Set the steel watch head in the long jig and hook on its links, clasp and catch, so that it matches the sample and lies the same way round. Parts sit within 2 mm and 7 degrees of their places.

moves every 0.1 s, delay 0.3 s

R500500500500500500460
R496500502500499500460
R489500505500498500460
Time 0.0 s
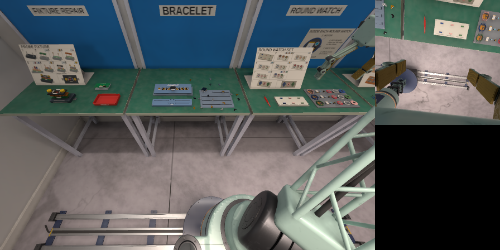C554 R685601391500600500600500499176e615466311

R477500510500496500460
R467500515500494500460
R457500520500492500460
R449500523500491500460
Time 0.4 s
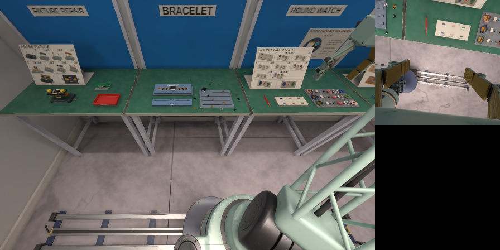C554 R682601392500600500600500502153e614465311

R446499525500491500460
R445499525500490501460
R445500525500490501470
R445500525500490502500
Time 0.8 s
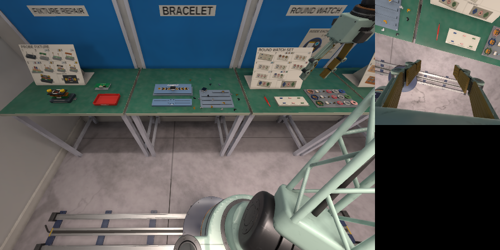C554 R666601400501600500599499512103e605463314

R445500525501490502500
R445501525501490502500
R444500525500490502500
R445500525500490502500
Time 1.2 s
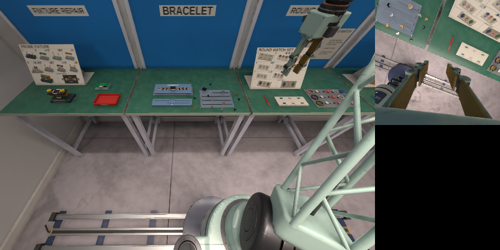C554 R639601412501600499596499528059e593462318

R446500525501490502500
R445500525501490502500
R445501525501490502500
R445501525500490502500
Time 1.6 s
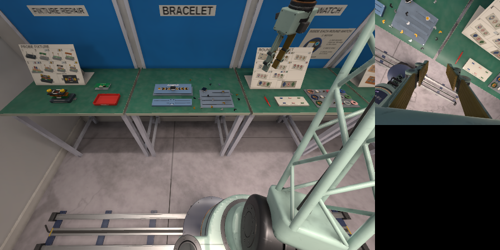C554 R619601422502600499591499540059e583462323

R445500525501490502500
R445501526501490502500
R446504525501490502500
R446506526501491501500
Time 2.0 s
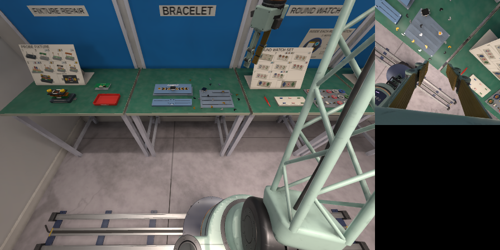C554 R592601434501600499583499555059e572464329

R446510525501491501500
R447515524501490502500
R450521524501490502500
R452528523501491502500
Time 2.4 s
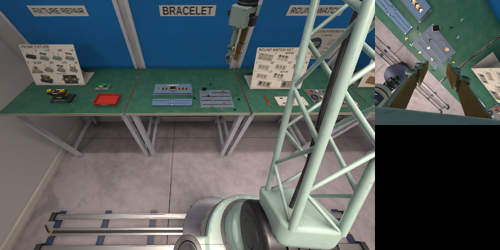C554 R568603445502600499575499567059e562469337

R457536520501493501500
R465542516501494501500
R474544512502495502500
R484542508502497502500
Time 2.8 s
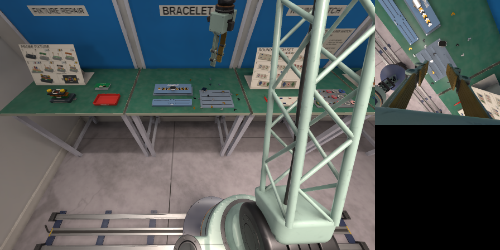C554 R547612455501600499564500576059e552477348

R492536505
R496531503502499501500
R498522501
R499514500
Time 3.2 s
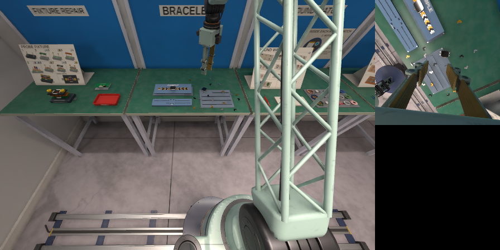C554 R537630460501600499560500580059e545486358

R500507500
hold
hold
R501500501500500501496
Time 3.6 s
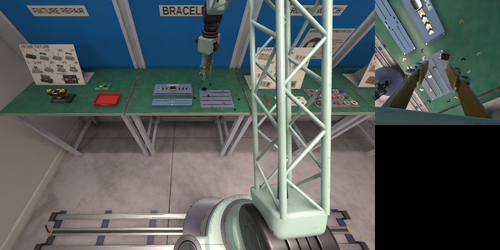C554 R536639460500600500559500581059e544490361

R502500507
R504502514500499500500
R505511519
R505524521500499500500
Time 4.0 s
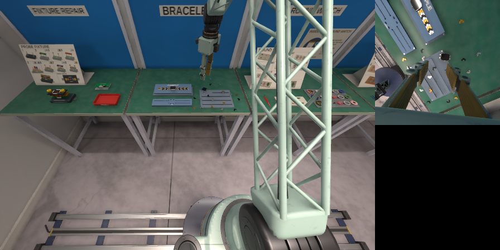C554 R536639461500600500559500581055e544490362

R504538516
R503546509
R502545504
R501539502
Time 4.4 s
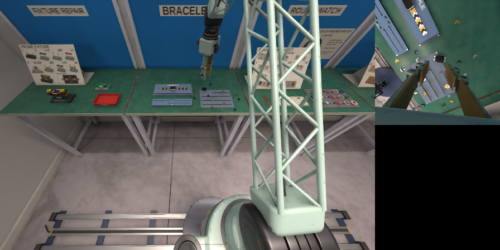C554 R538646468500600499558501582054e545497368

R500532501
R500525500
R500517500
R500509500
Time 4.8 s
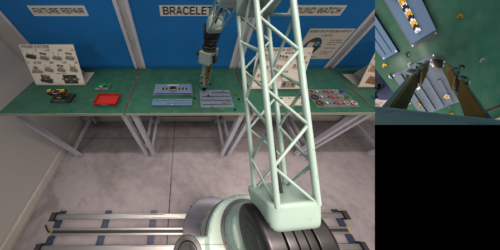C554 R539664470500600499558501582054e545508376

R500504500
hold
hold
R503504498
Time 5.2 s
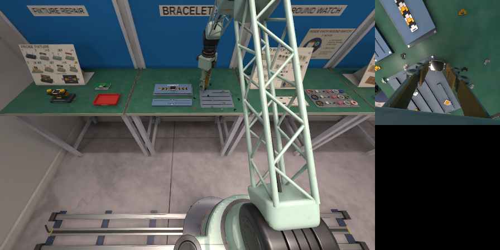C554 R539670470500600500558500582054e545512378

R505507496
R504508496
R502506498
R501505499
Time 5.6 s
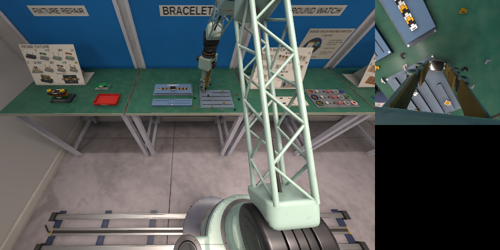C554 R539671470500600500558500582054e545512379

R501505500
R500503500
R500502500
hold
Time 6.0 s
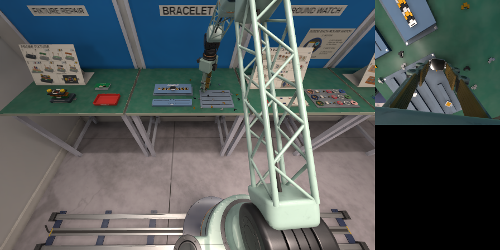C554 R540674469500600500558500581054e546513379

hold
R500500500500499500485
hold
R500500500500500500500
hold
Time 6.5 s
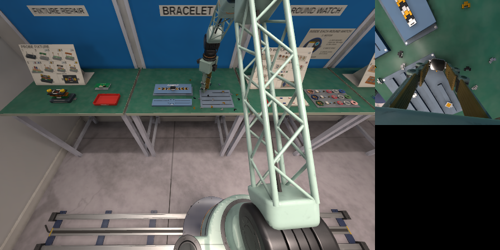C554 R540675469500600500558500582054e546513379

hold
hold
R500500500500500500494
hold
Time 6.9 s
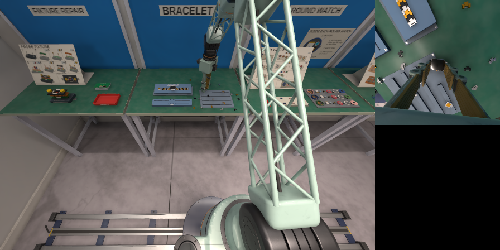C554 R540675469500600500558500582045e546513379

hold
R499492500
R495484498500502500500
R485476491500507500500
R473476484500511500500
R460482476499516499500
R451491471499520500500
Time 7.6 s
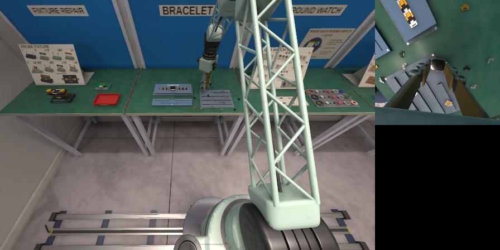C554 R539672469500600500558500581044e546511378

R446499470499522500500
R446499469499522501500
R446499469498523501500
R447500468498523501500
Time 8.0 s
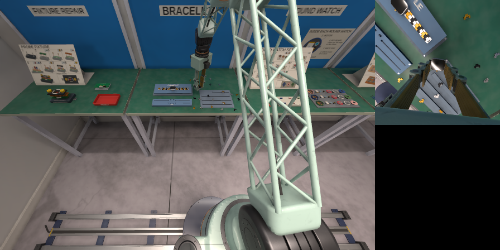C554 R527664461500600502573499568044e536502370

R447500469499522501500
R449500471499521501500
R455501474499519501500
R461503478499516502500
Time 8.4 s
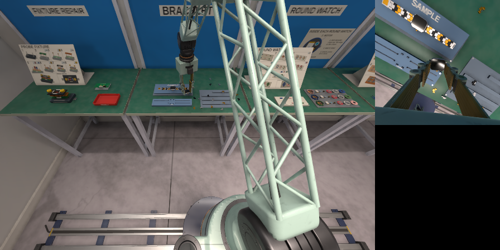C554 R500664446501600501593499536044e522497363

R471508483499512502500
R480512488499508502500
R490513494499504501500
R496510498
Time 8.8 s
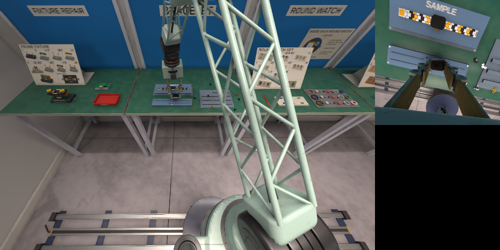C554 R483664436501600501599498511044e510495358

R499506500
R500502500500500501500
hold
hold
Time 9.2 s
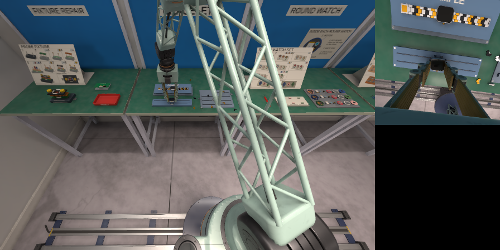C554 R475669432501600500600499500044e505497358

hold
hold
hold
R500501500
R500502500499501501500
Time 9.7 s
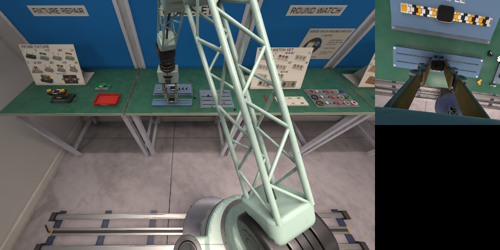C554 R475670432500600500600500500044e506498358

R500502500
R500502500
R500503500
R500504500
hold
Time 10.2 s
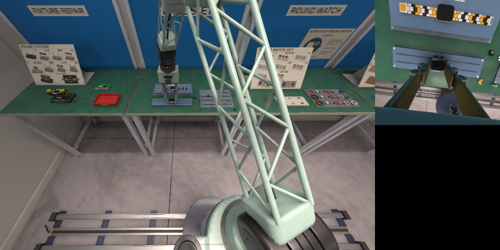C554 R475671432499600499600501499044e506498359

hold
hold
R500501500
R500502500
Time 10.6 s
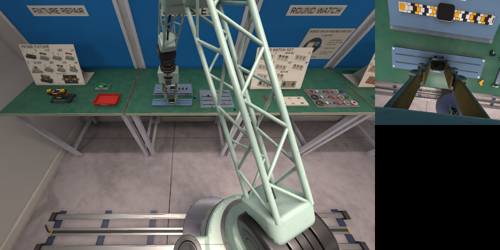C554 R475672432499600500600501499044e506499360

R501503500
hold
R500501500
hold
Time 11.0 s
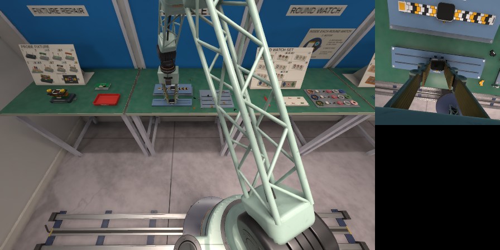C554 R475672432499600499600501499044e506499360

hold
R500501500500500500510
hold
hold
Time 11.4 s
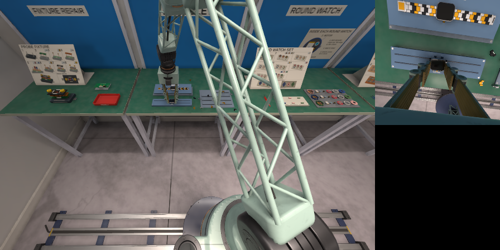C554 R475673432499600500600501499044e506499360

hold
hold
hold
R500493500500500501474
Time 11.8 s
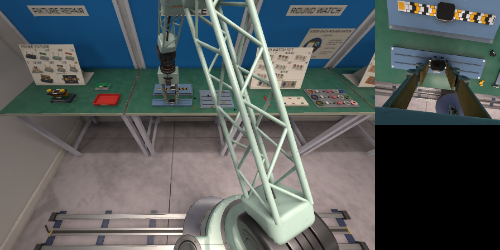C554 R475673432499600500600501499055e505499360

R502485499500502500500
R513481497500513500500
R525484495500525500500
R538491492499535500500
R544496490499542500500
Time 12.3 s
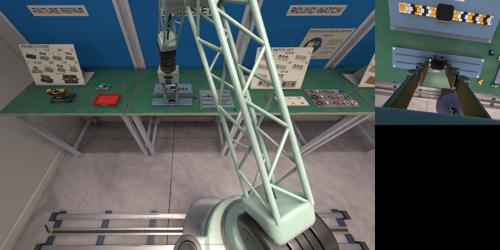C554 R475670432499600500600501498050e506498359

R546500489499545499500
R546500489499545499500
R544500489499544499500
R544501489499542498500
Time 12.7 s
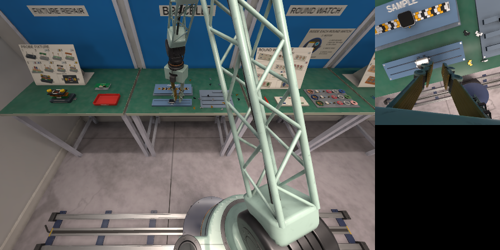C554 R490665428499600500587501451029e516491356

R538504491499537498500
R532508493499531499500
R523514495499523499500
R515517497500515498500
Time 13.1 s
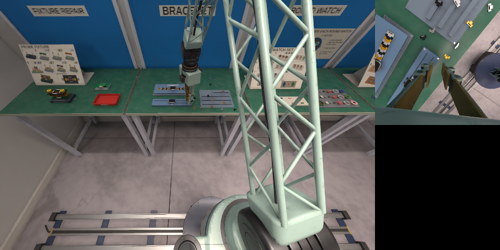C554 R509666423499600501539501408029e527486355

R507515498500507498500
R503511499
hold
hold
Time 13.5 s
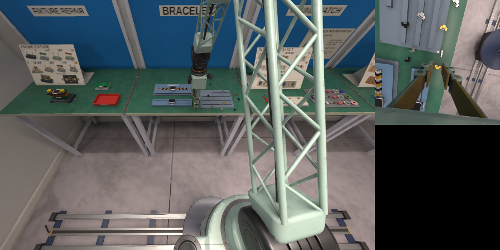C554 R519670421499600500505500400029e532487357

hold
hold
R500505500500501500500
R500508499
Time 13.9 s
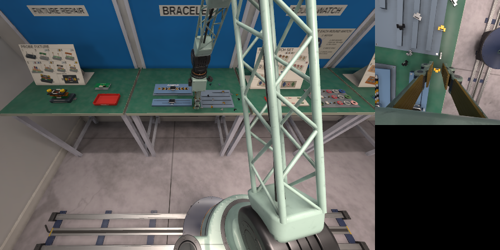C554 R520674421500600500501500400029e532489359

R500509500
R500506500
R500505500500500500500
R500504500
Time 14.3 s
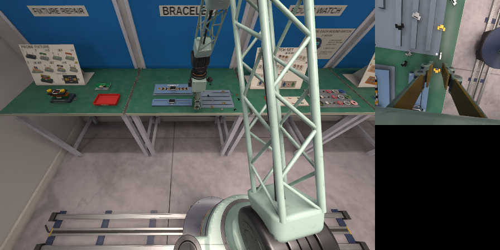C554 R520675421500600500501500400029e532490360

hold
hold
R500501500500500500490
R500501500500500500490
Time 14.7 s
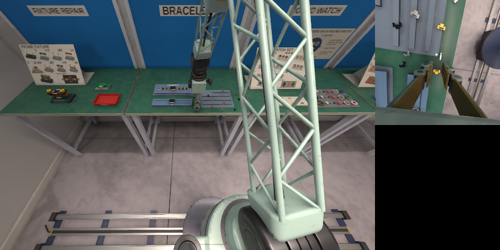C554 R520678421500600500501500400029e532492361

R500501500500500500490
hold
R500501500500500500492
hold
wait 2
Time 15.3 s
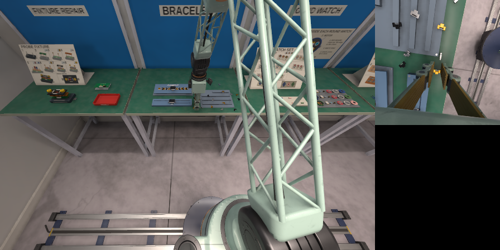C554 R520678421500600500501500400022e532492361

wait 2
R500494500
R499486500
R494477502
R486473506
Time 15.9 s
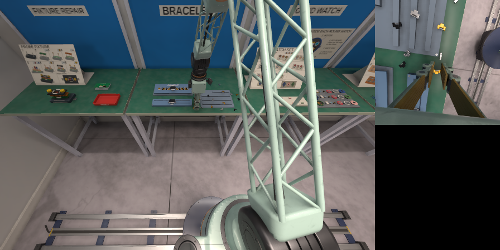C554 R520678421500600500501500400021e532492361

R471479512
R458490517499501500500
R452498520
R453500518
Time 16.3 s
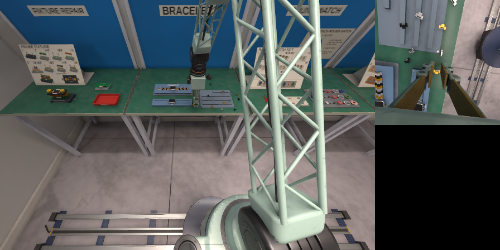C554 R517669422500600501501501400021e531487356

R459502516501500501500
R466504513
R476509510
R486512506
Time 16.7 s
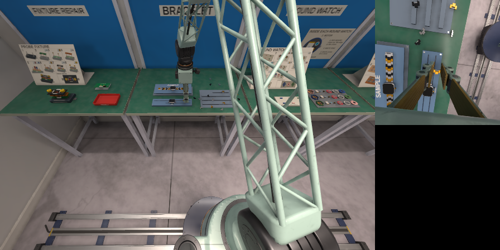C554 R499666429501600498500498400021e520491358

R494513503
R498509500
R500504500
hold
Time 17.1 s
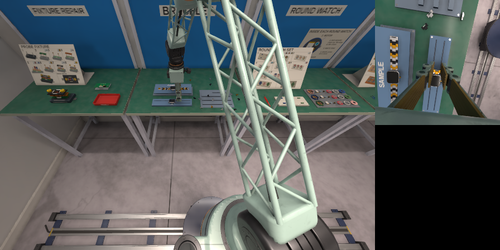C554 R488669434501600499499499400021e513497360

hold
hold
hold
hold
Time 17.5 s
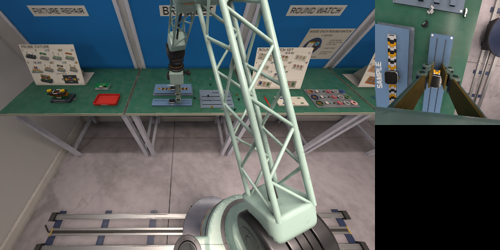C554 R488672434500600500499500400021e513498362

hold
R498501499500501500500
R497502499501501499500
R497502499
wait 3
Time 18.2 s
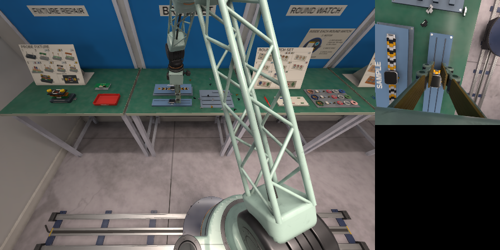C554 R487672434500600500498500400021e512498361

R500500501499500499500
R500500501499500498500
hold
hold
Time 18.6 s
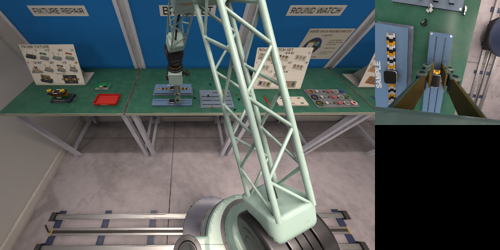C554 R487673434501600500499500400021e512498361

hold
R501500500501501501500
R501500499501501502500
hold
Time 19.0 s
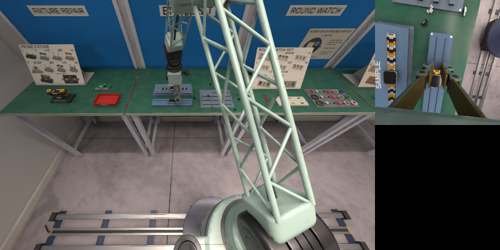C554 R487673434503600500499500400021e511499362

R500500500500500502500
hold
hold
R499500500500500499500
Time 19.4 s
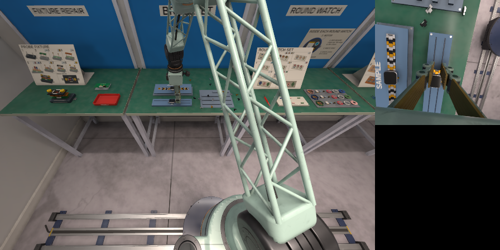C554 R487673434501600501498501400021e512498361

R499501500501499498500
R499502500501499498500
R500502500
R500502500
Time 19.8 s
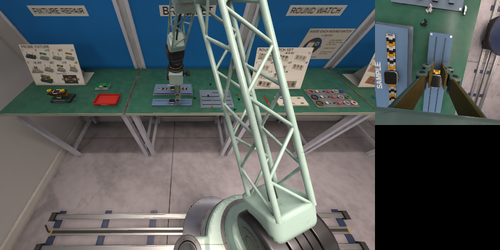C554 R487673434500600500498500400021e512498361

R500502500
R500502500
hold
hold
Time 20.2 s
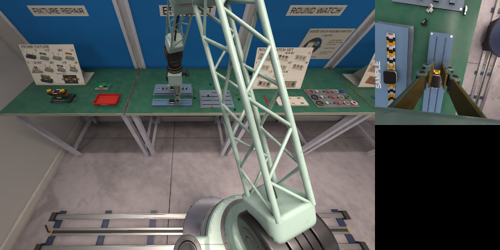C554 R487673434502600501499501400021e511498361

R501501500500500500510
R501501500500500500508
hold
hold
hold
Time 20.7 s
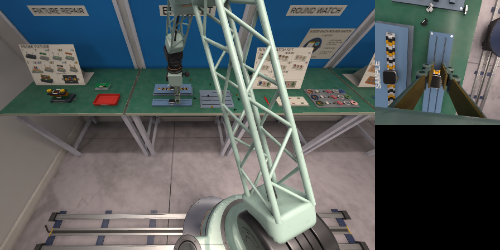C554 R487674434502600501499501400021e511499361

hold
hold
hold
hold
hold
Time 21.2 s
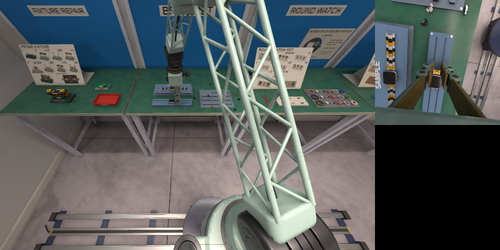C554 R487674434502600501499501400023e511499361

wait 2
R500493499
R501485501
R508477509
R517477519500499500500
R528485530499498500500
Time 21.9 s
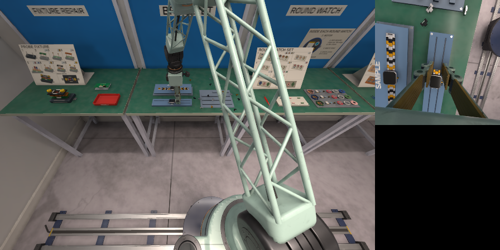C554 R487673433502600501499501400029e512498361

R536494539499498500500
R541501544499498500500
R542501545500498500500
R541501545501497500500
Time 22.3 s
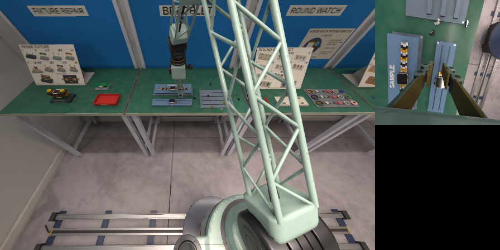C554 R494664441502600502500502400029e517495361

R541502544
R541501544502498500500
R541500544502498500500
R541501544502497499500
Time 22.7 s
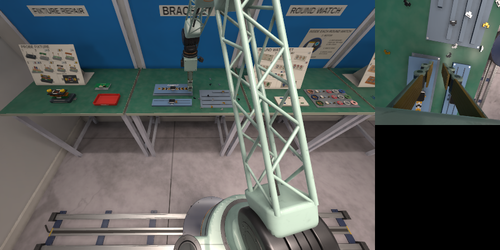C554 R511664460501600499504499400029e529504371

R541502544502497499500
R540502545502498500500
R541502545502498500500
R540502543502498499500
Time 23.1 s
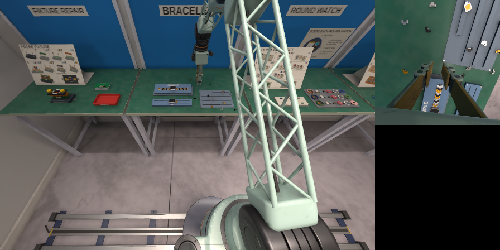C554 R529664478500600499507499400029e539515380

R538503541502498499500
R533508536502498500500
R527514530
R518519521502499499500
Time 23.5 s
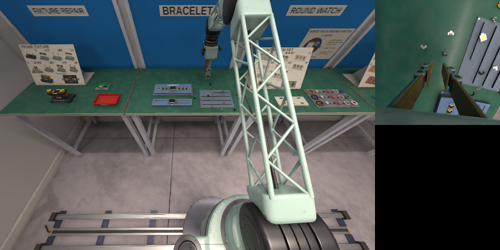C554 R544664494500600499511499401029e550532390

R510521513
R504518506
R501512503
hold
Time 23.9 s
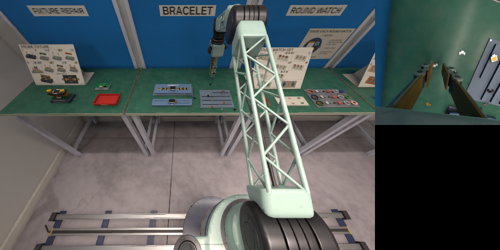C554 R558668509499600498513498401029e557550397

R499502500
hold
R500500500
R500501500
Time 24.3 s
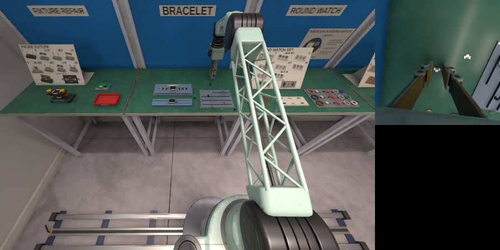C554 R559674511500600499513499401029e557554398

R500504500
R501507500
R501509500
R500507500
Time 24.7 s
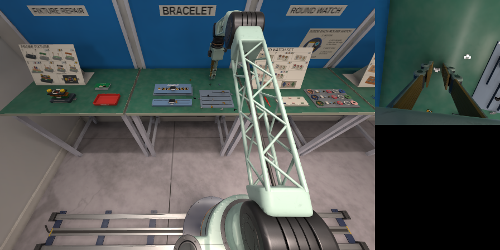C554 R559674510500600500513500401029e557553398

R500505500
R500503500
hold
hold
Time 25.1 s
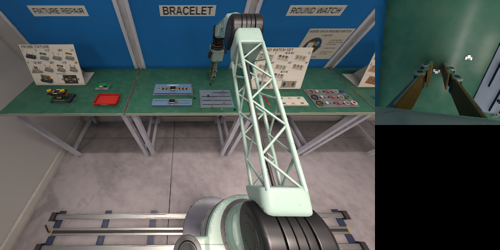C554 R560677510500600500513500401029e557555399

R500501500500500500490
R500501500500500500490
R500501500500500500490
hold
R500501501500500500492
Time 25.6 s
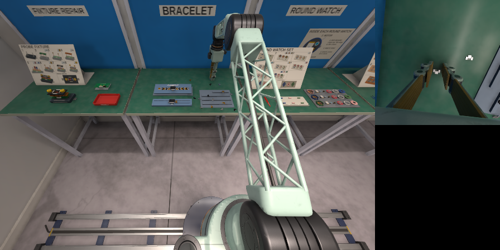C554 R560678510500600500513500401029e557555399

hold
hold
hold
hold
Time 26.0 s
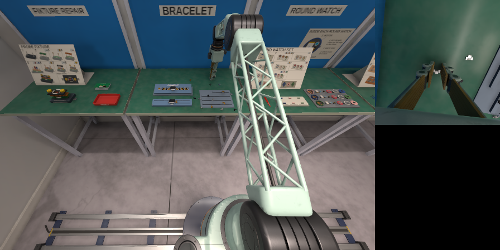C554 R560678511500600500513500401022e557555399

hold
R499493499
R498485498
R493474492500501500500
R485471483
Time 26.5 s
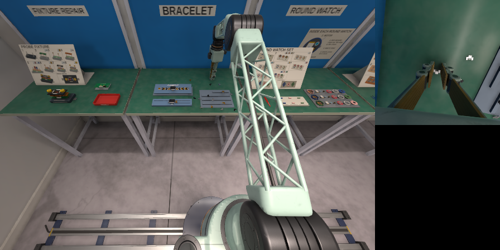C554 R560678511500600500513500401021e557555399

R474475471500501500500
R466483462499502500500
R462492457498502500500
R461496456498502500500
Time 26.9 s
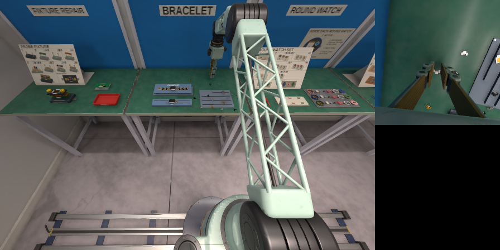C554 R556669507500600501512501401021e556545395

R461499456498502500500
R461500456497502500500
R461500456497502500500
R460500456497502501500
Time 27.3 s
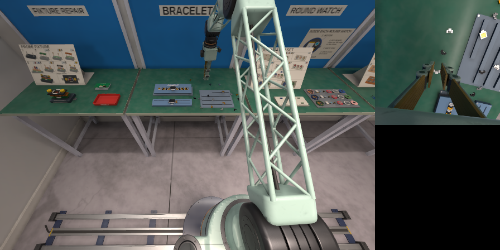C554 R541664490500600502510502400021e546522385

R461499457498502501500
R461500457498502501500
R461500456498502501500
R461500456498502500500
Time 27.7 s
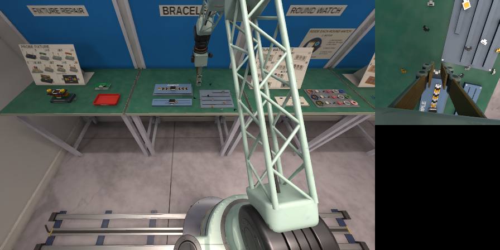C554 R524664471501600502506502400021e536509376

R462499458498502500500
R463500460498502501500
R468503465498502501500
R474507471498502501500
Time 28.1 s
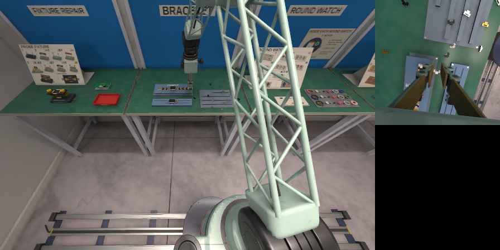C554 R507664452501600502503502400021e526499366

R482513481
R489517489
R495515496
R499511499
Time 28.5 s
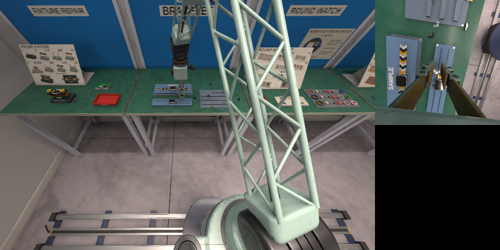C554 R493666437501600502500502400021e517494359

R500505500
hold
hold
hold
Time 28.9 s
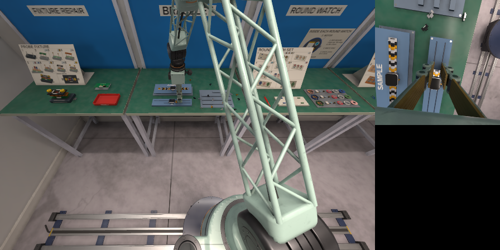C554 R490672434501600500500500400021e514497361

hold
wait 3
R498501500
R497502500500499499500
hold
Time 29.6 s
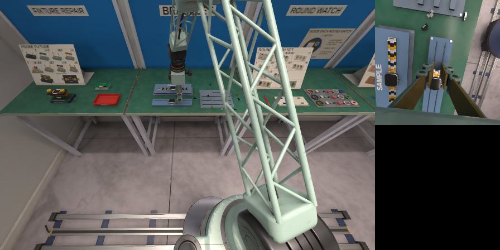C554 R490672434500600500500500400021e514497361

R499501500500499499500
hold
hold
R500500500500500499500
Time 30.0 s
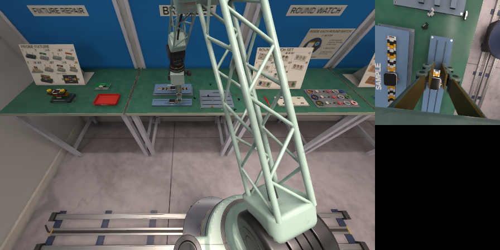C554 R489673434501600500501500400021e513498362

hold
R499500500500500498500
hold
hold
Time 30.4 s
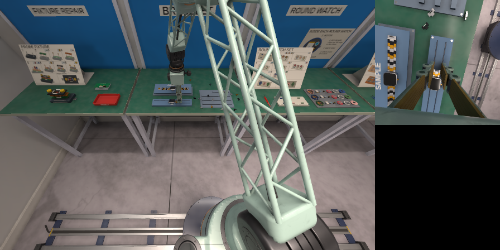C554 R489673434502600500501500400021e513498362

hold
R501500500499500501500
R501500500499500502500
hold
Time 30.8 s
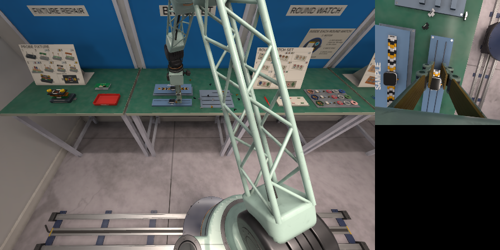C554 R489673434504600500501500400021e512498361

hold
hold
R500500500501500501500
R500501500503500502500
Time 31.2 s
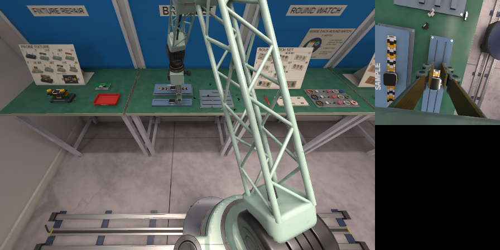C554 R489673434502600499501499400021e513498362

R500502499503500502500
R500502500
R500502500
R500502500
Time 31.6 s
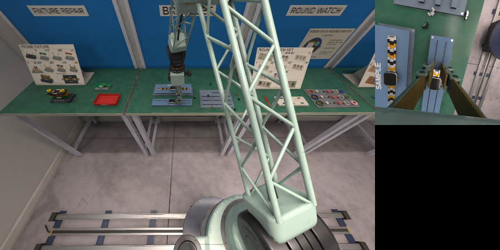C554 R489673434500600502501502400021e513498361

hold
hold
R500501500499500500510
R500501500500500500508
R500501500500500500500
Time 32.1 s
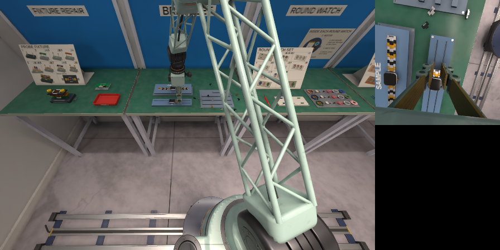C554 R489674434500600503501503400021e514498361

hold
hold
hold
R500492499
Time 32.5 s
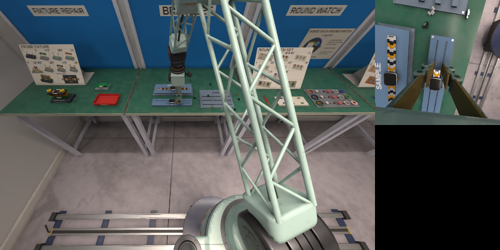C554 R489674434500600502501502400029e514498362

R503484500
R515479504500499500500
R530482509500497500500
R545490514499495500500
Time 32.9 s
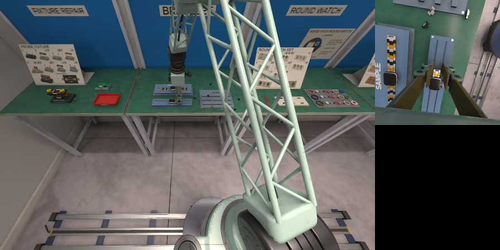C554 R489673434500600502501502400029e514497361

R555496517499495500500
R559501519499495500500
R560500517499494499500
R558499517500494499500
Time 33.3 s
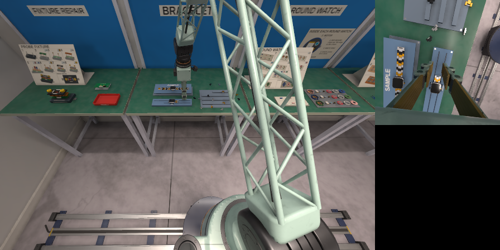C554 R501665437500600502506502400029e522493360

R556501518500495499500
R551501515500495498500
R544502513500496498500
R532506510500497498500
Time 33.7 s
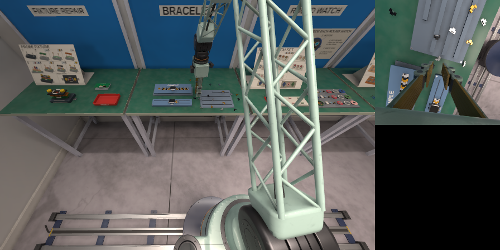C554 R526665444499600501514501401029e538494364

R523511507500498498500
R513512504
R506509501
R500505500501500499500
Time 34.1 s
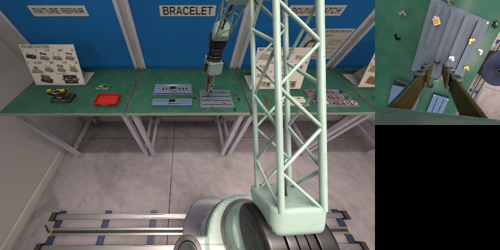C554 R545667450499600499520500402029e549497368

R499503500
hold
hold
R500503500
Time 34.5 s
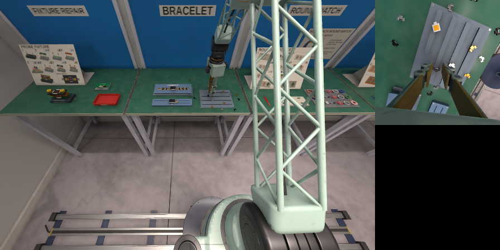C554 R549670451500600499521499402029e551500370

R500506500500499500500
R500508500
R500506500
R500504500
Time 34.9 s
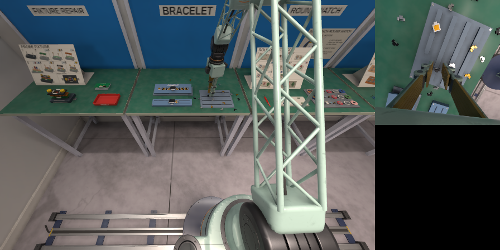C554 R549671451500600500521500402029e551500371

R500503500
hold
hold
hold
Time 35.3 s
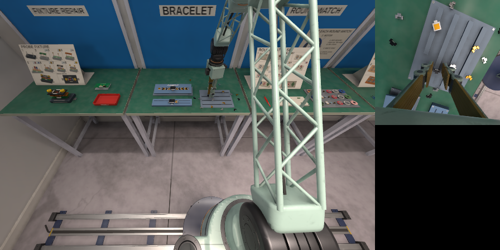C554 R549674451500600500522500402029e551502372

R500500500500500500485
hold
hold
hold
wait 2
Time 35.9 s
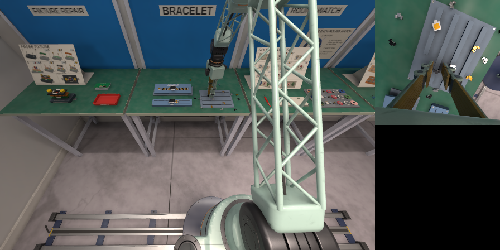C554 R549674451500600500522500402025e551502372

R500500501500500500492
hold
hold
hold
R499493499
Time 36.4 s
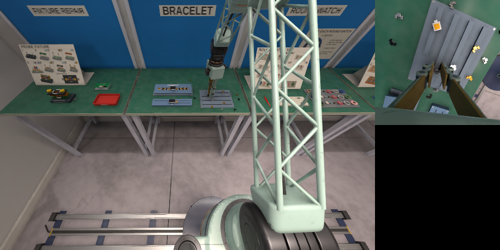C554 R549674451500600500522500402021e551502372

R497485498500501500500
R485479495500502500500
R471480491500503500500
R457488487499505499500
R447495483499506500500
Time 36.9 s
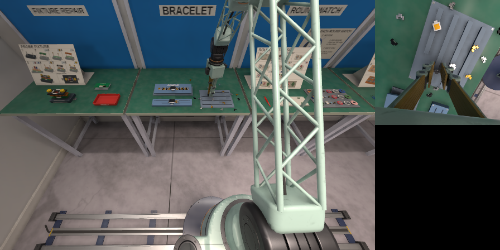C554 R548671451500600500521500402021e551500370

R442501482499506500500
R443500482499506501500
R444500483499506501500
R447501484499506502500
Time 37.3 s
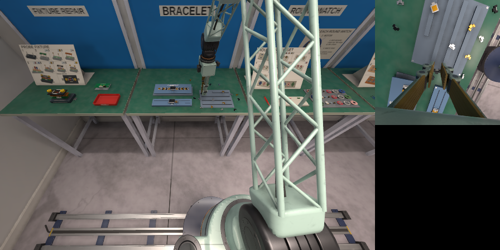C554 R531666446501600500514500401021e540495365

R452501485500505502500
R460503488500504502500
R470508491500503502500
R480513494499503501500
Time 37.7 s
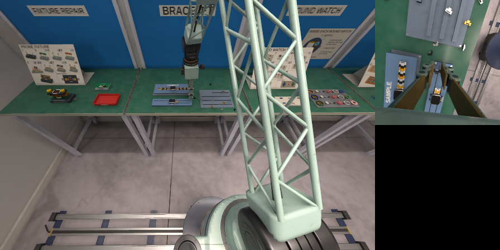C554 R507666439501600500505500400021e525494362

R490513497
R497510499
R500505500
hold
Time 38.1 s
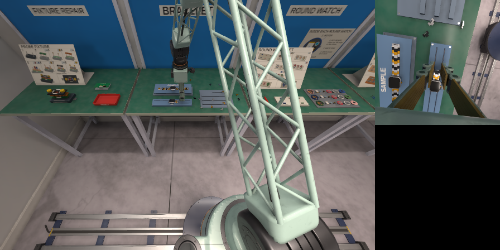C554 R494668435501600500500500400021e517495360

hold
hold
hold
hold
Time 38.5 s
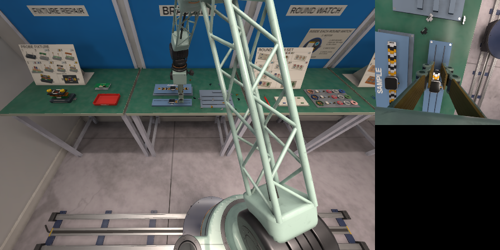C554 R493672434500600499499499400021e516497362

R498502500
R497503500
R497502500
hold
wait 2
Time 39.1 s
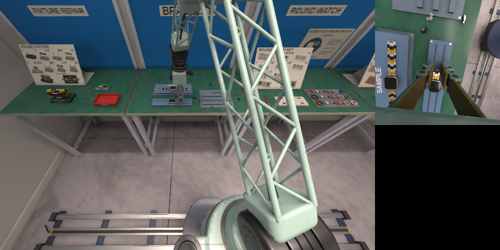C554 R492672434500600499499499400021e515498362

R500500500500500499500
R500500500499500498500
hold
hold
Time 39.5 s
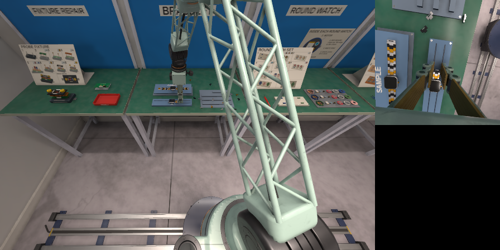C554 R492672434500600500499500400021e515498362

hold
hold
R500501500500499500500
R500502500
hold
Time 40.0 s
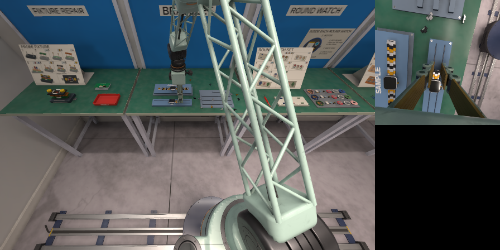C554 R492672434502600499499499400021e514498362

R500503500
R500503500
hold
hold
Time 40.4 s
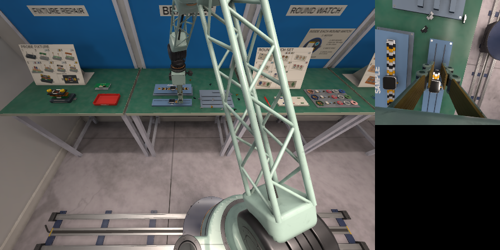C554 R492673434502600499500499400021e514499362

R500501500500500500510
R500501500500500500508
hold
hold
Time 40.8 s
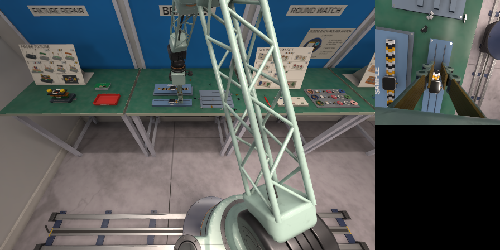C554 R491674434502600499500499400021e514499363

hold
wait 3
R500493500
R502485500500498500500
R510480496500488500500
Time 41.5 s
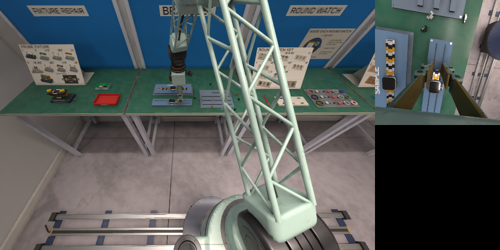C554 R491674434502600499500499400029e514499363

R519482491500477500500
R526489488499469501500
R529495487499465501500
R531500486499464500500
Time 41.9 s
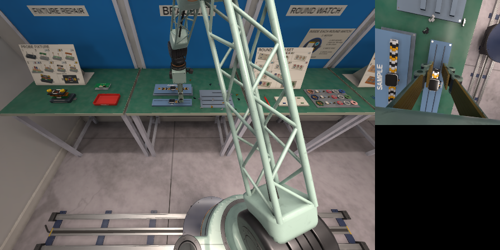C554 R493669433502600499508499400029e516495360

R530500486499465500500
R529500487499465500500
R530501487499465500500
R530500486499464500500
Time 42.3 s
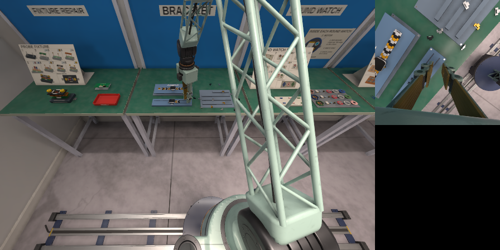C554 R503666429501600500549500413029e524489356

R529501487500465500500
R527504488500467499500
R524509489499472499500
R518514492499479499500
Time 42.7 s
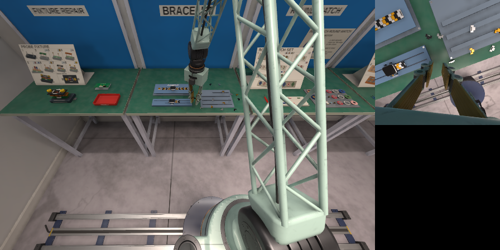C554 R518666422500600500590500456029e532485355

R511516495499487499500
R505512497500494499500
R502507499500498499500
hold
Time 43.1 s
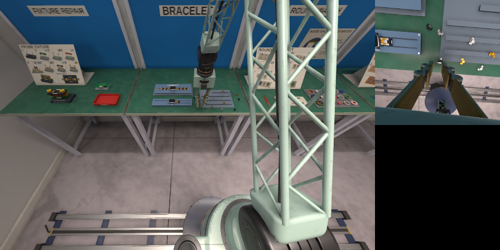C554 R528669417499600500600501496029e538485355

R499501500
hold
hold
R500504500
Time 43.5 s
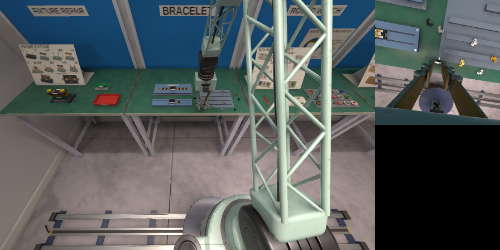C554 R530673417500600500600500503029e538487357

R500508500
R500509501
R500507500
R500505500
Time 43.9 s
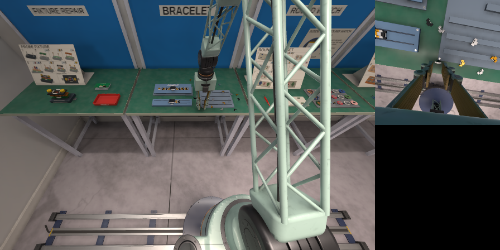C554 R529674417500600500600500502029e538487358

R500504500
hold
hold
hold
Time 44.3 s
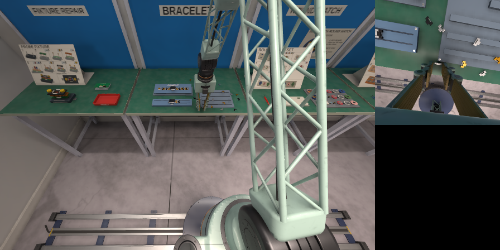C554 R529677417500600500600500502029e537489360

R500500500500501500485
hold
hold
hold
hold
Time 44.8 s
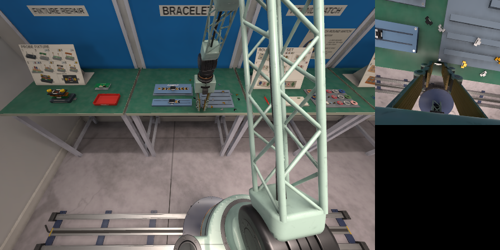C554 R529677417500600500600500502029e537489360

R500500500500500500492
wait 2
R500493500500499500500
R499485500500496499500
R497481501500489494500
R495485502499481489500
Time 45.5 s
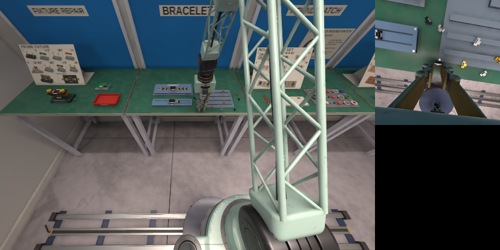C554 R529677417500600500600500501021e537489360

R494489503497475484500
R493492504495471482500
R492496504494470481500
R492498504492470481500
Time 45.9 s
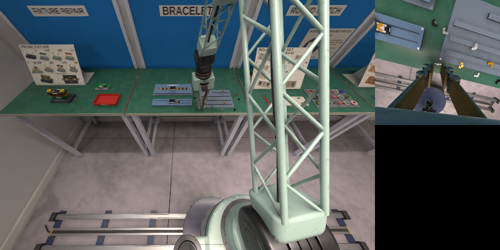C554 R528671417507600500598493517021e534486356

R493500504490470481500
R493500505489470481500
R492500504487471481500
R492500503486473481500
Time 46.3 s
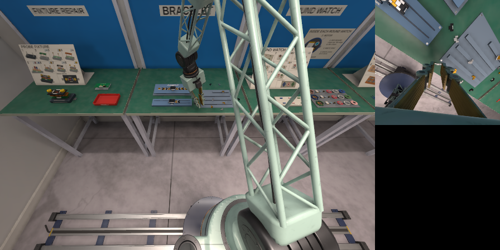C554 R526668418527596499582478553021e519490356

R492502503484475481500
R493502504484476482500
R494504503484479484500
R495507502486483486500
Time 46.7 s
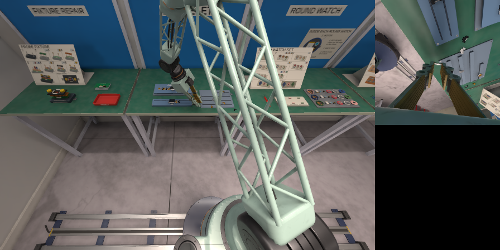C554 R522668420553585499540476589021e504499359

R496514502490489489500
R498519501494493493500
R499517500
R500511500
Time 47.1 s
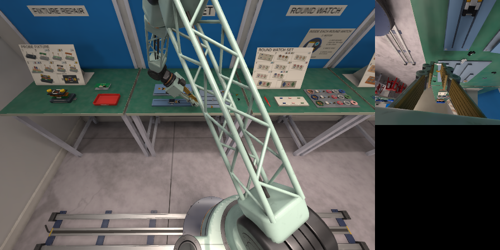C554 R519670421570571499507494600021e491511363

R500505501
hold
hold
hold
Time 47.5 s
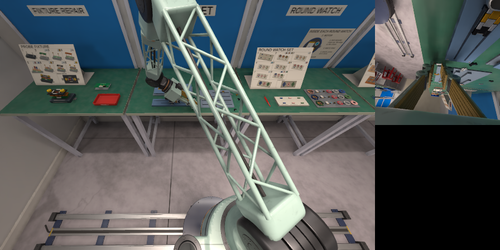C554 R519676421575566500501499600021e486520366

R500500500500500500510
R500500500500500500508
hold
hold
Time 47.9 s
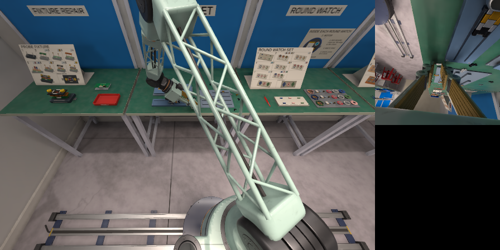C554 R519676421574567500501499600021e487520366

hold
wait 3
R500493500
R500485500501501500500
R500480499508507503500
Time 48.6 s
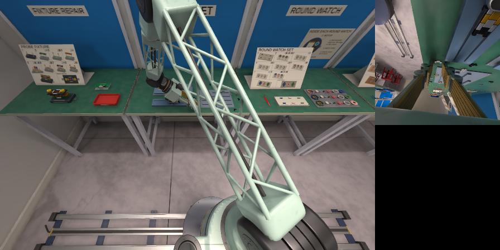C554 R519676421574567500501499600029e487520366

R501481500516515506500
R502488500522524509500
R502495501526530511500
R502499500527533512500
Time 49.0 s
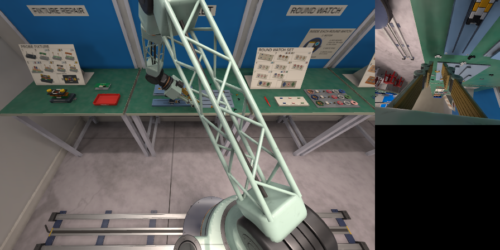C554 R519670421573569500508491599029e488515364

R502500499527534513500
R502500500525535513500
R502500500523536513500
R502500501522537513500
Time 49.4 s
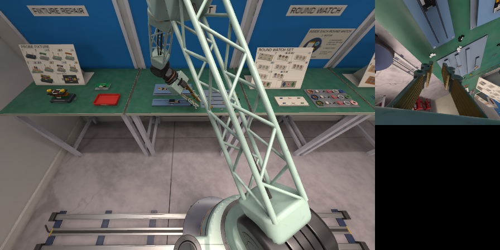C554 R520668421563578500546463581029e496506361

R502500500520539513500
R502500500518539513500
R502499500516540513500
R502500499515540513500
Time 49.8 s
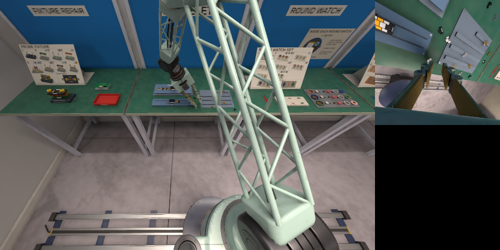C554 R521668421547588500587454520029e506498359

R502500501513541513500
R502500500511541513500
R503500500510542513500
R502500500508541512500
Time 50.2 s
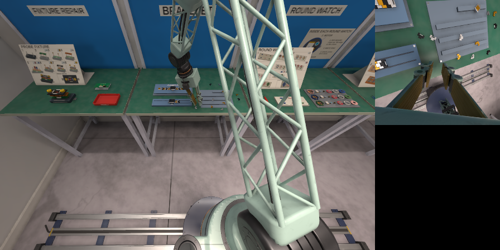C554 R521668421531595500586472457029e515492357

R502501500506539512500
R502503500503535511500
R502504500502530510500
R501508501501524508500
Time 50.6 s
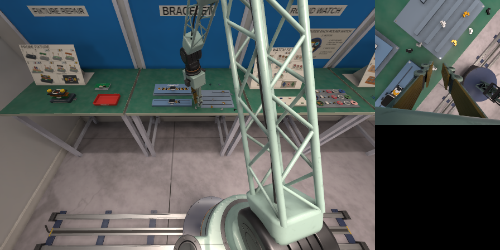C554 R522668421516599500552492415029e525488356

R500510500500518506500
R500510499500510504500
R500509499500504502500
R500506500
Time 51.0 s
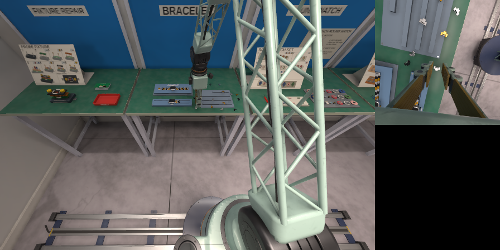C554 R523671422502600500506500400029e532487357

R500502500500500500500
hold
hold
R501504500
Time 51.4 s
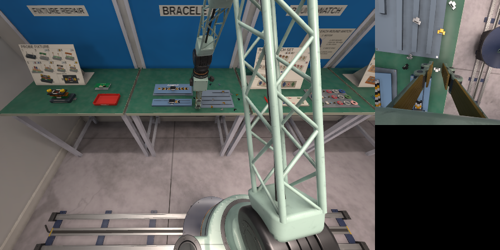C554 R523674421500600500499500400029e534489359

R501508500
R501509500
R500506500
R500504500
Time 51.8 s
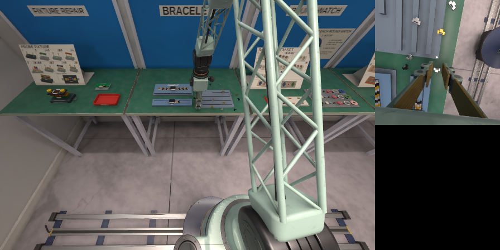C554 R523674421500600500499500400029e534490360

R500504500
hold
R500501500
hold
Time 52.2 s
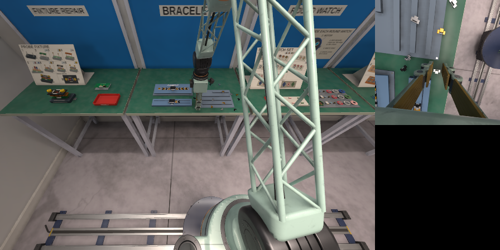C554 R523678421500600500499500400029e534492361

hold
R500501500500500500490
R500501500500500500490
R500501500500500500490
R500500500500500500491
hold
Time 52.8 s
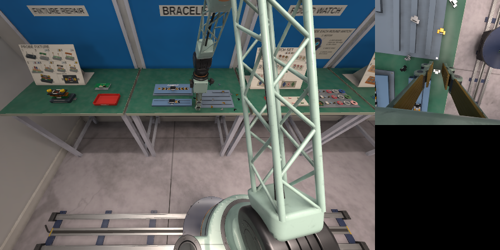C554 R523678421500600500499500400023e534492361

hold
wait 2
R500493500
R498486501
R488479505
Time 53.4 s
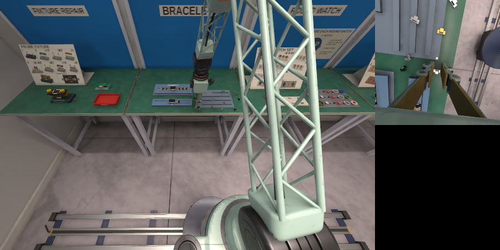C554 R523678421500600500499500400021e534492361

R476479511
R464486515
R457495519500499500500
R457501519
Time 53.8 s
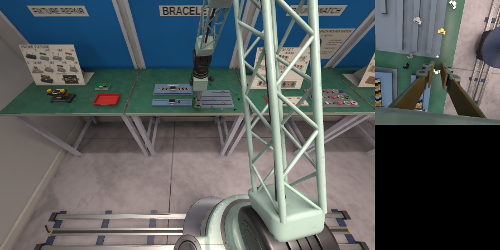C554 R521673422500600501499501400021e533489358

R463501516
R472503512
R479506510
R488507506
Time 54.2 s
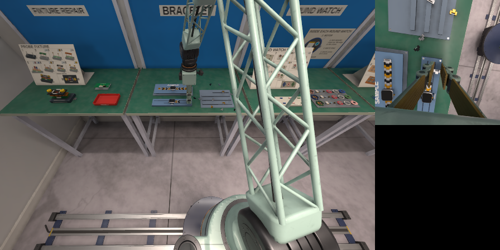C554 R505669429501600499500499400021e523492359

R495507502
R499505500
hold
hold
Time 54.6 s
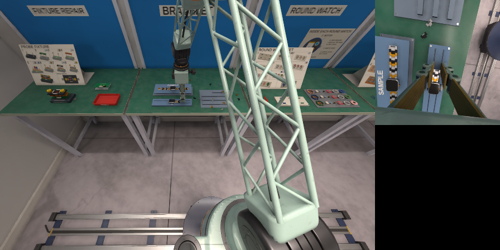C554 R496670434501600500500500400021e517496361

hold
hold
hold
R498502500500500499500
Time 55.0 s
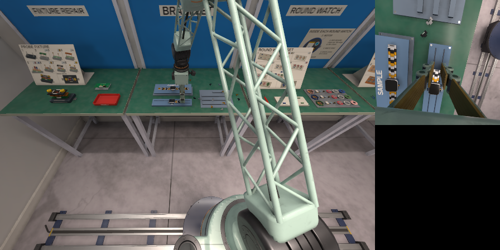C554 R495672434500600500500500400021e518496362

R497502500
R497502500
hold
R500500500500500500500
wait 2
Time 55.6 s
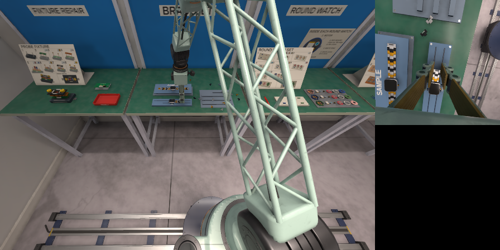C554 R494673434501600500500500400021e516497362

R500500500500500499500
R500500500500500498500
hold
hold
hold
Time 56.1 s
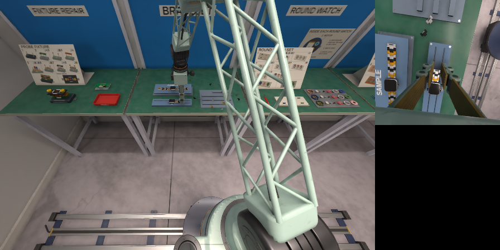C554 R494673434501600500500500400021e516497362

hold
R500501500500501500500
R500502500
R500502500
R500502500
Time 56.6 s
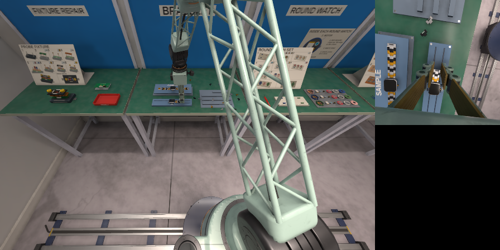C554 R494673434503600500500500400021e515497362

R500503500
hold
hold
R500501500500500500510
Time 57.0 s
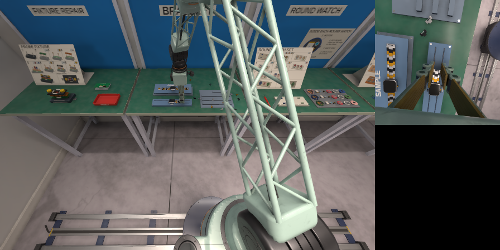C554 R494673434503600500499500400021e515498362

R500501500500500500508
hold
hold
hold
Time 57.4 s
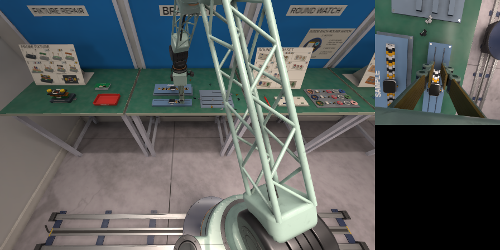C554 R494674434502600500499500400021e515498362

hold
R500493500
R501484503
R504477515500502500500
R508478530500505500500
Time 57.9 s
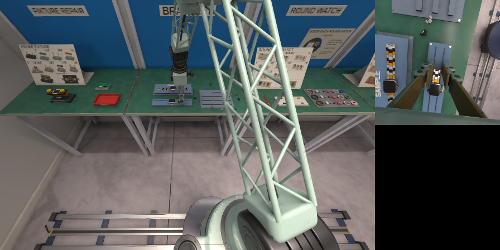C554 R494674434502600500499500400029e515498362

R513487546499507500500
R516495556500508501500
R517501562500508501500
R517501561501508501500
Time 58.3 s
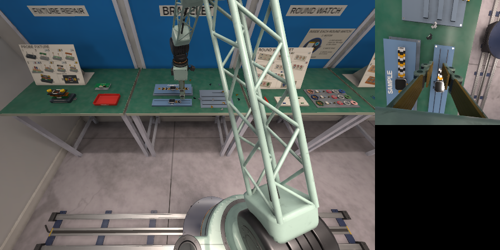C554 R495667438502600501497501400029e518496361

R517501562502508500500
R517502562502508500500
R517502561503508500500
R516504558503508501500
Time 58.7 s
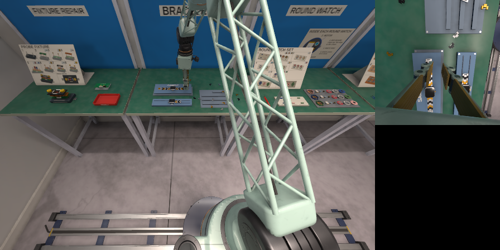C554 R503664465501600498484498401029e524509373

R514507552503507501500
R512513544503506500500
R508519531503504500500
R505522519503502500500
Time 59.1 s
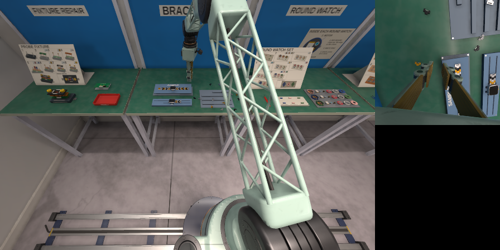C554 R510664490501600497472498404029e529530387

R502519510503501500500
R500513504
R500507501
hold
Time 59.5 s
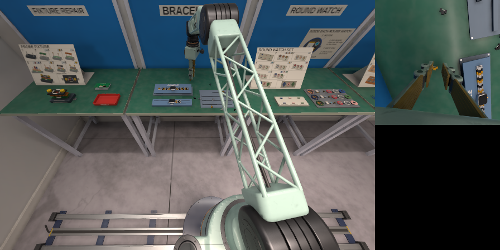C554 R514670503500600498466498406029e531548394

hold
R500503500
R500508500
R500509500500499500500
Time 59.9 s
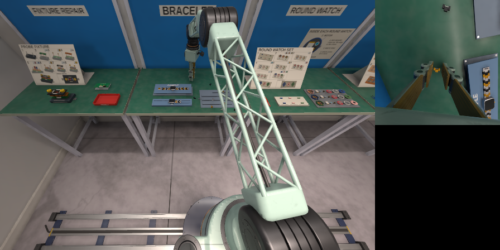C554 R514674504500600499466499406029e531549395

R500507500
R500504500
R500503500
hold
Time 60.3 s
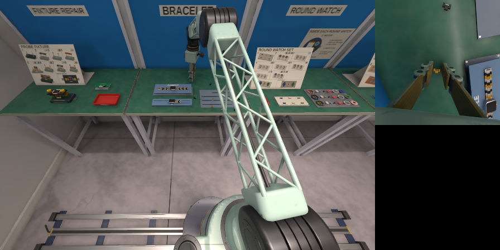C554 R514676504500600500467500406029e531550395

hold
R500501500500500500490
R500501500500500500490
R500501501500500500490
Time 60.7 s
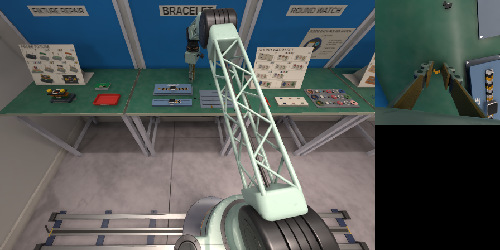C554 R514678504500600500467500406029e531551395

R500500500500500500493
hold
R500500500500500500492
hold
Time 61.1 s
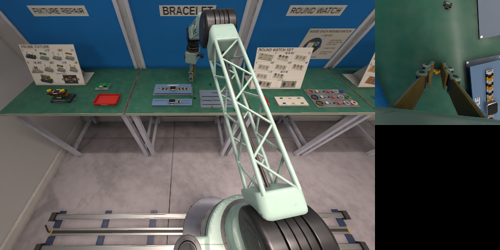C554 R514678504500600500467500406021e531551395

hold
R500492499
R500483497
R497473487500498500500
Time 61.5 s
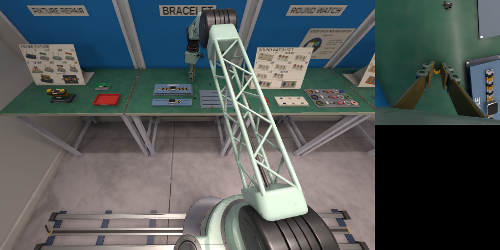C554 R514678504500600500467500406021e531551395

R494471475500497500500
R490475459499495500500
R488484448499493500500
R487495442498492499500
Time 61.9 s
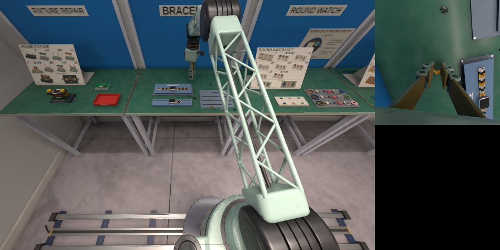C554 R514670501500600501469501405021e531544393

R486497439497492499500
R486499439497492499500
R486500440497492500500
R486500440496492500500
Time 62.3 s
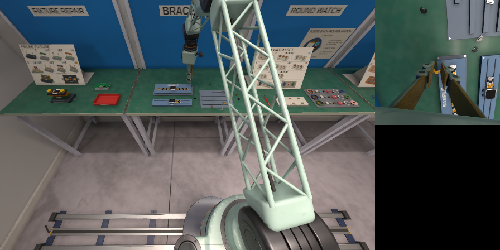C554 R508664479500600503478503402021e528519380

R487501442496492500500
R488502448497493500500
R489505455497494500500
R492511467497495500500
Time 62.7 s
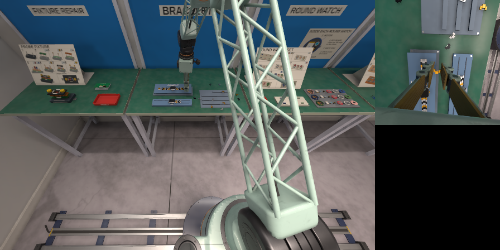C554 R503664456500600503489503401021e524502368

R495517479497497500500
R498517490
R499513497
R500506500
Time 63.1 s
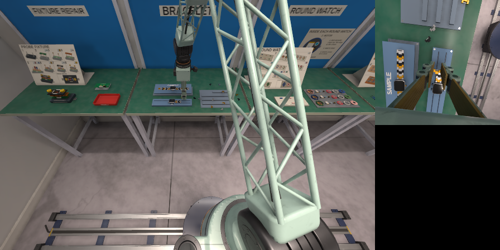C554 R498667436500600502499502400021e520493360

R500502500500499500500
hold
R500500500
hold
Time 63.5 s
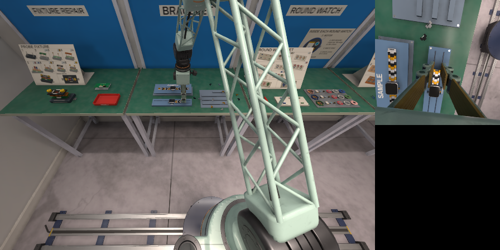C554 R497672434500600500499500400021e519496362

hold
hold
hold
hold
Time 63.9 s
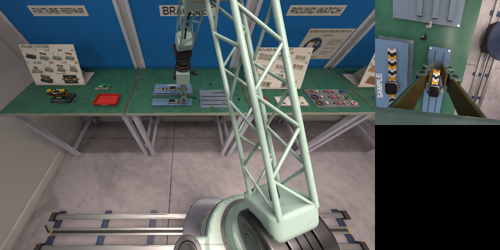C554 R497672434500600500500500400021e519496362

R498501500
R497502500500500499500
hold
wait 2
R500501500
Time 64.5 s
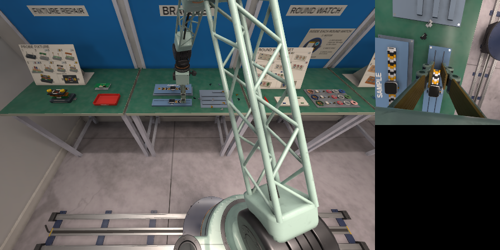C554 R497673434501600500500500400021e518497362

hold
R500502500500499500500
R500502500
R500503500
R500502500
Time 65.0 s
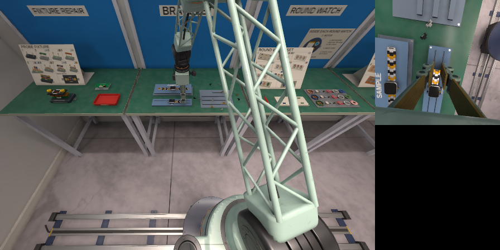C554 R497673434501600500500500400021e518497362

R500501500
hold
hold
R500501500500500500510
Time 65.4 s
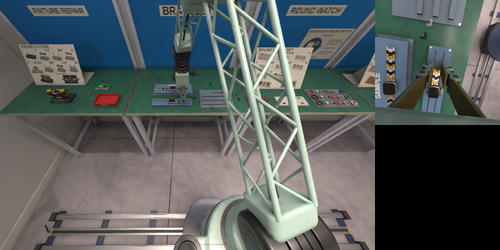C554 R497674434501600500501500400021e518498363

R500501500500500500508
hold
hold
hold
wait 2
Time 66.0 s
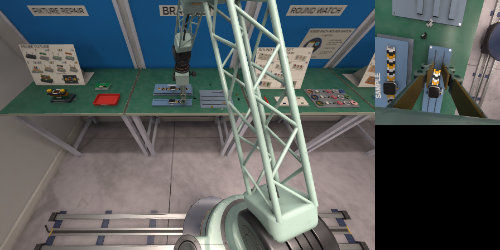C554 R497674434501600500501500400029e518498363

hold
R500493500
R502485502500501500500
R510478509500503500500
R521478519500505500500
R533485530499507500500
R540493537500509500500
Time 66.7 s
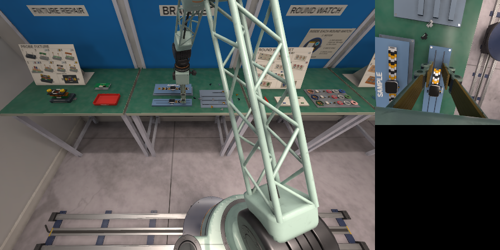C554 R497671434501600500500500400029e518496361

R544501541500510500500
R544501541500510500500
R544501541501510500500
R545502540501510500500
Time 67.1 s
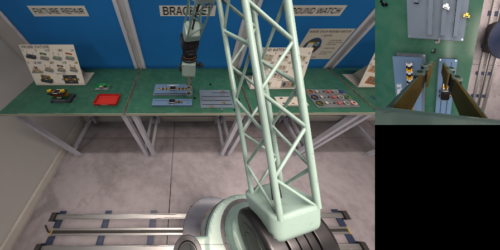C554 R507664444501600500492500400029e527496364

R545501541502510499500
R545501541502510499500
R543501540502510499500
R541502538502509499500
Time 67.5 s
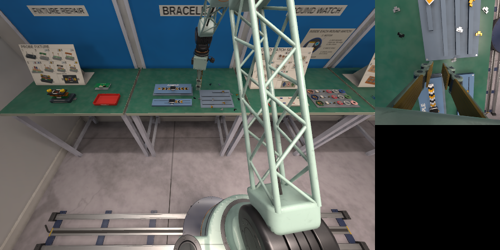C554 R528664463499600498475498403029e540505373

R535508533502508499500
R529513527502506499500
R520518519502504499500
R512520512502503499500
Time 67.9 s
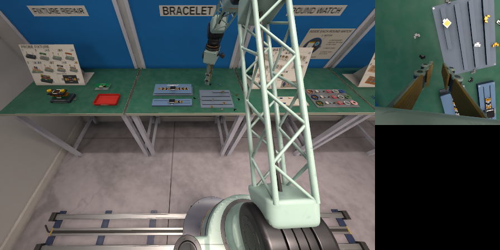C554 R545664478499600498463498407029e551516381

R505517505
R501512501
R499505500
hold
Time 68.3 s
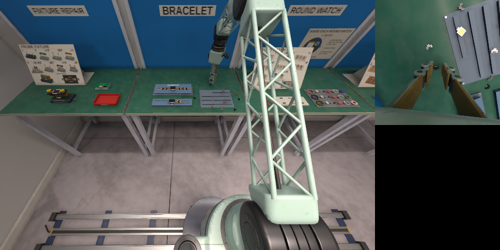C554 R557671488499600498455498411029e556527387

hold
R500500500
R500501500
R500504500
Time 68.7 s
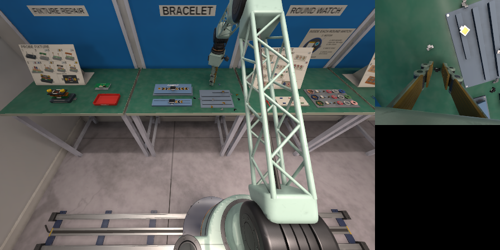C554 R557674488500600499455499411029e556528388

R500507500
R500508500
R500507500
R500505500
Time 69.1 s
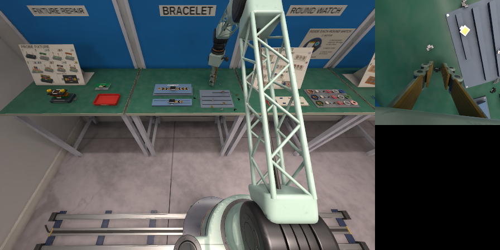C554 R557674488500600500455500411029e556528388

R500504500
hold
hold
hold
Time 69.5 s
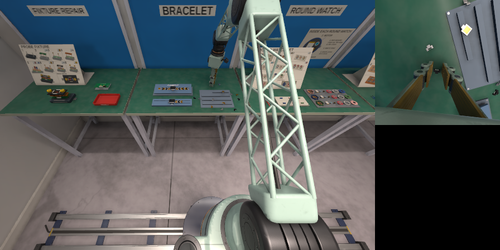C554 R557677488500600500455500411029e556530389

R500501500500500500490
R500501500500500500490
R500501500500500500490
hold
R500501500500500500493
hold
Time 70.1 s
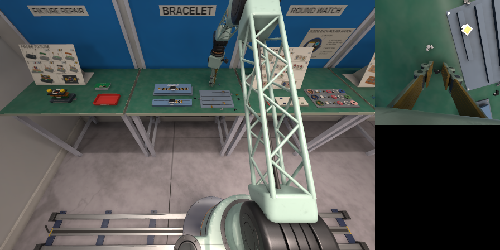C554 R557678488500600500455500411029e556529389

R500500500500500500491
hold
hold
hold
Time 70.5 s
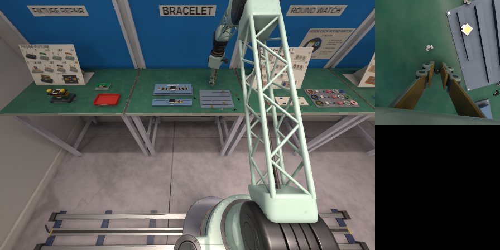C554 R557678488500600500455500411021e556530389

R500493500
R498485498
R492475492500498500500
R484471485500496500500
R473475473499493500500
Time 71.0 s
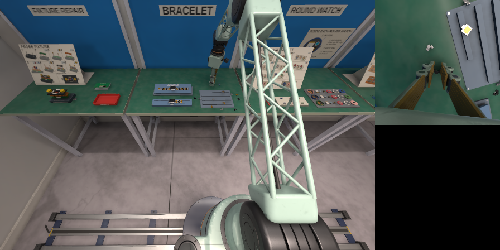C554 R557676488500600500455500411021e556529388

R464483464499492500500
R458493460498491499500
R457497459498490500500
R457500459498490500500
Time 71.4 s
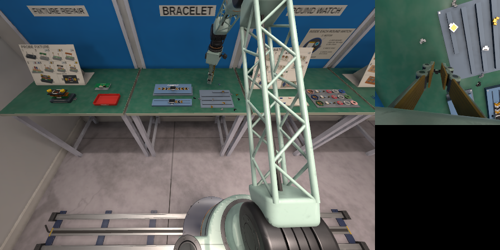C554 R548666480500600502462501408021e552517382

R458500459498490501500
R458500459498490501500
R458501460497490501500
R459500460497491501500
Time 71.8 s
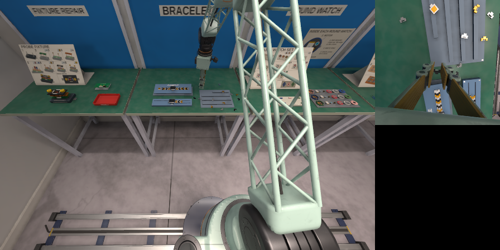C554 R530664462501600502475502403021e541504373

R461500462498491500500
R466503467498492501500
R471507473498493501500
R480513481498495501500
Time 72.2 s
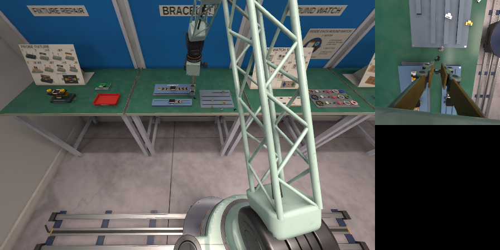C554 R514664447500600501488501401021e530496364

R487516487
R494515495499499501500
R498510499
R500505500
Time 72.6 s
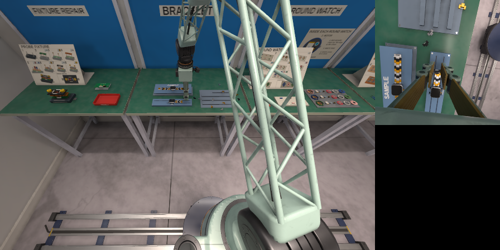C554 R501668435501600500498500400021e522493360

hold
hold
hold
hold
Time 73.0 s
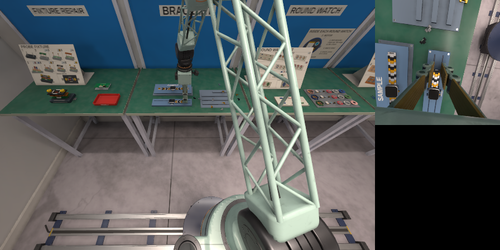C554 R500672434500600500499500400021e520496362

hold
hold
R498501500
R497502500500500499500
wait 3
R500500500500500499500
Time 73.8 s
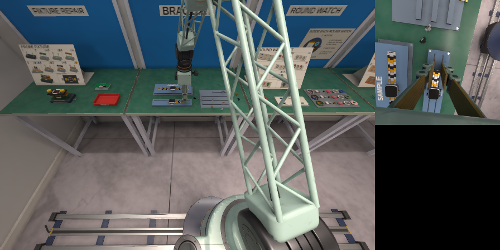C554 R499672434500600500499500400021e520496362

R500500500500500498500
hold
hold
hold
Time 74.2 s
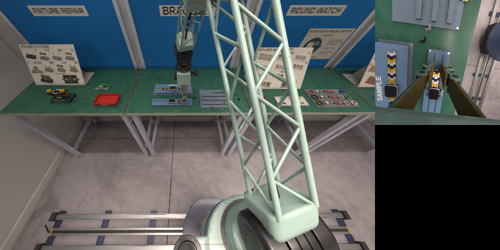C554 R499673434501600500499500400021e519497362

hold
R500501500500499500500
R500502500
R500502500
R500502500
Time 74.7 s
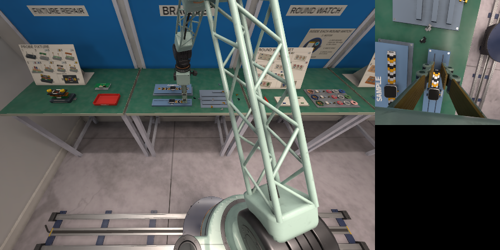C554 R499673434503600500499500400021e518497362

R500503500
hold
hold
R500501500500500500510
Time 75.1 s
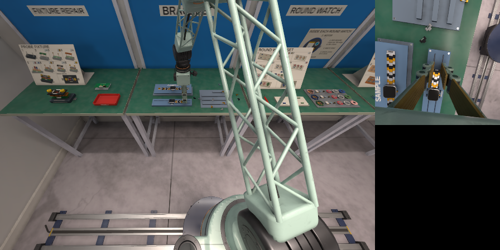C554 R499673434503600500500500400021e518497363

R500501500500500500508
hold
hold
hold
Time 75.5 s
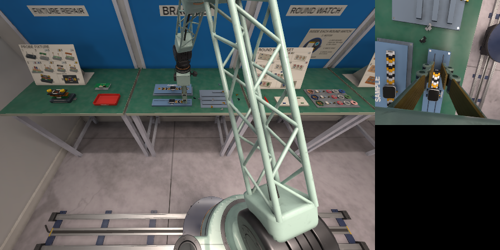C554 R499674434502600500500500400021e518497363

hold
R500492500
R502484502500497500500
R510478508500487500500
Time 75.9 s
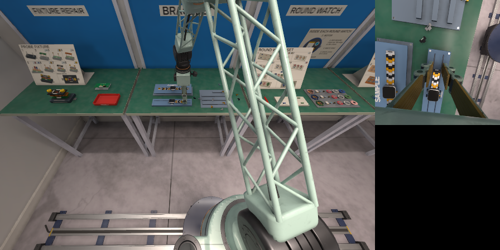C554 R499674434502600500500500400029e518497363

R519479515499476500500
R524486518498469500500
R525493520499465500500
R526499521499464500500
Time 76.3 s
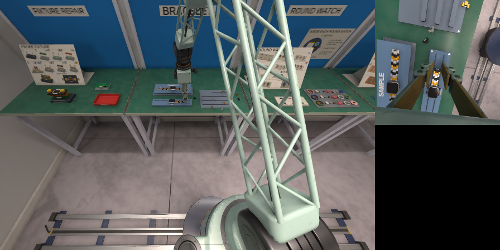C554 R501668435503600501508500400029e520494361

R526500521499465500500
R526500521500465500500
R526501521500465500500
R527500520500465500500
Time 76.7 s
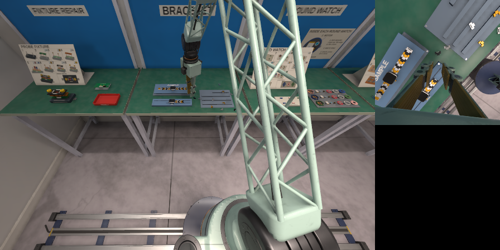C554 R511664443502600500555499416029e528495363

R526500521500465500500
R526500521501464500500
R527501521501463500500
R528500521501463500500
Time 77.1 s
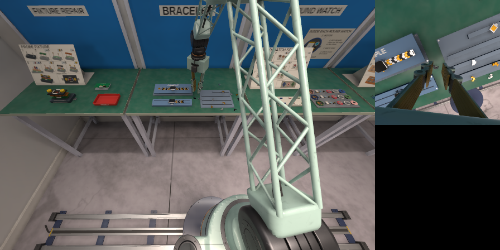C554 R523664452501600499590498456029e535499368

R527500522500463500500
R527500521500463500500
R527501522501464500500
R528500521501464500500
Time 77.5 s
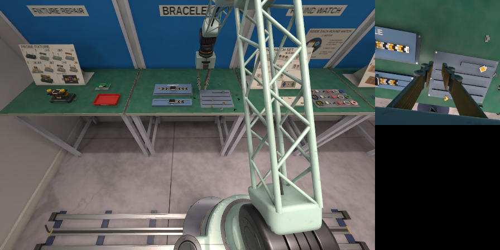C554 R533664460501600499600499502029e542503372

R527500522501464500500
R527502522501463500500
R527500521501463500500
R527501521501463499500
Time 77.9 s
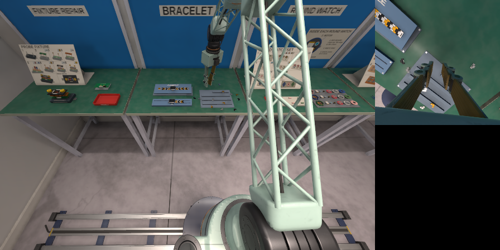C554 R546664470500600499580501560029e550509377

R528503522501463499500
R526506521501465500500
R524511518501468500500
R518517514502475500500
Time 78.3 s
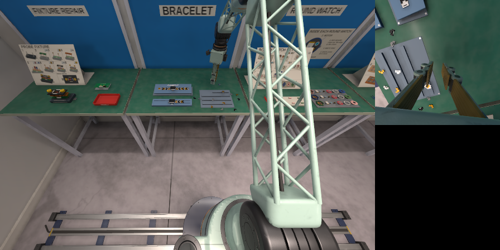C554 R558664479500600498536502593029e557516381

R512520510502484500500
R507517505501492499500
R502512502501497499500
R500505501
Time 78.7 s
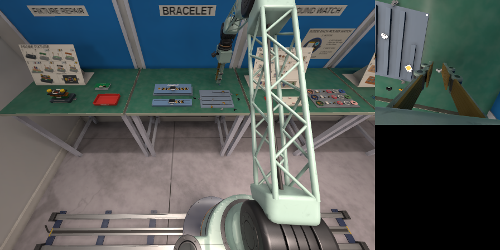C554 R568668487500600498489502599029e563525386

R500501500
R500500500501500500500
hold
hold
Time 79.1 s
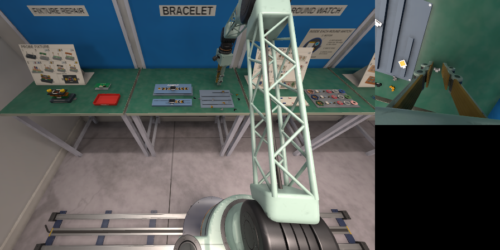C554 R570674489500600499481501598029e564529388

R500504499
R500507499
R500509500
R500507500
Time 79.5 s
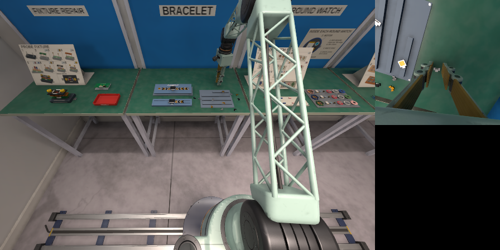C554 R570674489500600500481500598029e564528388

R500505500
R500504500
hold
hold
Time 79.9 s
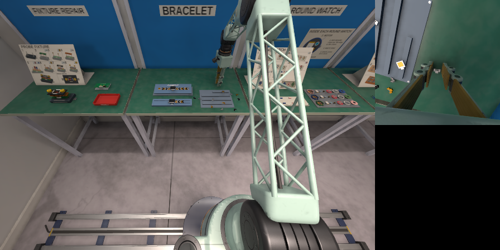C554 R570677488500600500481500598029e564530389

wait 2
R500501500500500500490
R500501500500500500490
R500501500500500500490
R500501500500500500490
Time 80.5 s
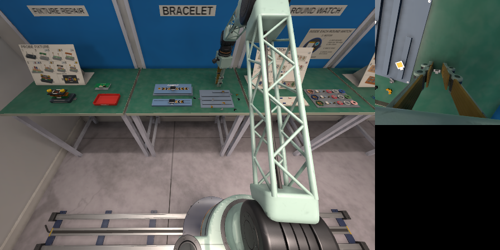C554 R570678489500600500481500598029e564530389

R500500500500500500492
hold
R500500500500500500492
hold
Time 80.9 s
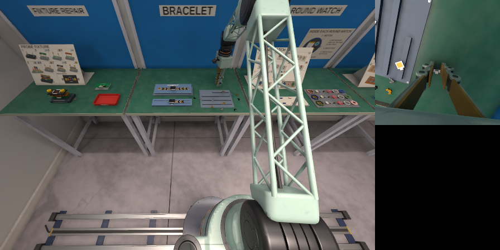C554 R570678489500600500481500598021e564530389

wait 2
R499493500
R497484499500503500500
R491474493500513500500
R484471487499523500500
R478477481499531500500
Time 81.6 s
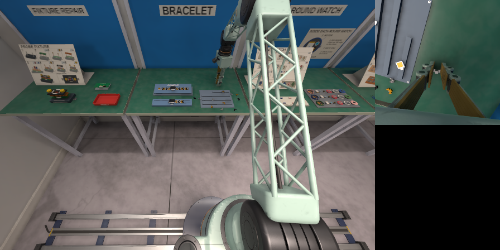C554 R569676488500600500482500598021e564529388

R475486479499536500500
R473494478498537500500
R473496478498537500500
R474499479499537501500
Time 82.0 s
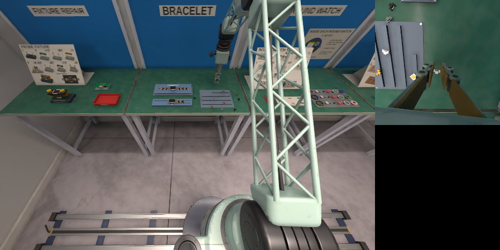C554 R562666482500600501520499598021e560519383

R474499479499536501500
R475499479499536501500
R474500479499537501500
R474500478499537500500
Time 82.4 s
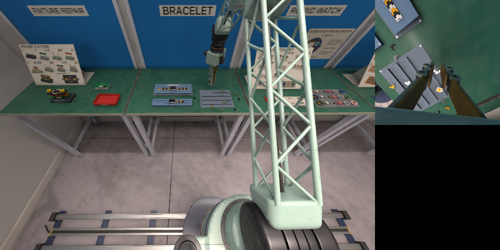C554 R551664473500600501569499573021e553511378

R474500478499537501500
R474499478499536501500
R474500479499536501500
R474500479498537501500
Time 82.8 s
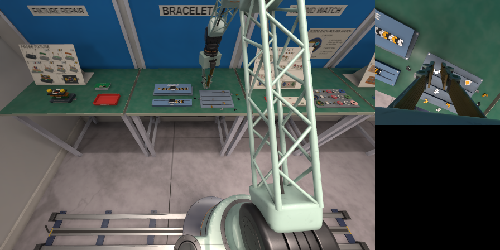C554 R539664464500600501597499526021e546505373

R475499479499537501500
R474500478499537501500
R474500478499537500500
R474500479499536500500
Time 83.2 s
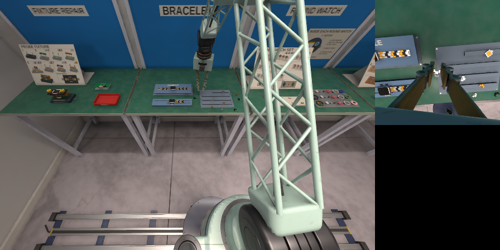C554 R530664456500600501597500477021e540500369

R474500479499536501500
R474500479499536501500
R475501479499536501500
R477503480499534501500
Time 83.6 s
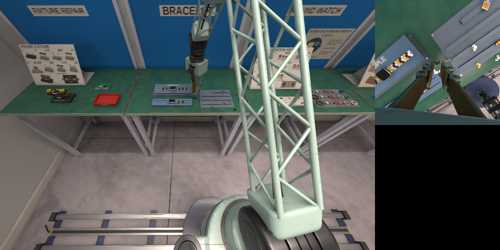C554 R518664447501600501571500429021e533496365

R479507483499530501500
R484513487499523501500
R489516490499516500500
R495514495500508500500
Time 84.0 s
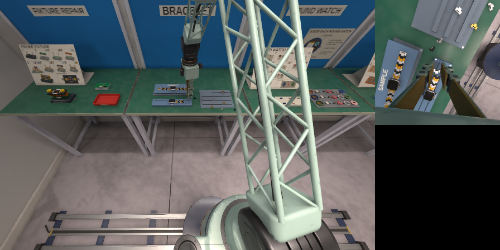C554 R507665437500600501519501402021e526493361

R498509499500503501500
hold
R500502500
R500500499
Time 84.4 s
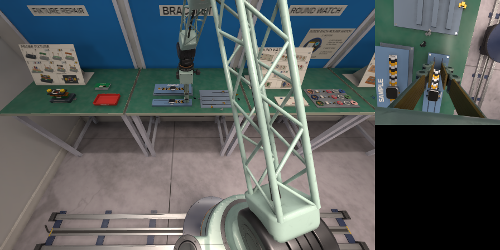C554 R502671434501600500499500400021e522495362

hold
hold
hold
hold
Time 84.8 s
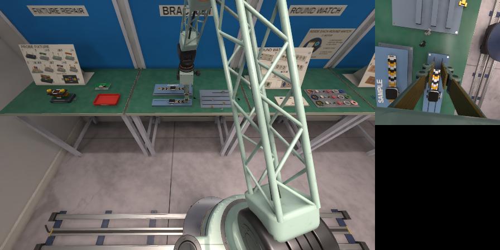C554 R502672434500600500499500400021e522495362

hold
R498500501500499499500
R497500501
hold
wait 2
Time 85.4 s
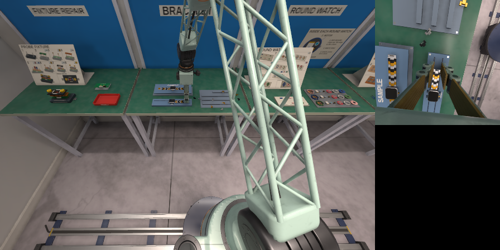C554 R502672434500600500500500400021e522496362

R500501500
R500501500500499500500
R500502500
R500502500
R500504500
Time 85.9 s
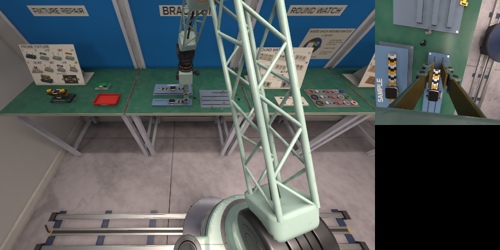C554 R502672434501600500500500400021e521496362

R500504500
hold
R500501500
hold
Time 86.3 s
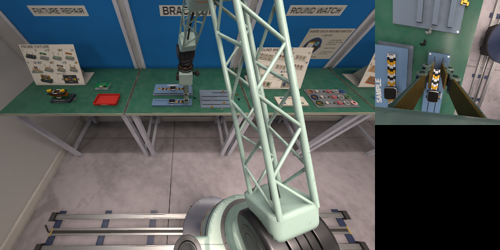C554 R502673434501600500501500400021e521496363

hold
R499501500
hold
hold
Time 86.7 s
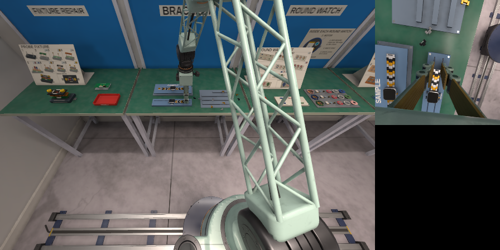C554 R502674434501600500501500400021e521497363

hold
R499501500500500500510
R499501500500500500508
hold
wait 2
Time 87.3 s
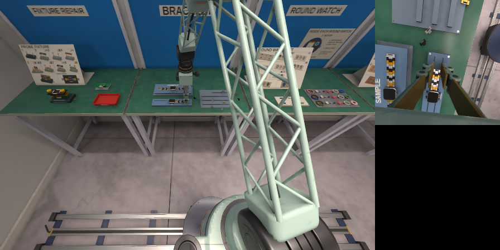C554 R501674434500600500501500400021e521497363

hold
R502491501
R506484501500501500500
R521483504500505500500
R538490507500509500500
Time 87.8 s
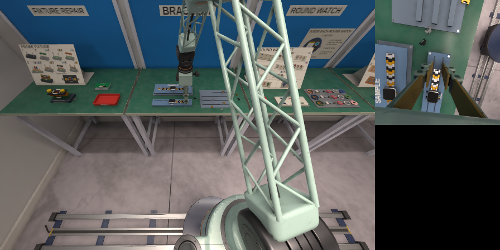C554 R501674434500600500501500400029e521497363

R553495511500513500500
R559498511500515500500
R562501512500515500500
R563501512500515499500
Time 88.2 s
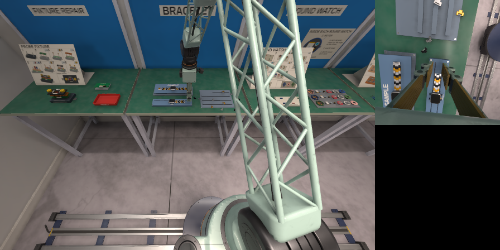C554 R510668436501600500494500400029e527493361

R563500512500515499500
R562500513500515499500
R562500513500515499500
R562500512500515498500
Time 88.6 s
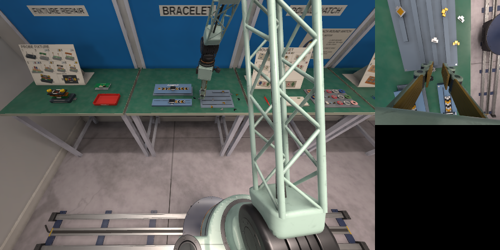C554 R536668440500600500472500404029e543493364

R562500512501515498500
R562500512501515498500
R562500512501515499500
R559501512500514499500
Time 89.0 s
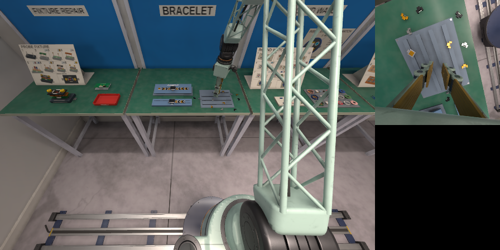C554 R563668445499600499451499413029e560496366

R554501511500513498500
R546504510501511498500
R534509507501508498500
R524514504501506498500
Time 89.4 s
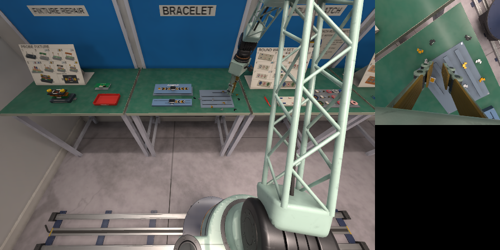C554 R589667450498600500433498426029e576500368

R511515503
R504511501
R500505500
hold
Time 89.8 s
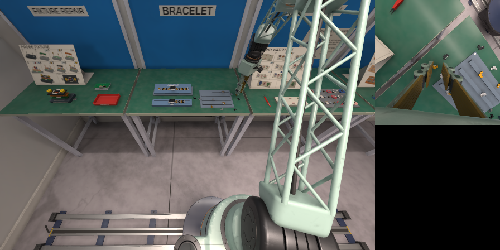C554 R604670453498600499424498435029e586505370

hold
hold
R500504500
R500507500
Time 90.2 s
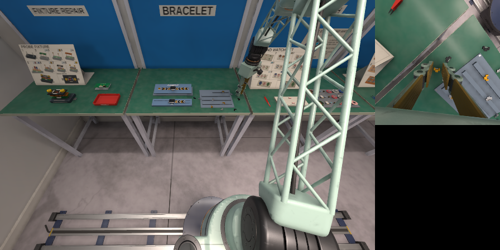C554 R606674453500600500423500436029e586507371

R500509500
R500507500
R500505500
R500503500
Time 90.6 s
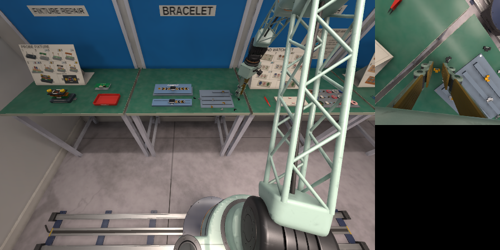C554 R606675453500600500423500436029e586507372

hold
R500501500
hold
hold
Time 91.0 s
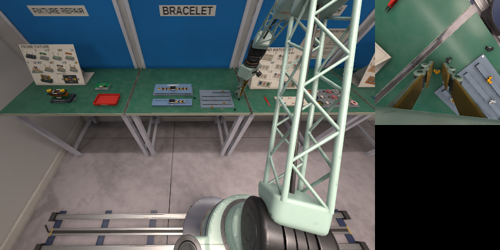C554 R606678453500600500423500436029e586509373

R500501500500500500486
hold
hold
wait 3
R500500500500500500492
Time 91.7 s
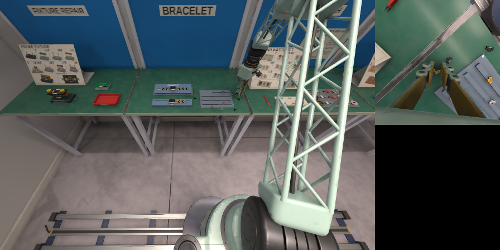C554 R606678453500600500423500436021e586509373

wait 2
R500492500
R497484499500499500500
R485477497500496500500
R470477494500493500500
R453484490499489500500
R443493489499486500500
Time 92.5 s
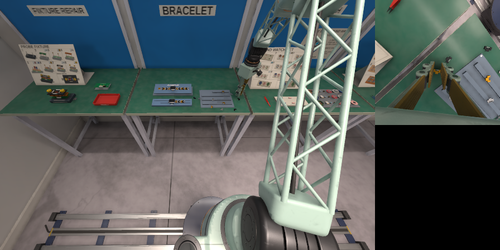C554 R606676453500600500423500436021e586506371

R439500488499485500500
R438500487499485501500
R439499488499485501500
R439500488499485502500
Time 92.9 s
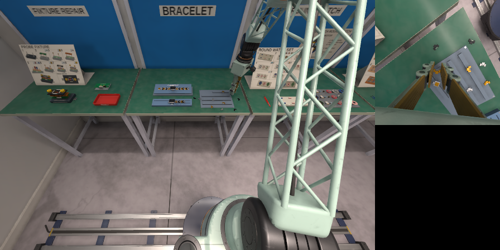C554 R588668450501600501434501425021e574498367

R439501487499485502500
R439500488499485502500
R439500488499485501500
R439500488499485501500
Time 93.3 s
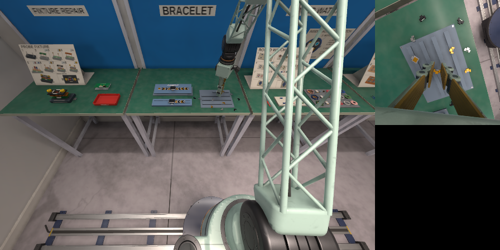C554 R561668445501600501453502412021e558494366

R439500488499485502500
R442500488499486502500
R448500489499487502500
R455501491500489502500
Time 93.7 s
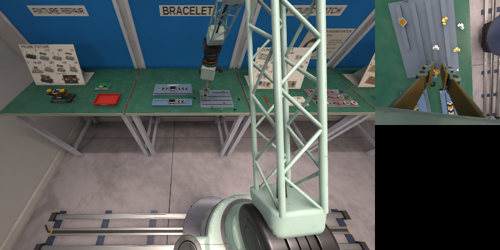C554 R538668440502600501471501404021e542493363

R465505493500492502500
R474508495500494502500
R486510498499496502500
R495509499
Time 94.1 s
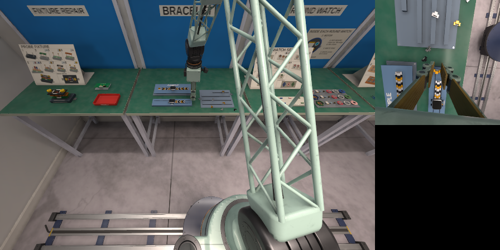C554 R512668435501600501493501400021e528492361

R500506500500500501500
hold
hold
hold
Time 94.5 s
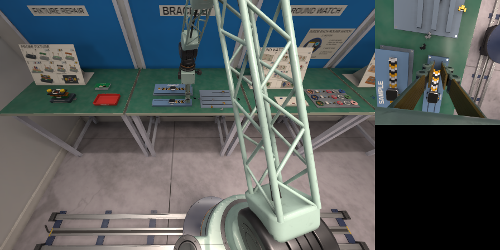C554 R505671434500600500500500400021e523495362

hold
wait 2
R498501500
R497502500500500499500
hold
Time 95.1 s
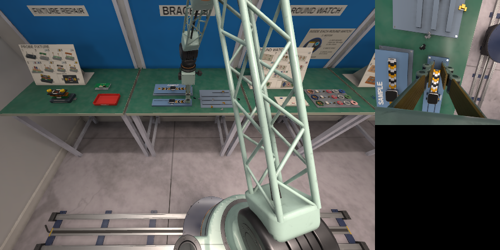C554 R505672434500600500500500400021e524495362

hold
R500500500
hold
hold
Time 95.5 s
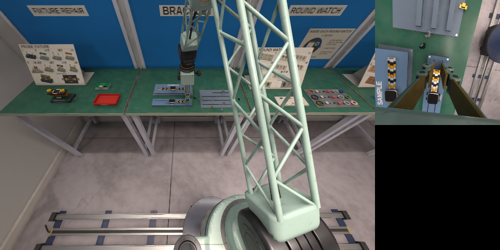C554 R504672434501600500500500400021e523496362

hold
R500501500500499500500
R500502500
R500503500
R500503500
R500503500
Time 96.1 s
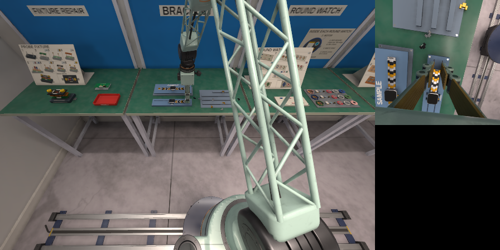C554 R504673434501600500500500400021e523496362

hold
hold
R500501500500500500510
R500501500500500500508
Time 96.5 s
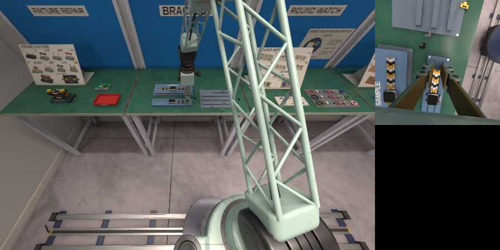C554 R504674434500600500501500400021e522496363

hold
hold
hold
hold
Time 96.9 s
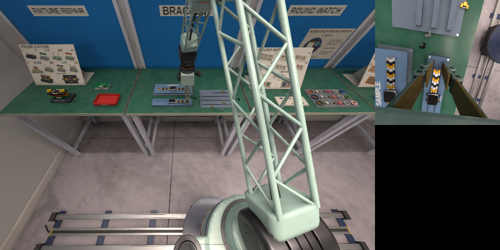C554 R504674434500600500500500400029e522496363

R501492500
R505484499500502500500
R520483495500506500500
R537489492500511500500
R551494489500515500500
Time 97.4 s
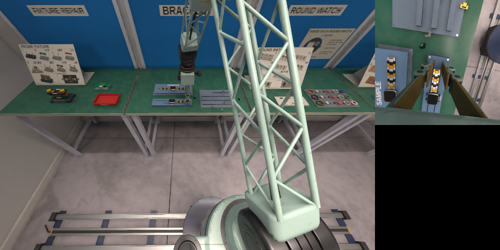C554 R504672434500600500500500400029e523496362

R558497487500518500500
R561500486500518500500
R562500486499518500500
R561500486499519499500
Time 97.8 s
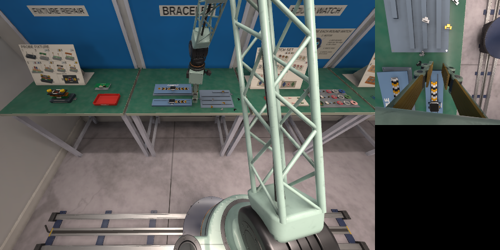C554 R518668431500600501486501401029e532490359

R561500486499519499500
R561500486499518499500
R561500487499518498500
R560500486499518498500
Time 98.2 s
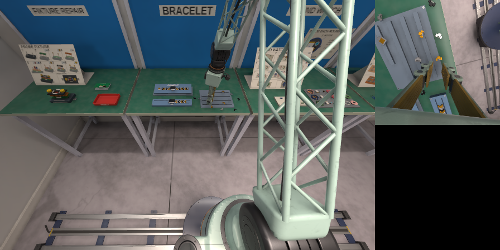C554 R547668423499600501456501410029e549485357

R558500487499518498500
R553501488499516498500
R545503490499513498500
R533508492499510498500
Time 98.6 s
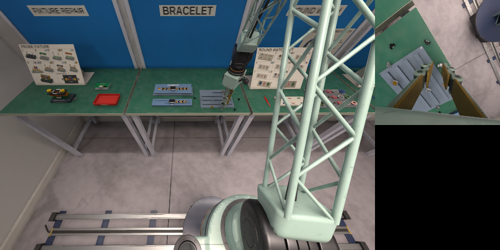C554 R573668417499600501433500425029e565483354

R523514495499507498500
R512515498499504498500
R505511499
R500505500
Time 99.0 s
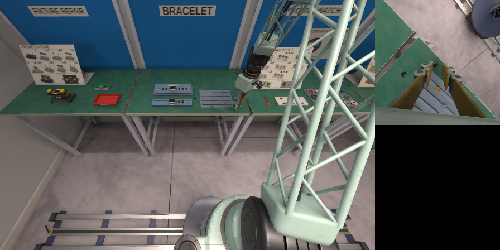C554 R591670413499600500421499439029e578484353

hold
hold
hold
R500504500
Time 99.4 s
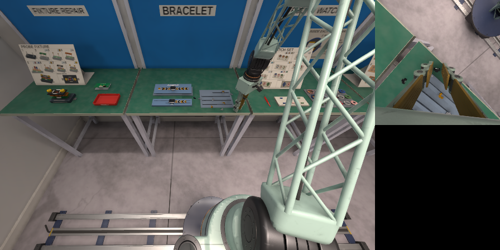C554 R593674413500600500419500441029e580487356

R501508500501499500500
R501509501
R500506500
R500505500
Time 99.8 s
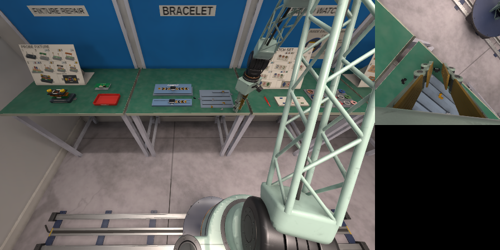C554 R593675413500600500420500440029e580487356

R500504500
hold
hold
R500501500500500500490
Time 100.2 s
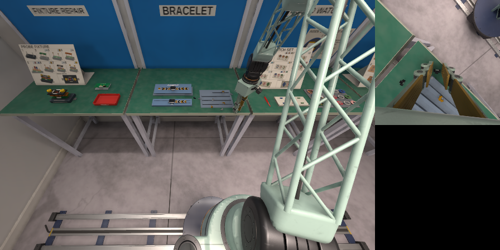C554 R593678413500600500420500440029e581489358

R500501500500500500490
R500501500500500500490
R500501500500500500490
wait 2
R500501500500500500492
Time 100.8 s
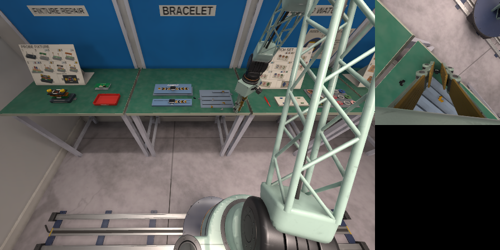C554 R593678413500600500420500440021e581489358

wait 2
R500493501
R497484501500499500500
R485476503500495500500
R471477507500491500500
R456485511499487499500
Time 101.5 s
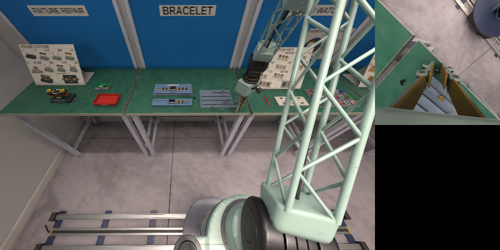C554 R593676413500600500420500440021e581488357

R445494513499483500500
R439500514499481501500
R439500514500481501500
R439500515501482502500
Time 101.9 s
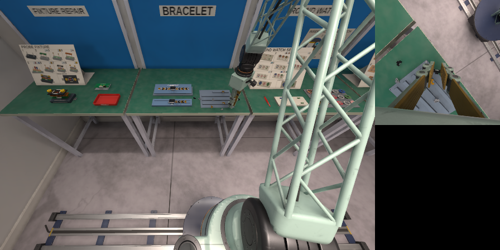C554 R582668416501600501428501431021e572483354

R439501514500482502500
R440501514500482502500
R440501514500482502500
R441500514501482503500
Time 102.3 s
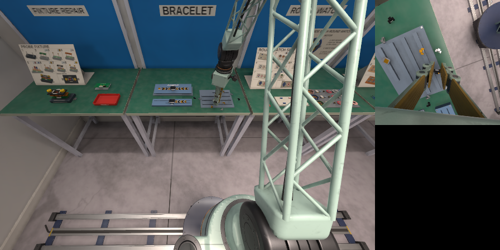C554 R553668423502600500453501412021e554485357

R443500513501482503500
R448501512501484502500
R456501511501487502500
R466504509501490502500
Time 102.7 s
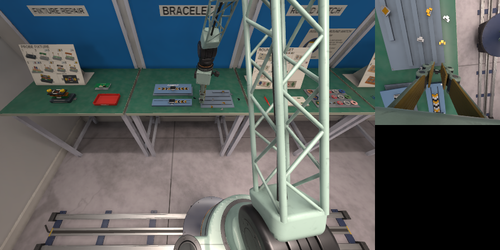C554 R530668428502600499475500403021e539488359

R475508506500492502500
R486511503
R495510502
hold
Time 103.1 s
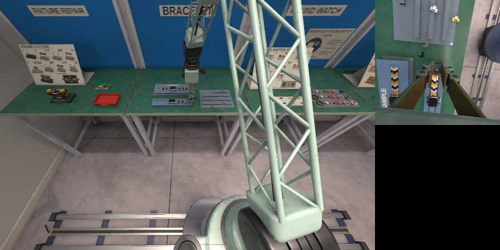C554 R510669433501600500497500400021e527492360

R500502500501499501500
R500500499
R500500500500500500500
hold
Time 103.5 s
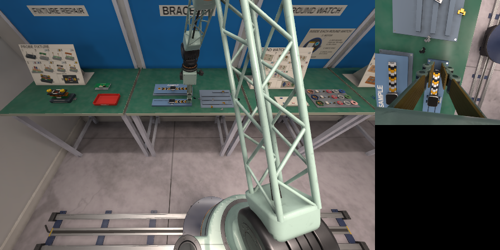C554 R507672434500600500499500400021e525495362

hold
hold
hold
hold
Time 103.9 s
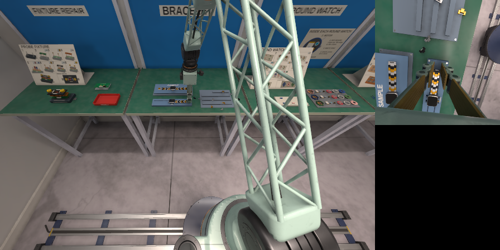C554 R507672434500600500500500400021e525495362

R498501500
R497502500500500499500
R498502500
hold
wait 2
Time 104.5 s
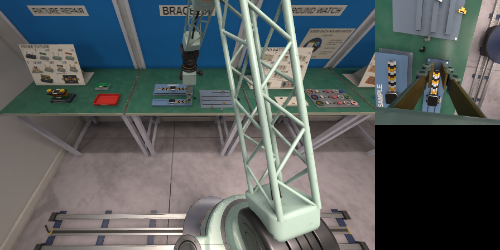C554 R507672434500600500500500400021e524495363

R500500500500500499500
hold
hold
hold
hold
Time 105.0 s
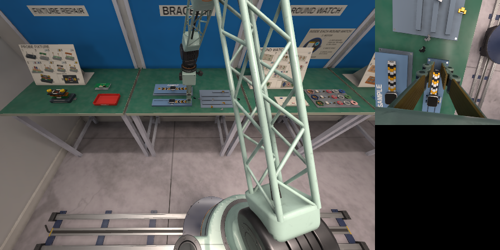C554 R507673434501600500500500400021e524495363

R500501500
R500502500
R500503500
R500503500
R500503500
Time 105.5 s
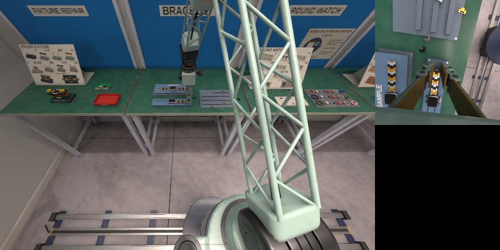C554 R507673434502600500500500400021e524496363

hold
hold
R500501500500500500510
R500501500500500500508
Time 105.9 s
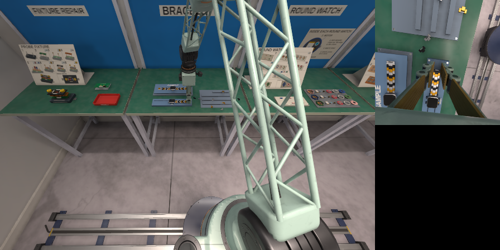C554 R507674434502600500500500400021e523496363

hold
hold
hold
hold
hold
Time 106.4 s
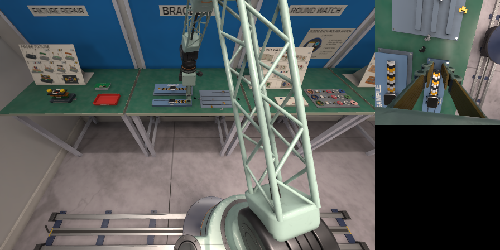C554 R506674434501600500500500400027e524496363

hold
R501493500500498500500
R503486499500494500500
R509484499500483500500
R515489499500472500500
R519494498499465500500
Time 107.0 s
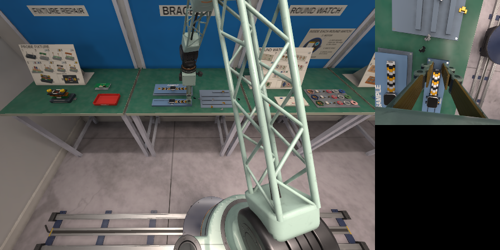C554 R507673434501600500501500400029e524496363

R520497498499463500500
R520500498499463499500
R520500498499463499500
R519499498499463500500
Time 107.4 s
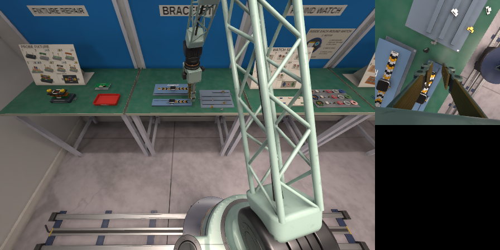C554 R511668433501600501530501405029e528491360

R520500498499463500500
R520500498500463500500
R520500498500463499500
R520500498500463499500
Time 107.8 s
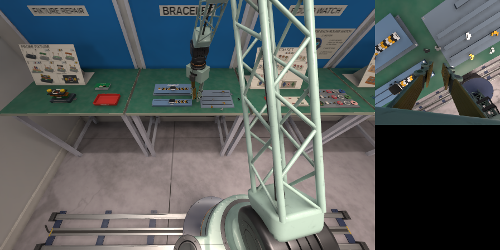C554 R521668432501600500581500441029e533490360

R519500498499463500500
R520500498499463500500
R520500498500463499500
R519500497500464499500
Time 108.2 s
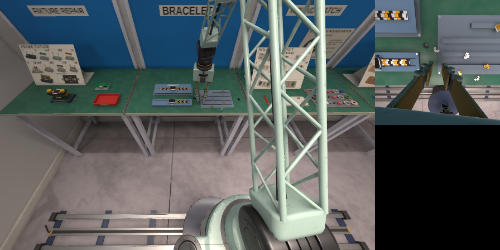C554 R528668431500600500599500486029e539489360

R519500498500464499500
R520501498499463500500
R519500498499463500500
R520500498500463499500
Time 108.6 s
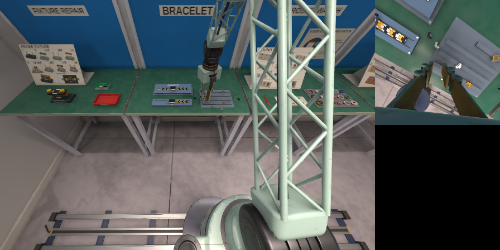C554 R538667430500600500589500546029e544488360

R520500498500463499500
R520500498500463500500
R520500498500463500500
R519500498500463500500
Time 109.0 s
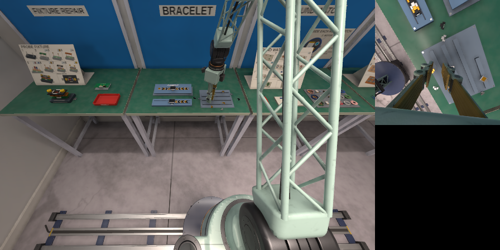C554 R546668429500600500550500586029e549488360

R519499498500463499500
R521500498500463499500
R520500497500462499500
R520500498500463500500
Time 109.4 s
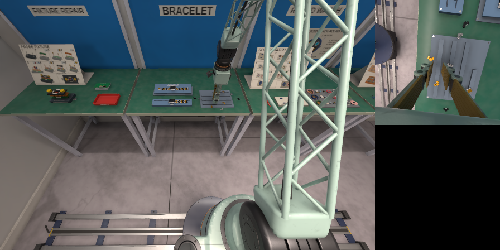C554 R554668429500600500503500600029e555487359

R518500498500465500500
R517501498500469499500
R514503498500474499500
R510505499500481499500
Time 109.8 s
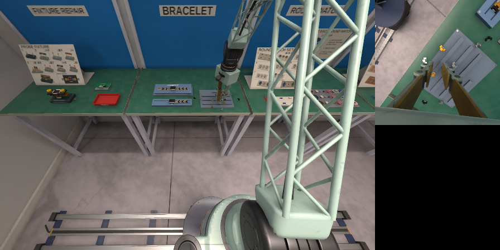C554 R563668427500600500443500582029e560487359

R506507500500488499500
R503507500500494500500
hold
hold
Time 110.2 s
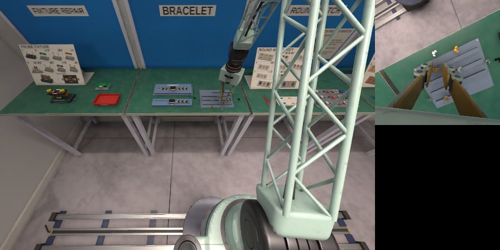C554 R569669427500600500416500554029e564487359

R500500500
hold
hold
R500503500
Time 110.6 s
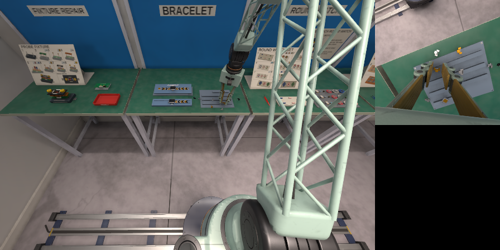C554 R570670427500600500413500549029e565489360

R500507500
R500509500
R500507500
R500504500
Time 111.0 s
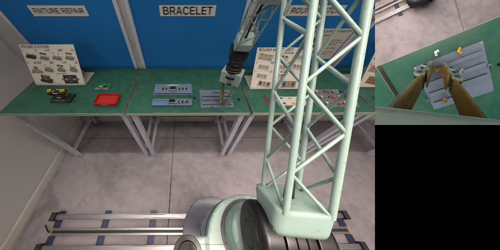C554 R570671427500600500413500550029e565489360

R500503500
hold
R500501500
hold
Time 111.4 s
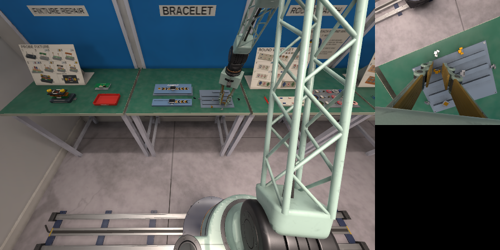C554 R570674427500600500413500550029e565491362

hold
R500501500500500499490
R500501500500500499490
R500501500499500500485
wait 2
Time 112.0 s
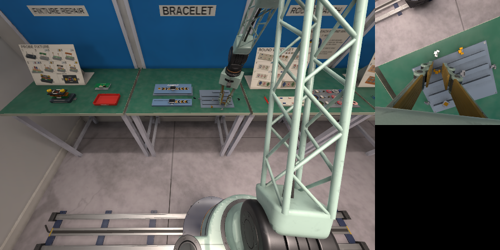C554 R570674427500600500413500550029e565491362

hold
R500501500500500500492
hold
hold
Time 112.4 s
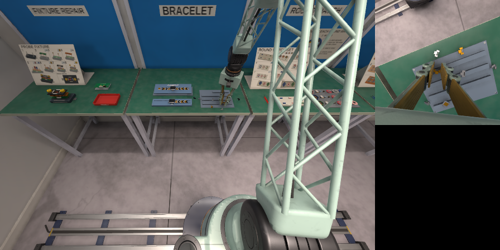C554 R570674427500600500413500550021e565491362

R499494500
R496486500500501500500
R484479501500504500500
R470480502500508500500
R455487503499512500500
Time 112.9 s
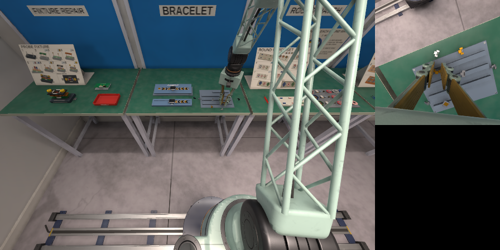C554 R570674427500600500413500550021e564491362

R446495503499515500500
R442500503500516500500
R441500504500516501500
R441500504500516502500
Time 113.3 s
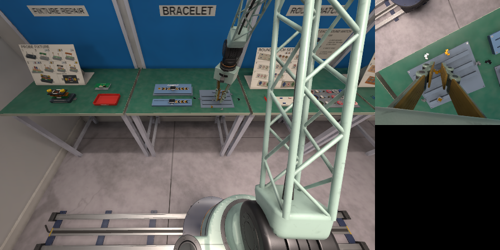C554 R561666427500600500418500557021e557486358

R441500504500517502500
R440501503501517502500
R440500504501516502500
R441501503500516502500
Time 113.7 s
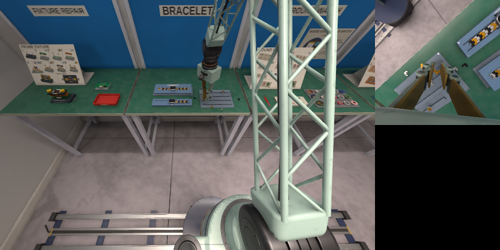C554 R533666429502600499436502577021e540487358

R441500503500516502500
R441500504500516502500
R441500504501516502500
R443501504501516502500
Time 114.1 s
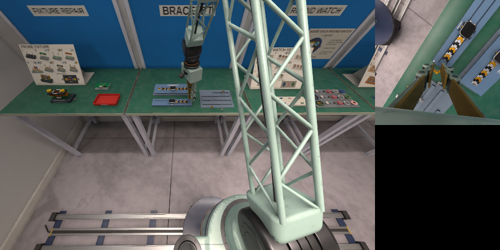C554 R511666431502600500455501589021e525490358

R445501503501515501500
R451501503500513501500
R459503502500511502500
R471508502501508502500
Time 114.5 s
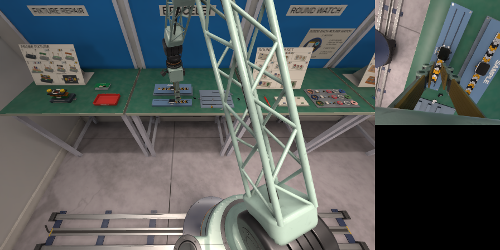C554 R483666433501600499481501598021e510495358

R481514501501505502500
R492515501500503502500
R499510501
R501504501
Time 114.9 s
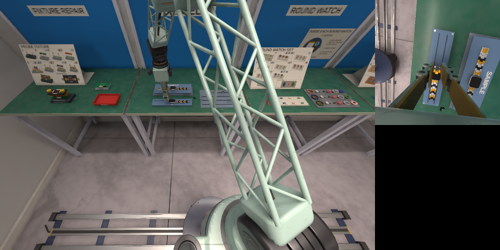C554 R465667434502600499498501600021e500500358

hold
hold
hold
hold
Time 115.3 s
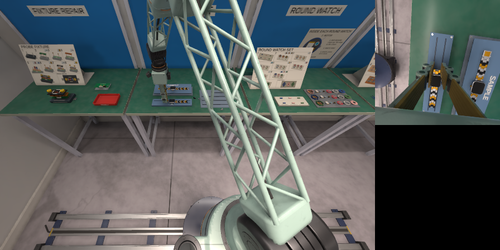C554 R462672434500600499501501600021e498503360

hold
hold
R501501500
R502502499
R502502499501500501500
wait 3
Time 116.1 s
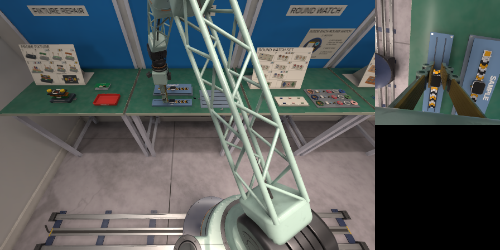C554 R463672434500600499501501600021e499503360

R500500501499500500500
R500500501499500501500
hold
hold
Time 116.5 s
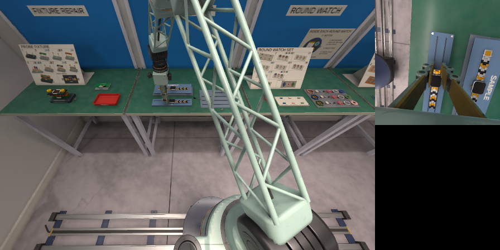C554 R463672434499600500501500600021e499503360

hold
R500500499501500499500
R499500499501500498500
hold
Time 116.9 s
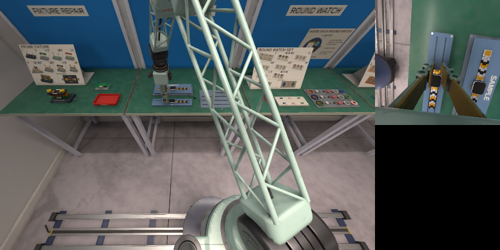C554 R463672434498600499501501600021e500503360

R500500501501500499500
hold
hold
hold
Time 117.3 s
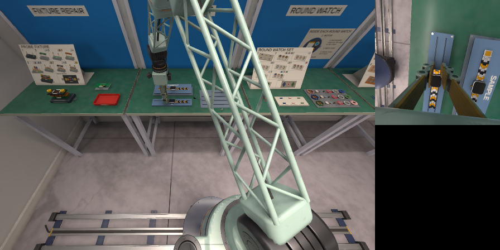C554 R463672434500600500501500600021e499503360

R500501500500501500500
R500502500
R500503500
R500503500
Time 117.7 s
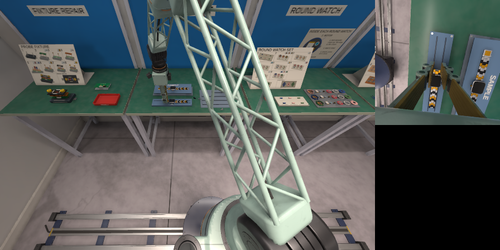C554 R463672434500600501501499600021e498503359

R500504500
hold
hold
R500501500
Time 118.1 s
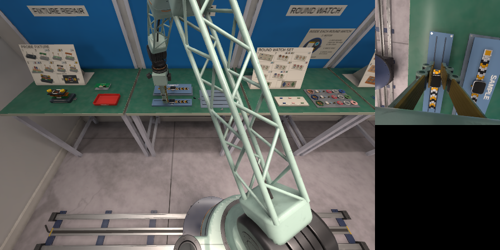C554 R463673434500600501502499600021e498503360

R500499500
R500498500499499500500
R499497500
R498497501499500500500
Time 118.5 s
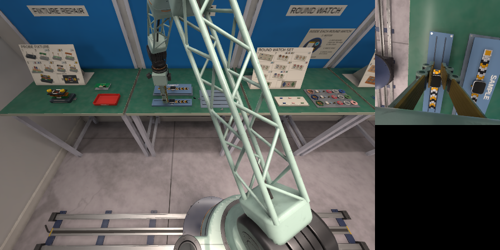C554 R463673434500600501502499600021e498503360

R498498500
hold
hold
hold
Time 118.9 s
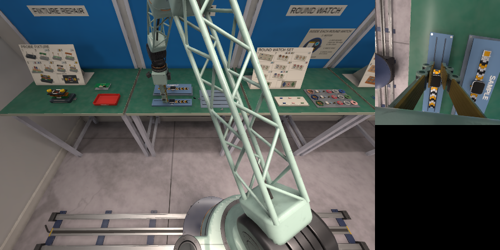C554 R463672434500600500501500600021e498503360

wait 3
R501501500
R503502500500500501500
hold
R501501500
hold
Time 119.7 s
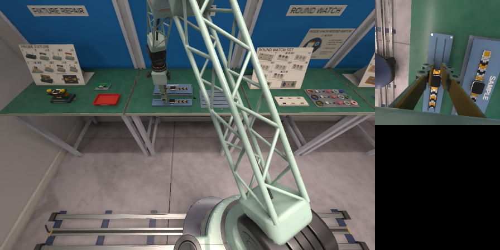C554 R463672434500600500501500600021e498503360

hold
hold
R500501500500501500500
R500502500
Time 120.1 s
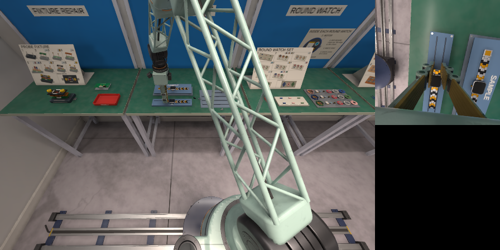C554 R463673434499600500501500600021e499503360

R500502500
R500503500
R500503500
hold
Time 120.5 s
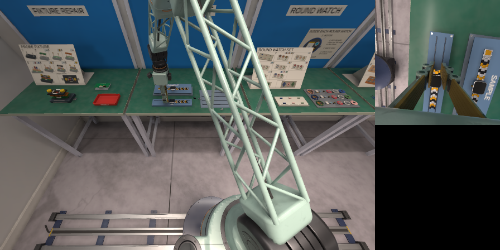C554 R463673434499600500502500600021e499503360

hold
R500501500500500500510
R500501500500500500508
hold
hold
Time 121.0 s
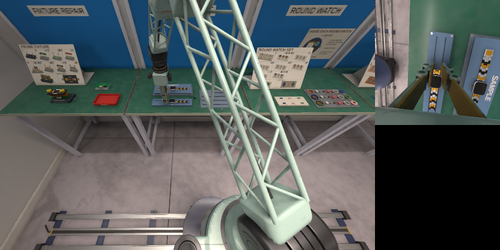C554 R463674434499600500502500600021e499504360

hold
hold
R500492500
R502484500
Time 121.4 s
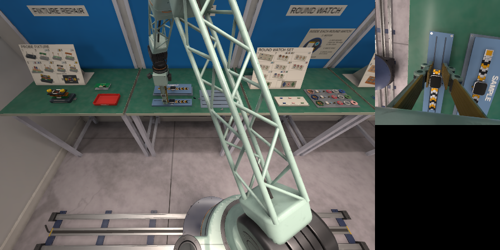C554 R463674434499600500502500600029e499504360

R512476501499504500500
R524475504497508501500
R540482508494513502500
R552493510492518502500
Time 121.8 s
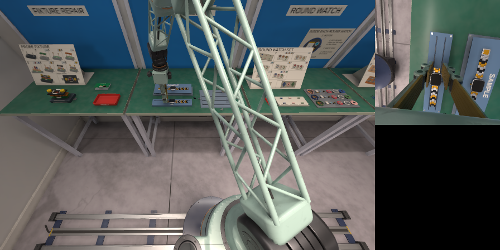C554 R464670434499600500502500600029e499502359

R559500512492520501500
R560500511492520501500
R559500511491520500500
R559501511491520499500
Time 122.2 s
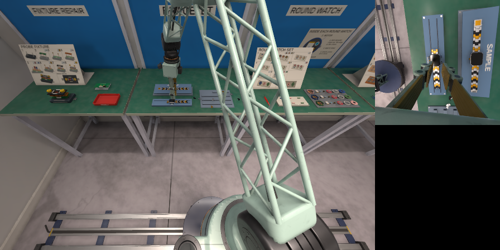C554 R482664437496600493524508597029e511498361

R559501510491520498500
R559500511491520497500
R559501511491519497500
R559501511491519497500
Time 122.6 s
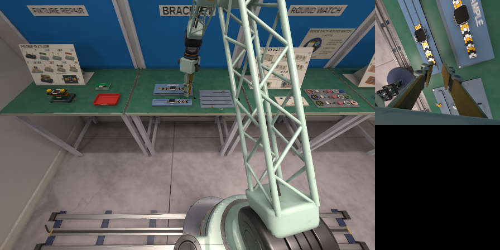C554 R508663442491598482551519584029e529501369

R560500511491519496500
R559501511491519495500
R558501510490518495500
R559501510490518495500
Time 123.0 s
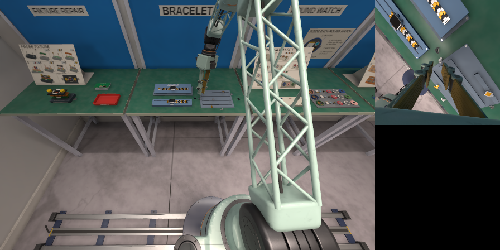C554 R533663446487595473574527562029e546508376

R559502511490518494500
R559502511490518494500
R557502511490517493500
R555502510490516493500
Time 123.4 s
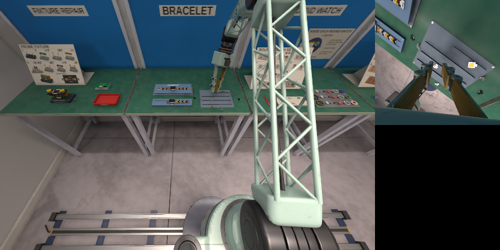C554 R559663450484592463589530534029e563518382

R547505509491514494500
R540511507493511494500
R528517505495508495500
R516519503497504497500
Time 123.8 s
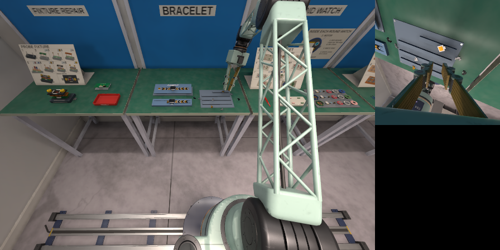C554 R583663455480587455597525506029e579533389

R507517502498501498500
R502512501
R499506500500500499500
hold
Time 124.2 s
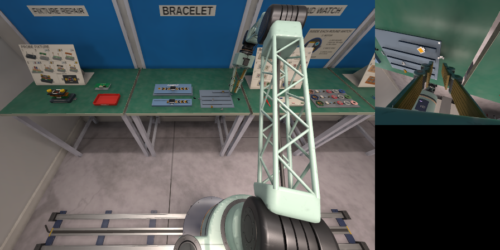C554 R594670456479585451598521494029e588548392

R500499500
hold
R500501500
R500504500501500500500
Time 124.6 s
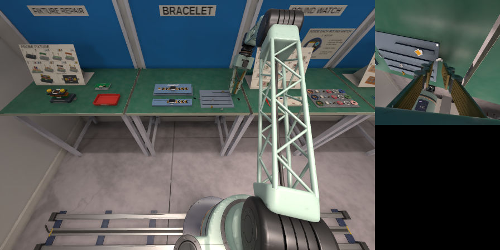C554 R594672457480585451598520494029e588551394

R500507500502501500500
R500507500
R500506500501500499500
R500505500
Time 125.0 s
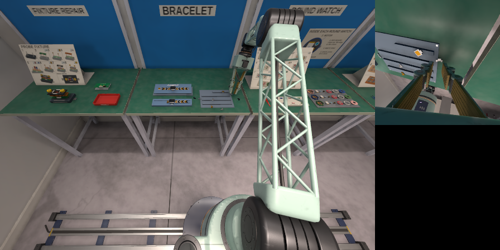C554 R594673456480585451598520494029e588550393

R500503500
hold
R500501500
hold
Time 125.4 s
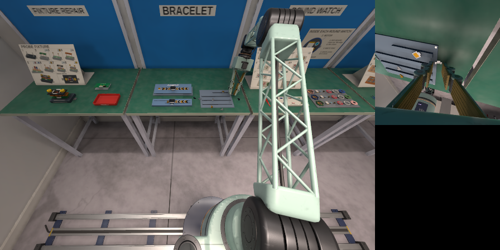C554 R594675456480586452598519494029e588550394

hold
R500501500500500500486
hold
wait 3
R500500500
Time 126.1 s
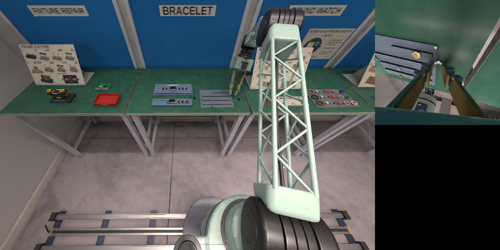C554 R594676456481586452598519494029e588550394

R500500500500500500492
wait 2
R500492500
R498484500
R490474498501503499500
R479472496501507498500
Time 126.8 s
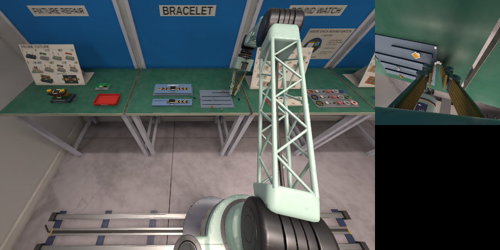C554 R594676456480586452598519494021e588550394

R462478493501512497500
R448490491501517496500
R440497489500519496500
R441498490501520497500
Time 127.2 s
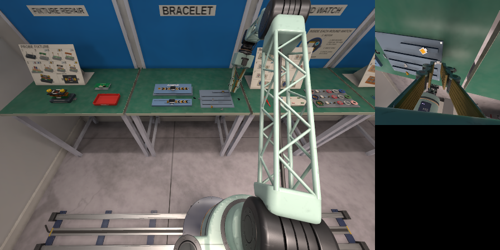C554 R589666456479587454598517489021e585541391

R441499490501520498500
R441499490501520498500
R440499490500521498500
R440499490500521499500
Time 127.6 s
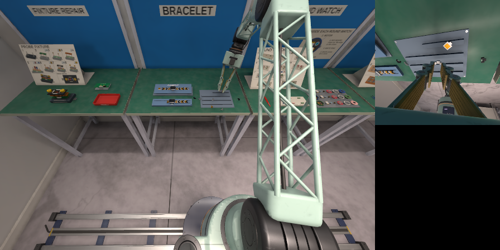C554 R566664452475589461593510464021e574526385

R441499490499520500500
R441499489499520500500
R441499489499520501500
R440499490499520501500
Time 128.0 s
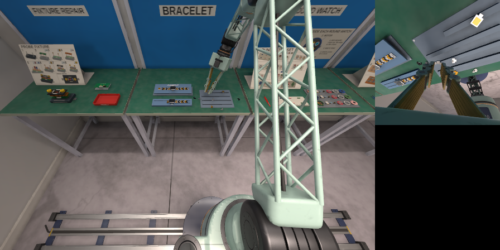C554 R540664447469590470578506438021e562514380

R440500491498520501500
R440500490498520502500
R440499490498521502500
R441499490498520503500
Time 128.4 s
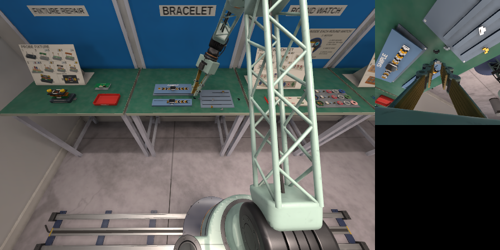C554 R515664443462590479557504418021e550507375

R442500490497519503500
R445500490497518504500
R451501492497517504500
R458504493498514503500
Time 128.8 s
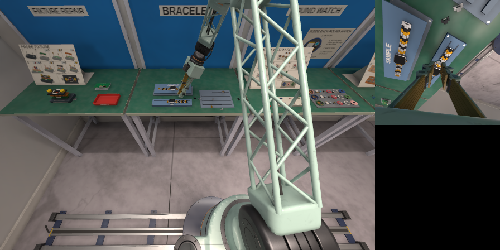C554 R489664439457589487530501405021e537501370

R470510495498510503500
R482515498499506503500
R492516500500503502500
R497512500
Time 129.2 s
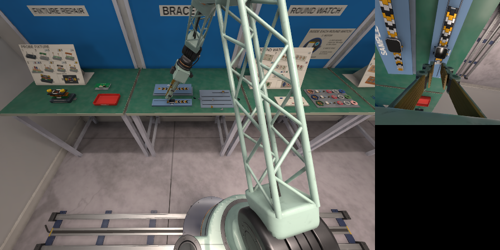C554 R468665435452588494506497400021e526499366

hold
hold
hold
hold
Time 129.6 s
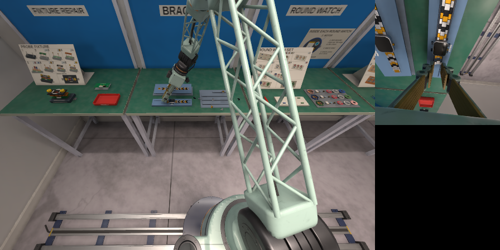C554 R463670434450586497500496400021e523503368

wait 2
R503502500500500501500
R505503500
R504502501500501501500
hold
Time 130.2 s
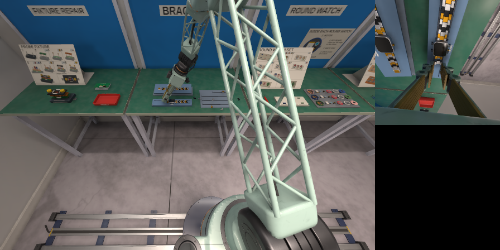C554 R463671434450586497500496400021e523503368

hold
R500500499501500501500
R500500499502500502500
hold
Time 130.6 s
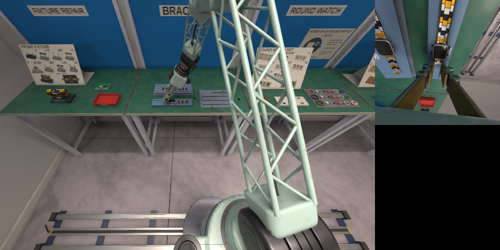C554 R464671434449586497499496400021e524503369

hold
hold
hold
R500501500
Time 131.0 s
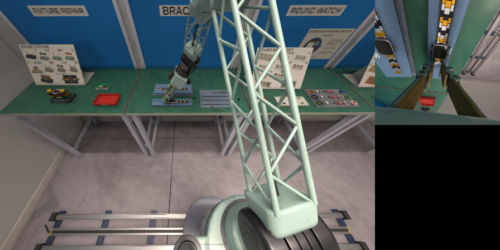C554 R464671434447585499499498400021e524503369

R500502500
R500502500
R500503500
R500504500
hold
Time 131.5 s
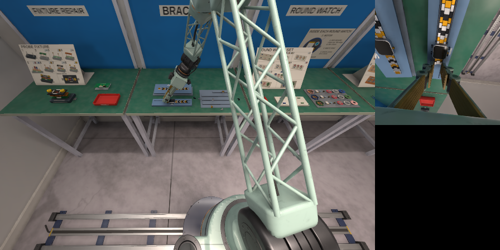C554 R464672434447585499499498400021e524503369

hold
R500501500
R499499500
R498498500499499499500
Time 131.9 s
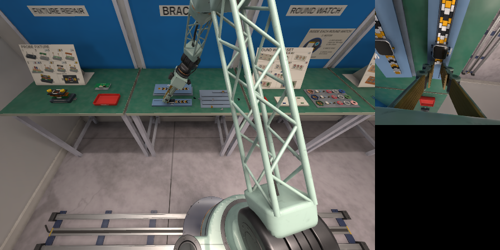C554 R464672434447585499499498400021e524503369

R497497500498499497500
R497497500
R497498500
hold
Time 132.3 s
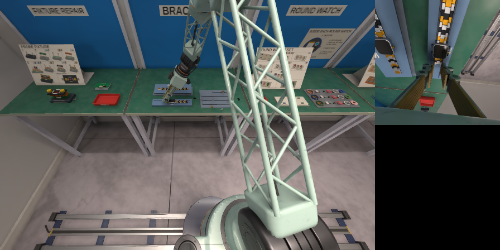C554 R464671434448586498500497400021e524503369

hold
hold
hold
hold
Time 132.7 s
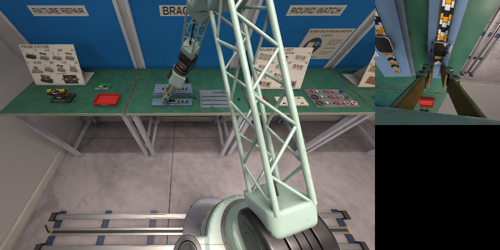C554 R463671434450586497500496400021e523503368

hold
R502501501
R504502501500501501500
R504502500
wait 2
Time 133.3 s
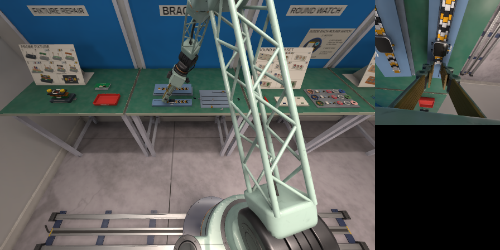C554 R463671434450586497500496400021e523503369

hold
hold
R500500500501500501500
hold
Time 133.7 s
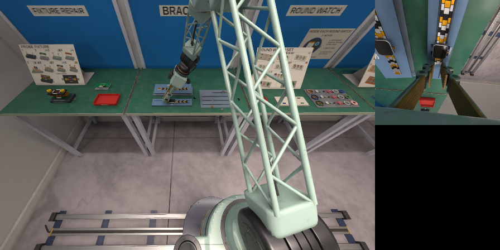C554 R464671434449586497499496400021e524503369

hold
hold
hold
R500501500
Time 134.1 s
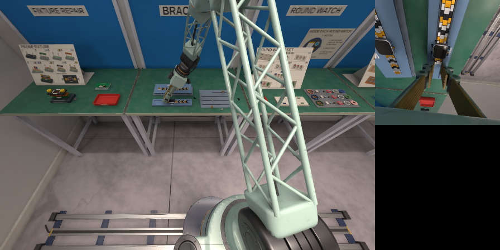C554 R464671434448586498499497400021e524503369

R500502500499500500500
R500503500
R500503500
R500502500
R500501501
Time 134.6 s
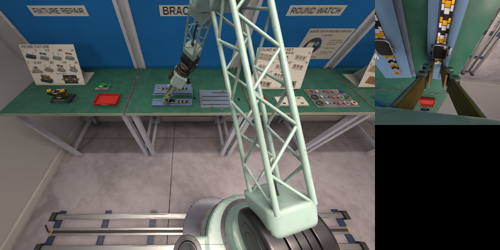C554 R464672434448586497499496400021e524503369

hold
R500501500
hold
R500501500500500500510
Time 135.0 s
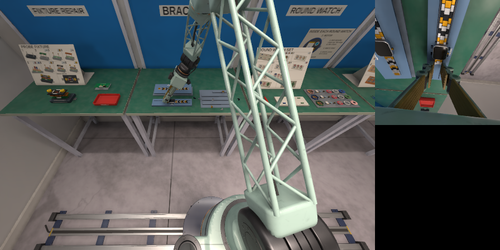C554 R464672434448585497499496400021e524504370

R500501500500500500508
hold
hold
hold
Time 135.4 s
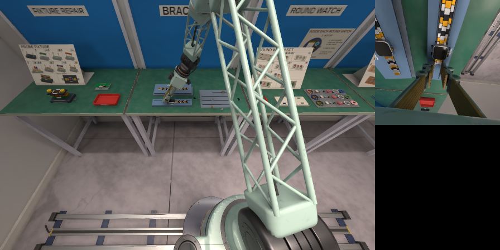C554 R464673434448585498499497400021e524504370

hold
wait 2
R500493500
R502485501500499499500
R512477503501495498500
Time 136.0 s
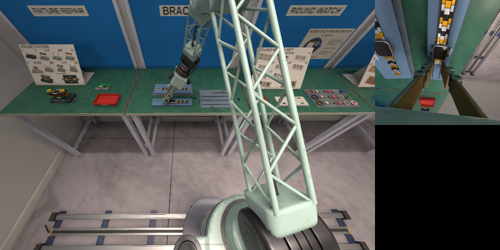C554 R464673434448585498499497400029e524504370

R525477507502489497500
R541484511503482496500
R553495513503476494500
R559501515503473494500
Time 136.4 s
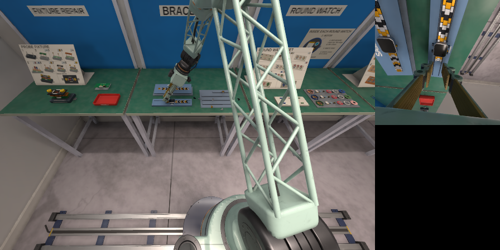C554 R466667435449586497502498400029e526500367

R560501515502473495500
R559501515501474495500
R556503514501474495500
R548508512500477496500
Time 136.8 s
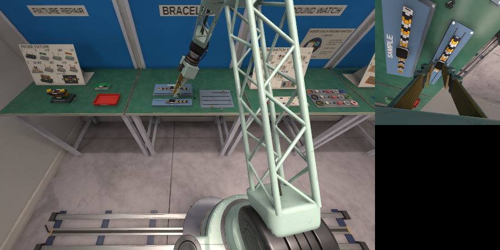C554 R487663440458590487533502406029e535502370

R540513510500482497500
R527519507499487498500
R516521504500492498500
R507519502500496498500
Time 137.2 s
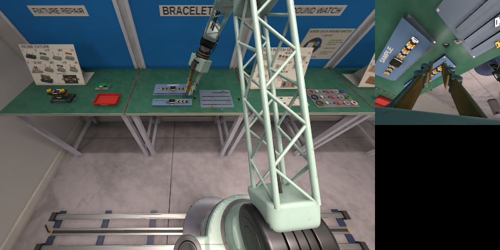C554 R508663445467592477562502421029e544509377

R502512499
R501505500
hold
R500500500
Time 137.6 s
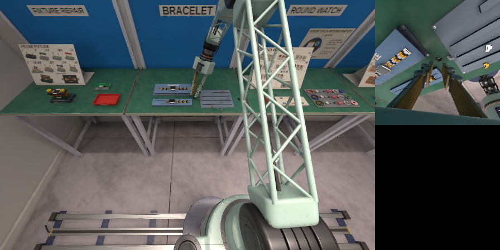C554 R518671448473592471574501433029e546518382

hold
hold
R500503501
R500507501
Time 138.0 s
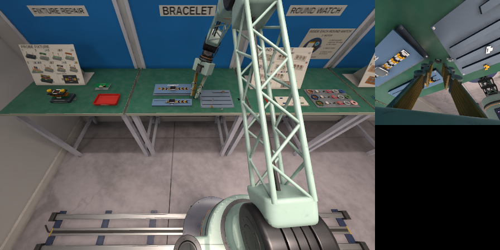C554 R518673448474592471574500433029e546518382

R500509500
R500507500
R500505500
R500504500
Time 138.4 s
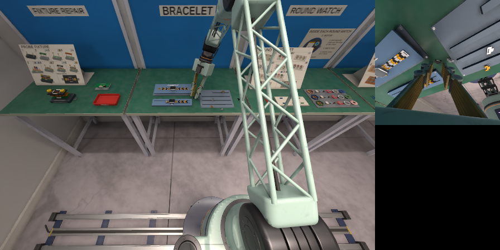C554 R518674448474592471574500433029e546519383

hold
hold
R500501500500500500490
R500501500500500500490
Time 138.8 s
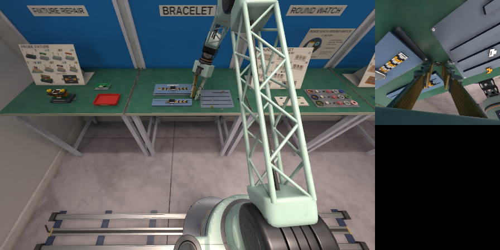C554 R518677448474592471574500433029e546521384

R500501500500500500490
hold
R500501499500500500491
hold
hold
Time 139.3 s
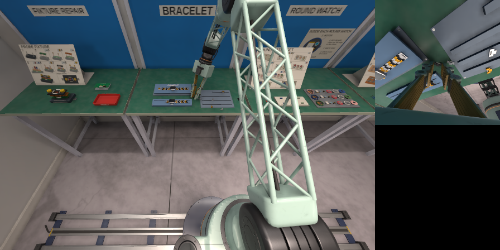C554 R518677448474592471574500433024e546521384

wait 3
R500493500
R499485500500499500500
R494474498503493500500
R486470497505485500500
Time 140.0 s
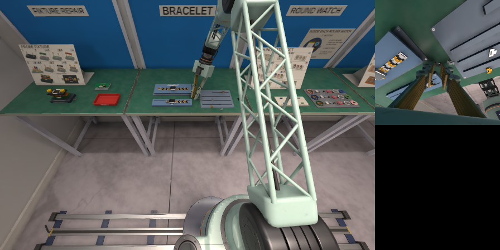C554 R518677448474592471574500433021e546520384

R475474494509474499500
R467485492511464498500
R462494490511459497500
R462498491510457496500
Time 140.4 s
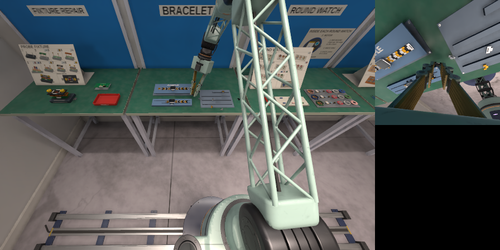C554 R515667447476593473581504441021e543513379

R462500491508457496500
R462500491506457495500
R462499491504457494500
R462500490503458494500
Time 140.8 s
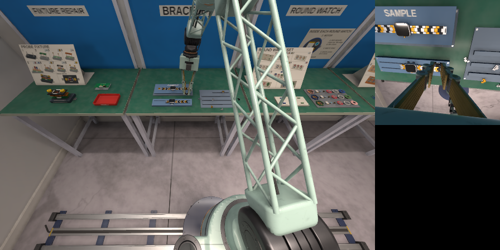C554 R501663443493597479600506496021e526506372

R462500491501458493500
R462500491499458492500
R463500491497460491500
R465501491496462491500
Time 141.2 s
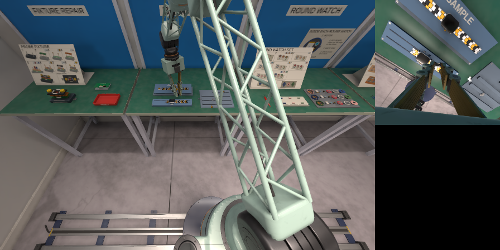C554 R485663440511598487582498557021e508505365

R470504492495467491500
R475508494495472492500
R481513496496480494500
R488517497497487497500
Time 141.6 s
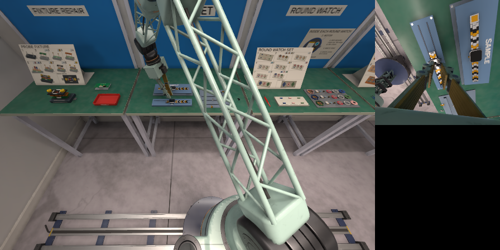C554 R469663436529596495534495594021e489508360

R494516499498493499500
R498510499
R500505499
hold
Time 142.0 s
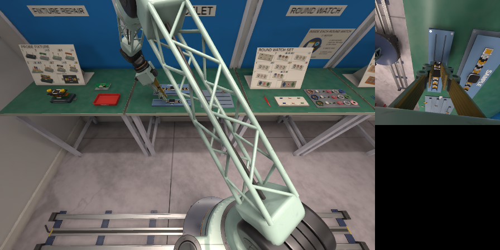C554 R460668434539592499502500600021e478516358

hold
hold
hold
hold
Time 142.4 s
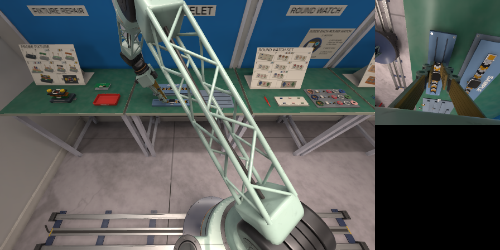C554 R460671434539592500500500600021e477517359

R503501500
R505502500
R504502500501499501500
R502501500
R501500500500500500500
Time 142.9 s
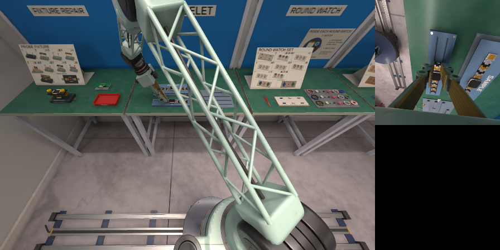C554 R461671434538592500500501600021e478517359

hold
hold
R500500500500500501500
R501500500500500502500
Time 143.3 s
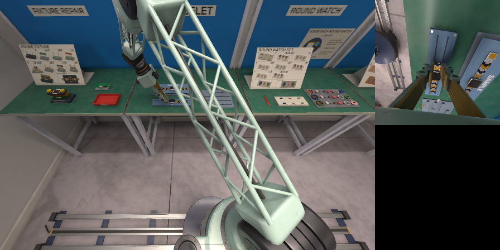C554 R461672434538593501499500600021e478516359

R501500500500500502500
hold
hold
hold
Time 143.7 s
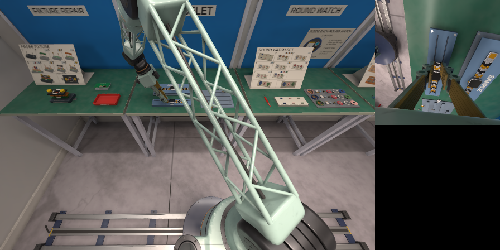C554 R462672434537593500499500600021e479516359

R500500500
R500501500
R500502500
R500502500
R500502500
R500503500
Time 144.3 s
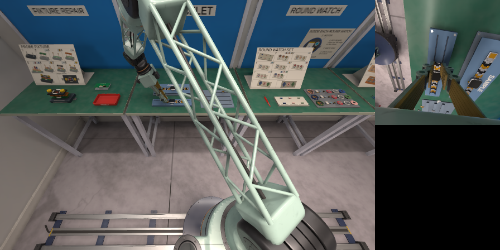C554 R462672434536593500499500600021e480515359

hold
hold
R500501500500500500510
R500501500500500500508
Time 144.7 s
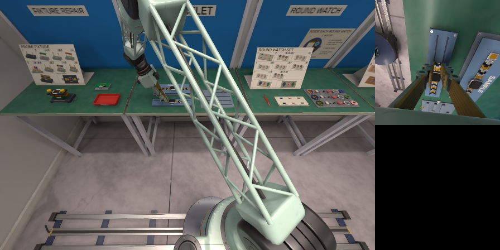C554 R462673434536593500499500600021e479516359

hold
hold
hold
hold
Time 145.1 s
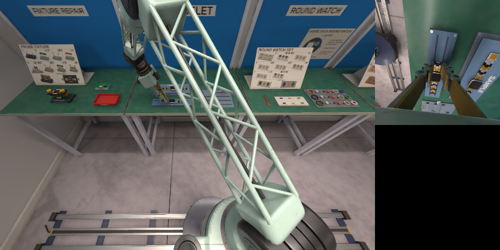C554 R462673434536593500499500600024e479516359

R500492500
R503484501
R516479503499499503500
R533482506498498506500
R550489509498497509500
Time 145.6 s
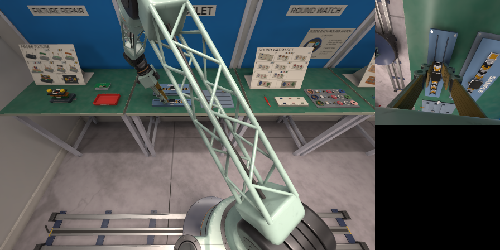C554 R462672434536593500499500600029e480515359

R559496510498497511500
R564500511497496512500
R563500511497496512500
R561499511498496511500
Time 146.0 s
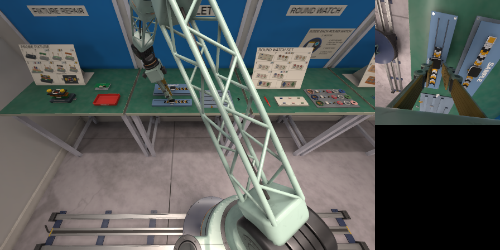C554 R474665436529596500496501600029e492506358

R560500510498496510500
R554502510499497510500
R546507508499498508500
R533513505499498505500
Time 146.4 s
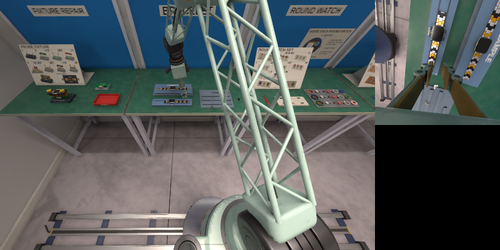C554 R501665440513599498490503599029e516498362

R521518504500499503500
R510517502500499501500
R504512500
hold
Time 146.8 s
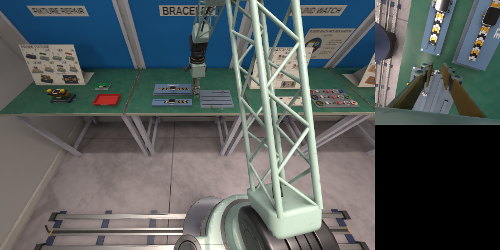C554 R519667444501600497485503599029e534497366

hold
hold
hold
R500504501499501501500
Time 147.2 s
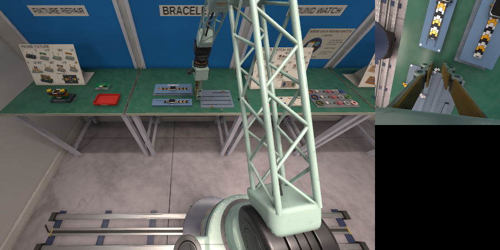C554 R524673444499600496484503599029e536501369

R499507501498501502500
R500509501
R500506500
R500504500
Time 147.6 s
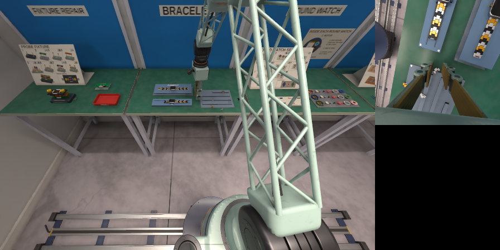C554 R523673444499600496485503599029e536501370

R500503500500501500500
hold
R500500500500500500500
hold
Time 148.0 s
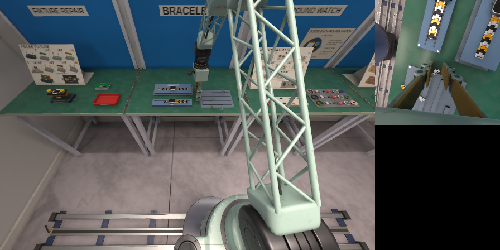C554 R523676444497600495485505599029e536503371

hold
R500500500500500500485
hold
hold
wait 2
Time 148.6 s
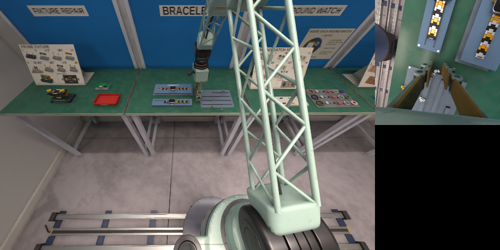C554 R523677444497600495485505599029e536503372

hold
R500500500500500500493
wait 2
R500496500
R500491500
R500485500500501501500
R499482501501503501500
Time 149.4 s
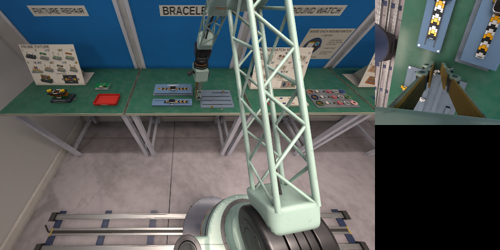C554 R523677444497600495485505599020e536503372

R498483502501507502500
R497486503502511503500
R497491504503512504500
R496493504503512505500
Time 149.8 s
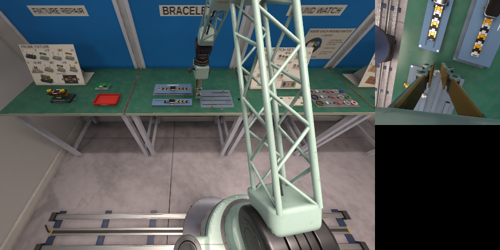C554 R523671444496600496487504599020e537500369

R496496505503512505500
R497498505503512505500
R497499504503512505500
R496499504503512505500
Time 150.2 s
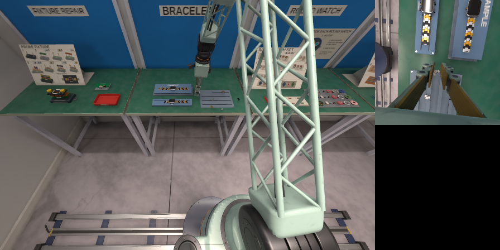C554 R522666446491600501504500600020e539496366

R496499504502512505500
R496499503502512506500
R496500504502512506500
R497500504502512506500
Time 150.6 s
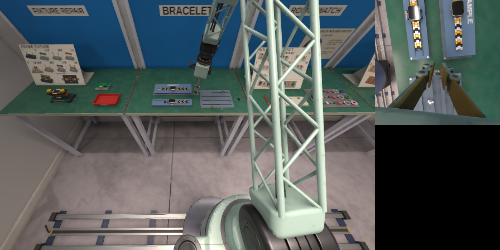C554 R520666448485599507525497597020e541494364

R497500504502512506500
R496501504502511506500
R496502504501511507500
R496505504501511506500
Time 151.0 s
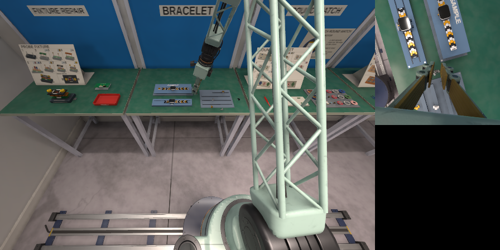C554 R518666450480597513540497592020e543493364

R498513503501507505500
R498519501501504503500
R500520501
R500516500
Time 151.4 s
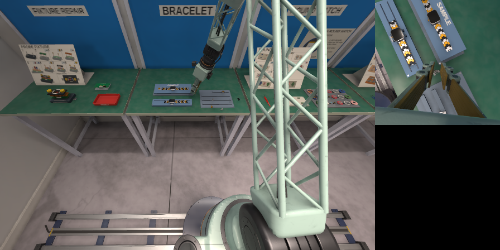C554 R517668452474595519557500582020e545493364

R500511500
R500507500
hold
hold
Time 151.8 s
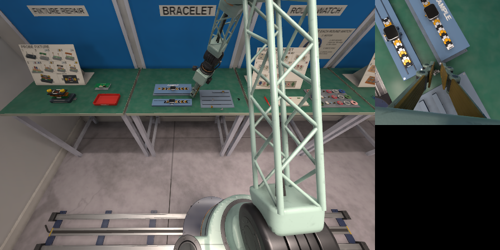C554 R517675452472594520558500581020e545498368

hold
R500501500500500500510
R500500500500500500508
hold
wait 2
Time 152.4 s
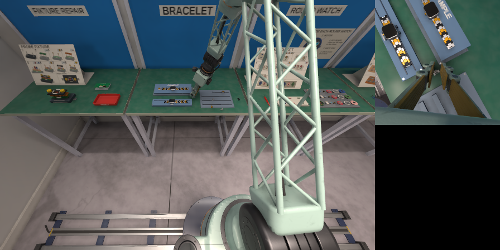C554 R517676452472594520558500581020e545499369

hold
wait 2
R500493500
R500485500
R500475499498505500500
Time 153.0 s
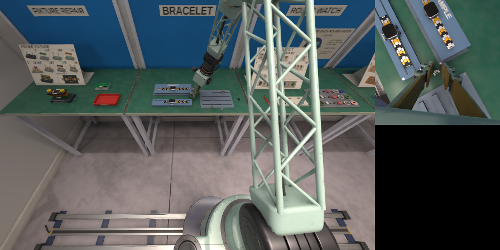C554 R517676452472594520558500581029e545499369

R501472500496510501500
R501481500493518501500
R502493500491524501500
R501500500490526501500
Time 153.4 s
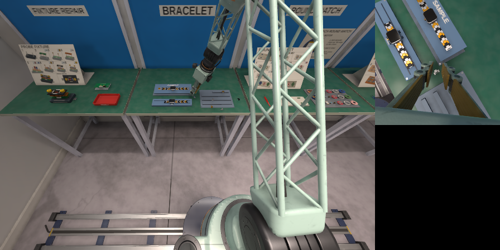C554 R517669452473594520562501578029e545495366

R502500499491527501500
R502500499491528501500
R502501500491529501500
R502500500492529500500
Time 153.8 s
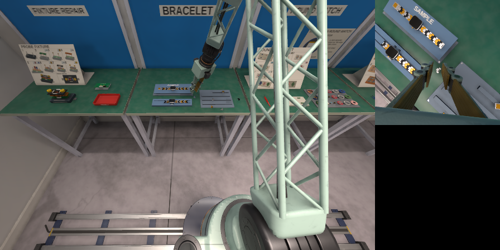C554 R517665452477596517585511551029e544492363

R502500499492529500500
R502500500492529500500
R503501500492530500500
R502500499493531499500
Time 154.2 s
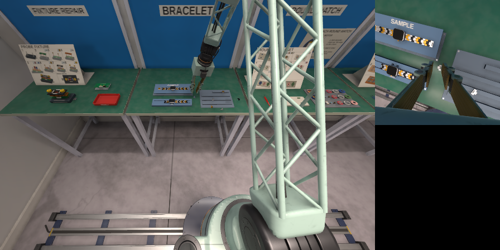C554 R518665451482597513598517509029e542493364

R502499499493531498500
R502500500494532498500
R502501500494532498500
R502501499494533498500
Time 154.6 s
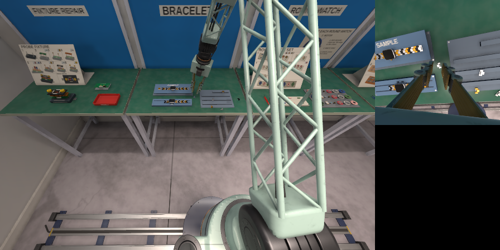C554 R519665451487599509592515463029e540494365

R503503500495533497500
R503505499495533497500
R502507499496532497500
R502509500497529497500
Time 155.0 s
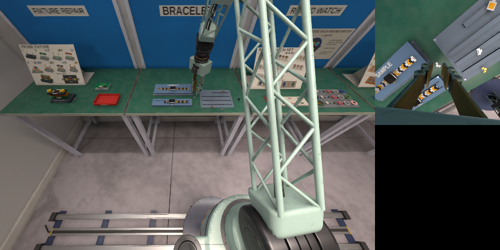C554 R520665451492600506568509427029e538496366

R501512500498523497500
R501514499498517498500
R500514500499509498500
R500509500500503499500
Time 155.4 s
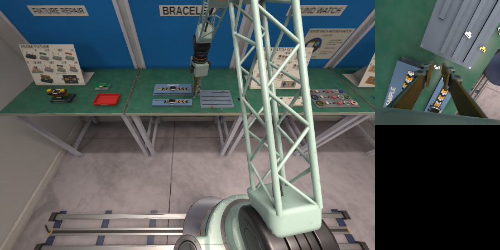C554 R521668451498600502528502404029e536499368

R500504500
hold
hold
hold
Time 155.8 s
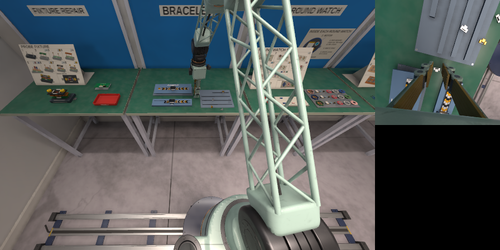C554 R522674450500600500511500401029e534503371

R500504500500501500500
R500507500
R500509500
R500507500
R500505500
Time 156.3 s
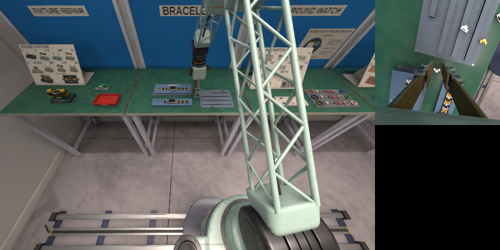C554 R522675451500600500511500401029e534503371

R500503500
hold
hold
R500501500500500500490
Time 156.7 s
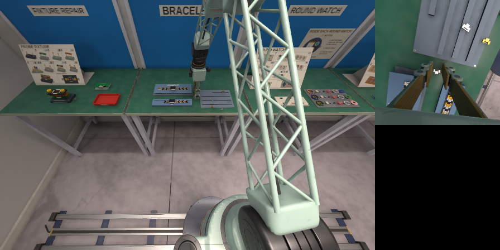C554 R522678450500600500511500401029e534505373

R500501500500500500490
R500501500500500500490
R500501500500500500491
hold
hold
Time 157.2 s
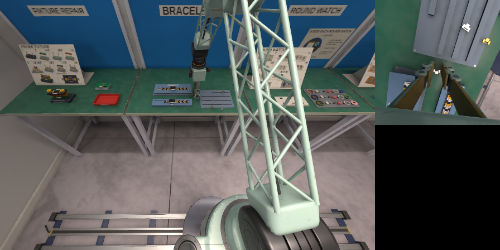C554 R522678451500600500511500401024e534505373

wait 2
R500493500
R498484500500497500500
R490474497500488500500
R481472495500476500500
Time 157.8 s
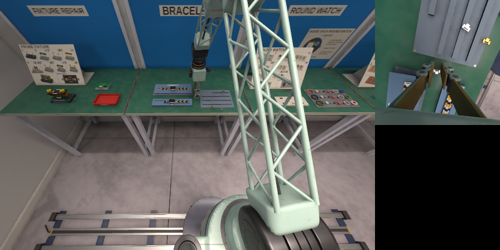C554 R522678451500600500511500401021e534505373

R473477493499465499500
R467486491499458499500
R464495491499454500500
R463497490499453500500
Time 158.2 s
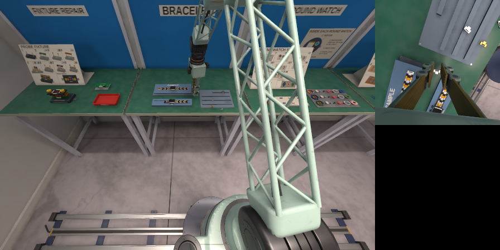C554 R518668450500600501529501404021e532499368

R464499491499453501500
R464500491499454501500
R464500492500454501500
R464500491500454501500
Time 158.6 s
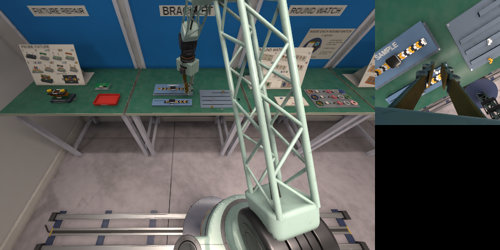C554 R503664446501600500582499443021e523497364

R464500491500453501500
R464500491500453501500
R465500491499454501500
R466500491499455501500
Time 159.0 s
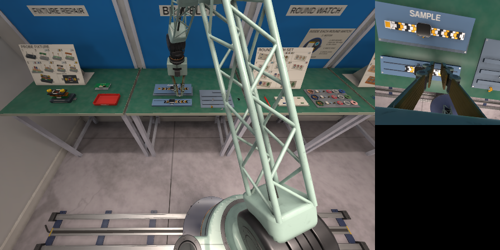C554 R489664443501600500600499500021e514498362

R466500491500457501500
R466501491500457501500
R469503492500460501500
R474507493500466501500
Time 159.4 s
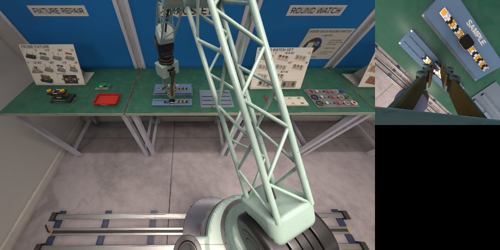C554 R472664438501600500571500571021e505499359

R480512494500474501500
R485516496500480501500
R491515498500489501500
R497511499500496501500
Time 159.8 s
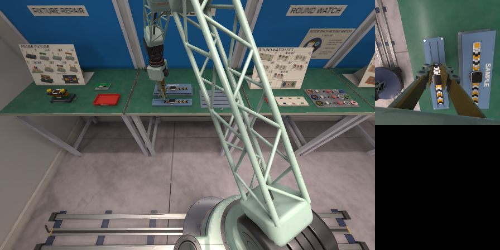C554 R459666435501600500519500598021e497501357

R500505500
hold
R500500500500500500500
R500500500
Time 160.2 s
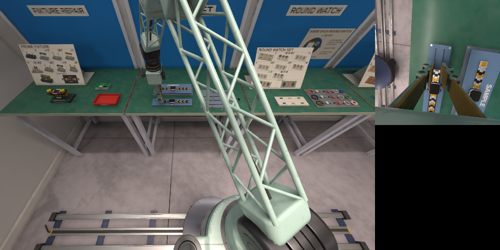C554 R455672434500600500500500600021e494505359

hold
hold
hold
hold
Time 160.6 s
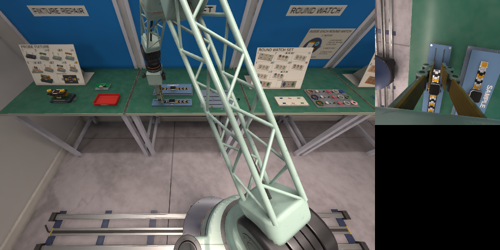C554 R455672434500600500500500600021e494505359

R502501500
R503502500500501501500
hold
R501500500
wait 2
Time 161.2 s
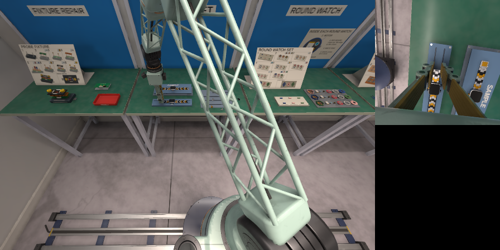C554 R455673434500600500500500600021e494505359

hold
R501500500500500501500
hold
hold
hold
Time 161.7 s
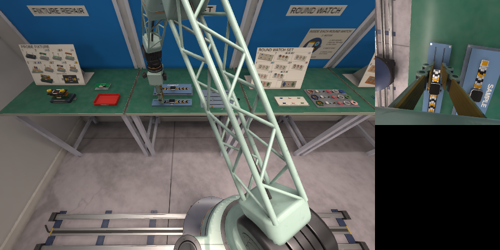C554 R456673434499600500501500600021e495505359

R499500500
R499500500500500499500
hold
hold
hold
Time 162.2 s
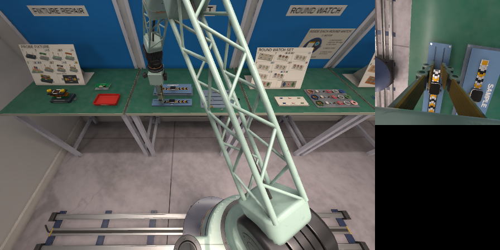C554 R456672434498600500501500600021e495504359

R500501500
R500501500500499500500
R500502500
R500502500
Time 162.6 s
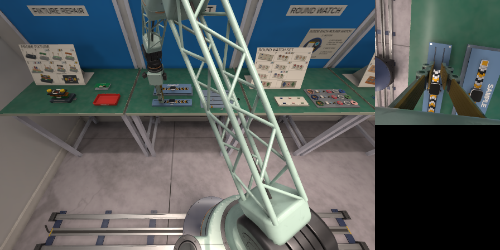C554 R456673434499600500501500600021e495505359

R500503500
R500503500
hold
hold
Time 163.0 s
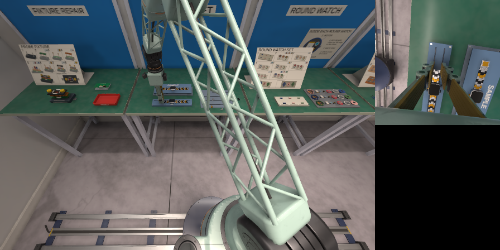C554 R456673434499600500500500600021e494505360

R500501500500500500510
R500501500500500500508
hold
hold
hold
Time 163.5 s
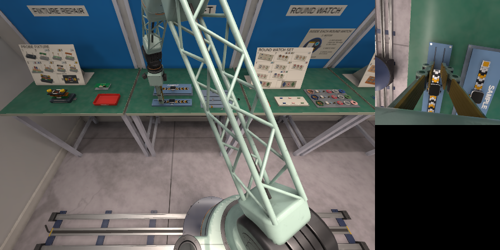C554 R456674434499600500500500600021e494506360

hold
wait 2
R500493500500500500490
R503485500500502500490
R515480498500508500493
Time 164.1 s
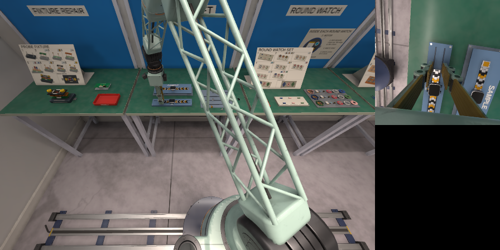C554 R456674434499600500500500600029e494506360

R529482496500514500500
R544488495499522500500
R554495494499527500500
R558500494499529500500
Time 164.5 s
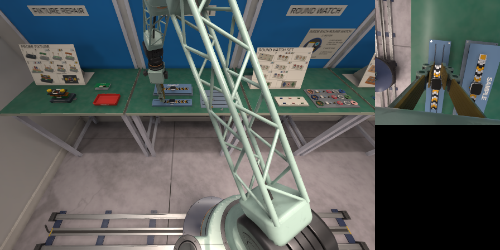C554 R460668433499600501508499600022e497502358

R559500492499530499500
R558499493499530499500
R558500493499529499500
R559500493498529498500
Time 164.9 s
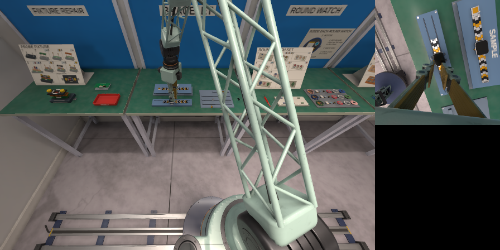C554 R483666431498600501546500589022e510494357

R559500493499530498500
R558500493499530498500
R558500493499529498500
R556500494499528498500
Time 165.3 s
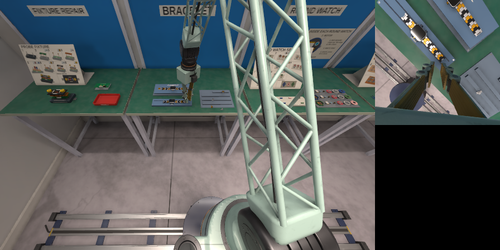C554 R508666427498600501580501560022e525488356

R554500494499527498500
R547502495499524498500
R540506496499520498500
R528512497500514498500
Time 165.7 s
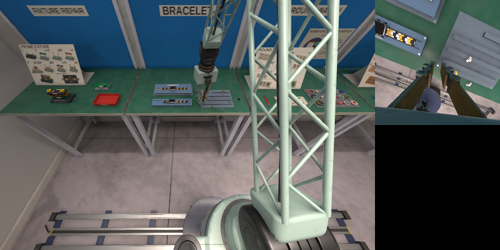C554 R529666424498600500597501526022e540485356

R518516498500509498500
R509514499
R504510500500502499500
hold
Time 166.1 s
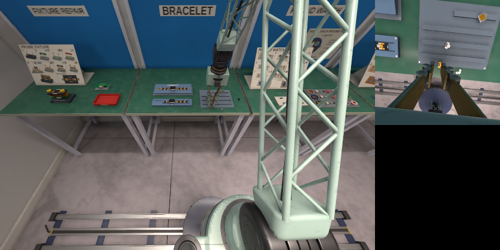C554 R546668422499600500600501495022e550485357

R499502500
hold
hold
R500504500
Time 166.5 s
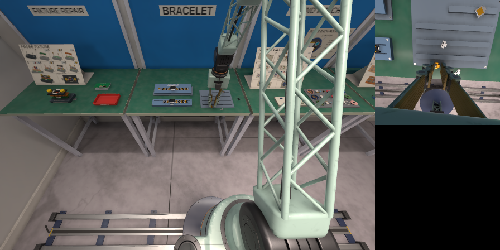C554 R549673422499600500600501490022e551488359

R500507500
R500509501
R500507501
R500504500
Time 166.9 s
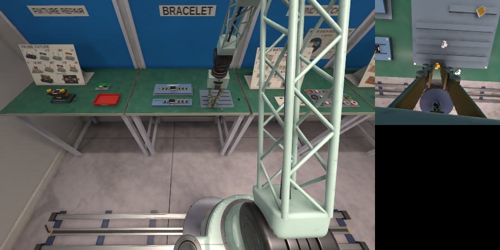C554 R549674422500600500600500491022e551488360

R500503500
hold
hold
R500501500500499500490
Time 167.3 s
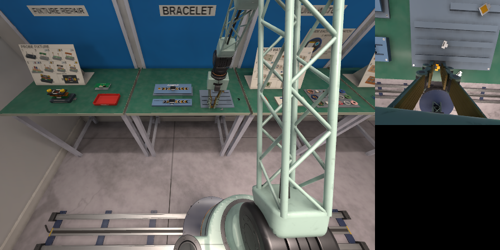C554 R549676422500600500600500491022e551490362

R500501500500499500490
R500501500500500500490
R500501500500501500494
hold
R500501500500500500494
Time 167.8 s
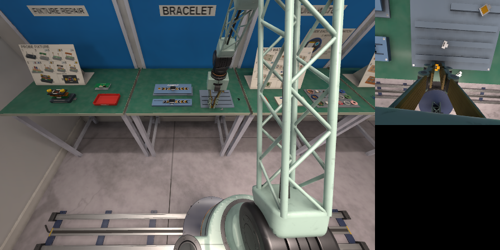C554 R549677422500600500600500492014e551490362

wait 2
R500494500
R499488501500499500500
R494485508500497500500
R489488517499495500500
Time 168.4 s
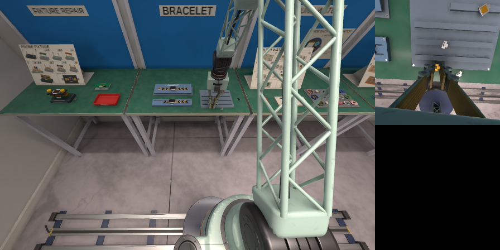C554 R549676422500600500600500491014e551490362

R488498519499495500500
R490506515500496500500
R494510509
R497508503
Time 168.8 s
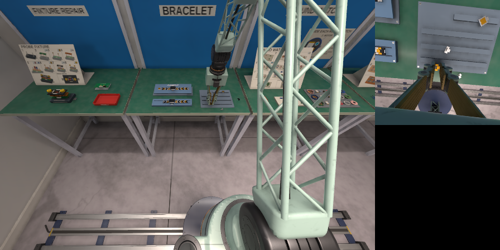C554 R546671427500600500600500496015e550488360

hold
R500502500501499500500
hold
hold
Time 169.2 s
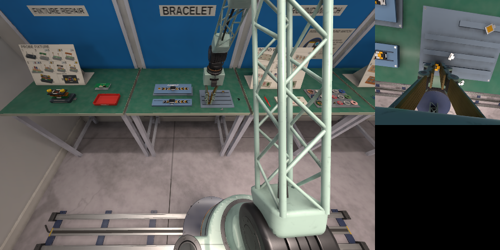C554 R544674430500600500600500499014e547492363

R500500500
hold
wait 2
R500500500500500500515
hold
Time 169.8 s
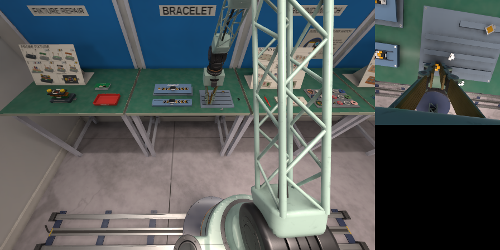C554 R544674430500600500600500499014e547492363

hold
hold
hold
hold
R500494500500499500500
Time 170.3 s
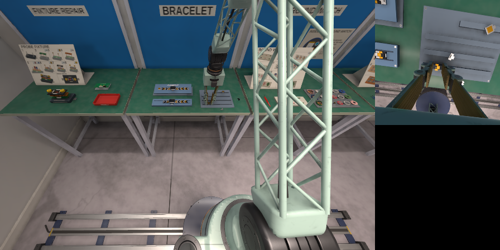C554 R544674430500600500600500499029e547492363

R500489500500495500500
R499490500500485500500
R498495500500475500500
R497499500499466500500
R497499500500461500500
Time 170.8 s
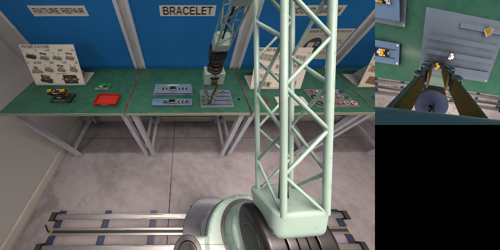C554 R544671430500600501600500505029e548491362

R497500501500460500500
R497500499500460500500
R496500500500460500500
R497500500500461500500
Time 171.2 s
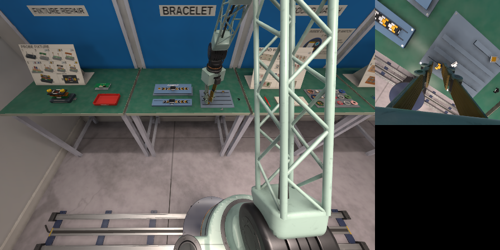C554 R543671430500600500588500548029e547490361

R497500500500465500500
R498500500500470500500
R498500500500476500500
R499500500500481500500
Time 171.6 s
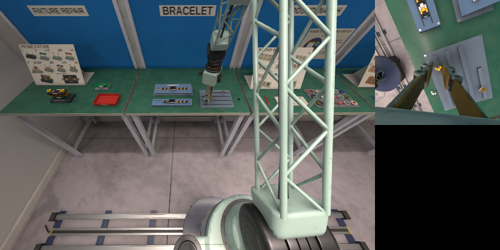C554 R541671430500600500539500592029e546490361

R499500500500487500500
R499500500500491500500
hold
R500500500500499500500
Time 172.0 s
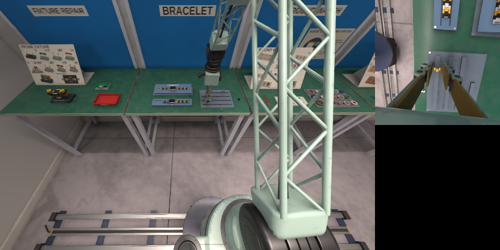C554 R540671430500600500509500600029e546490361

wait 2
R499504500
R499507500
R500508500
R500506500
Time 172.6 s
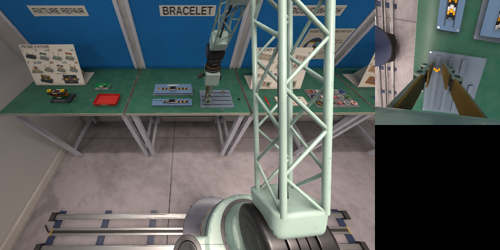C554 R540671430500600500500500600029e545490361

R500505500
R500504500
hold
hold
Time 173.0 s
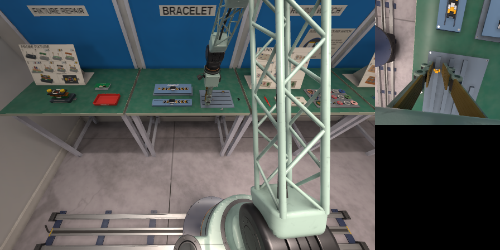C554 R540673430500600500500500600029e545492363

hold
R500500500500500500485
hold
hold
hold
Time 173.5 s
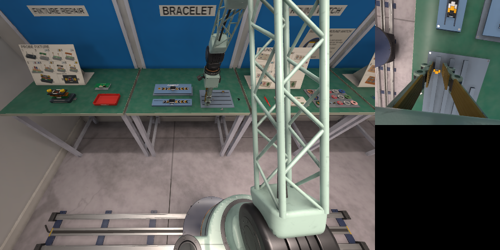C554 R540674430500600500500500600029e545492363

hold
R500500500500500500492
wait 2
R498492500
R495484500
R482479500
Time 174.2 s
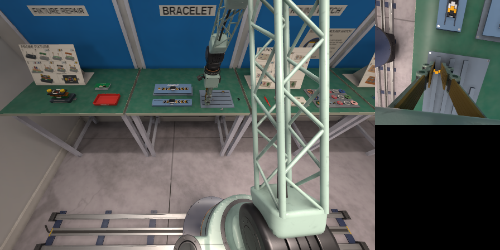C554 R540674430500600500500500600021e545492363

R467482502
R452488502
R443496502
R438500503
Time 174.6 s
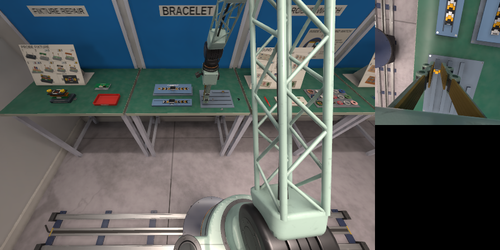C554 R537669430500600501501499600021e543489360

R438501503
R438500503
R438500502
R438500502
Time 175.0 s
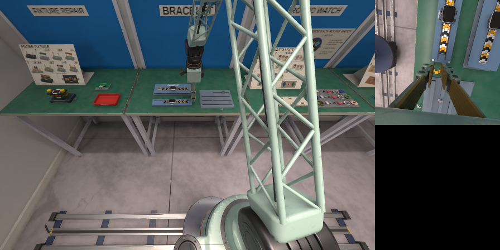C554 R514666431502600500501500600021e529490358

R439501503
R440501503
R442500502
R448501501
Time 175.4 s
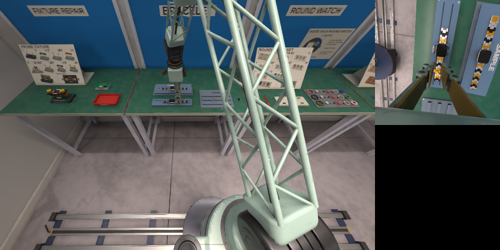C554 R484666433502600500501500600021e513494358

R455503502
R468509502
R479514502
R489514501
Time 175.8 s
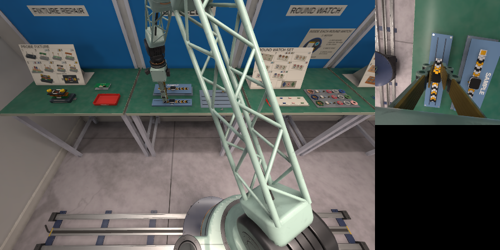C554 R461666433502600500501500600021e499500357

R496511500
R500506500
hold
hold
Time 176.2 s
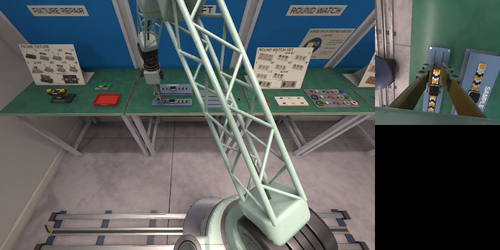C554 R452671434501600500500500600021e492505358

hold
hold
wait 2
R502501500
R503501500500501501500
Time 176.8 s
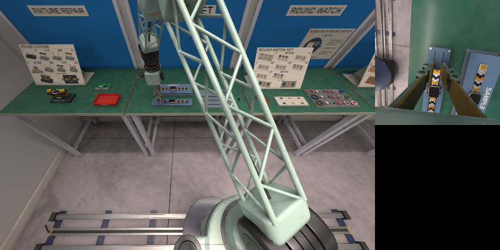C554 R452672434500600500500500600021e492506359

R502501500
hold
hold
hold
R500501500500499500500
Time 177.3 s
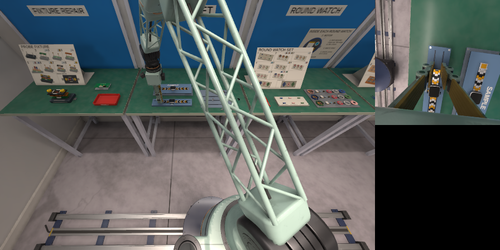C554 R453673434499600500501500600021e493505359

R500502500
R500503500
R500503500
R500503500
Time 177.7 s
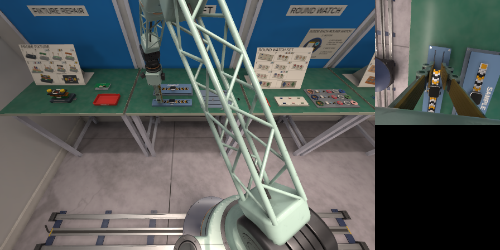C554 R453673434499600500500500600021e493505359

hold
hold
R501501500
hold
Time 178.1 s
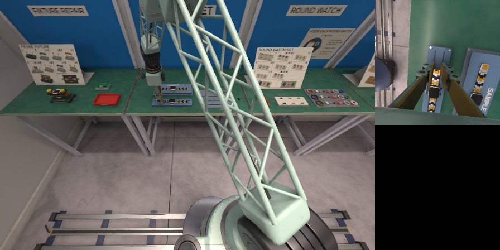C554 R453674434499600500500500600021e493506360

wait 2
R501501500500500500510
R501501500500500500508
hold
R500501500
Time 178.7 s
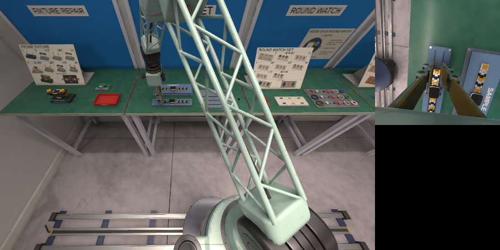C554 R453674434499600500500500600021e493506360

hold
hold
R501492500
R503485500
R516480501500499500500
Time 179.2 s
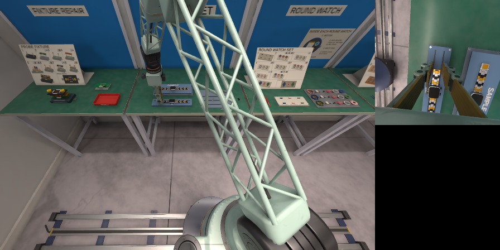C554 R453674434499600500500500600029e493506360

R530482502
R546488503500499500500
R555495504500498500500
R560501504499497499500
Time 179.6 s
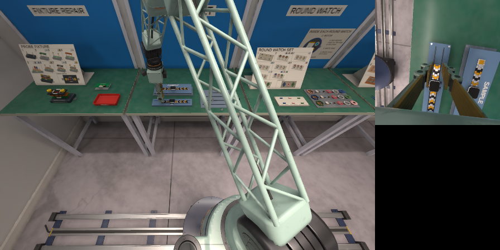C554 R458668434499600501499499600029e496502358

R561500505499497499500
R560499504499498499500
R560500504499498499500
R559500504500498498500
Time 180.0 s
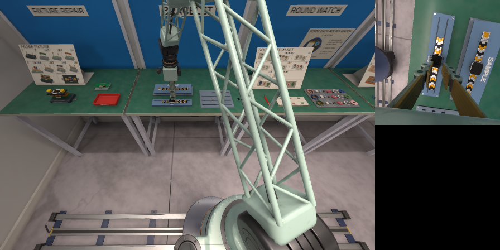C554 R481666436498600501496499600029e509496358

R559500504500498498500
R560500504500498498500
R560500504500498498500
R559500504500498498500
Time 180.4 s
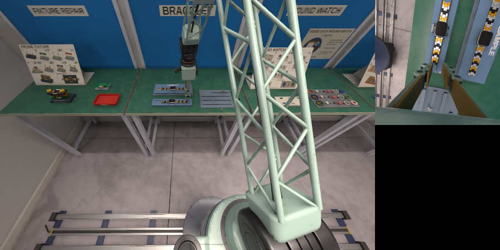C554 R504666437498600500493499600029e525493360

R560500504500498498500
R560500504500498499500
R560500504500498499500
R560500505500498498500
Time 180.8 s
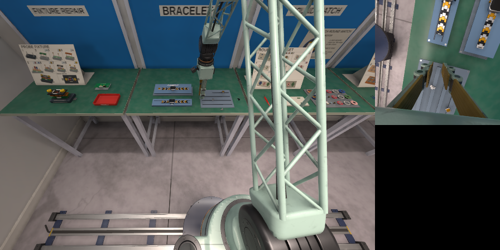C554 R533666439499600501490499599029e540491362

R560501505500498498500
R560500504500498498500
R559501504500497498500
R557500504
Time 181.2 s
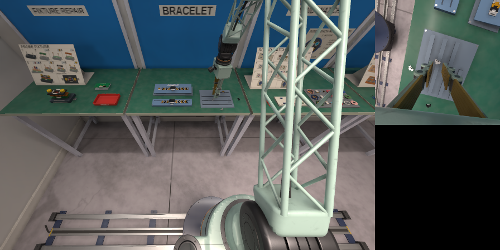C554 R559666440498600500486499599029e556491363

R556501504500498498500
R549504503500498498500
R541508503
R528514502500499498500
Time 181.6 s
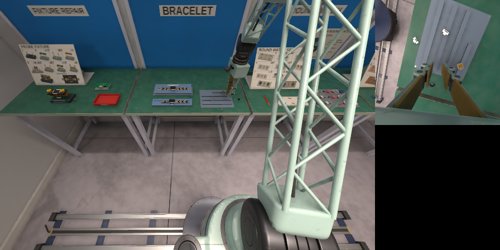C554 R584666441498600500483500599029e571493363

R517517502
R508515502
R503510500
R500506500
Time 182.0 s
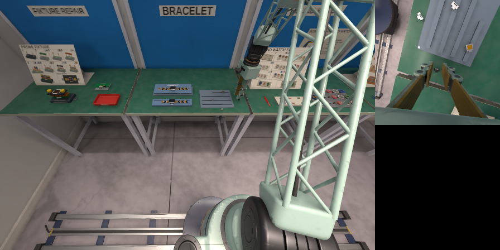C554 R600670442499600499480500598029e582497365

hold
hold
hold
R500504500
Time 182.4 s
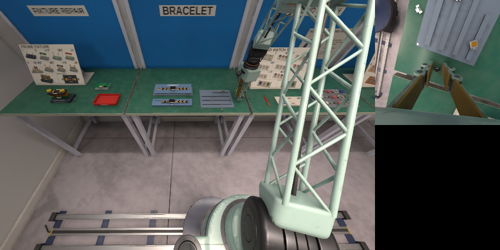C554 R601674443500600500480500598029e584500367

R499507499
R499508500
R500506500
R500505500
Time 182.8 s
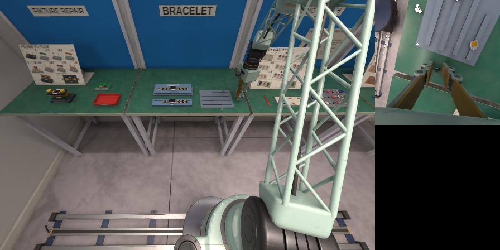C554 R601675443500600500480500598029e583501367

R500504500
hold
hold
R500501500500500500490
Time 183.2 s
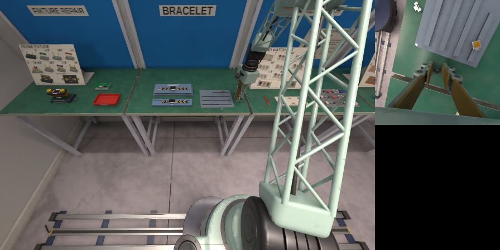C554 R601678442500600500480500598029e584502369

R500501500500500500490
R500501500500500500490
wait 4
R500500500500500500490
hold
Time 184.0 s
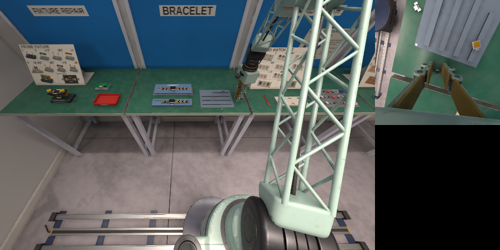C554 R601678442500600500480500598028e584502369

hold
hold
hold
R500493500
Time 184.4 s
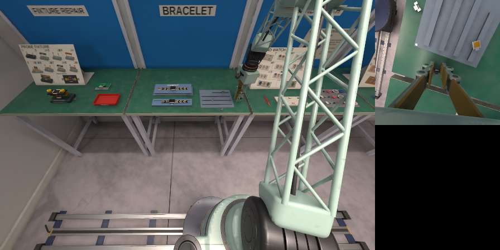C554 R601678442500600500480500598021e584502369

R497484500
R487474499
R474472499500501500500
R458480497499502500500
R445490496499502500500
R439498496499502500500
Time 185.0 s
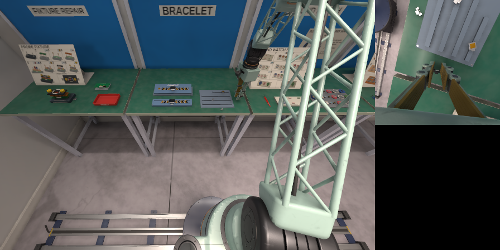C554 R598672442500600501480499598021e582498366

R438499495499502500500
R439500496499502501500
R439500496499502502500
R439500496500502502500
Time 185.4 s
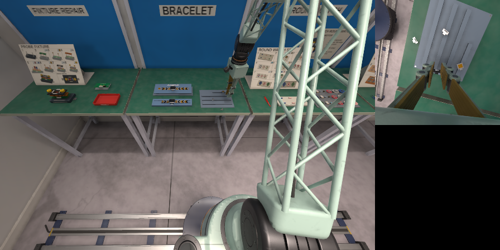C554 R577666441501600500484500599021e568492363

R439501496500502502500
R438501496500502502500
R438501496500502502500
R439500496500502502500
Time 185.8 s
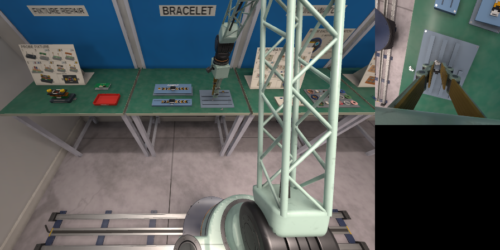C554 R551666440502600500487500599021e551491363

R439500496500502502500
R439500496499502502500
R438500496499502502500
R438501496500502502500
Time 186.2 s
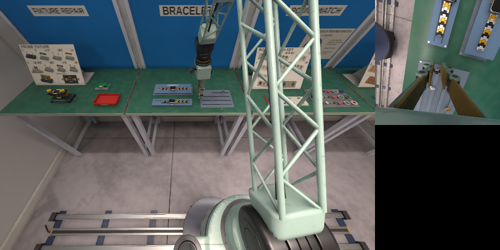C554 R524666438502600500490500600021e535492362

R439501496500502502500
R439500496500502501500
R439500497500502501500
R440500496500502502500
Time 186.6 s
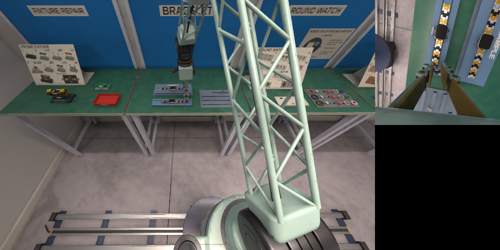C554 R498666437502600499493501600021e520494360

R442500497501502502500
R449501497501502502500
R456504497
R467509498500501502500
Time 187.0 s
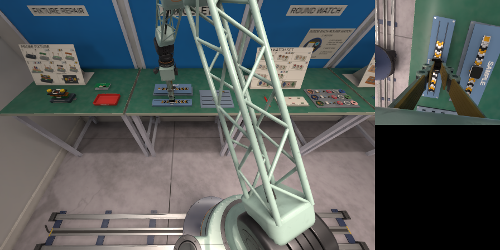C554 R472666435502600499497501600021e504498358

R478513499
R490514500
R497511500
R500505500
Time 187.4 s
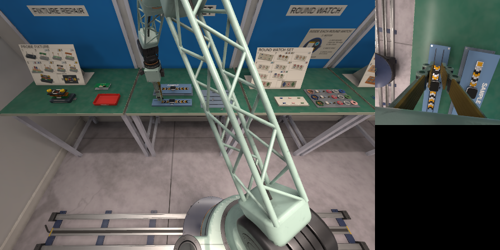C554 R453667434502600500499500600021e493504357

hold
hold
hold
hold
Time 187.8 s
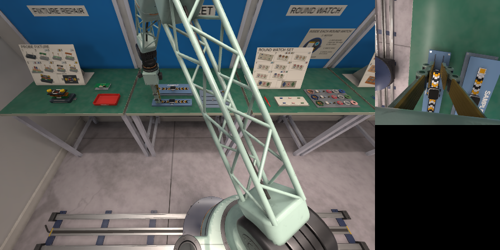C554 R450672434500600500499500600021e491506359

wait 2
R502501500
R503502500500500501500
hold
R501500500
hold
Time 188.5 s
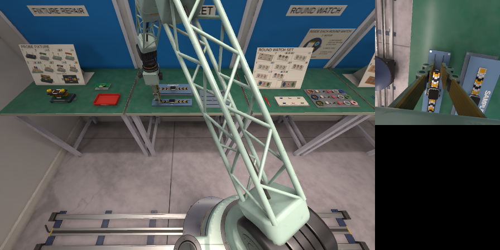C554 R450672434500600500499500600021e491506359

hold
R500501500500499500500
hold
R500502500
R500502500
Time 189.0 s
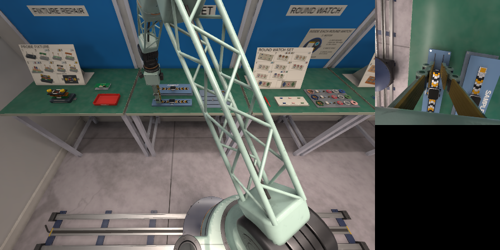C554 R451672434499600500499500600021e492506359

R500503500
R500503500
hold
hold
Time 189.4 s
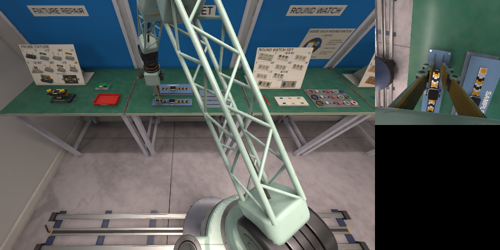C554 R451673434499600500498500600021e492507359

R500501500500500500510
R500501500500500500508
hold
hold
hold
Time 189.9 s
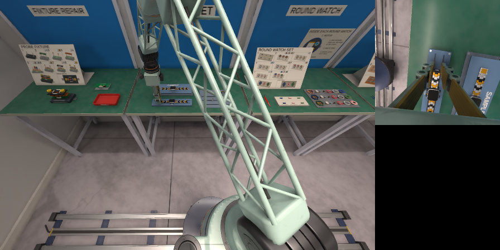C554 R451674434499600500498500600021e491507359

hold
hold
hold
R501493500500500500488
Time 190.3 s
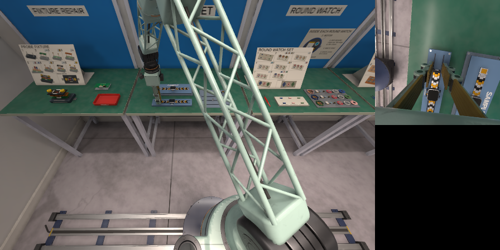C554 R451674434499600500498500600029e491507360

R503485499
R515479497499503499500
R529480495499506499500
R545487493498508499500
R555494491498510498500
R559500491498511497500
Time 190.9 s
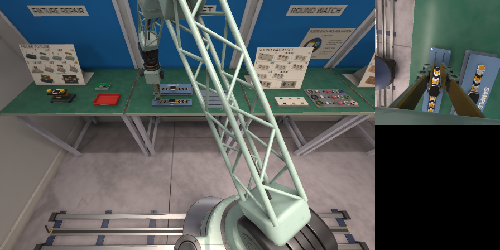C554 R452670434499600500499500600018e494503358

R559500491498511497500
R560500491497510496500
R560501491497511496500
R560500490498511496500
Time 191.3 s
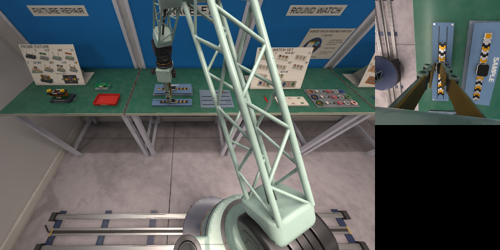C554 R475665430501600499514501599017e506495356

R560500490498511496500
R559500491498511496500
R560500491498511495500
R560500490498510495500
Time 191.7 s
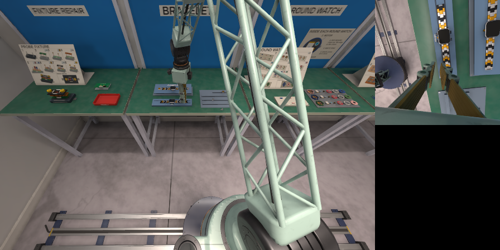C554 R500665425503600496530503595017e520490357

R560501491498510495500
R560501491498511495500
R559500491499511495500
R558499491499511495500
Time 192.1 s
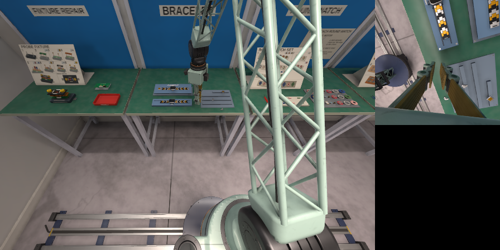C554 R525665421506600493545503589017e533487357

R556501491499510495500
R550505493499508495500
R541509493499507496500
R529514495499505496500
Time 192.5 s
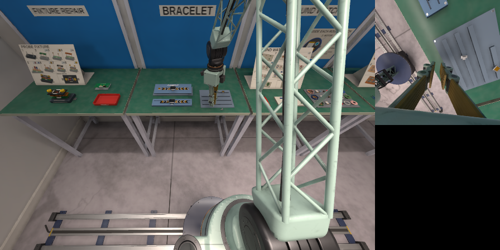C554 R550665417509599491559503581017e547485357

R518517497500503497500
R508516500500502497500
R504511500
R500506500
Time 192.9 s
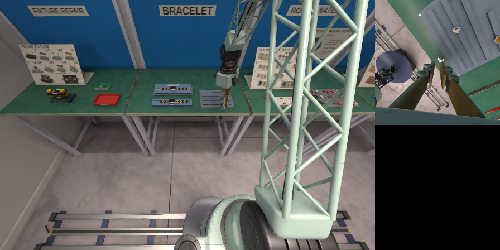C554 R568669414511599488567502574017e557487358

hold
hold
hold
R500503501
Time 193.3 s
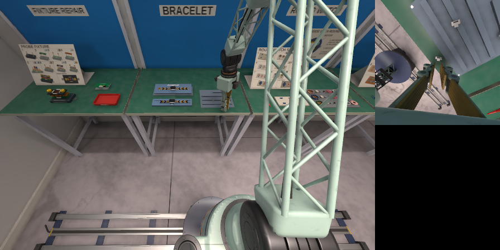C554 R571674413512598488569500573017e558490361

R500507501
R500509501
R500507500
R500505500
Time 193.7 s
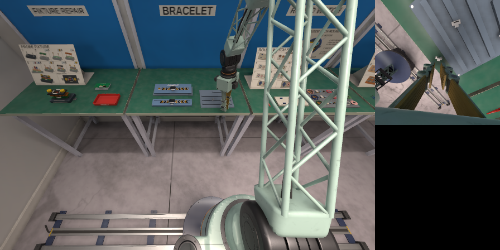C554 R570674413513598488568500573017e558490362

R500503500
hold
R500501500
hold
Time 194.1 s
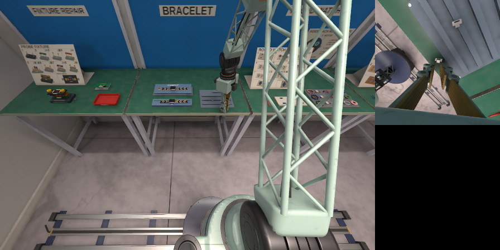C554 R570677413513598488568500573017e558492364

hold
R500501500500499500491
R500501500500499500491
R500501500500500500491
R500501500500500500490
hold
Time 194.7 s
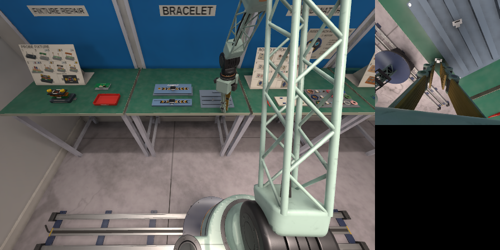C554 R570677414513598488568500573017e558492364

hold
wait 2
R500492501
R498485504500501500500
R493483515
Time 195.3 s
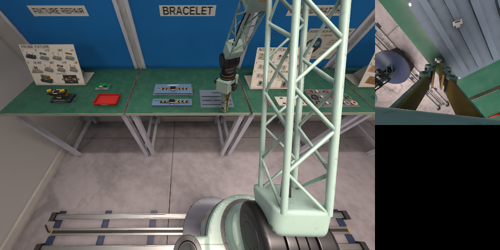C554 R570677414513598488568500574009e558492364

R489489527500502500500
R489496529
R490502525500501500500
R494508515
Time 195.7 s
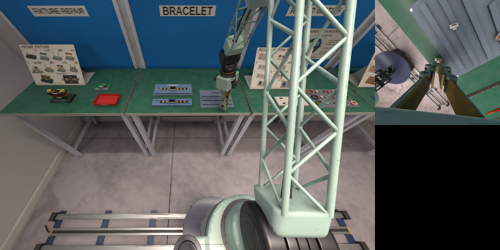C554 R569672417513599489568499573009e557490362

R498509506
R500506500
hold
hold
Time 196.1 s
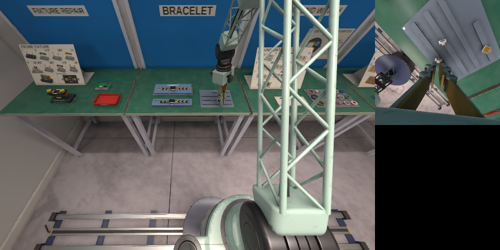C554 R565673426513598487570501572009e555495366

hold
R500500501499501500520
hold
R500500500500500500500
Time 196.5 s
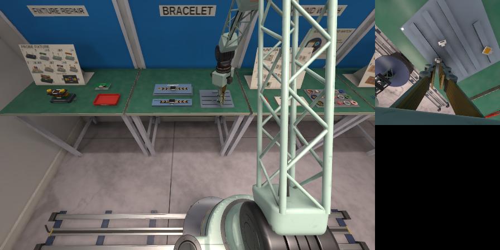C554 R565674426513599489570499572009e555495366

hold
hold
hold
R499494502501500501500
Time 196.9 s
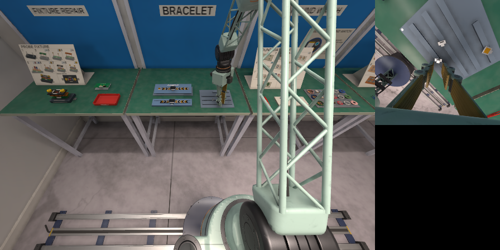C554 R565674427512598488570500571029e555496367

R496487504502499502500
R490488509505499506500
R484495514508498509500
R487501512507498509500
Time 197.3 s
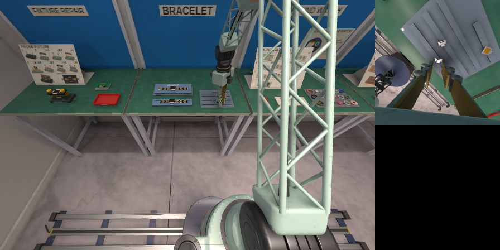C554 R565673427512599488570500571029e555495366

R491502508505499506500
hold
R499501501501500502500
hold
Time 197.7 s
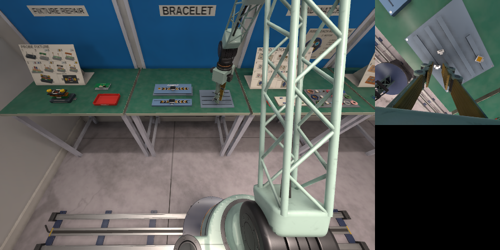C554 R560670431503600497568500573029e556491363

hold
R500504500
R501507499
R501509500
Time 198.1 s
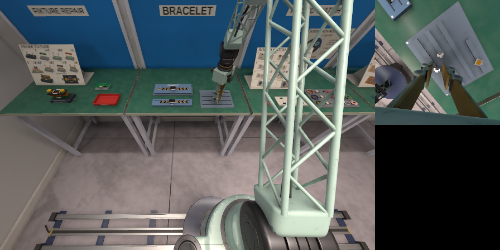C554 R559671432500600499568500573029e557491363

R500507500
R500505500
R500503500
hold
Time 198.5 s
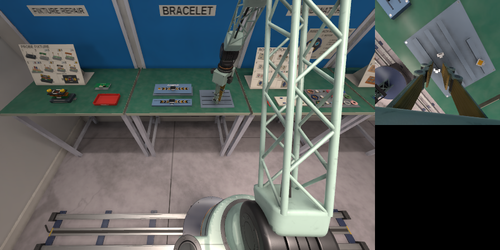C554 R559673432500600499568500573029e558492364

R500501500
hold
hold
R500501500500500500490
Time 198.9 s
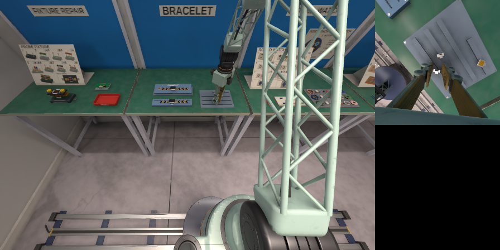C554 R559674432500600500568500573029e558493365

R500501500500500500490
R500501500500500500490
R500501500500500500491
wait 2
R500501500500500500492
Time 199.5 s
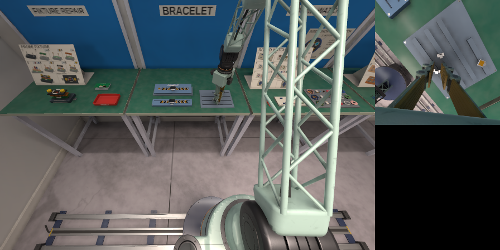C554 R559674432500600500568500573022e558493364

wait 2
R500493500
R497485500500499500500
R484479500500497500500
R469480500500494500500
R453487500499491499500
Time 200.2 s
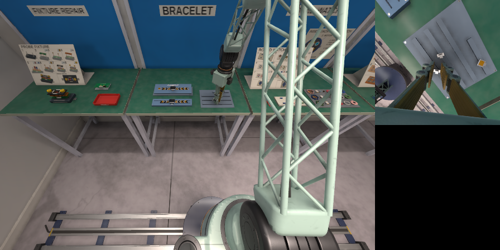C554 R559674432500600500568500573021e558492364

R444495501499490499500
R439501501499489500500
R439501500500488501500
R439500500500488502500
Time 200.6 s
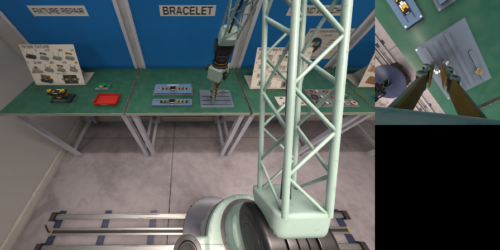C554 R547665432500600501562499579021e550488360

R438501501500489502500
R438500501500489502500
R438500500500488502500
R439500500500488502500
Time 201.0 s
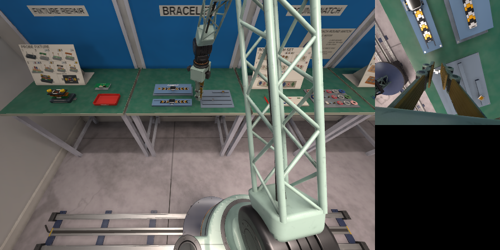C554 R525666433502600500549499587021e533490359

R439501501500489502500
R439501501500489502500
R440500500500488502500
R441500500501489502500
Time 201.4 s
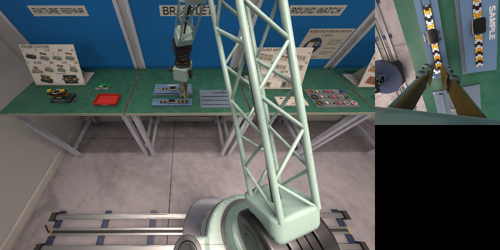C554 R495666433502600500531500595021e517493359

R443501501501490502500
R448501501500490502500
R457504501500491502500
R469509500501494502500
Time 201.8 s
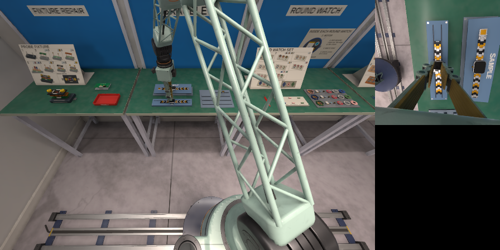C554 R469666433502600499515500599021e502498357

R479513500501496502500
R489514501
R497510501
R500505500
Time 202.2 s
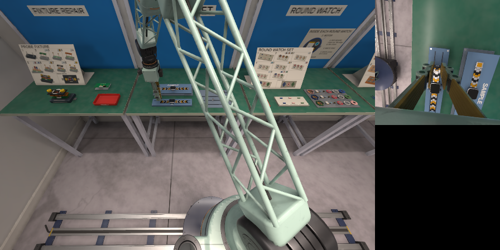C554 R450667434502600499503500600021e491504357

hold
hold
hold
hold
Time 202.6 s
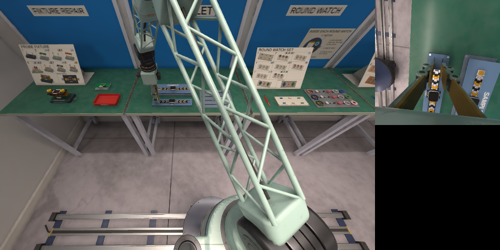C554 R447672434501600500501500600021e489507358

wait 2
R502501500500500501500
R504502501
R503502501
R501501500
hold
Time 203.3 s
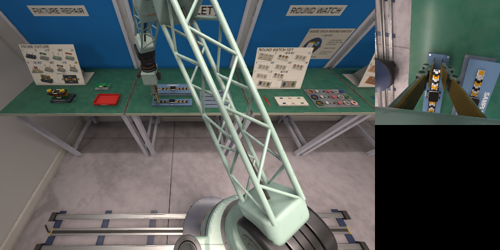C554 R448672434500600500501500600021e490507358

hold
hold
R500500499500500501500
hold
hold
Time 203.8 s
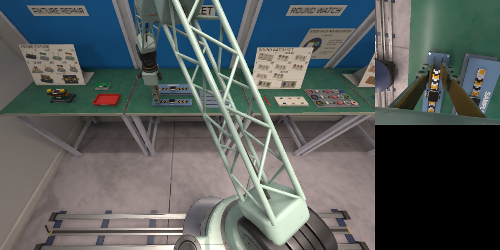C554 R448673434499600500501500600021e490507359

hold
R500500501499501501500
hold
hold
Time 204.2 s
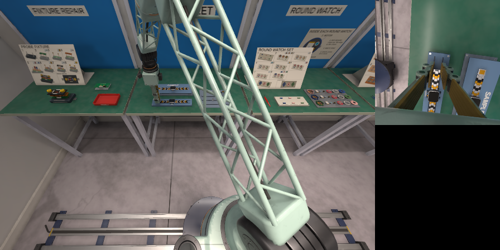C554 R448673434498600500501500600021e491506359

hold
R500500500501500499500
R499501499501499497500
R499502499
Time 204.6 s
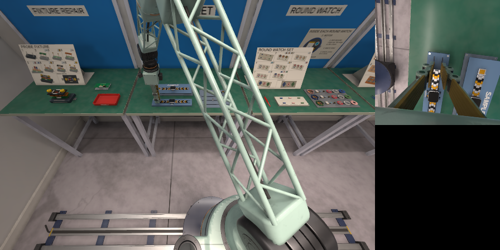C554 R448673434498600499502501600021e491507359

R500503500
R501503500
R500503500
hold
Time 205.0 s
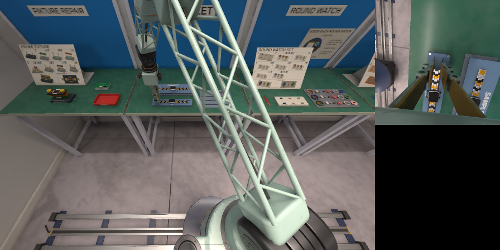C554 R448673434499600500501500600021e490507359

hold
R500501500500500500510
R500501500500500500508
hold
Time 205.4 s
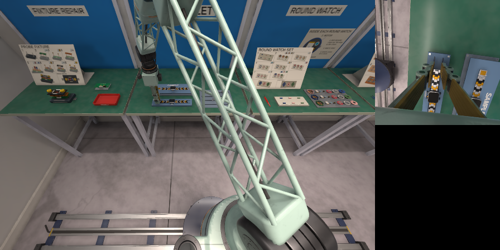C554 R448674434500600500501500600021e490508359

R500501500
hold
hold
R501492500
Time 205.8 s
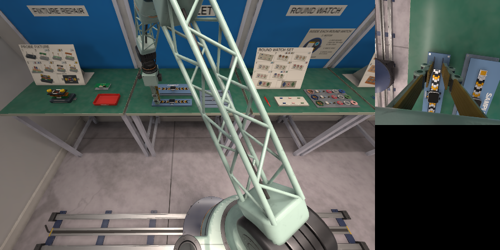C554 R448674434500600500501500600029e490508359

R504483501
R516476504500498500500
R530478507500496500500
R546486510499493500500
R556494512499492500500
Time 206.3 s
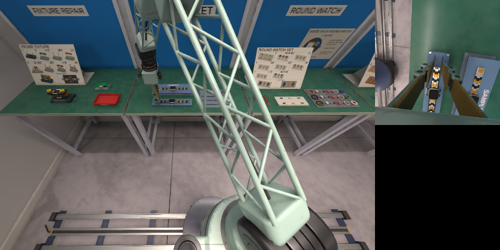C554 R450669434500600501501499600029e491506358

R561499514499492500500
R562500513500491499500
R561500514500491499500
R560500513500492499500
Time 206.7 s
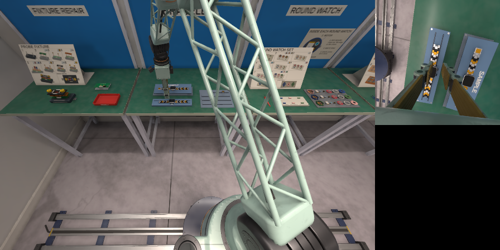C554 R470664438499600500490500600029e502499358

R561500514500492499500
R561500514500491498500
R561500514500491498500
R561500513500491498500
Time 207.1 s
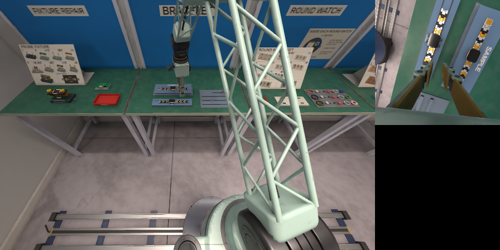C554 R496664444499600500477500597029e518497362

R561500513500492499500
R560500513500492499500
R561500514501492498500
R560500514501491498500
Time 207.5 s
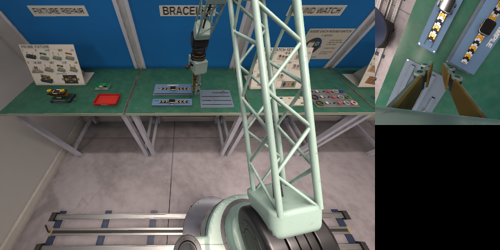C554 R523664450499600500464500593029e534497366

R560500513500491499500
R558501512500492499500
R552502512501493498500
R544504510501494498500
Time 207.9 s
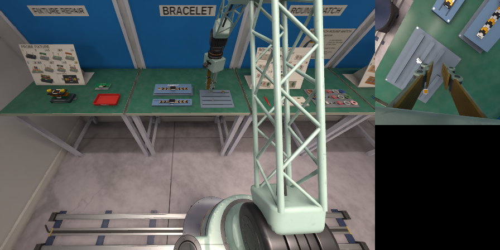C554 R549664455499600500452500588029e550498369

R532509507501496498500
R522514505501497499500
R511514503
R505511501
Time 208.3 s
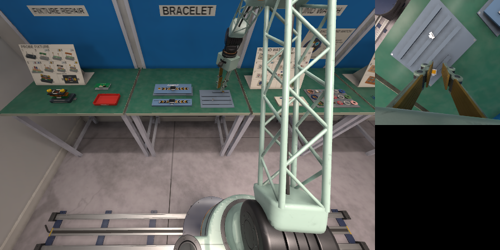C554 R570665460499600500444500583029e563502371

hold
hold
R499500500500500499500
R500500500
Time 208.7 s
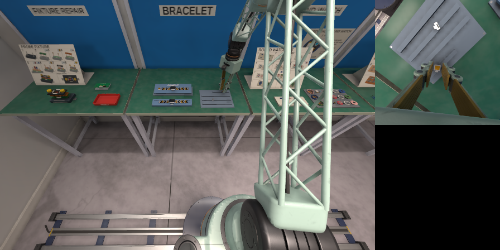C554 R575671461499600500442499581029e567506374

hold
R500500500
R500504501
R500507501
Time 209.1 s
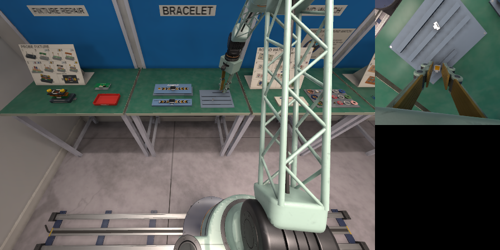C554 R575671461500600500442500581029e567506374

R500508500
R499507500
R500505500
R500504500
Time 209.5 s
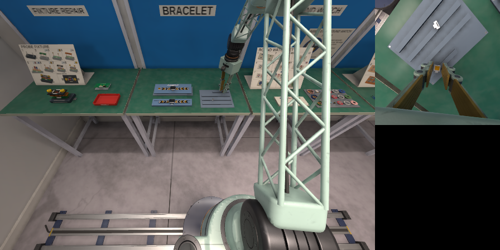C554 R575672461500600500442500581029e567507375

hold
hold
R500501499500500500486
hold
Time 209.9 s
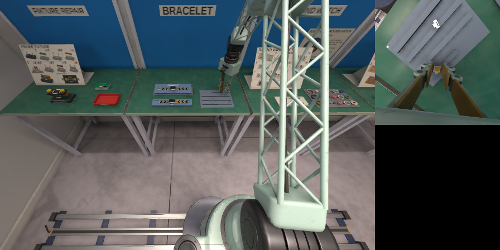C554 R574674461500600500442500581029e567508376

hold
hold
hold
hold
R500500500500500500492
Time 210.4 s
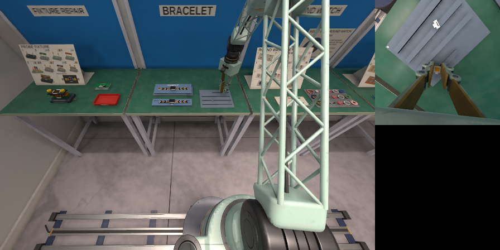C554 R575674461500600500442500581022e567508376

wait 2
R499493500
R496485500
R486477497500502500500
R474477494500504500500
R459483491499506499500
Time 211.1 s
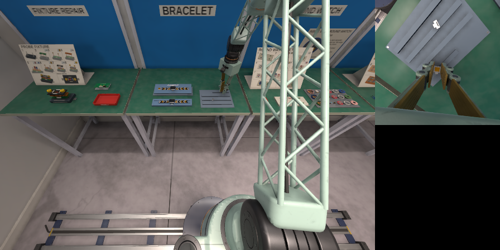C554 R574674461500600500442500581021e567507375

R447492489499507499500
R442498488499507500500
R442500487499508501500
R442500488499508501500
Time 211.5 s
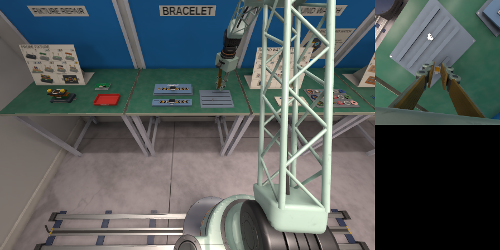C554 R567665459500600501446499584021e560501371

R442500487499508501500
R442500487500508501500
R442500488500508502500
R442500488500508502500
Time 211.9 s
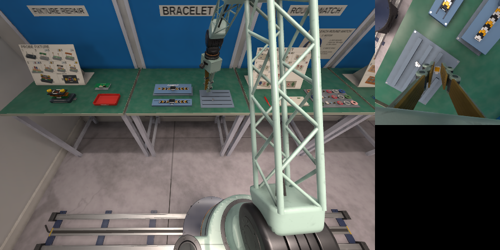C554 R539664453501600500457500590021e544498368

R442500488499507502500
R442500488499507501500
R443500488500508501500
R442500487500508501500
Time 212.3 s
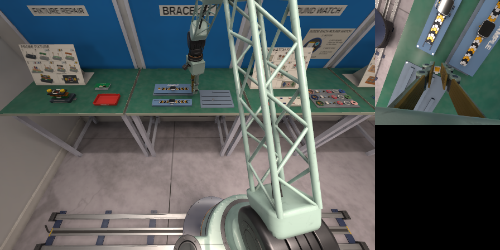C554 R514664448501600501469500595021e529497365

R442499487500508502500
R442500488500508502500
R443500487500508502500
R444501488500507502500
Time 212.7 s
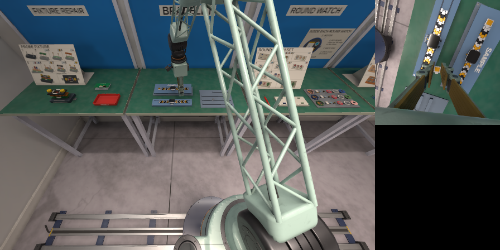C554 R489664443502600500480500598021e514498362

R447501489500507501500
R453504490500506501500
R461507491500505502500
R472512494500504502500
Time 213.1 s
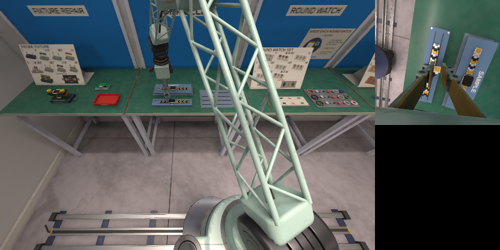C554 R464664438501600500492500600021e500500358

R483516497
R492516499
R497510500
R500504500500501501500
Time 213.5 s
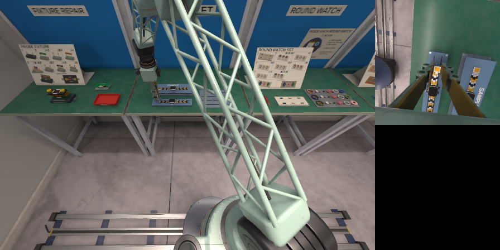C554 R447667434501600500500500600021e490505357

hold
hold
hold
hold
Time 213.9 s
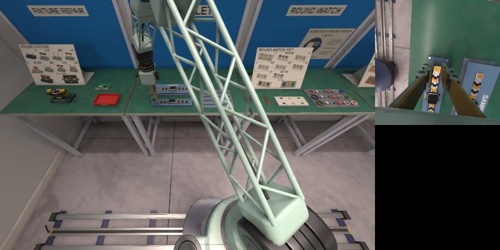C554 R445672434500600500500500600021e488508358

hold
hold
R502502499
R503502499500500501500
R502502500
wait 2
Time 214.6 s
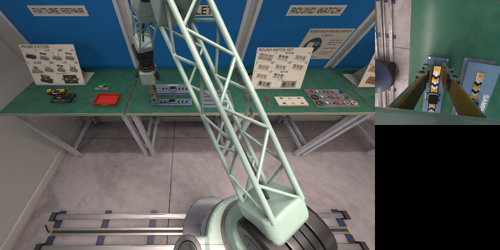C554 R445672434500600500501500600021e488508358

R501500501500500501500
R501499501500500502500
hold
hold
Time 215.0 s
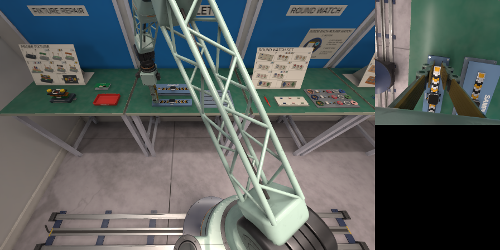C554 R446673434499600500501500600021e489508359

hold
R500500500501500498500
R499500499501500497500
hold
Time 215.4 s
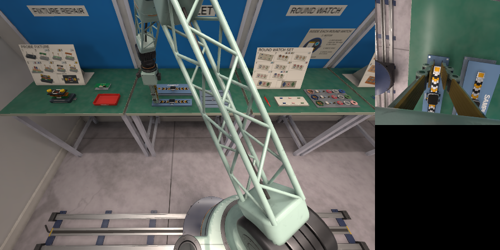C554 R446672434497600500501500600021e490507359

R500500500
hold
hold
hold
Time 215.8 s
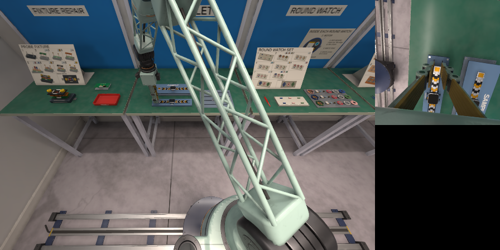C554 R446672434500600501501499600021e489507358

R500501500500501501500
R500502500
R500503500
R500503500
R500503500
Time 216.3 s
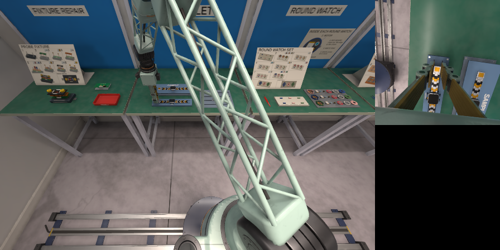C554 R446673434499600501502499600021e489507358

hold
hold
R500501500
R500499500
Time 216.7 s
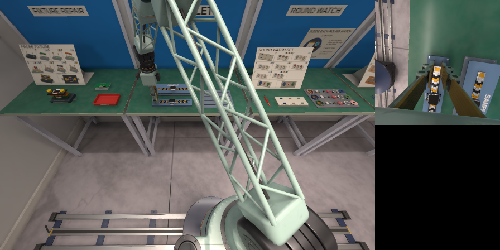C554 R446673434500600500502500600021e489508359

R499498500
R498497500500499499500
R498497500
R498498500
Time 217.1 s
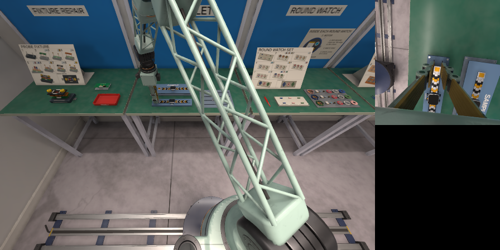C554 R446673434499600501502499600021e489508358

hold
hold
hold
hold
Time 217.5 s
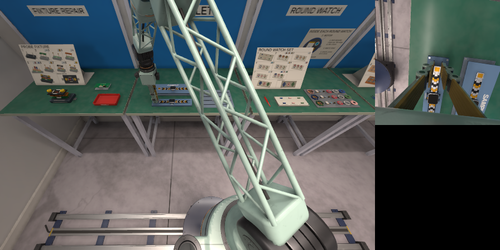C554 R445672434500600501501499600021e488507358

hold
hold
R502501500
R503502500500500501500
R502502500
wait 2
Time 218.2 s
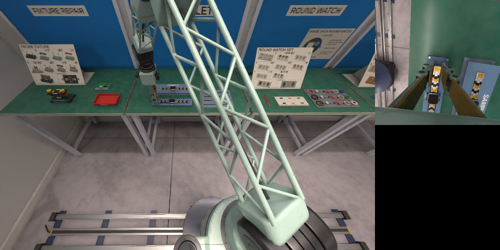C554 R445672434500600501501499600021e488508358

hold
R500501500500501500500
R500502500
R500503500
R500503500
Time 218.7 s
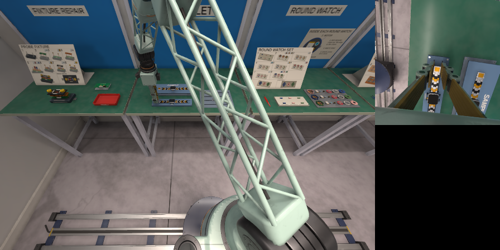C554 R445672434499600501501499600021e489507358

R500503500
hold
hold
hold
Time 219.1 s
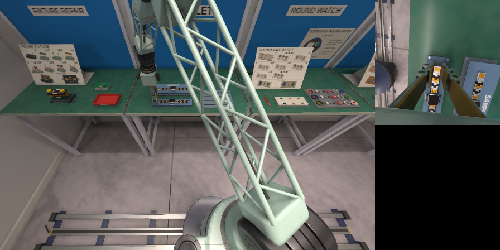C554 R445673434499600501502499600021e489508359

R501501500
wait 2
R501501500500500500510
R501501500500500500508
hold
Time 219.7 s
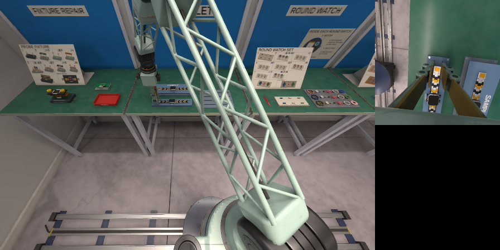C554 R446674434499600501502499600021e489508359

hold
hold
hold
R500492500
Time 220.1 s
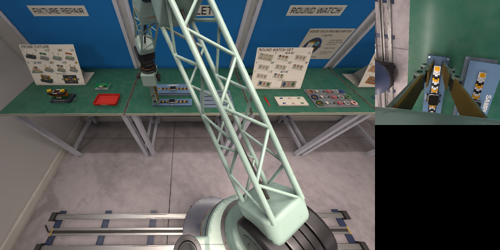C554 R446674434499600501502499600029e489508359

R504484500
R518479501500502500500
R534481503500503500500
R549489504499504500500
R558496504499505500500
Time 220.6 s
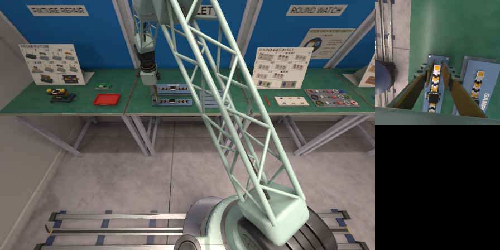C554 R446672434499600501502499600029e490506358

R563500505499505499500
R563500504499505499500
R562500505499505499500
R563500505499505498500
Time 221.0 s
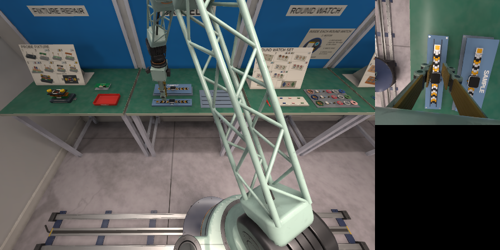C554 R465666435499600501508499600029e502498357

R563500504500505498500
R562500504500505498500
R563499505500505498500
R563499505499505498500
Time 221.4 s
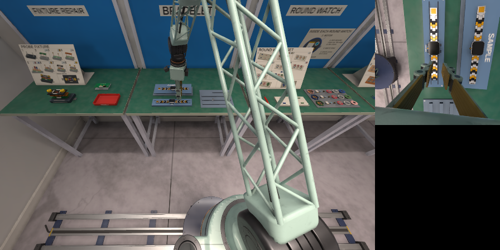C554 R493666437498600500515500599029e518494360

R562500504499505499500
R559501504500505498500
R553501504500505498500
R545501504500504498500
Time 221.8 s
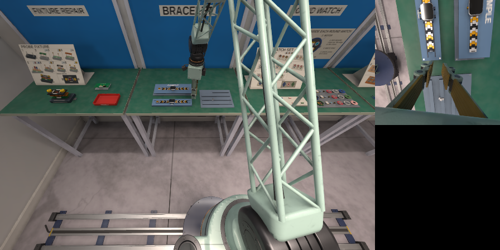C554 R520665439499600500523500597029e534492362

R535506503500503498500
R525511501500502498500
R514512501
R505510501
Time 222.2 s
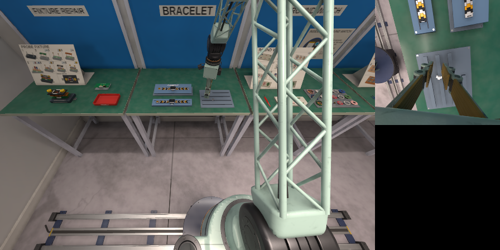C554 R540666440498600500529500596029e548492363

R500505500
hold
R500500500
hold
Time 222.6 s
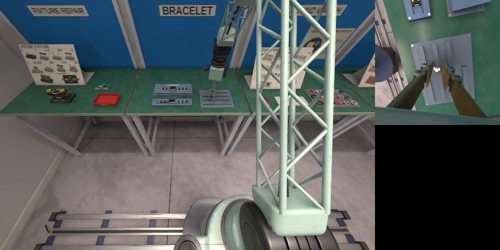C554 R550670440499600500531500595029e552494366

hold
R500503500
R500507500
R500508500
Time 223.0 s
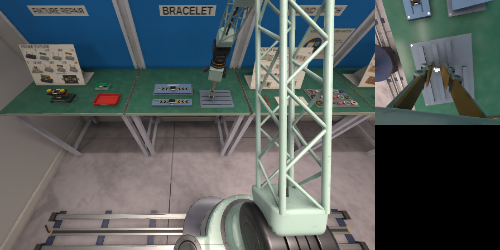C554 R550671440500600500531500595029e552495366

R499507500
R500505500
R500503500
R500501500
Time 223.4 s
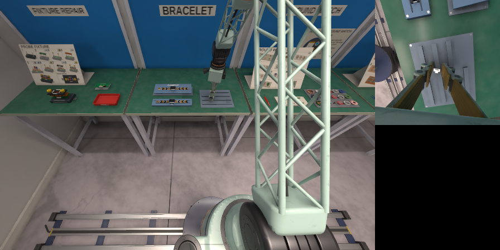C554 R550673440500600500531500595029e552496367

hold
hold
hold
R500500500500501500485
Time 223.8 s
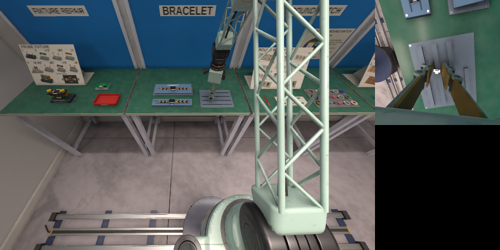C554 R550674441500600500531500595029e552497368

hold
R500500500500500500500
hold
hold
hold
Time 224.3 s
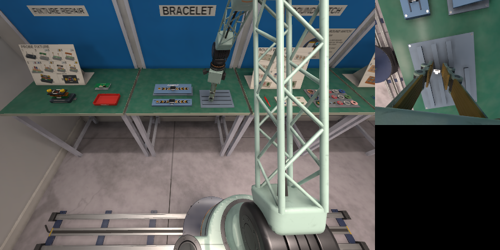C554 R550674440500600500532500595029e551497368

R500500500500500500492
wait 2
R499492499500503500500
R496486499500508500500
R490484498500519500500
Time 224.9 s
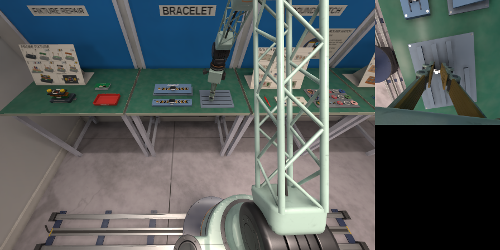C554 R550674441500600500532500595021e551497368

R485490498499529500500
R482494497499536500500
R482496497500538500500
R481499497500538501500
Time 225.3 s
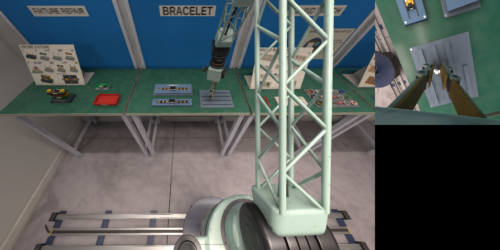C554 R548670440500600501545499589021e550494365

R481500497500537501500
R482500497499537501500
R482500496499537501500
R482500497500537501500
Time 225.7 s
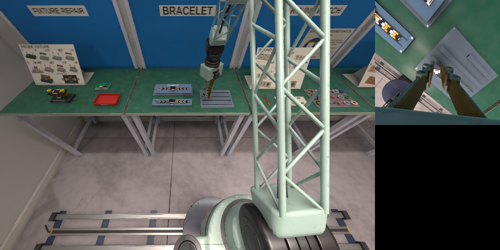C554 R540668439501600500585499552021e545492364

R481500497500538500500
R481500496500538500500
R481500496500538500500
R481500497500537501500
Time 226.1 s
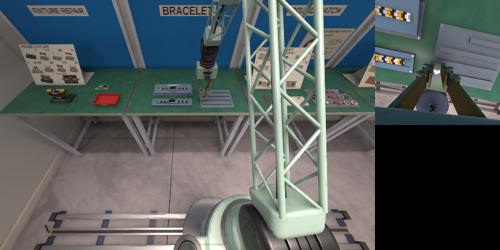C554 R532668438500600500600500499021e541492363

R481500497500537501500
R482500497500537501500
R482500497500538501500
R481500497500538501500
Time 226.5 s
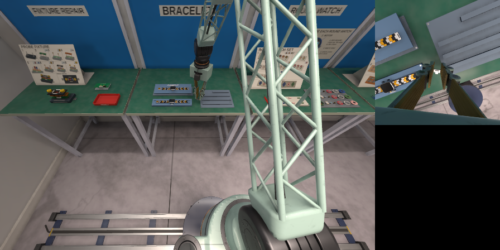C554 R525668436500600500587500451021e535492362

R482501497499535501500
R485503497499531500500
R488505498500525500500
R491507498500518501500
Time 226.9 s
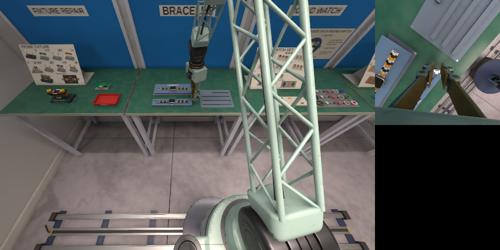C554 R516668435500600500541500409021e531492361

R495508499500510501500
R498507500500504501500
hold
hold
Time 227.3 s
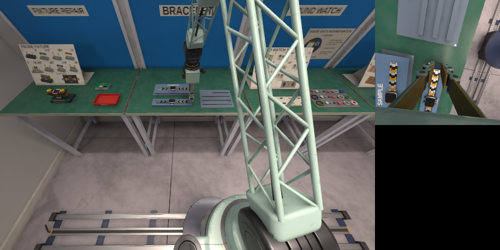C554 R511670434500600500506500400021e527494362

R500500500501501500500
hold
R500500500500500499500
hold
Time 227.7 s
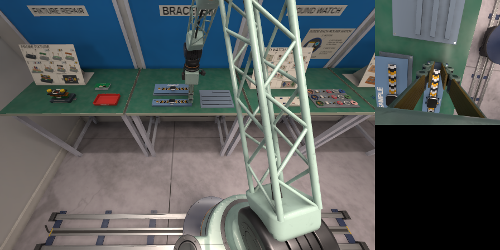C554 R510672434499600500500500400021e527495363

hold
hold
hold
hold
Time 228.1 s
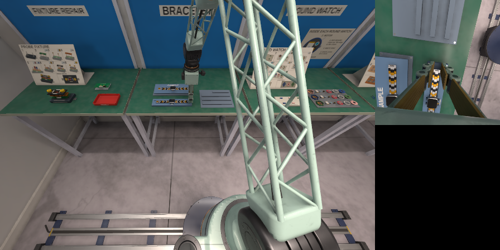C554 R510672434500600500499500400021e527495362

R498501500
R497502500500500499500
R498502500
hold
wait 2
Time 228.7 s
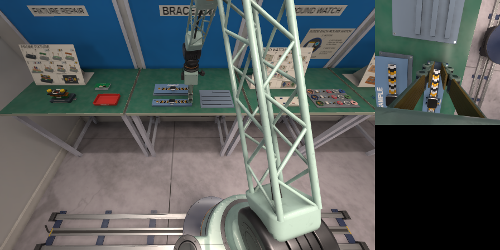C554 R509672434500600500499500400021e526495363

R500501500
R500502500
R500503500
R500503500
R500503500
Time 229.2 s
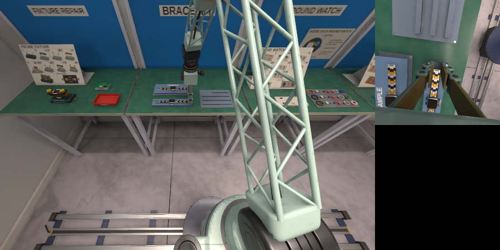C554 R509673434501600500499500400021e526495363

hold
hold
R500501500500500500510
R500501500500500500508
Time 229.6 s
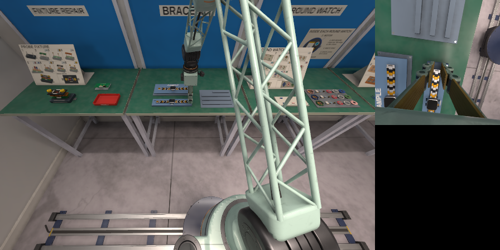C554 R509674434501600500499500400021e525496363

hold
hold
hold
hold
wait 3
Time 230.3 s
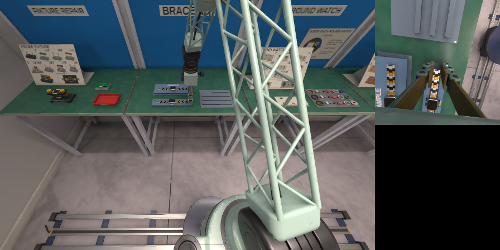C554 R509674434500600500499500400021e526496363

hold
R500494500500500500515
R500486500
R500474500
R499465500
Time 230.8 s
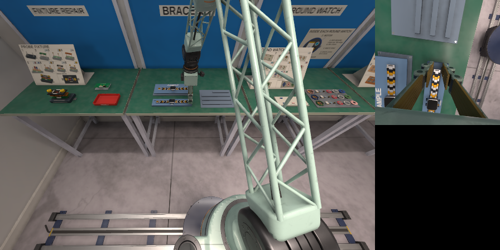C554 R509674434500600500499500400029e526496363

R496455500
R492451500
R486453500
R479459500
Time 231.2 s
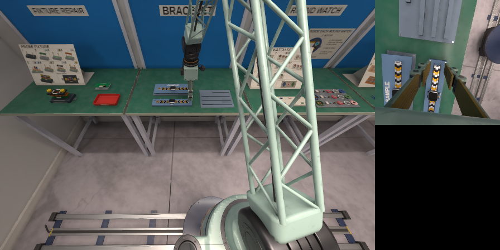C554 R509661434500600501499501400044e527490358

R471474500
R468489499
R470499500
R477501500499500500500
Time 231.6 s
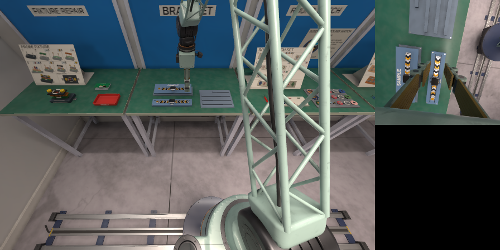C554 R502642434500600501499501400044e526480348

R484500500
R490500501
R495500500
hold
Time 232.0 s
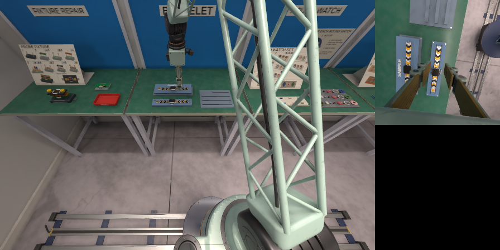C554 R490641434501600500499500400044e519481347

hold
hold
hold
hold
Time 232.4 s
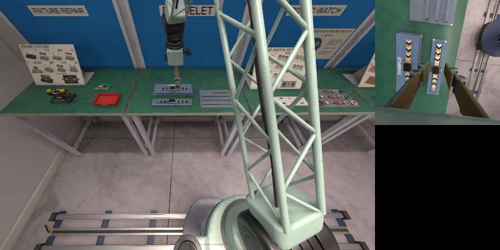C554 R489641434501600500499500400044e518482348

hold
hold
hold
hold
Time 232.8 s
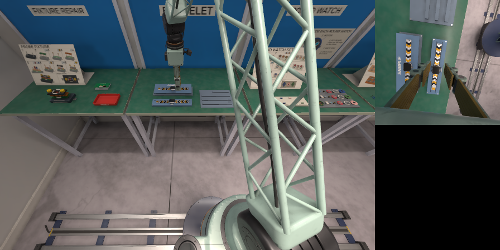C554 R489641434501600500499500400044e518482347

hold
hold
hold
hold
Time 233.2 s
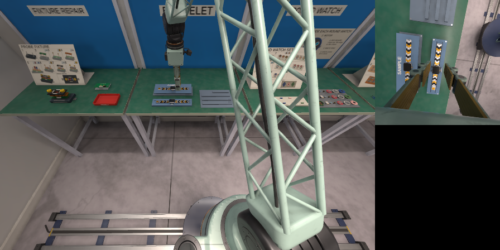C554 R489641434501600500499500400044e518482347

done
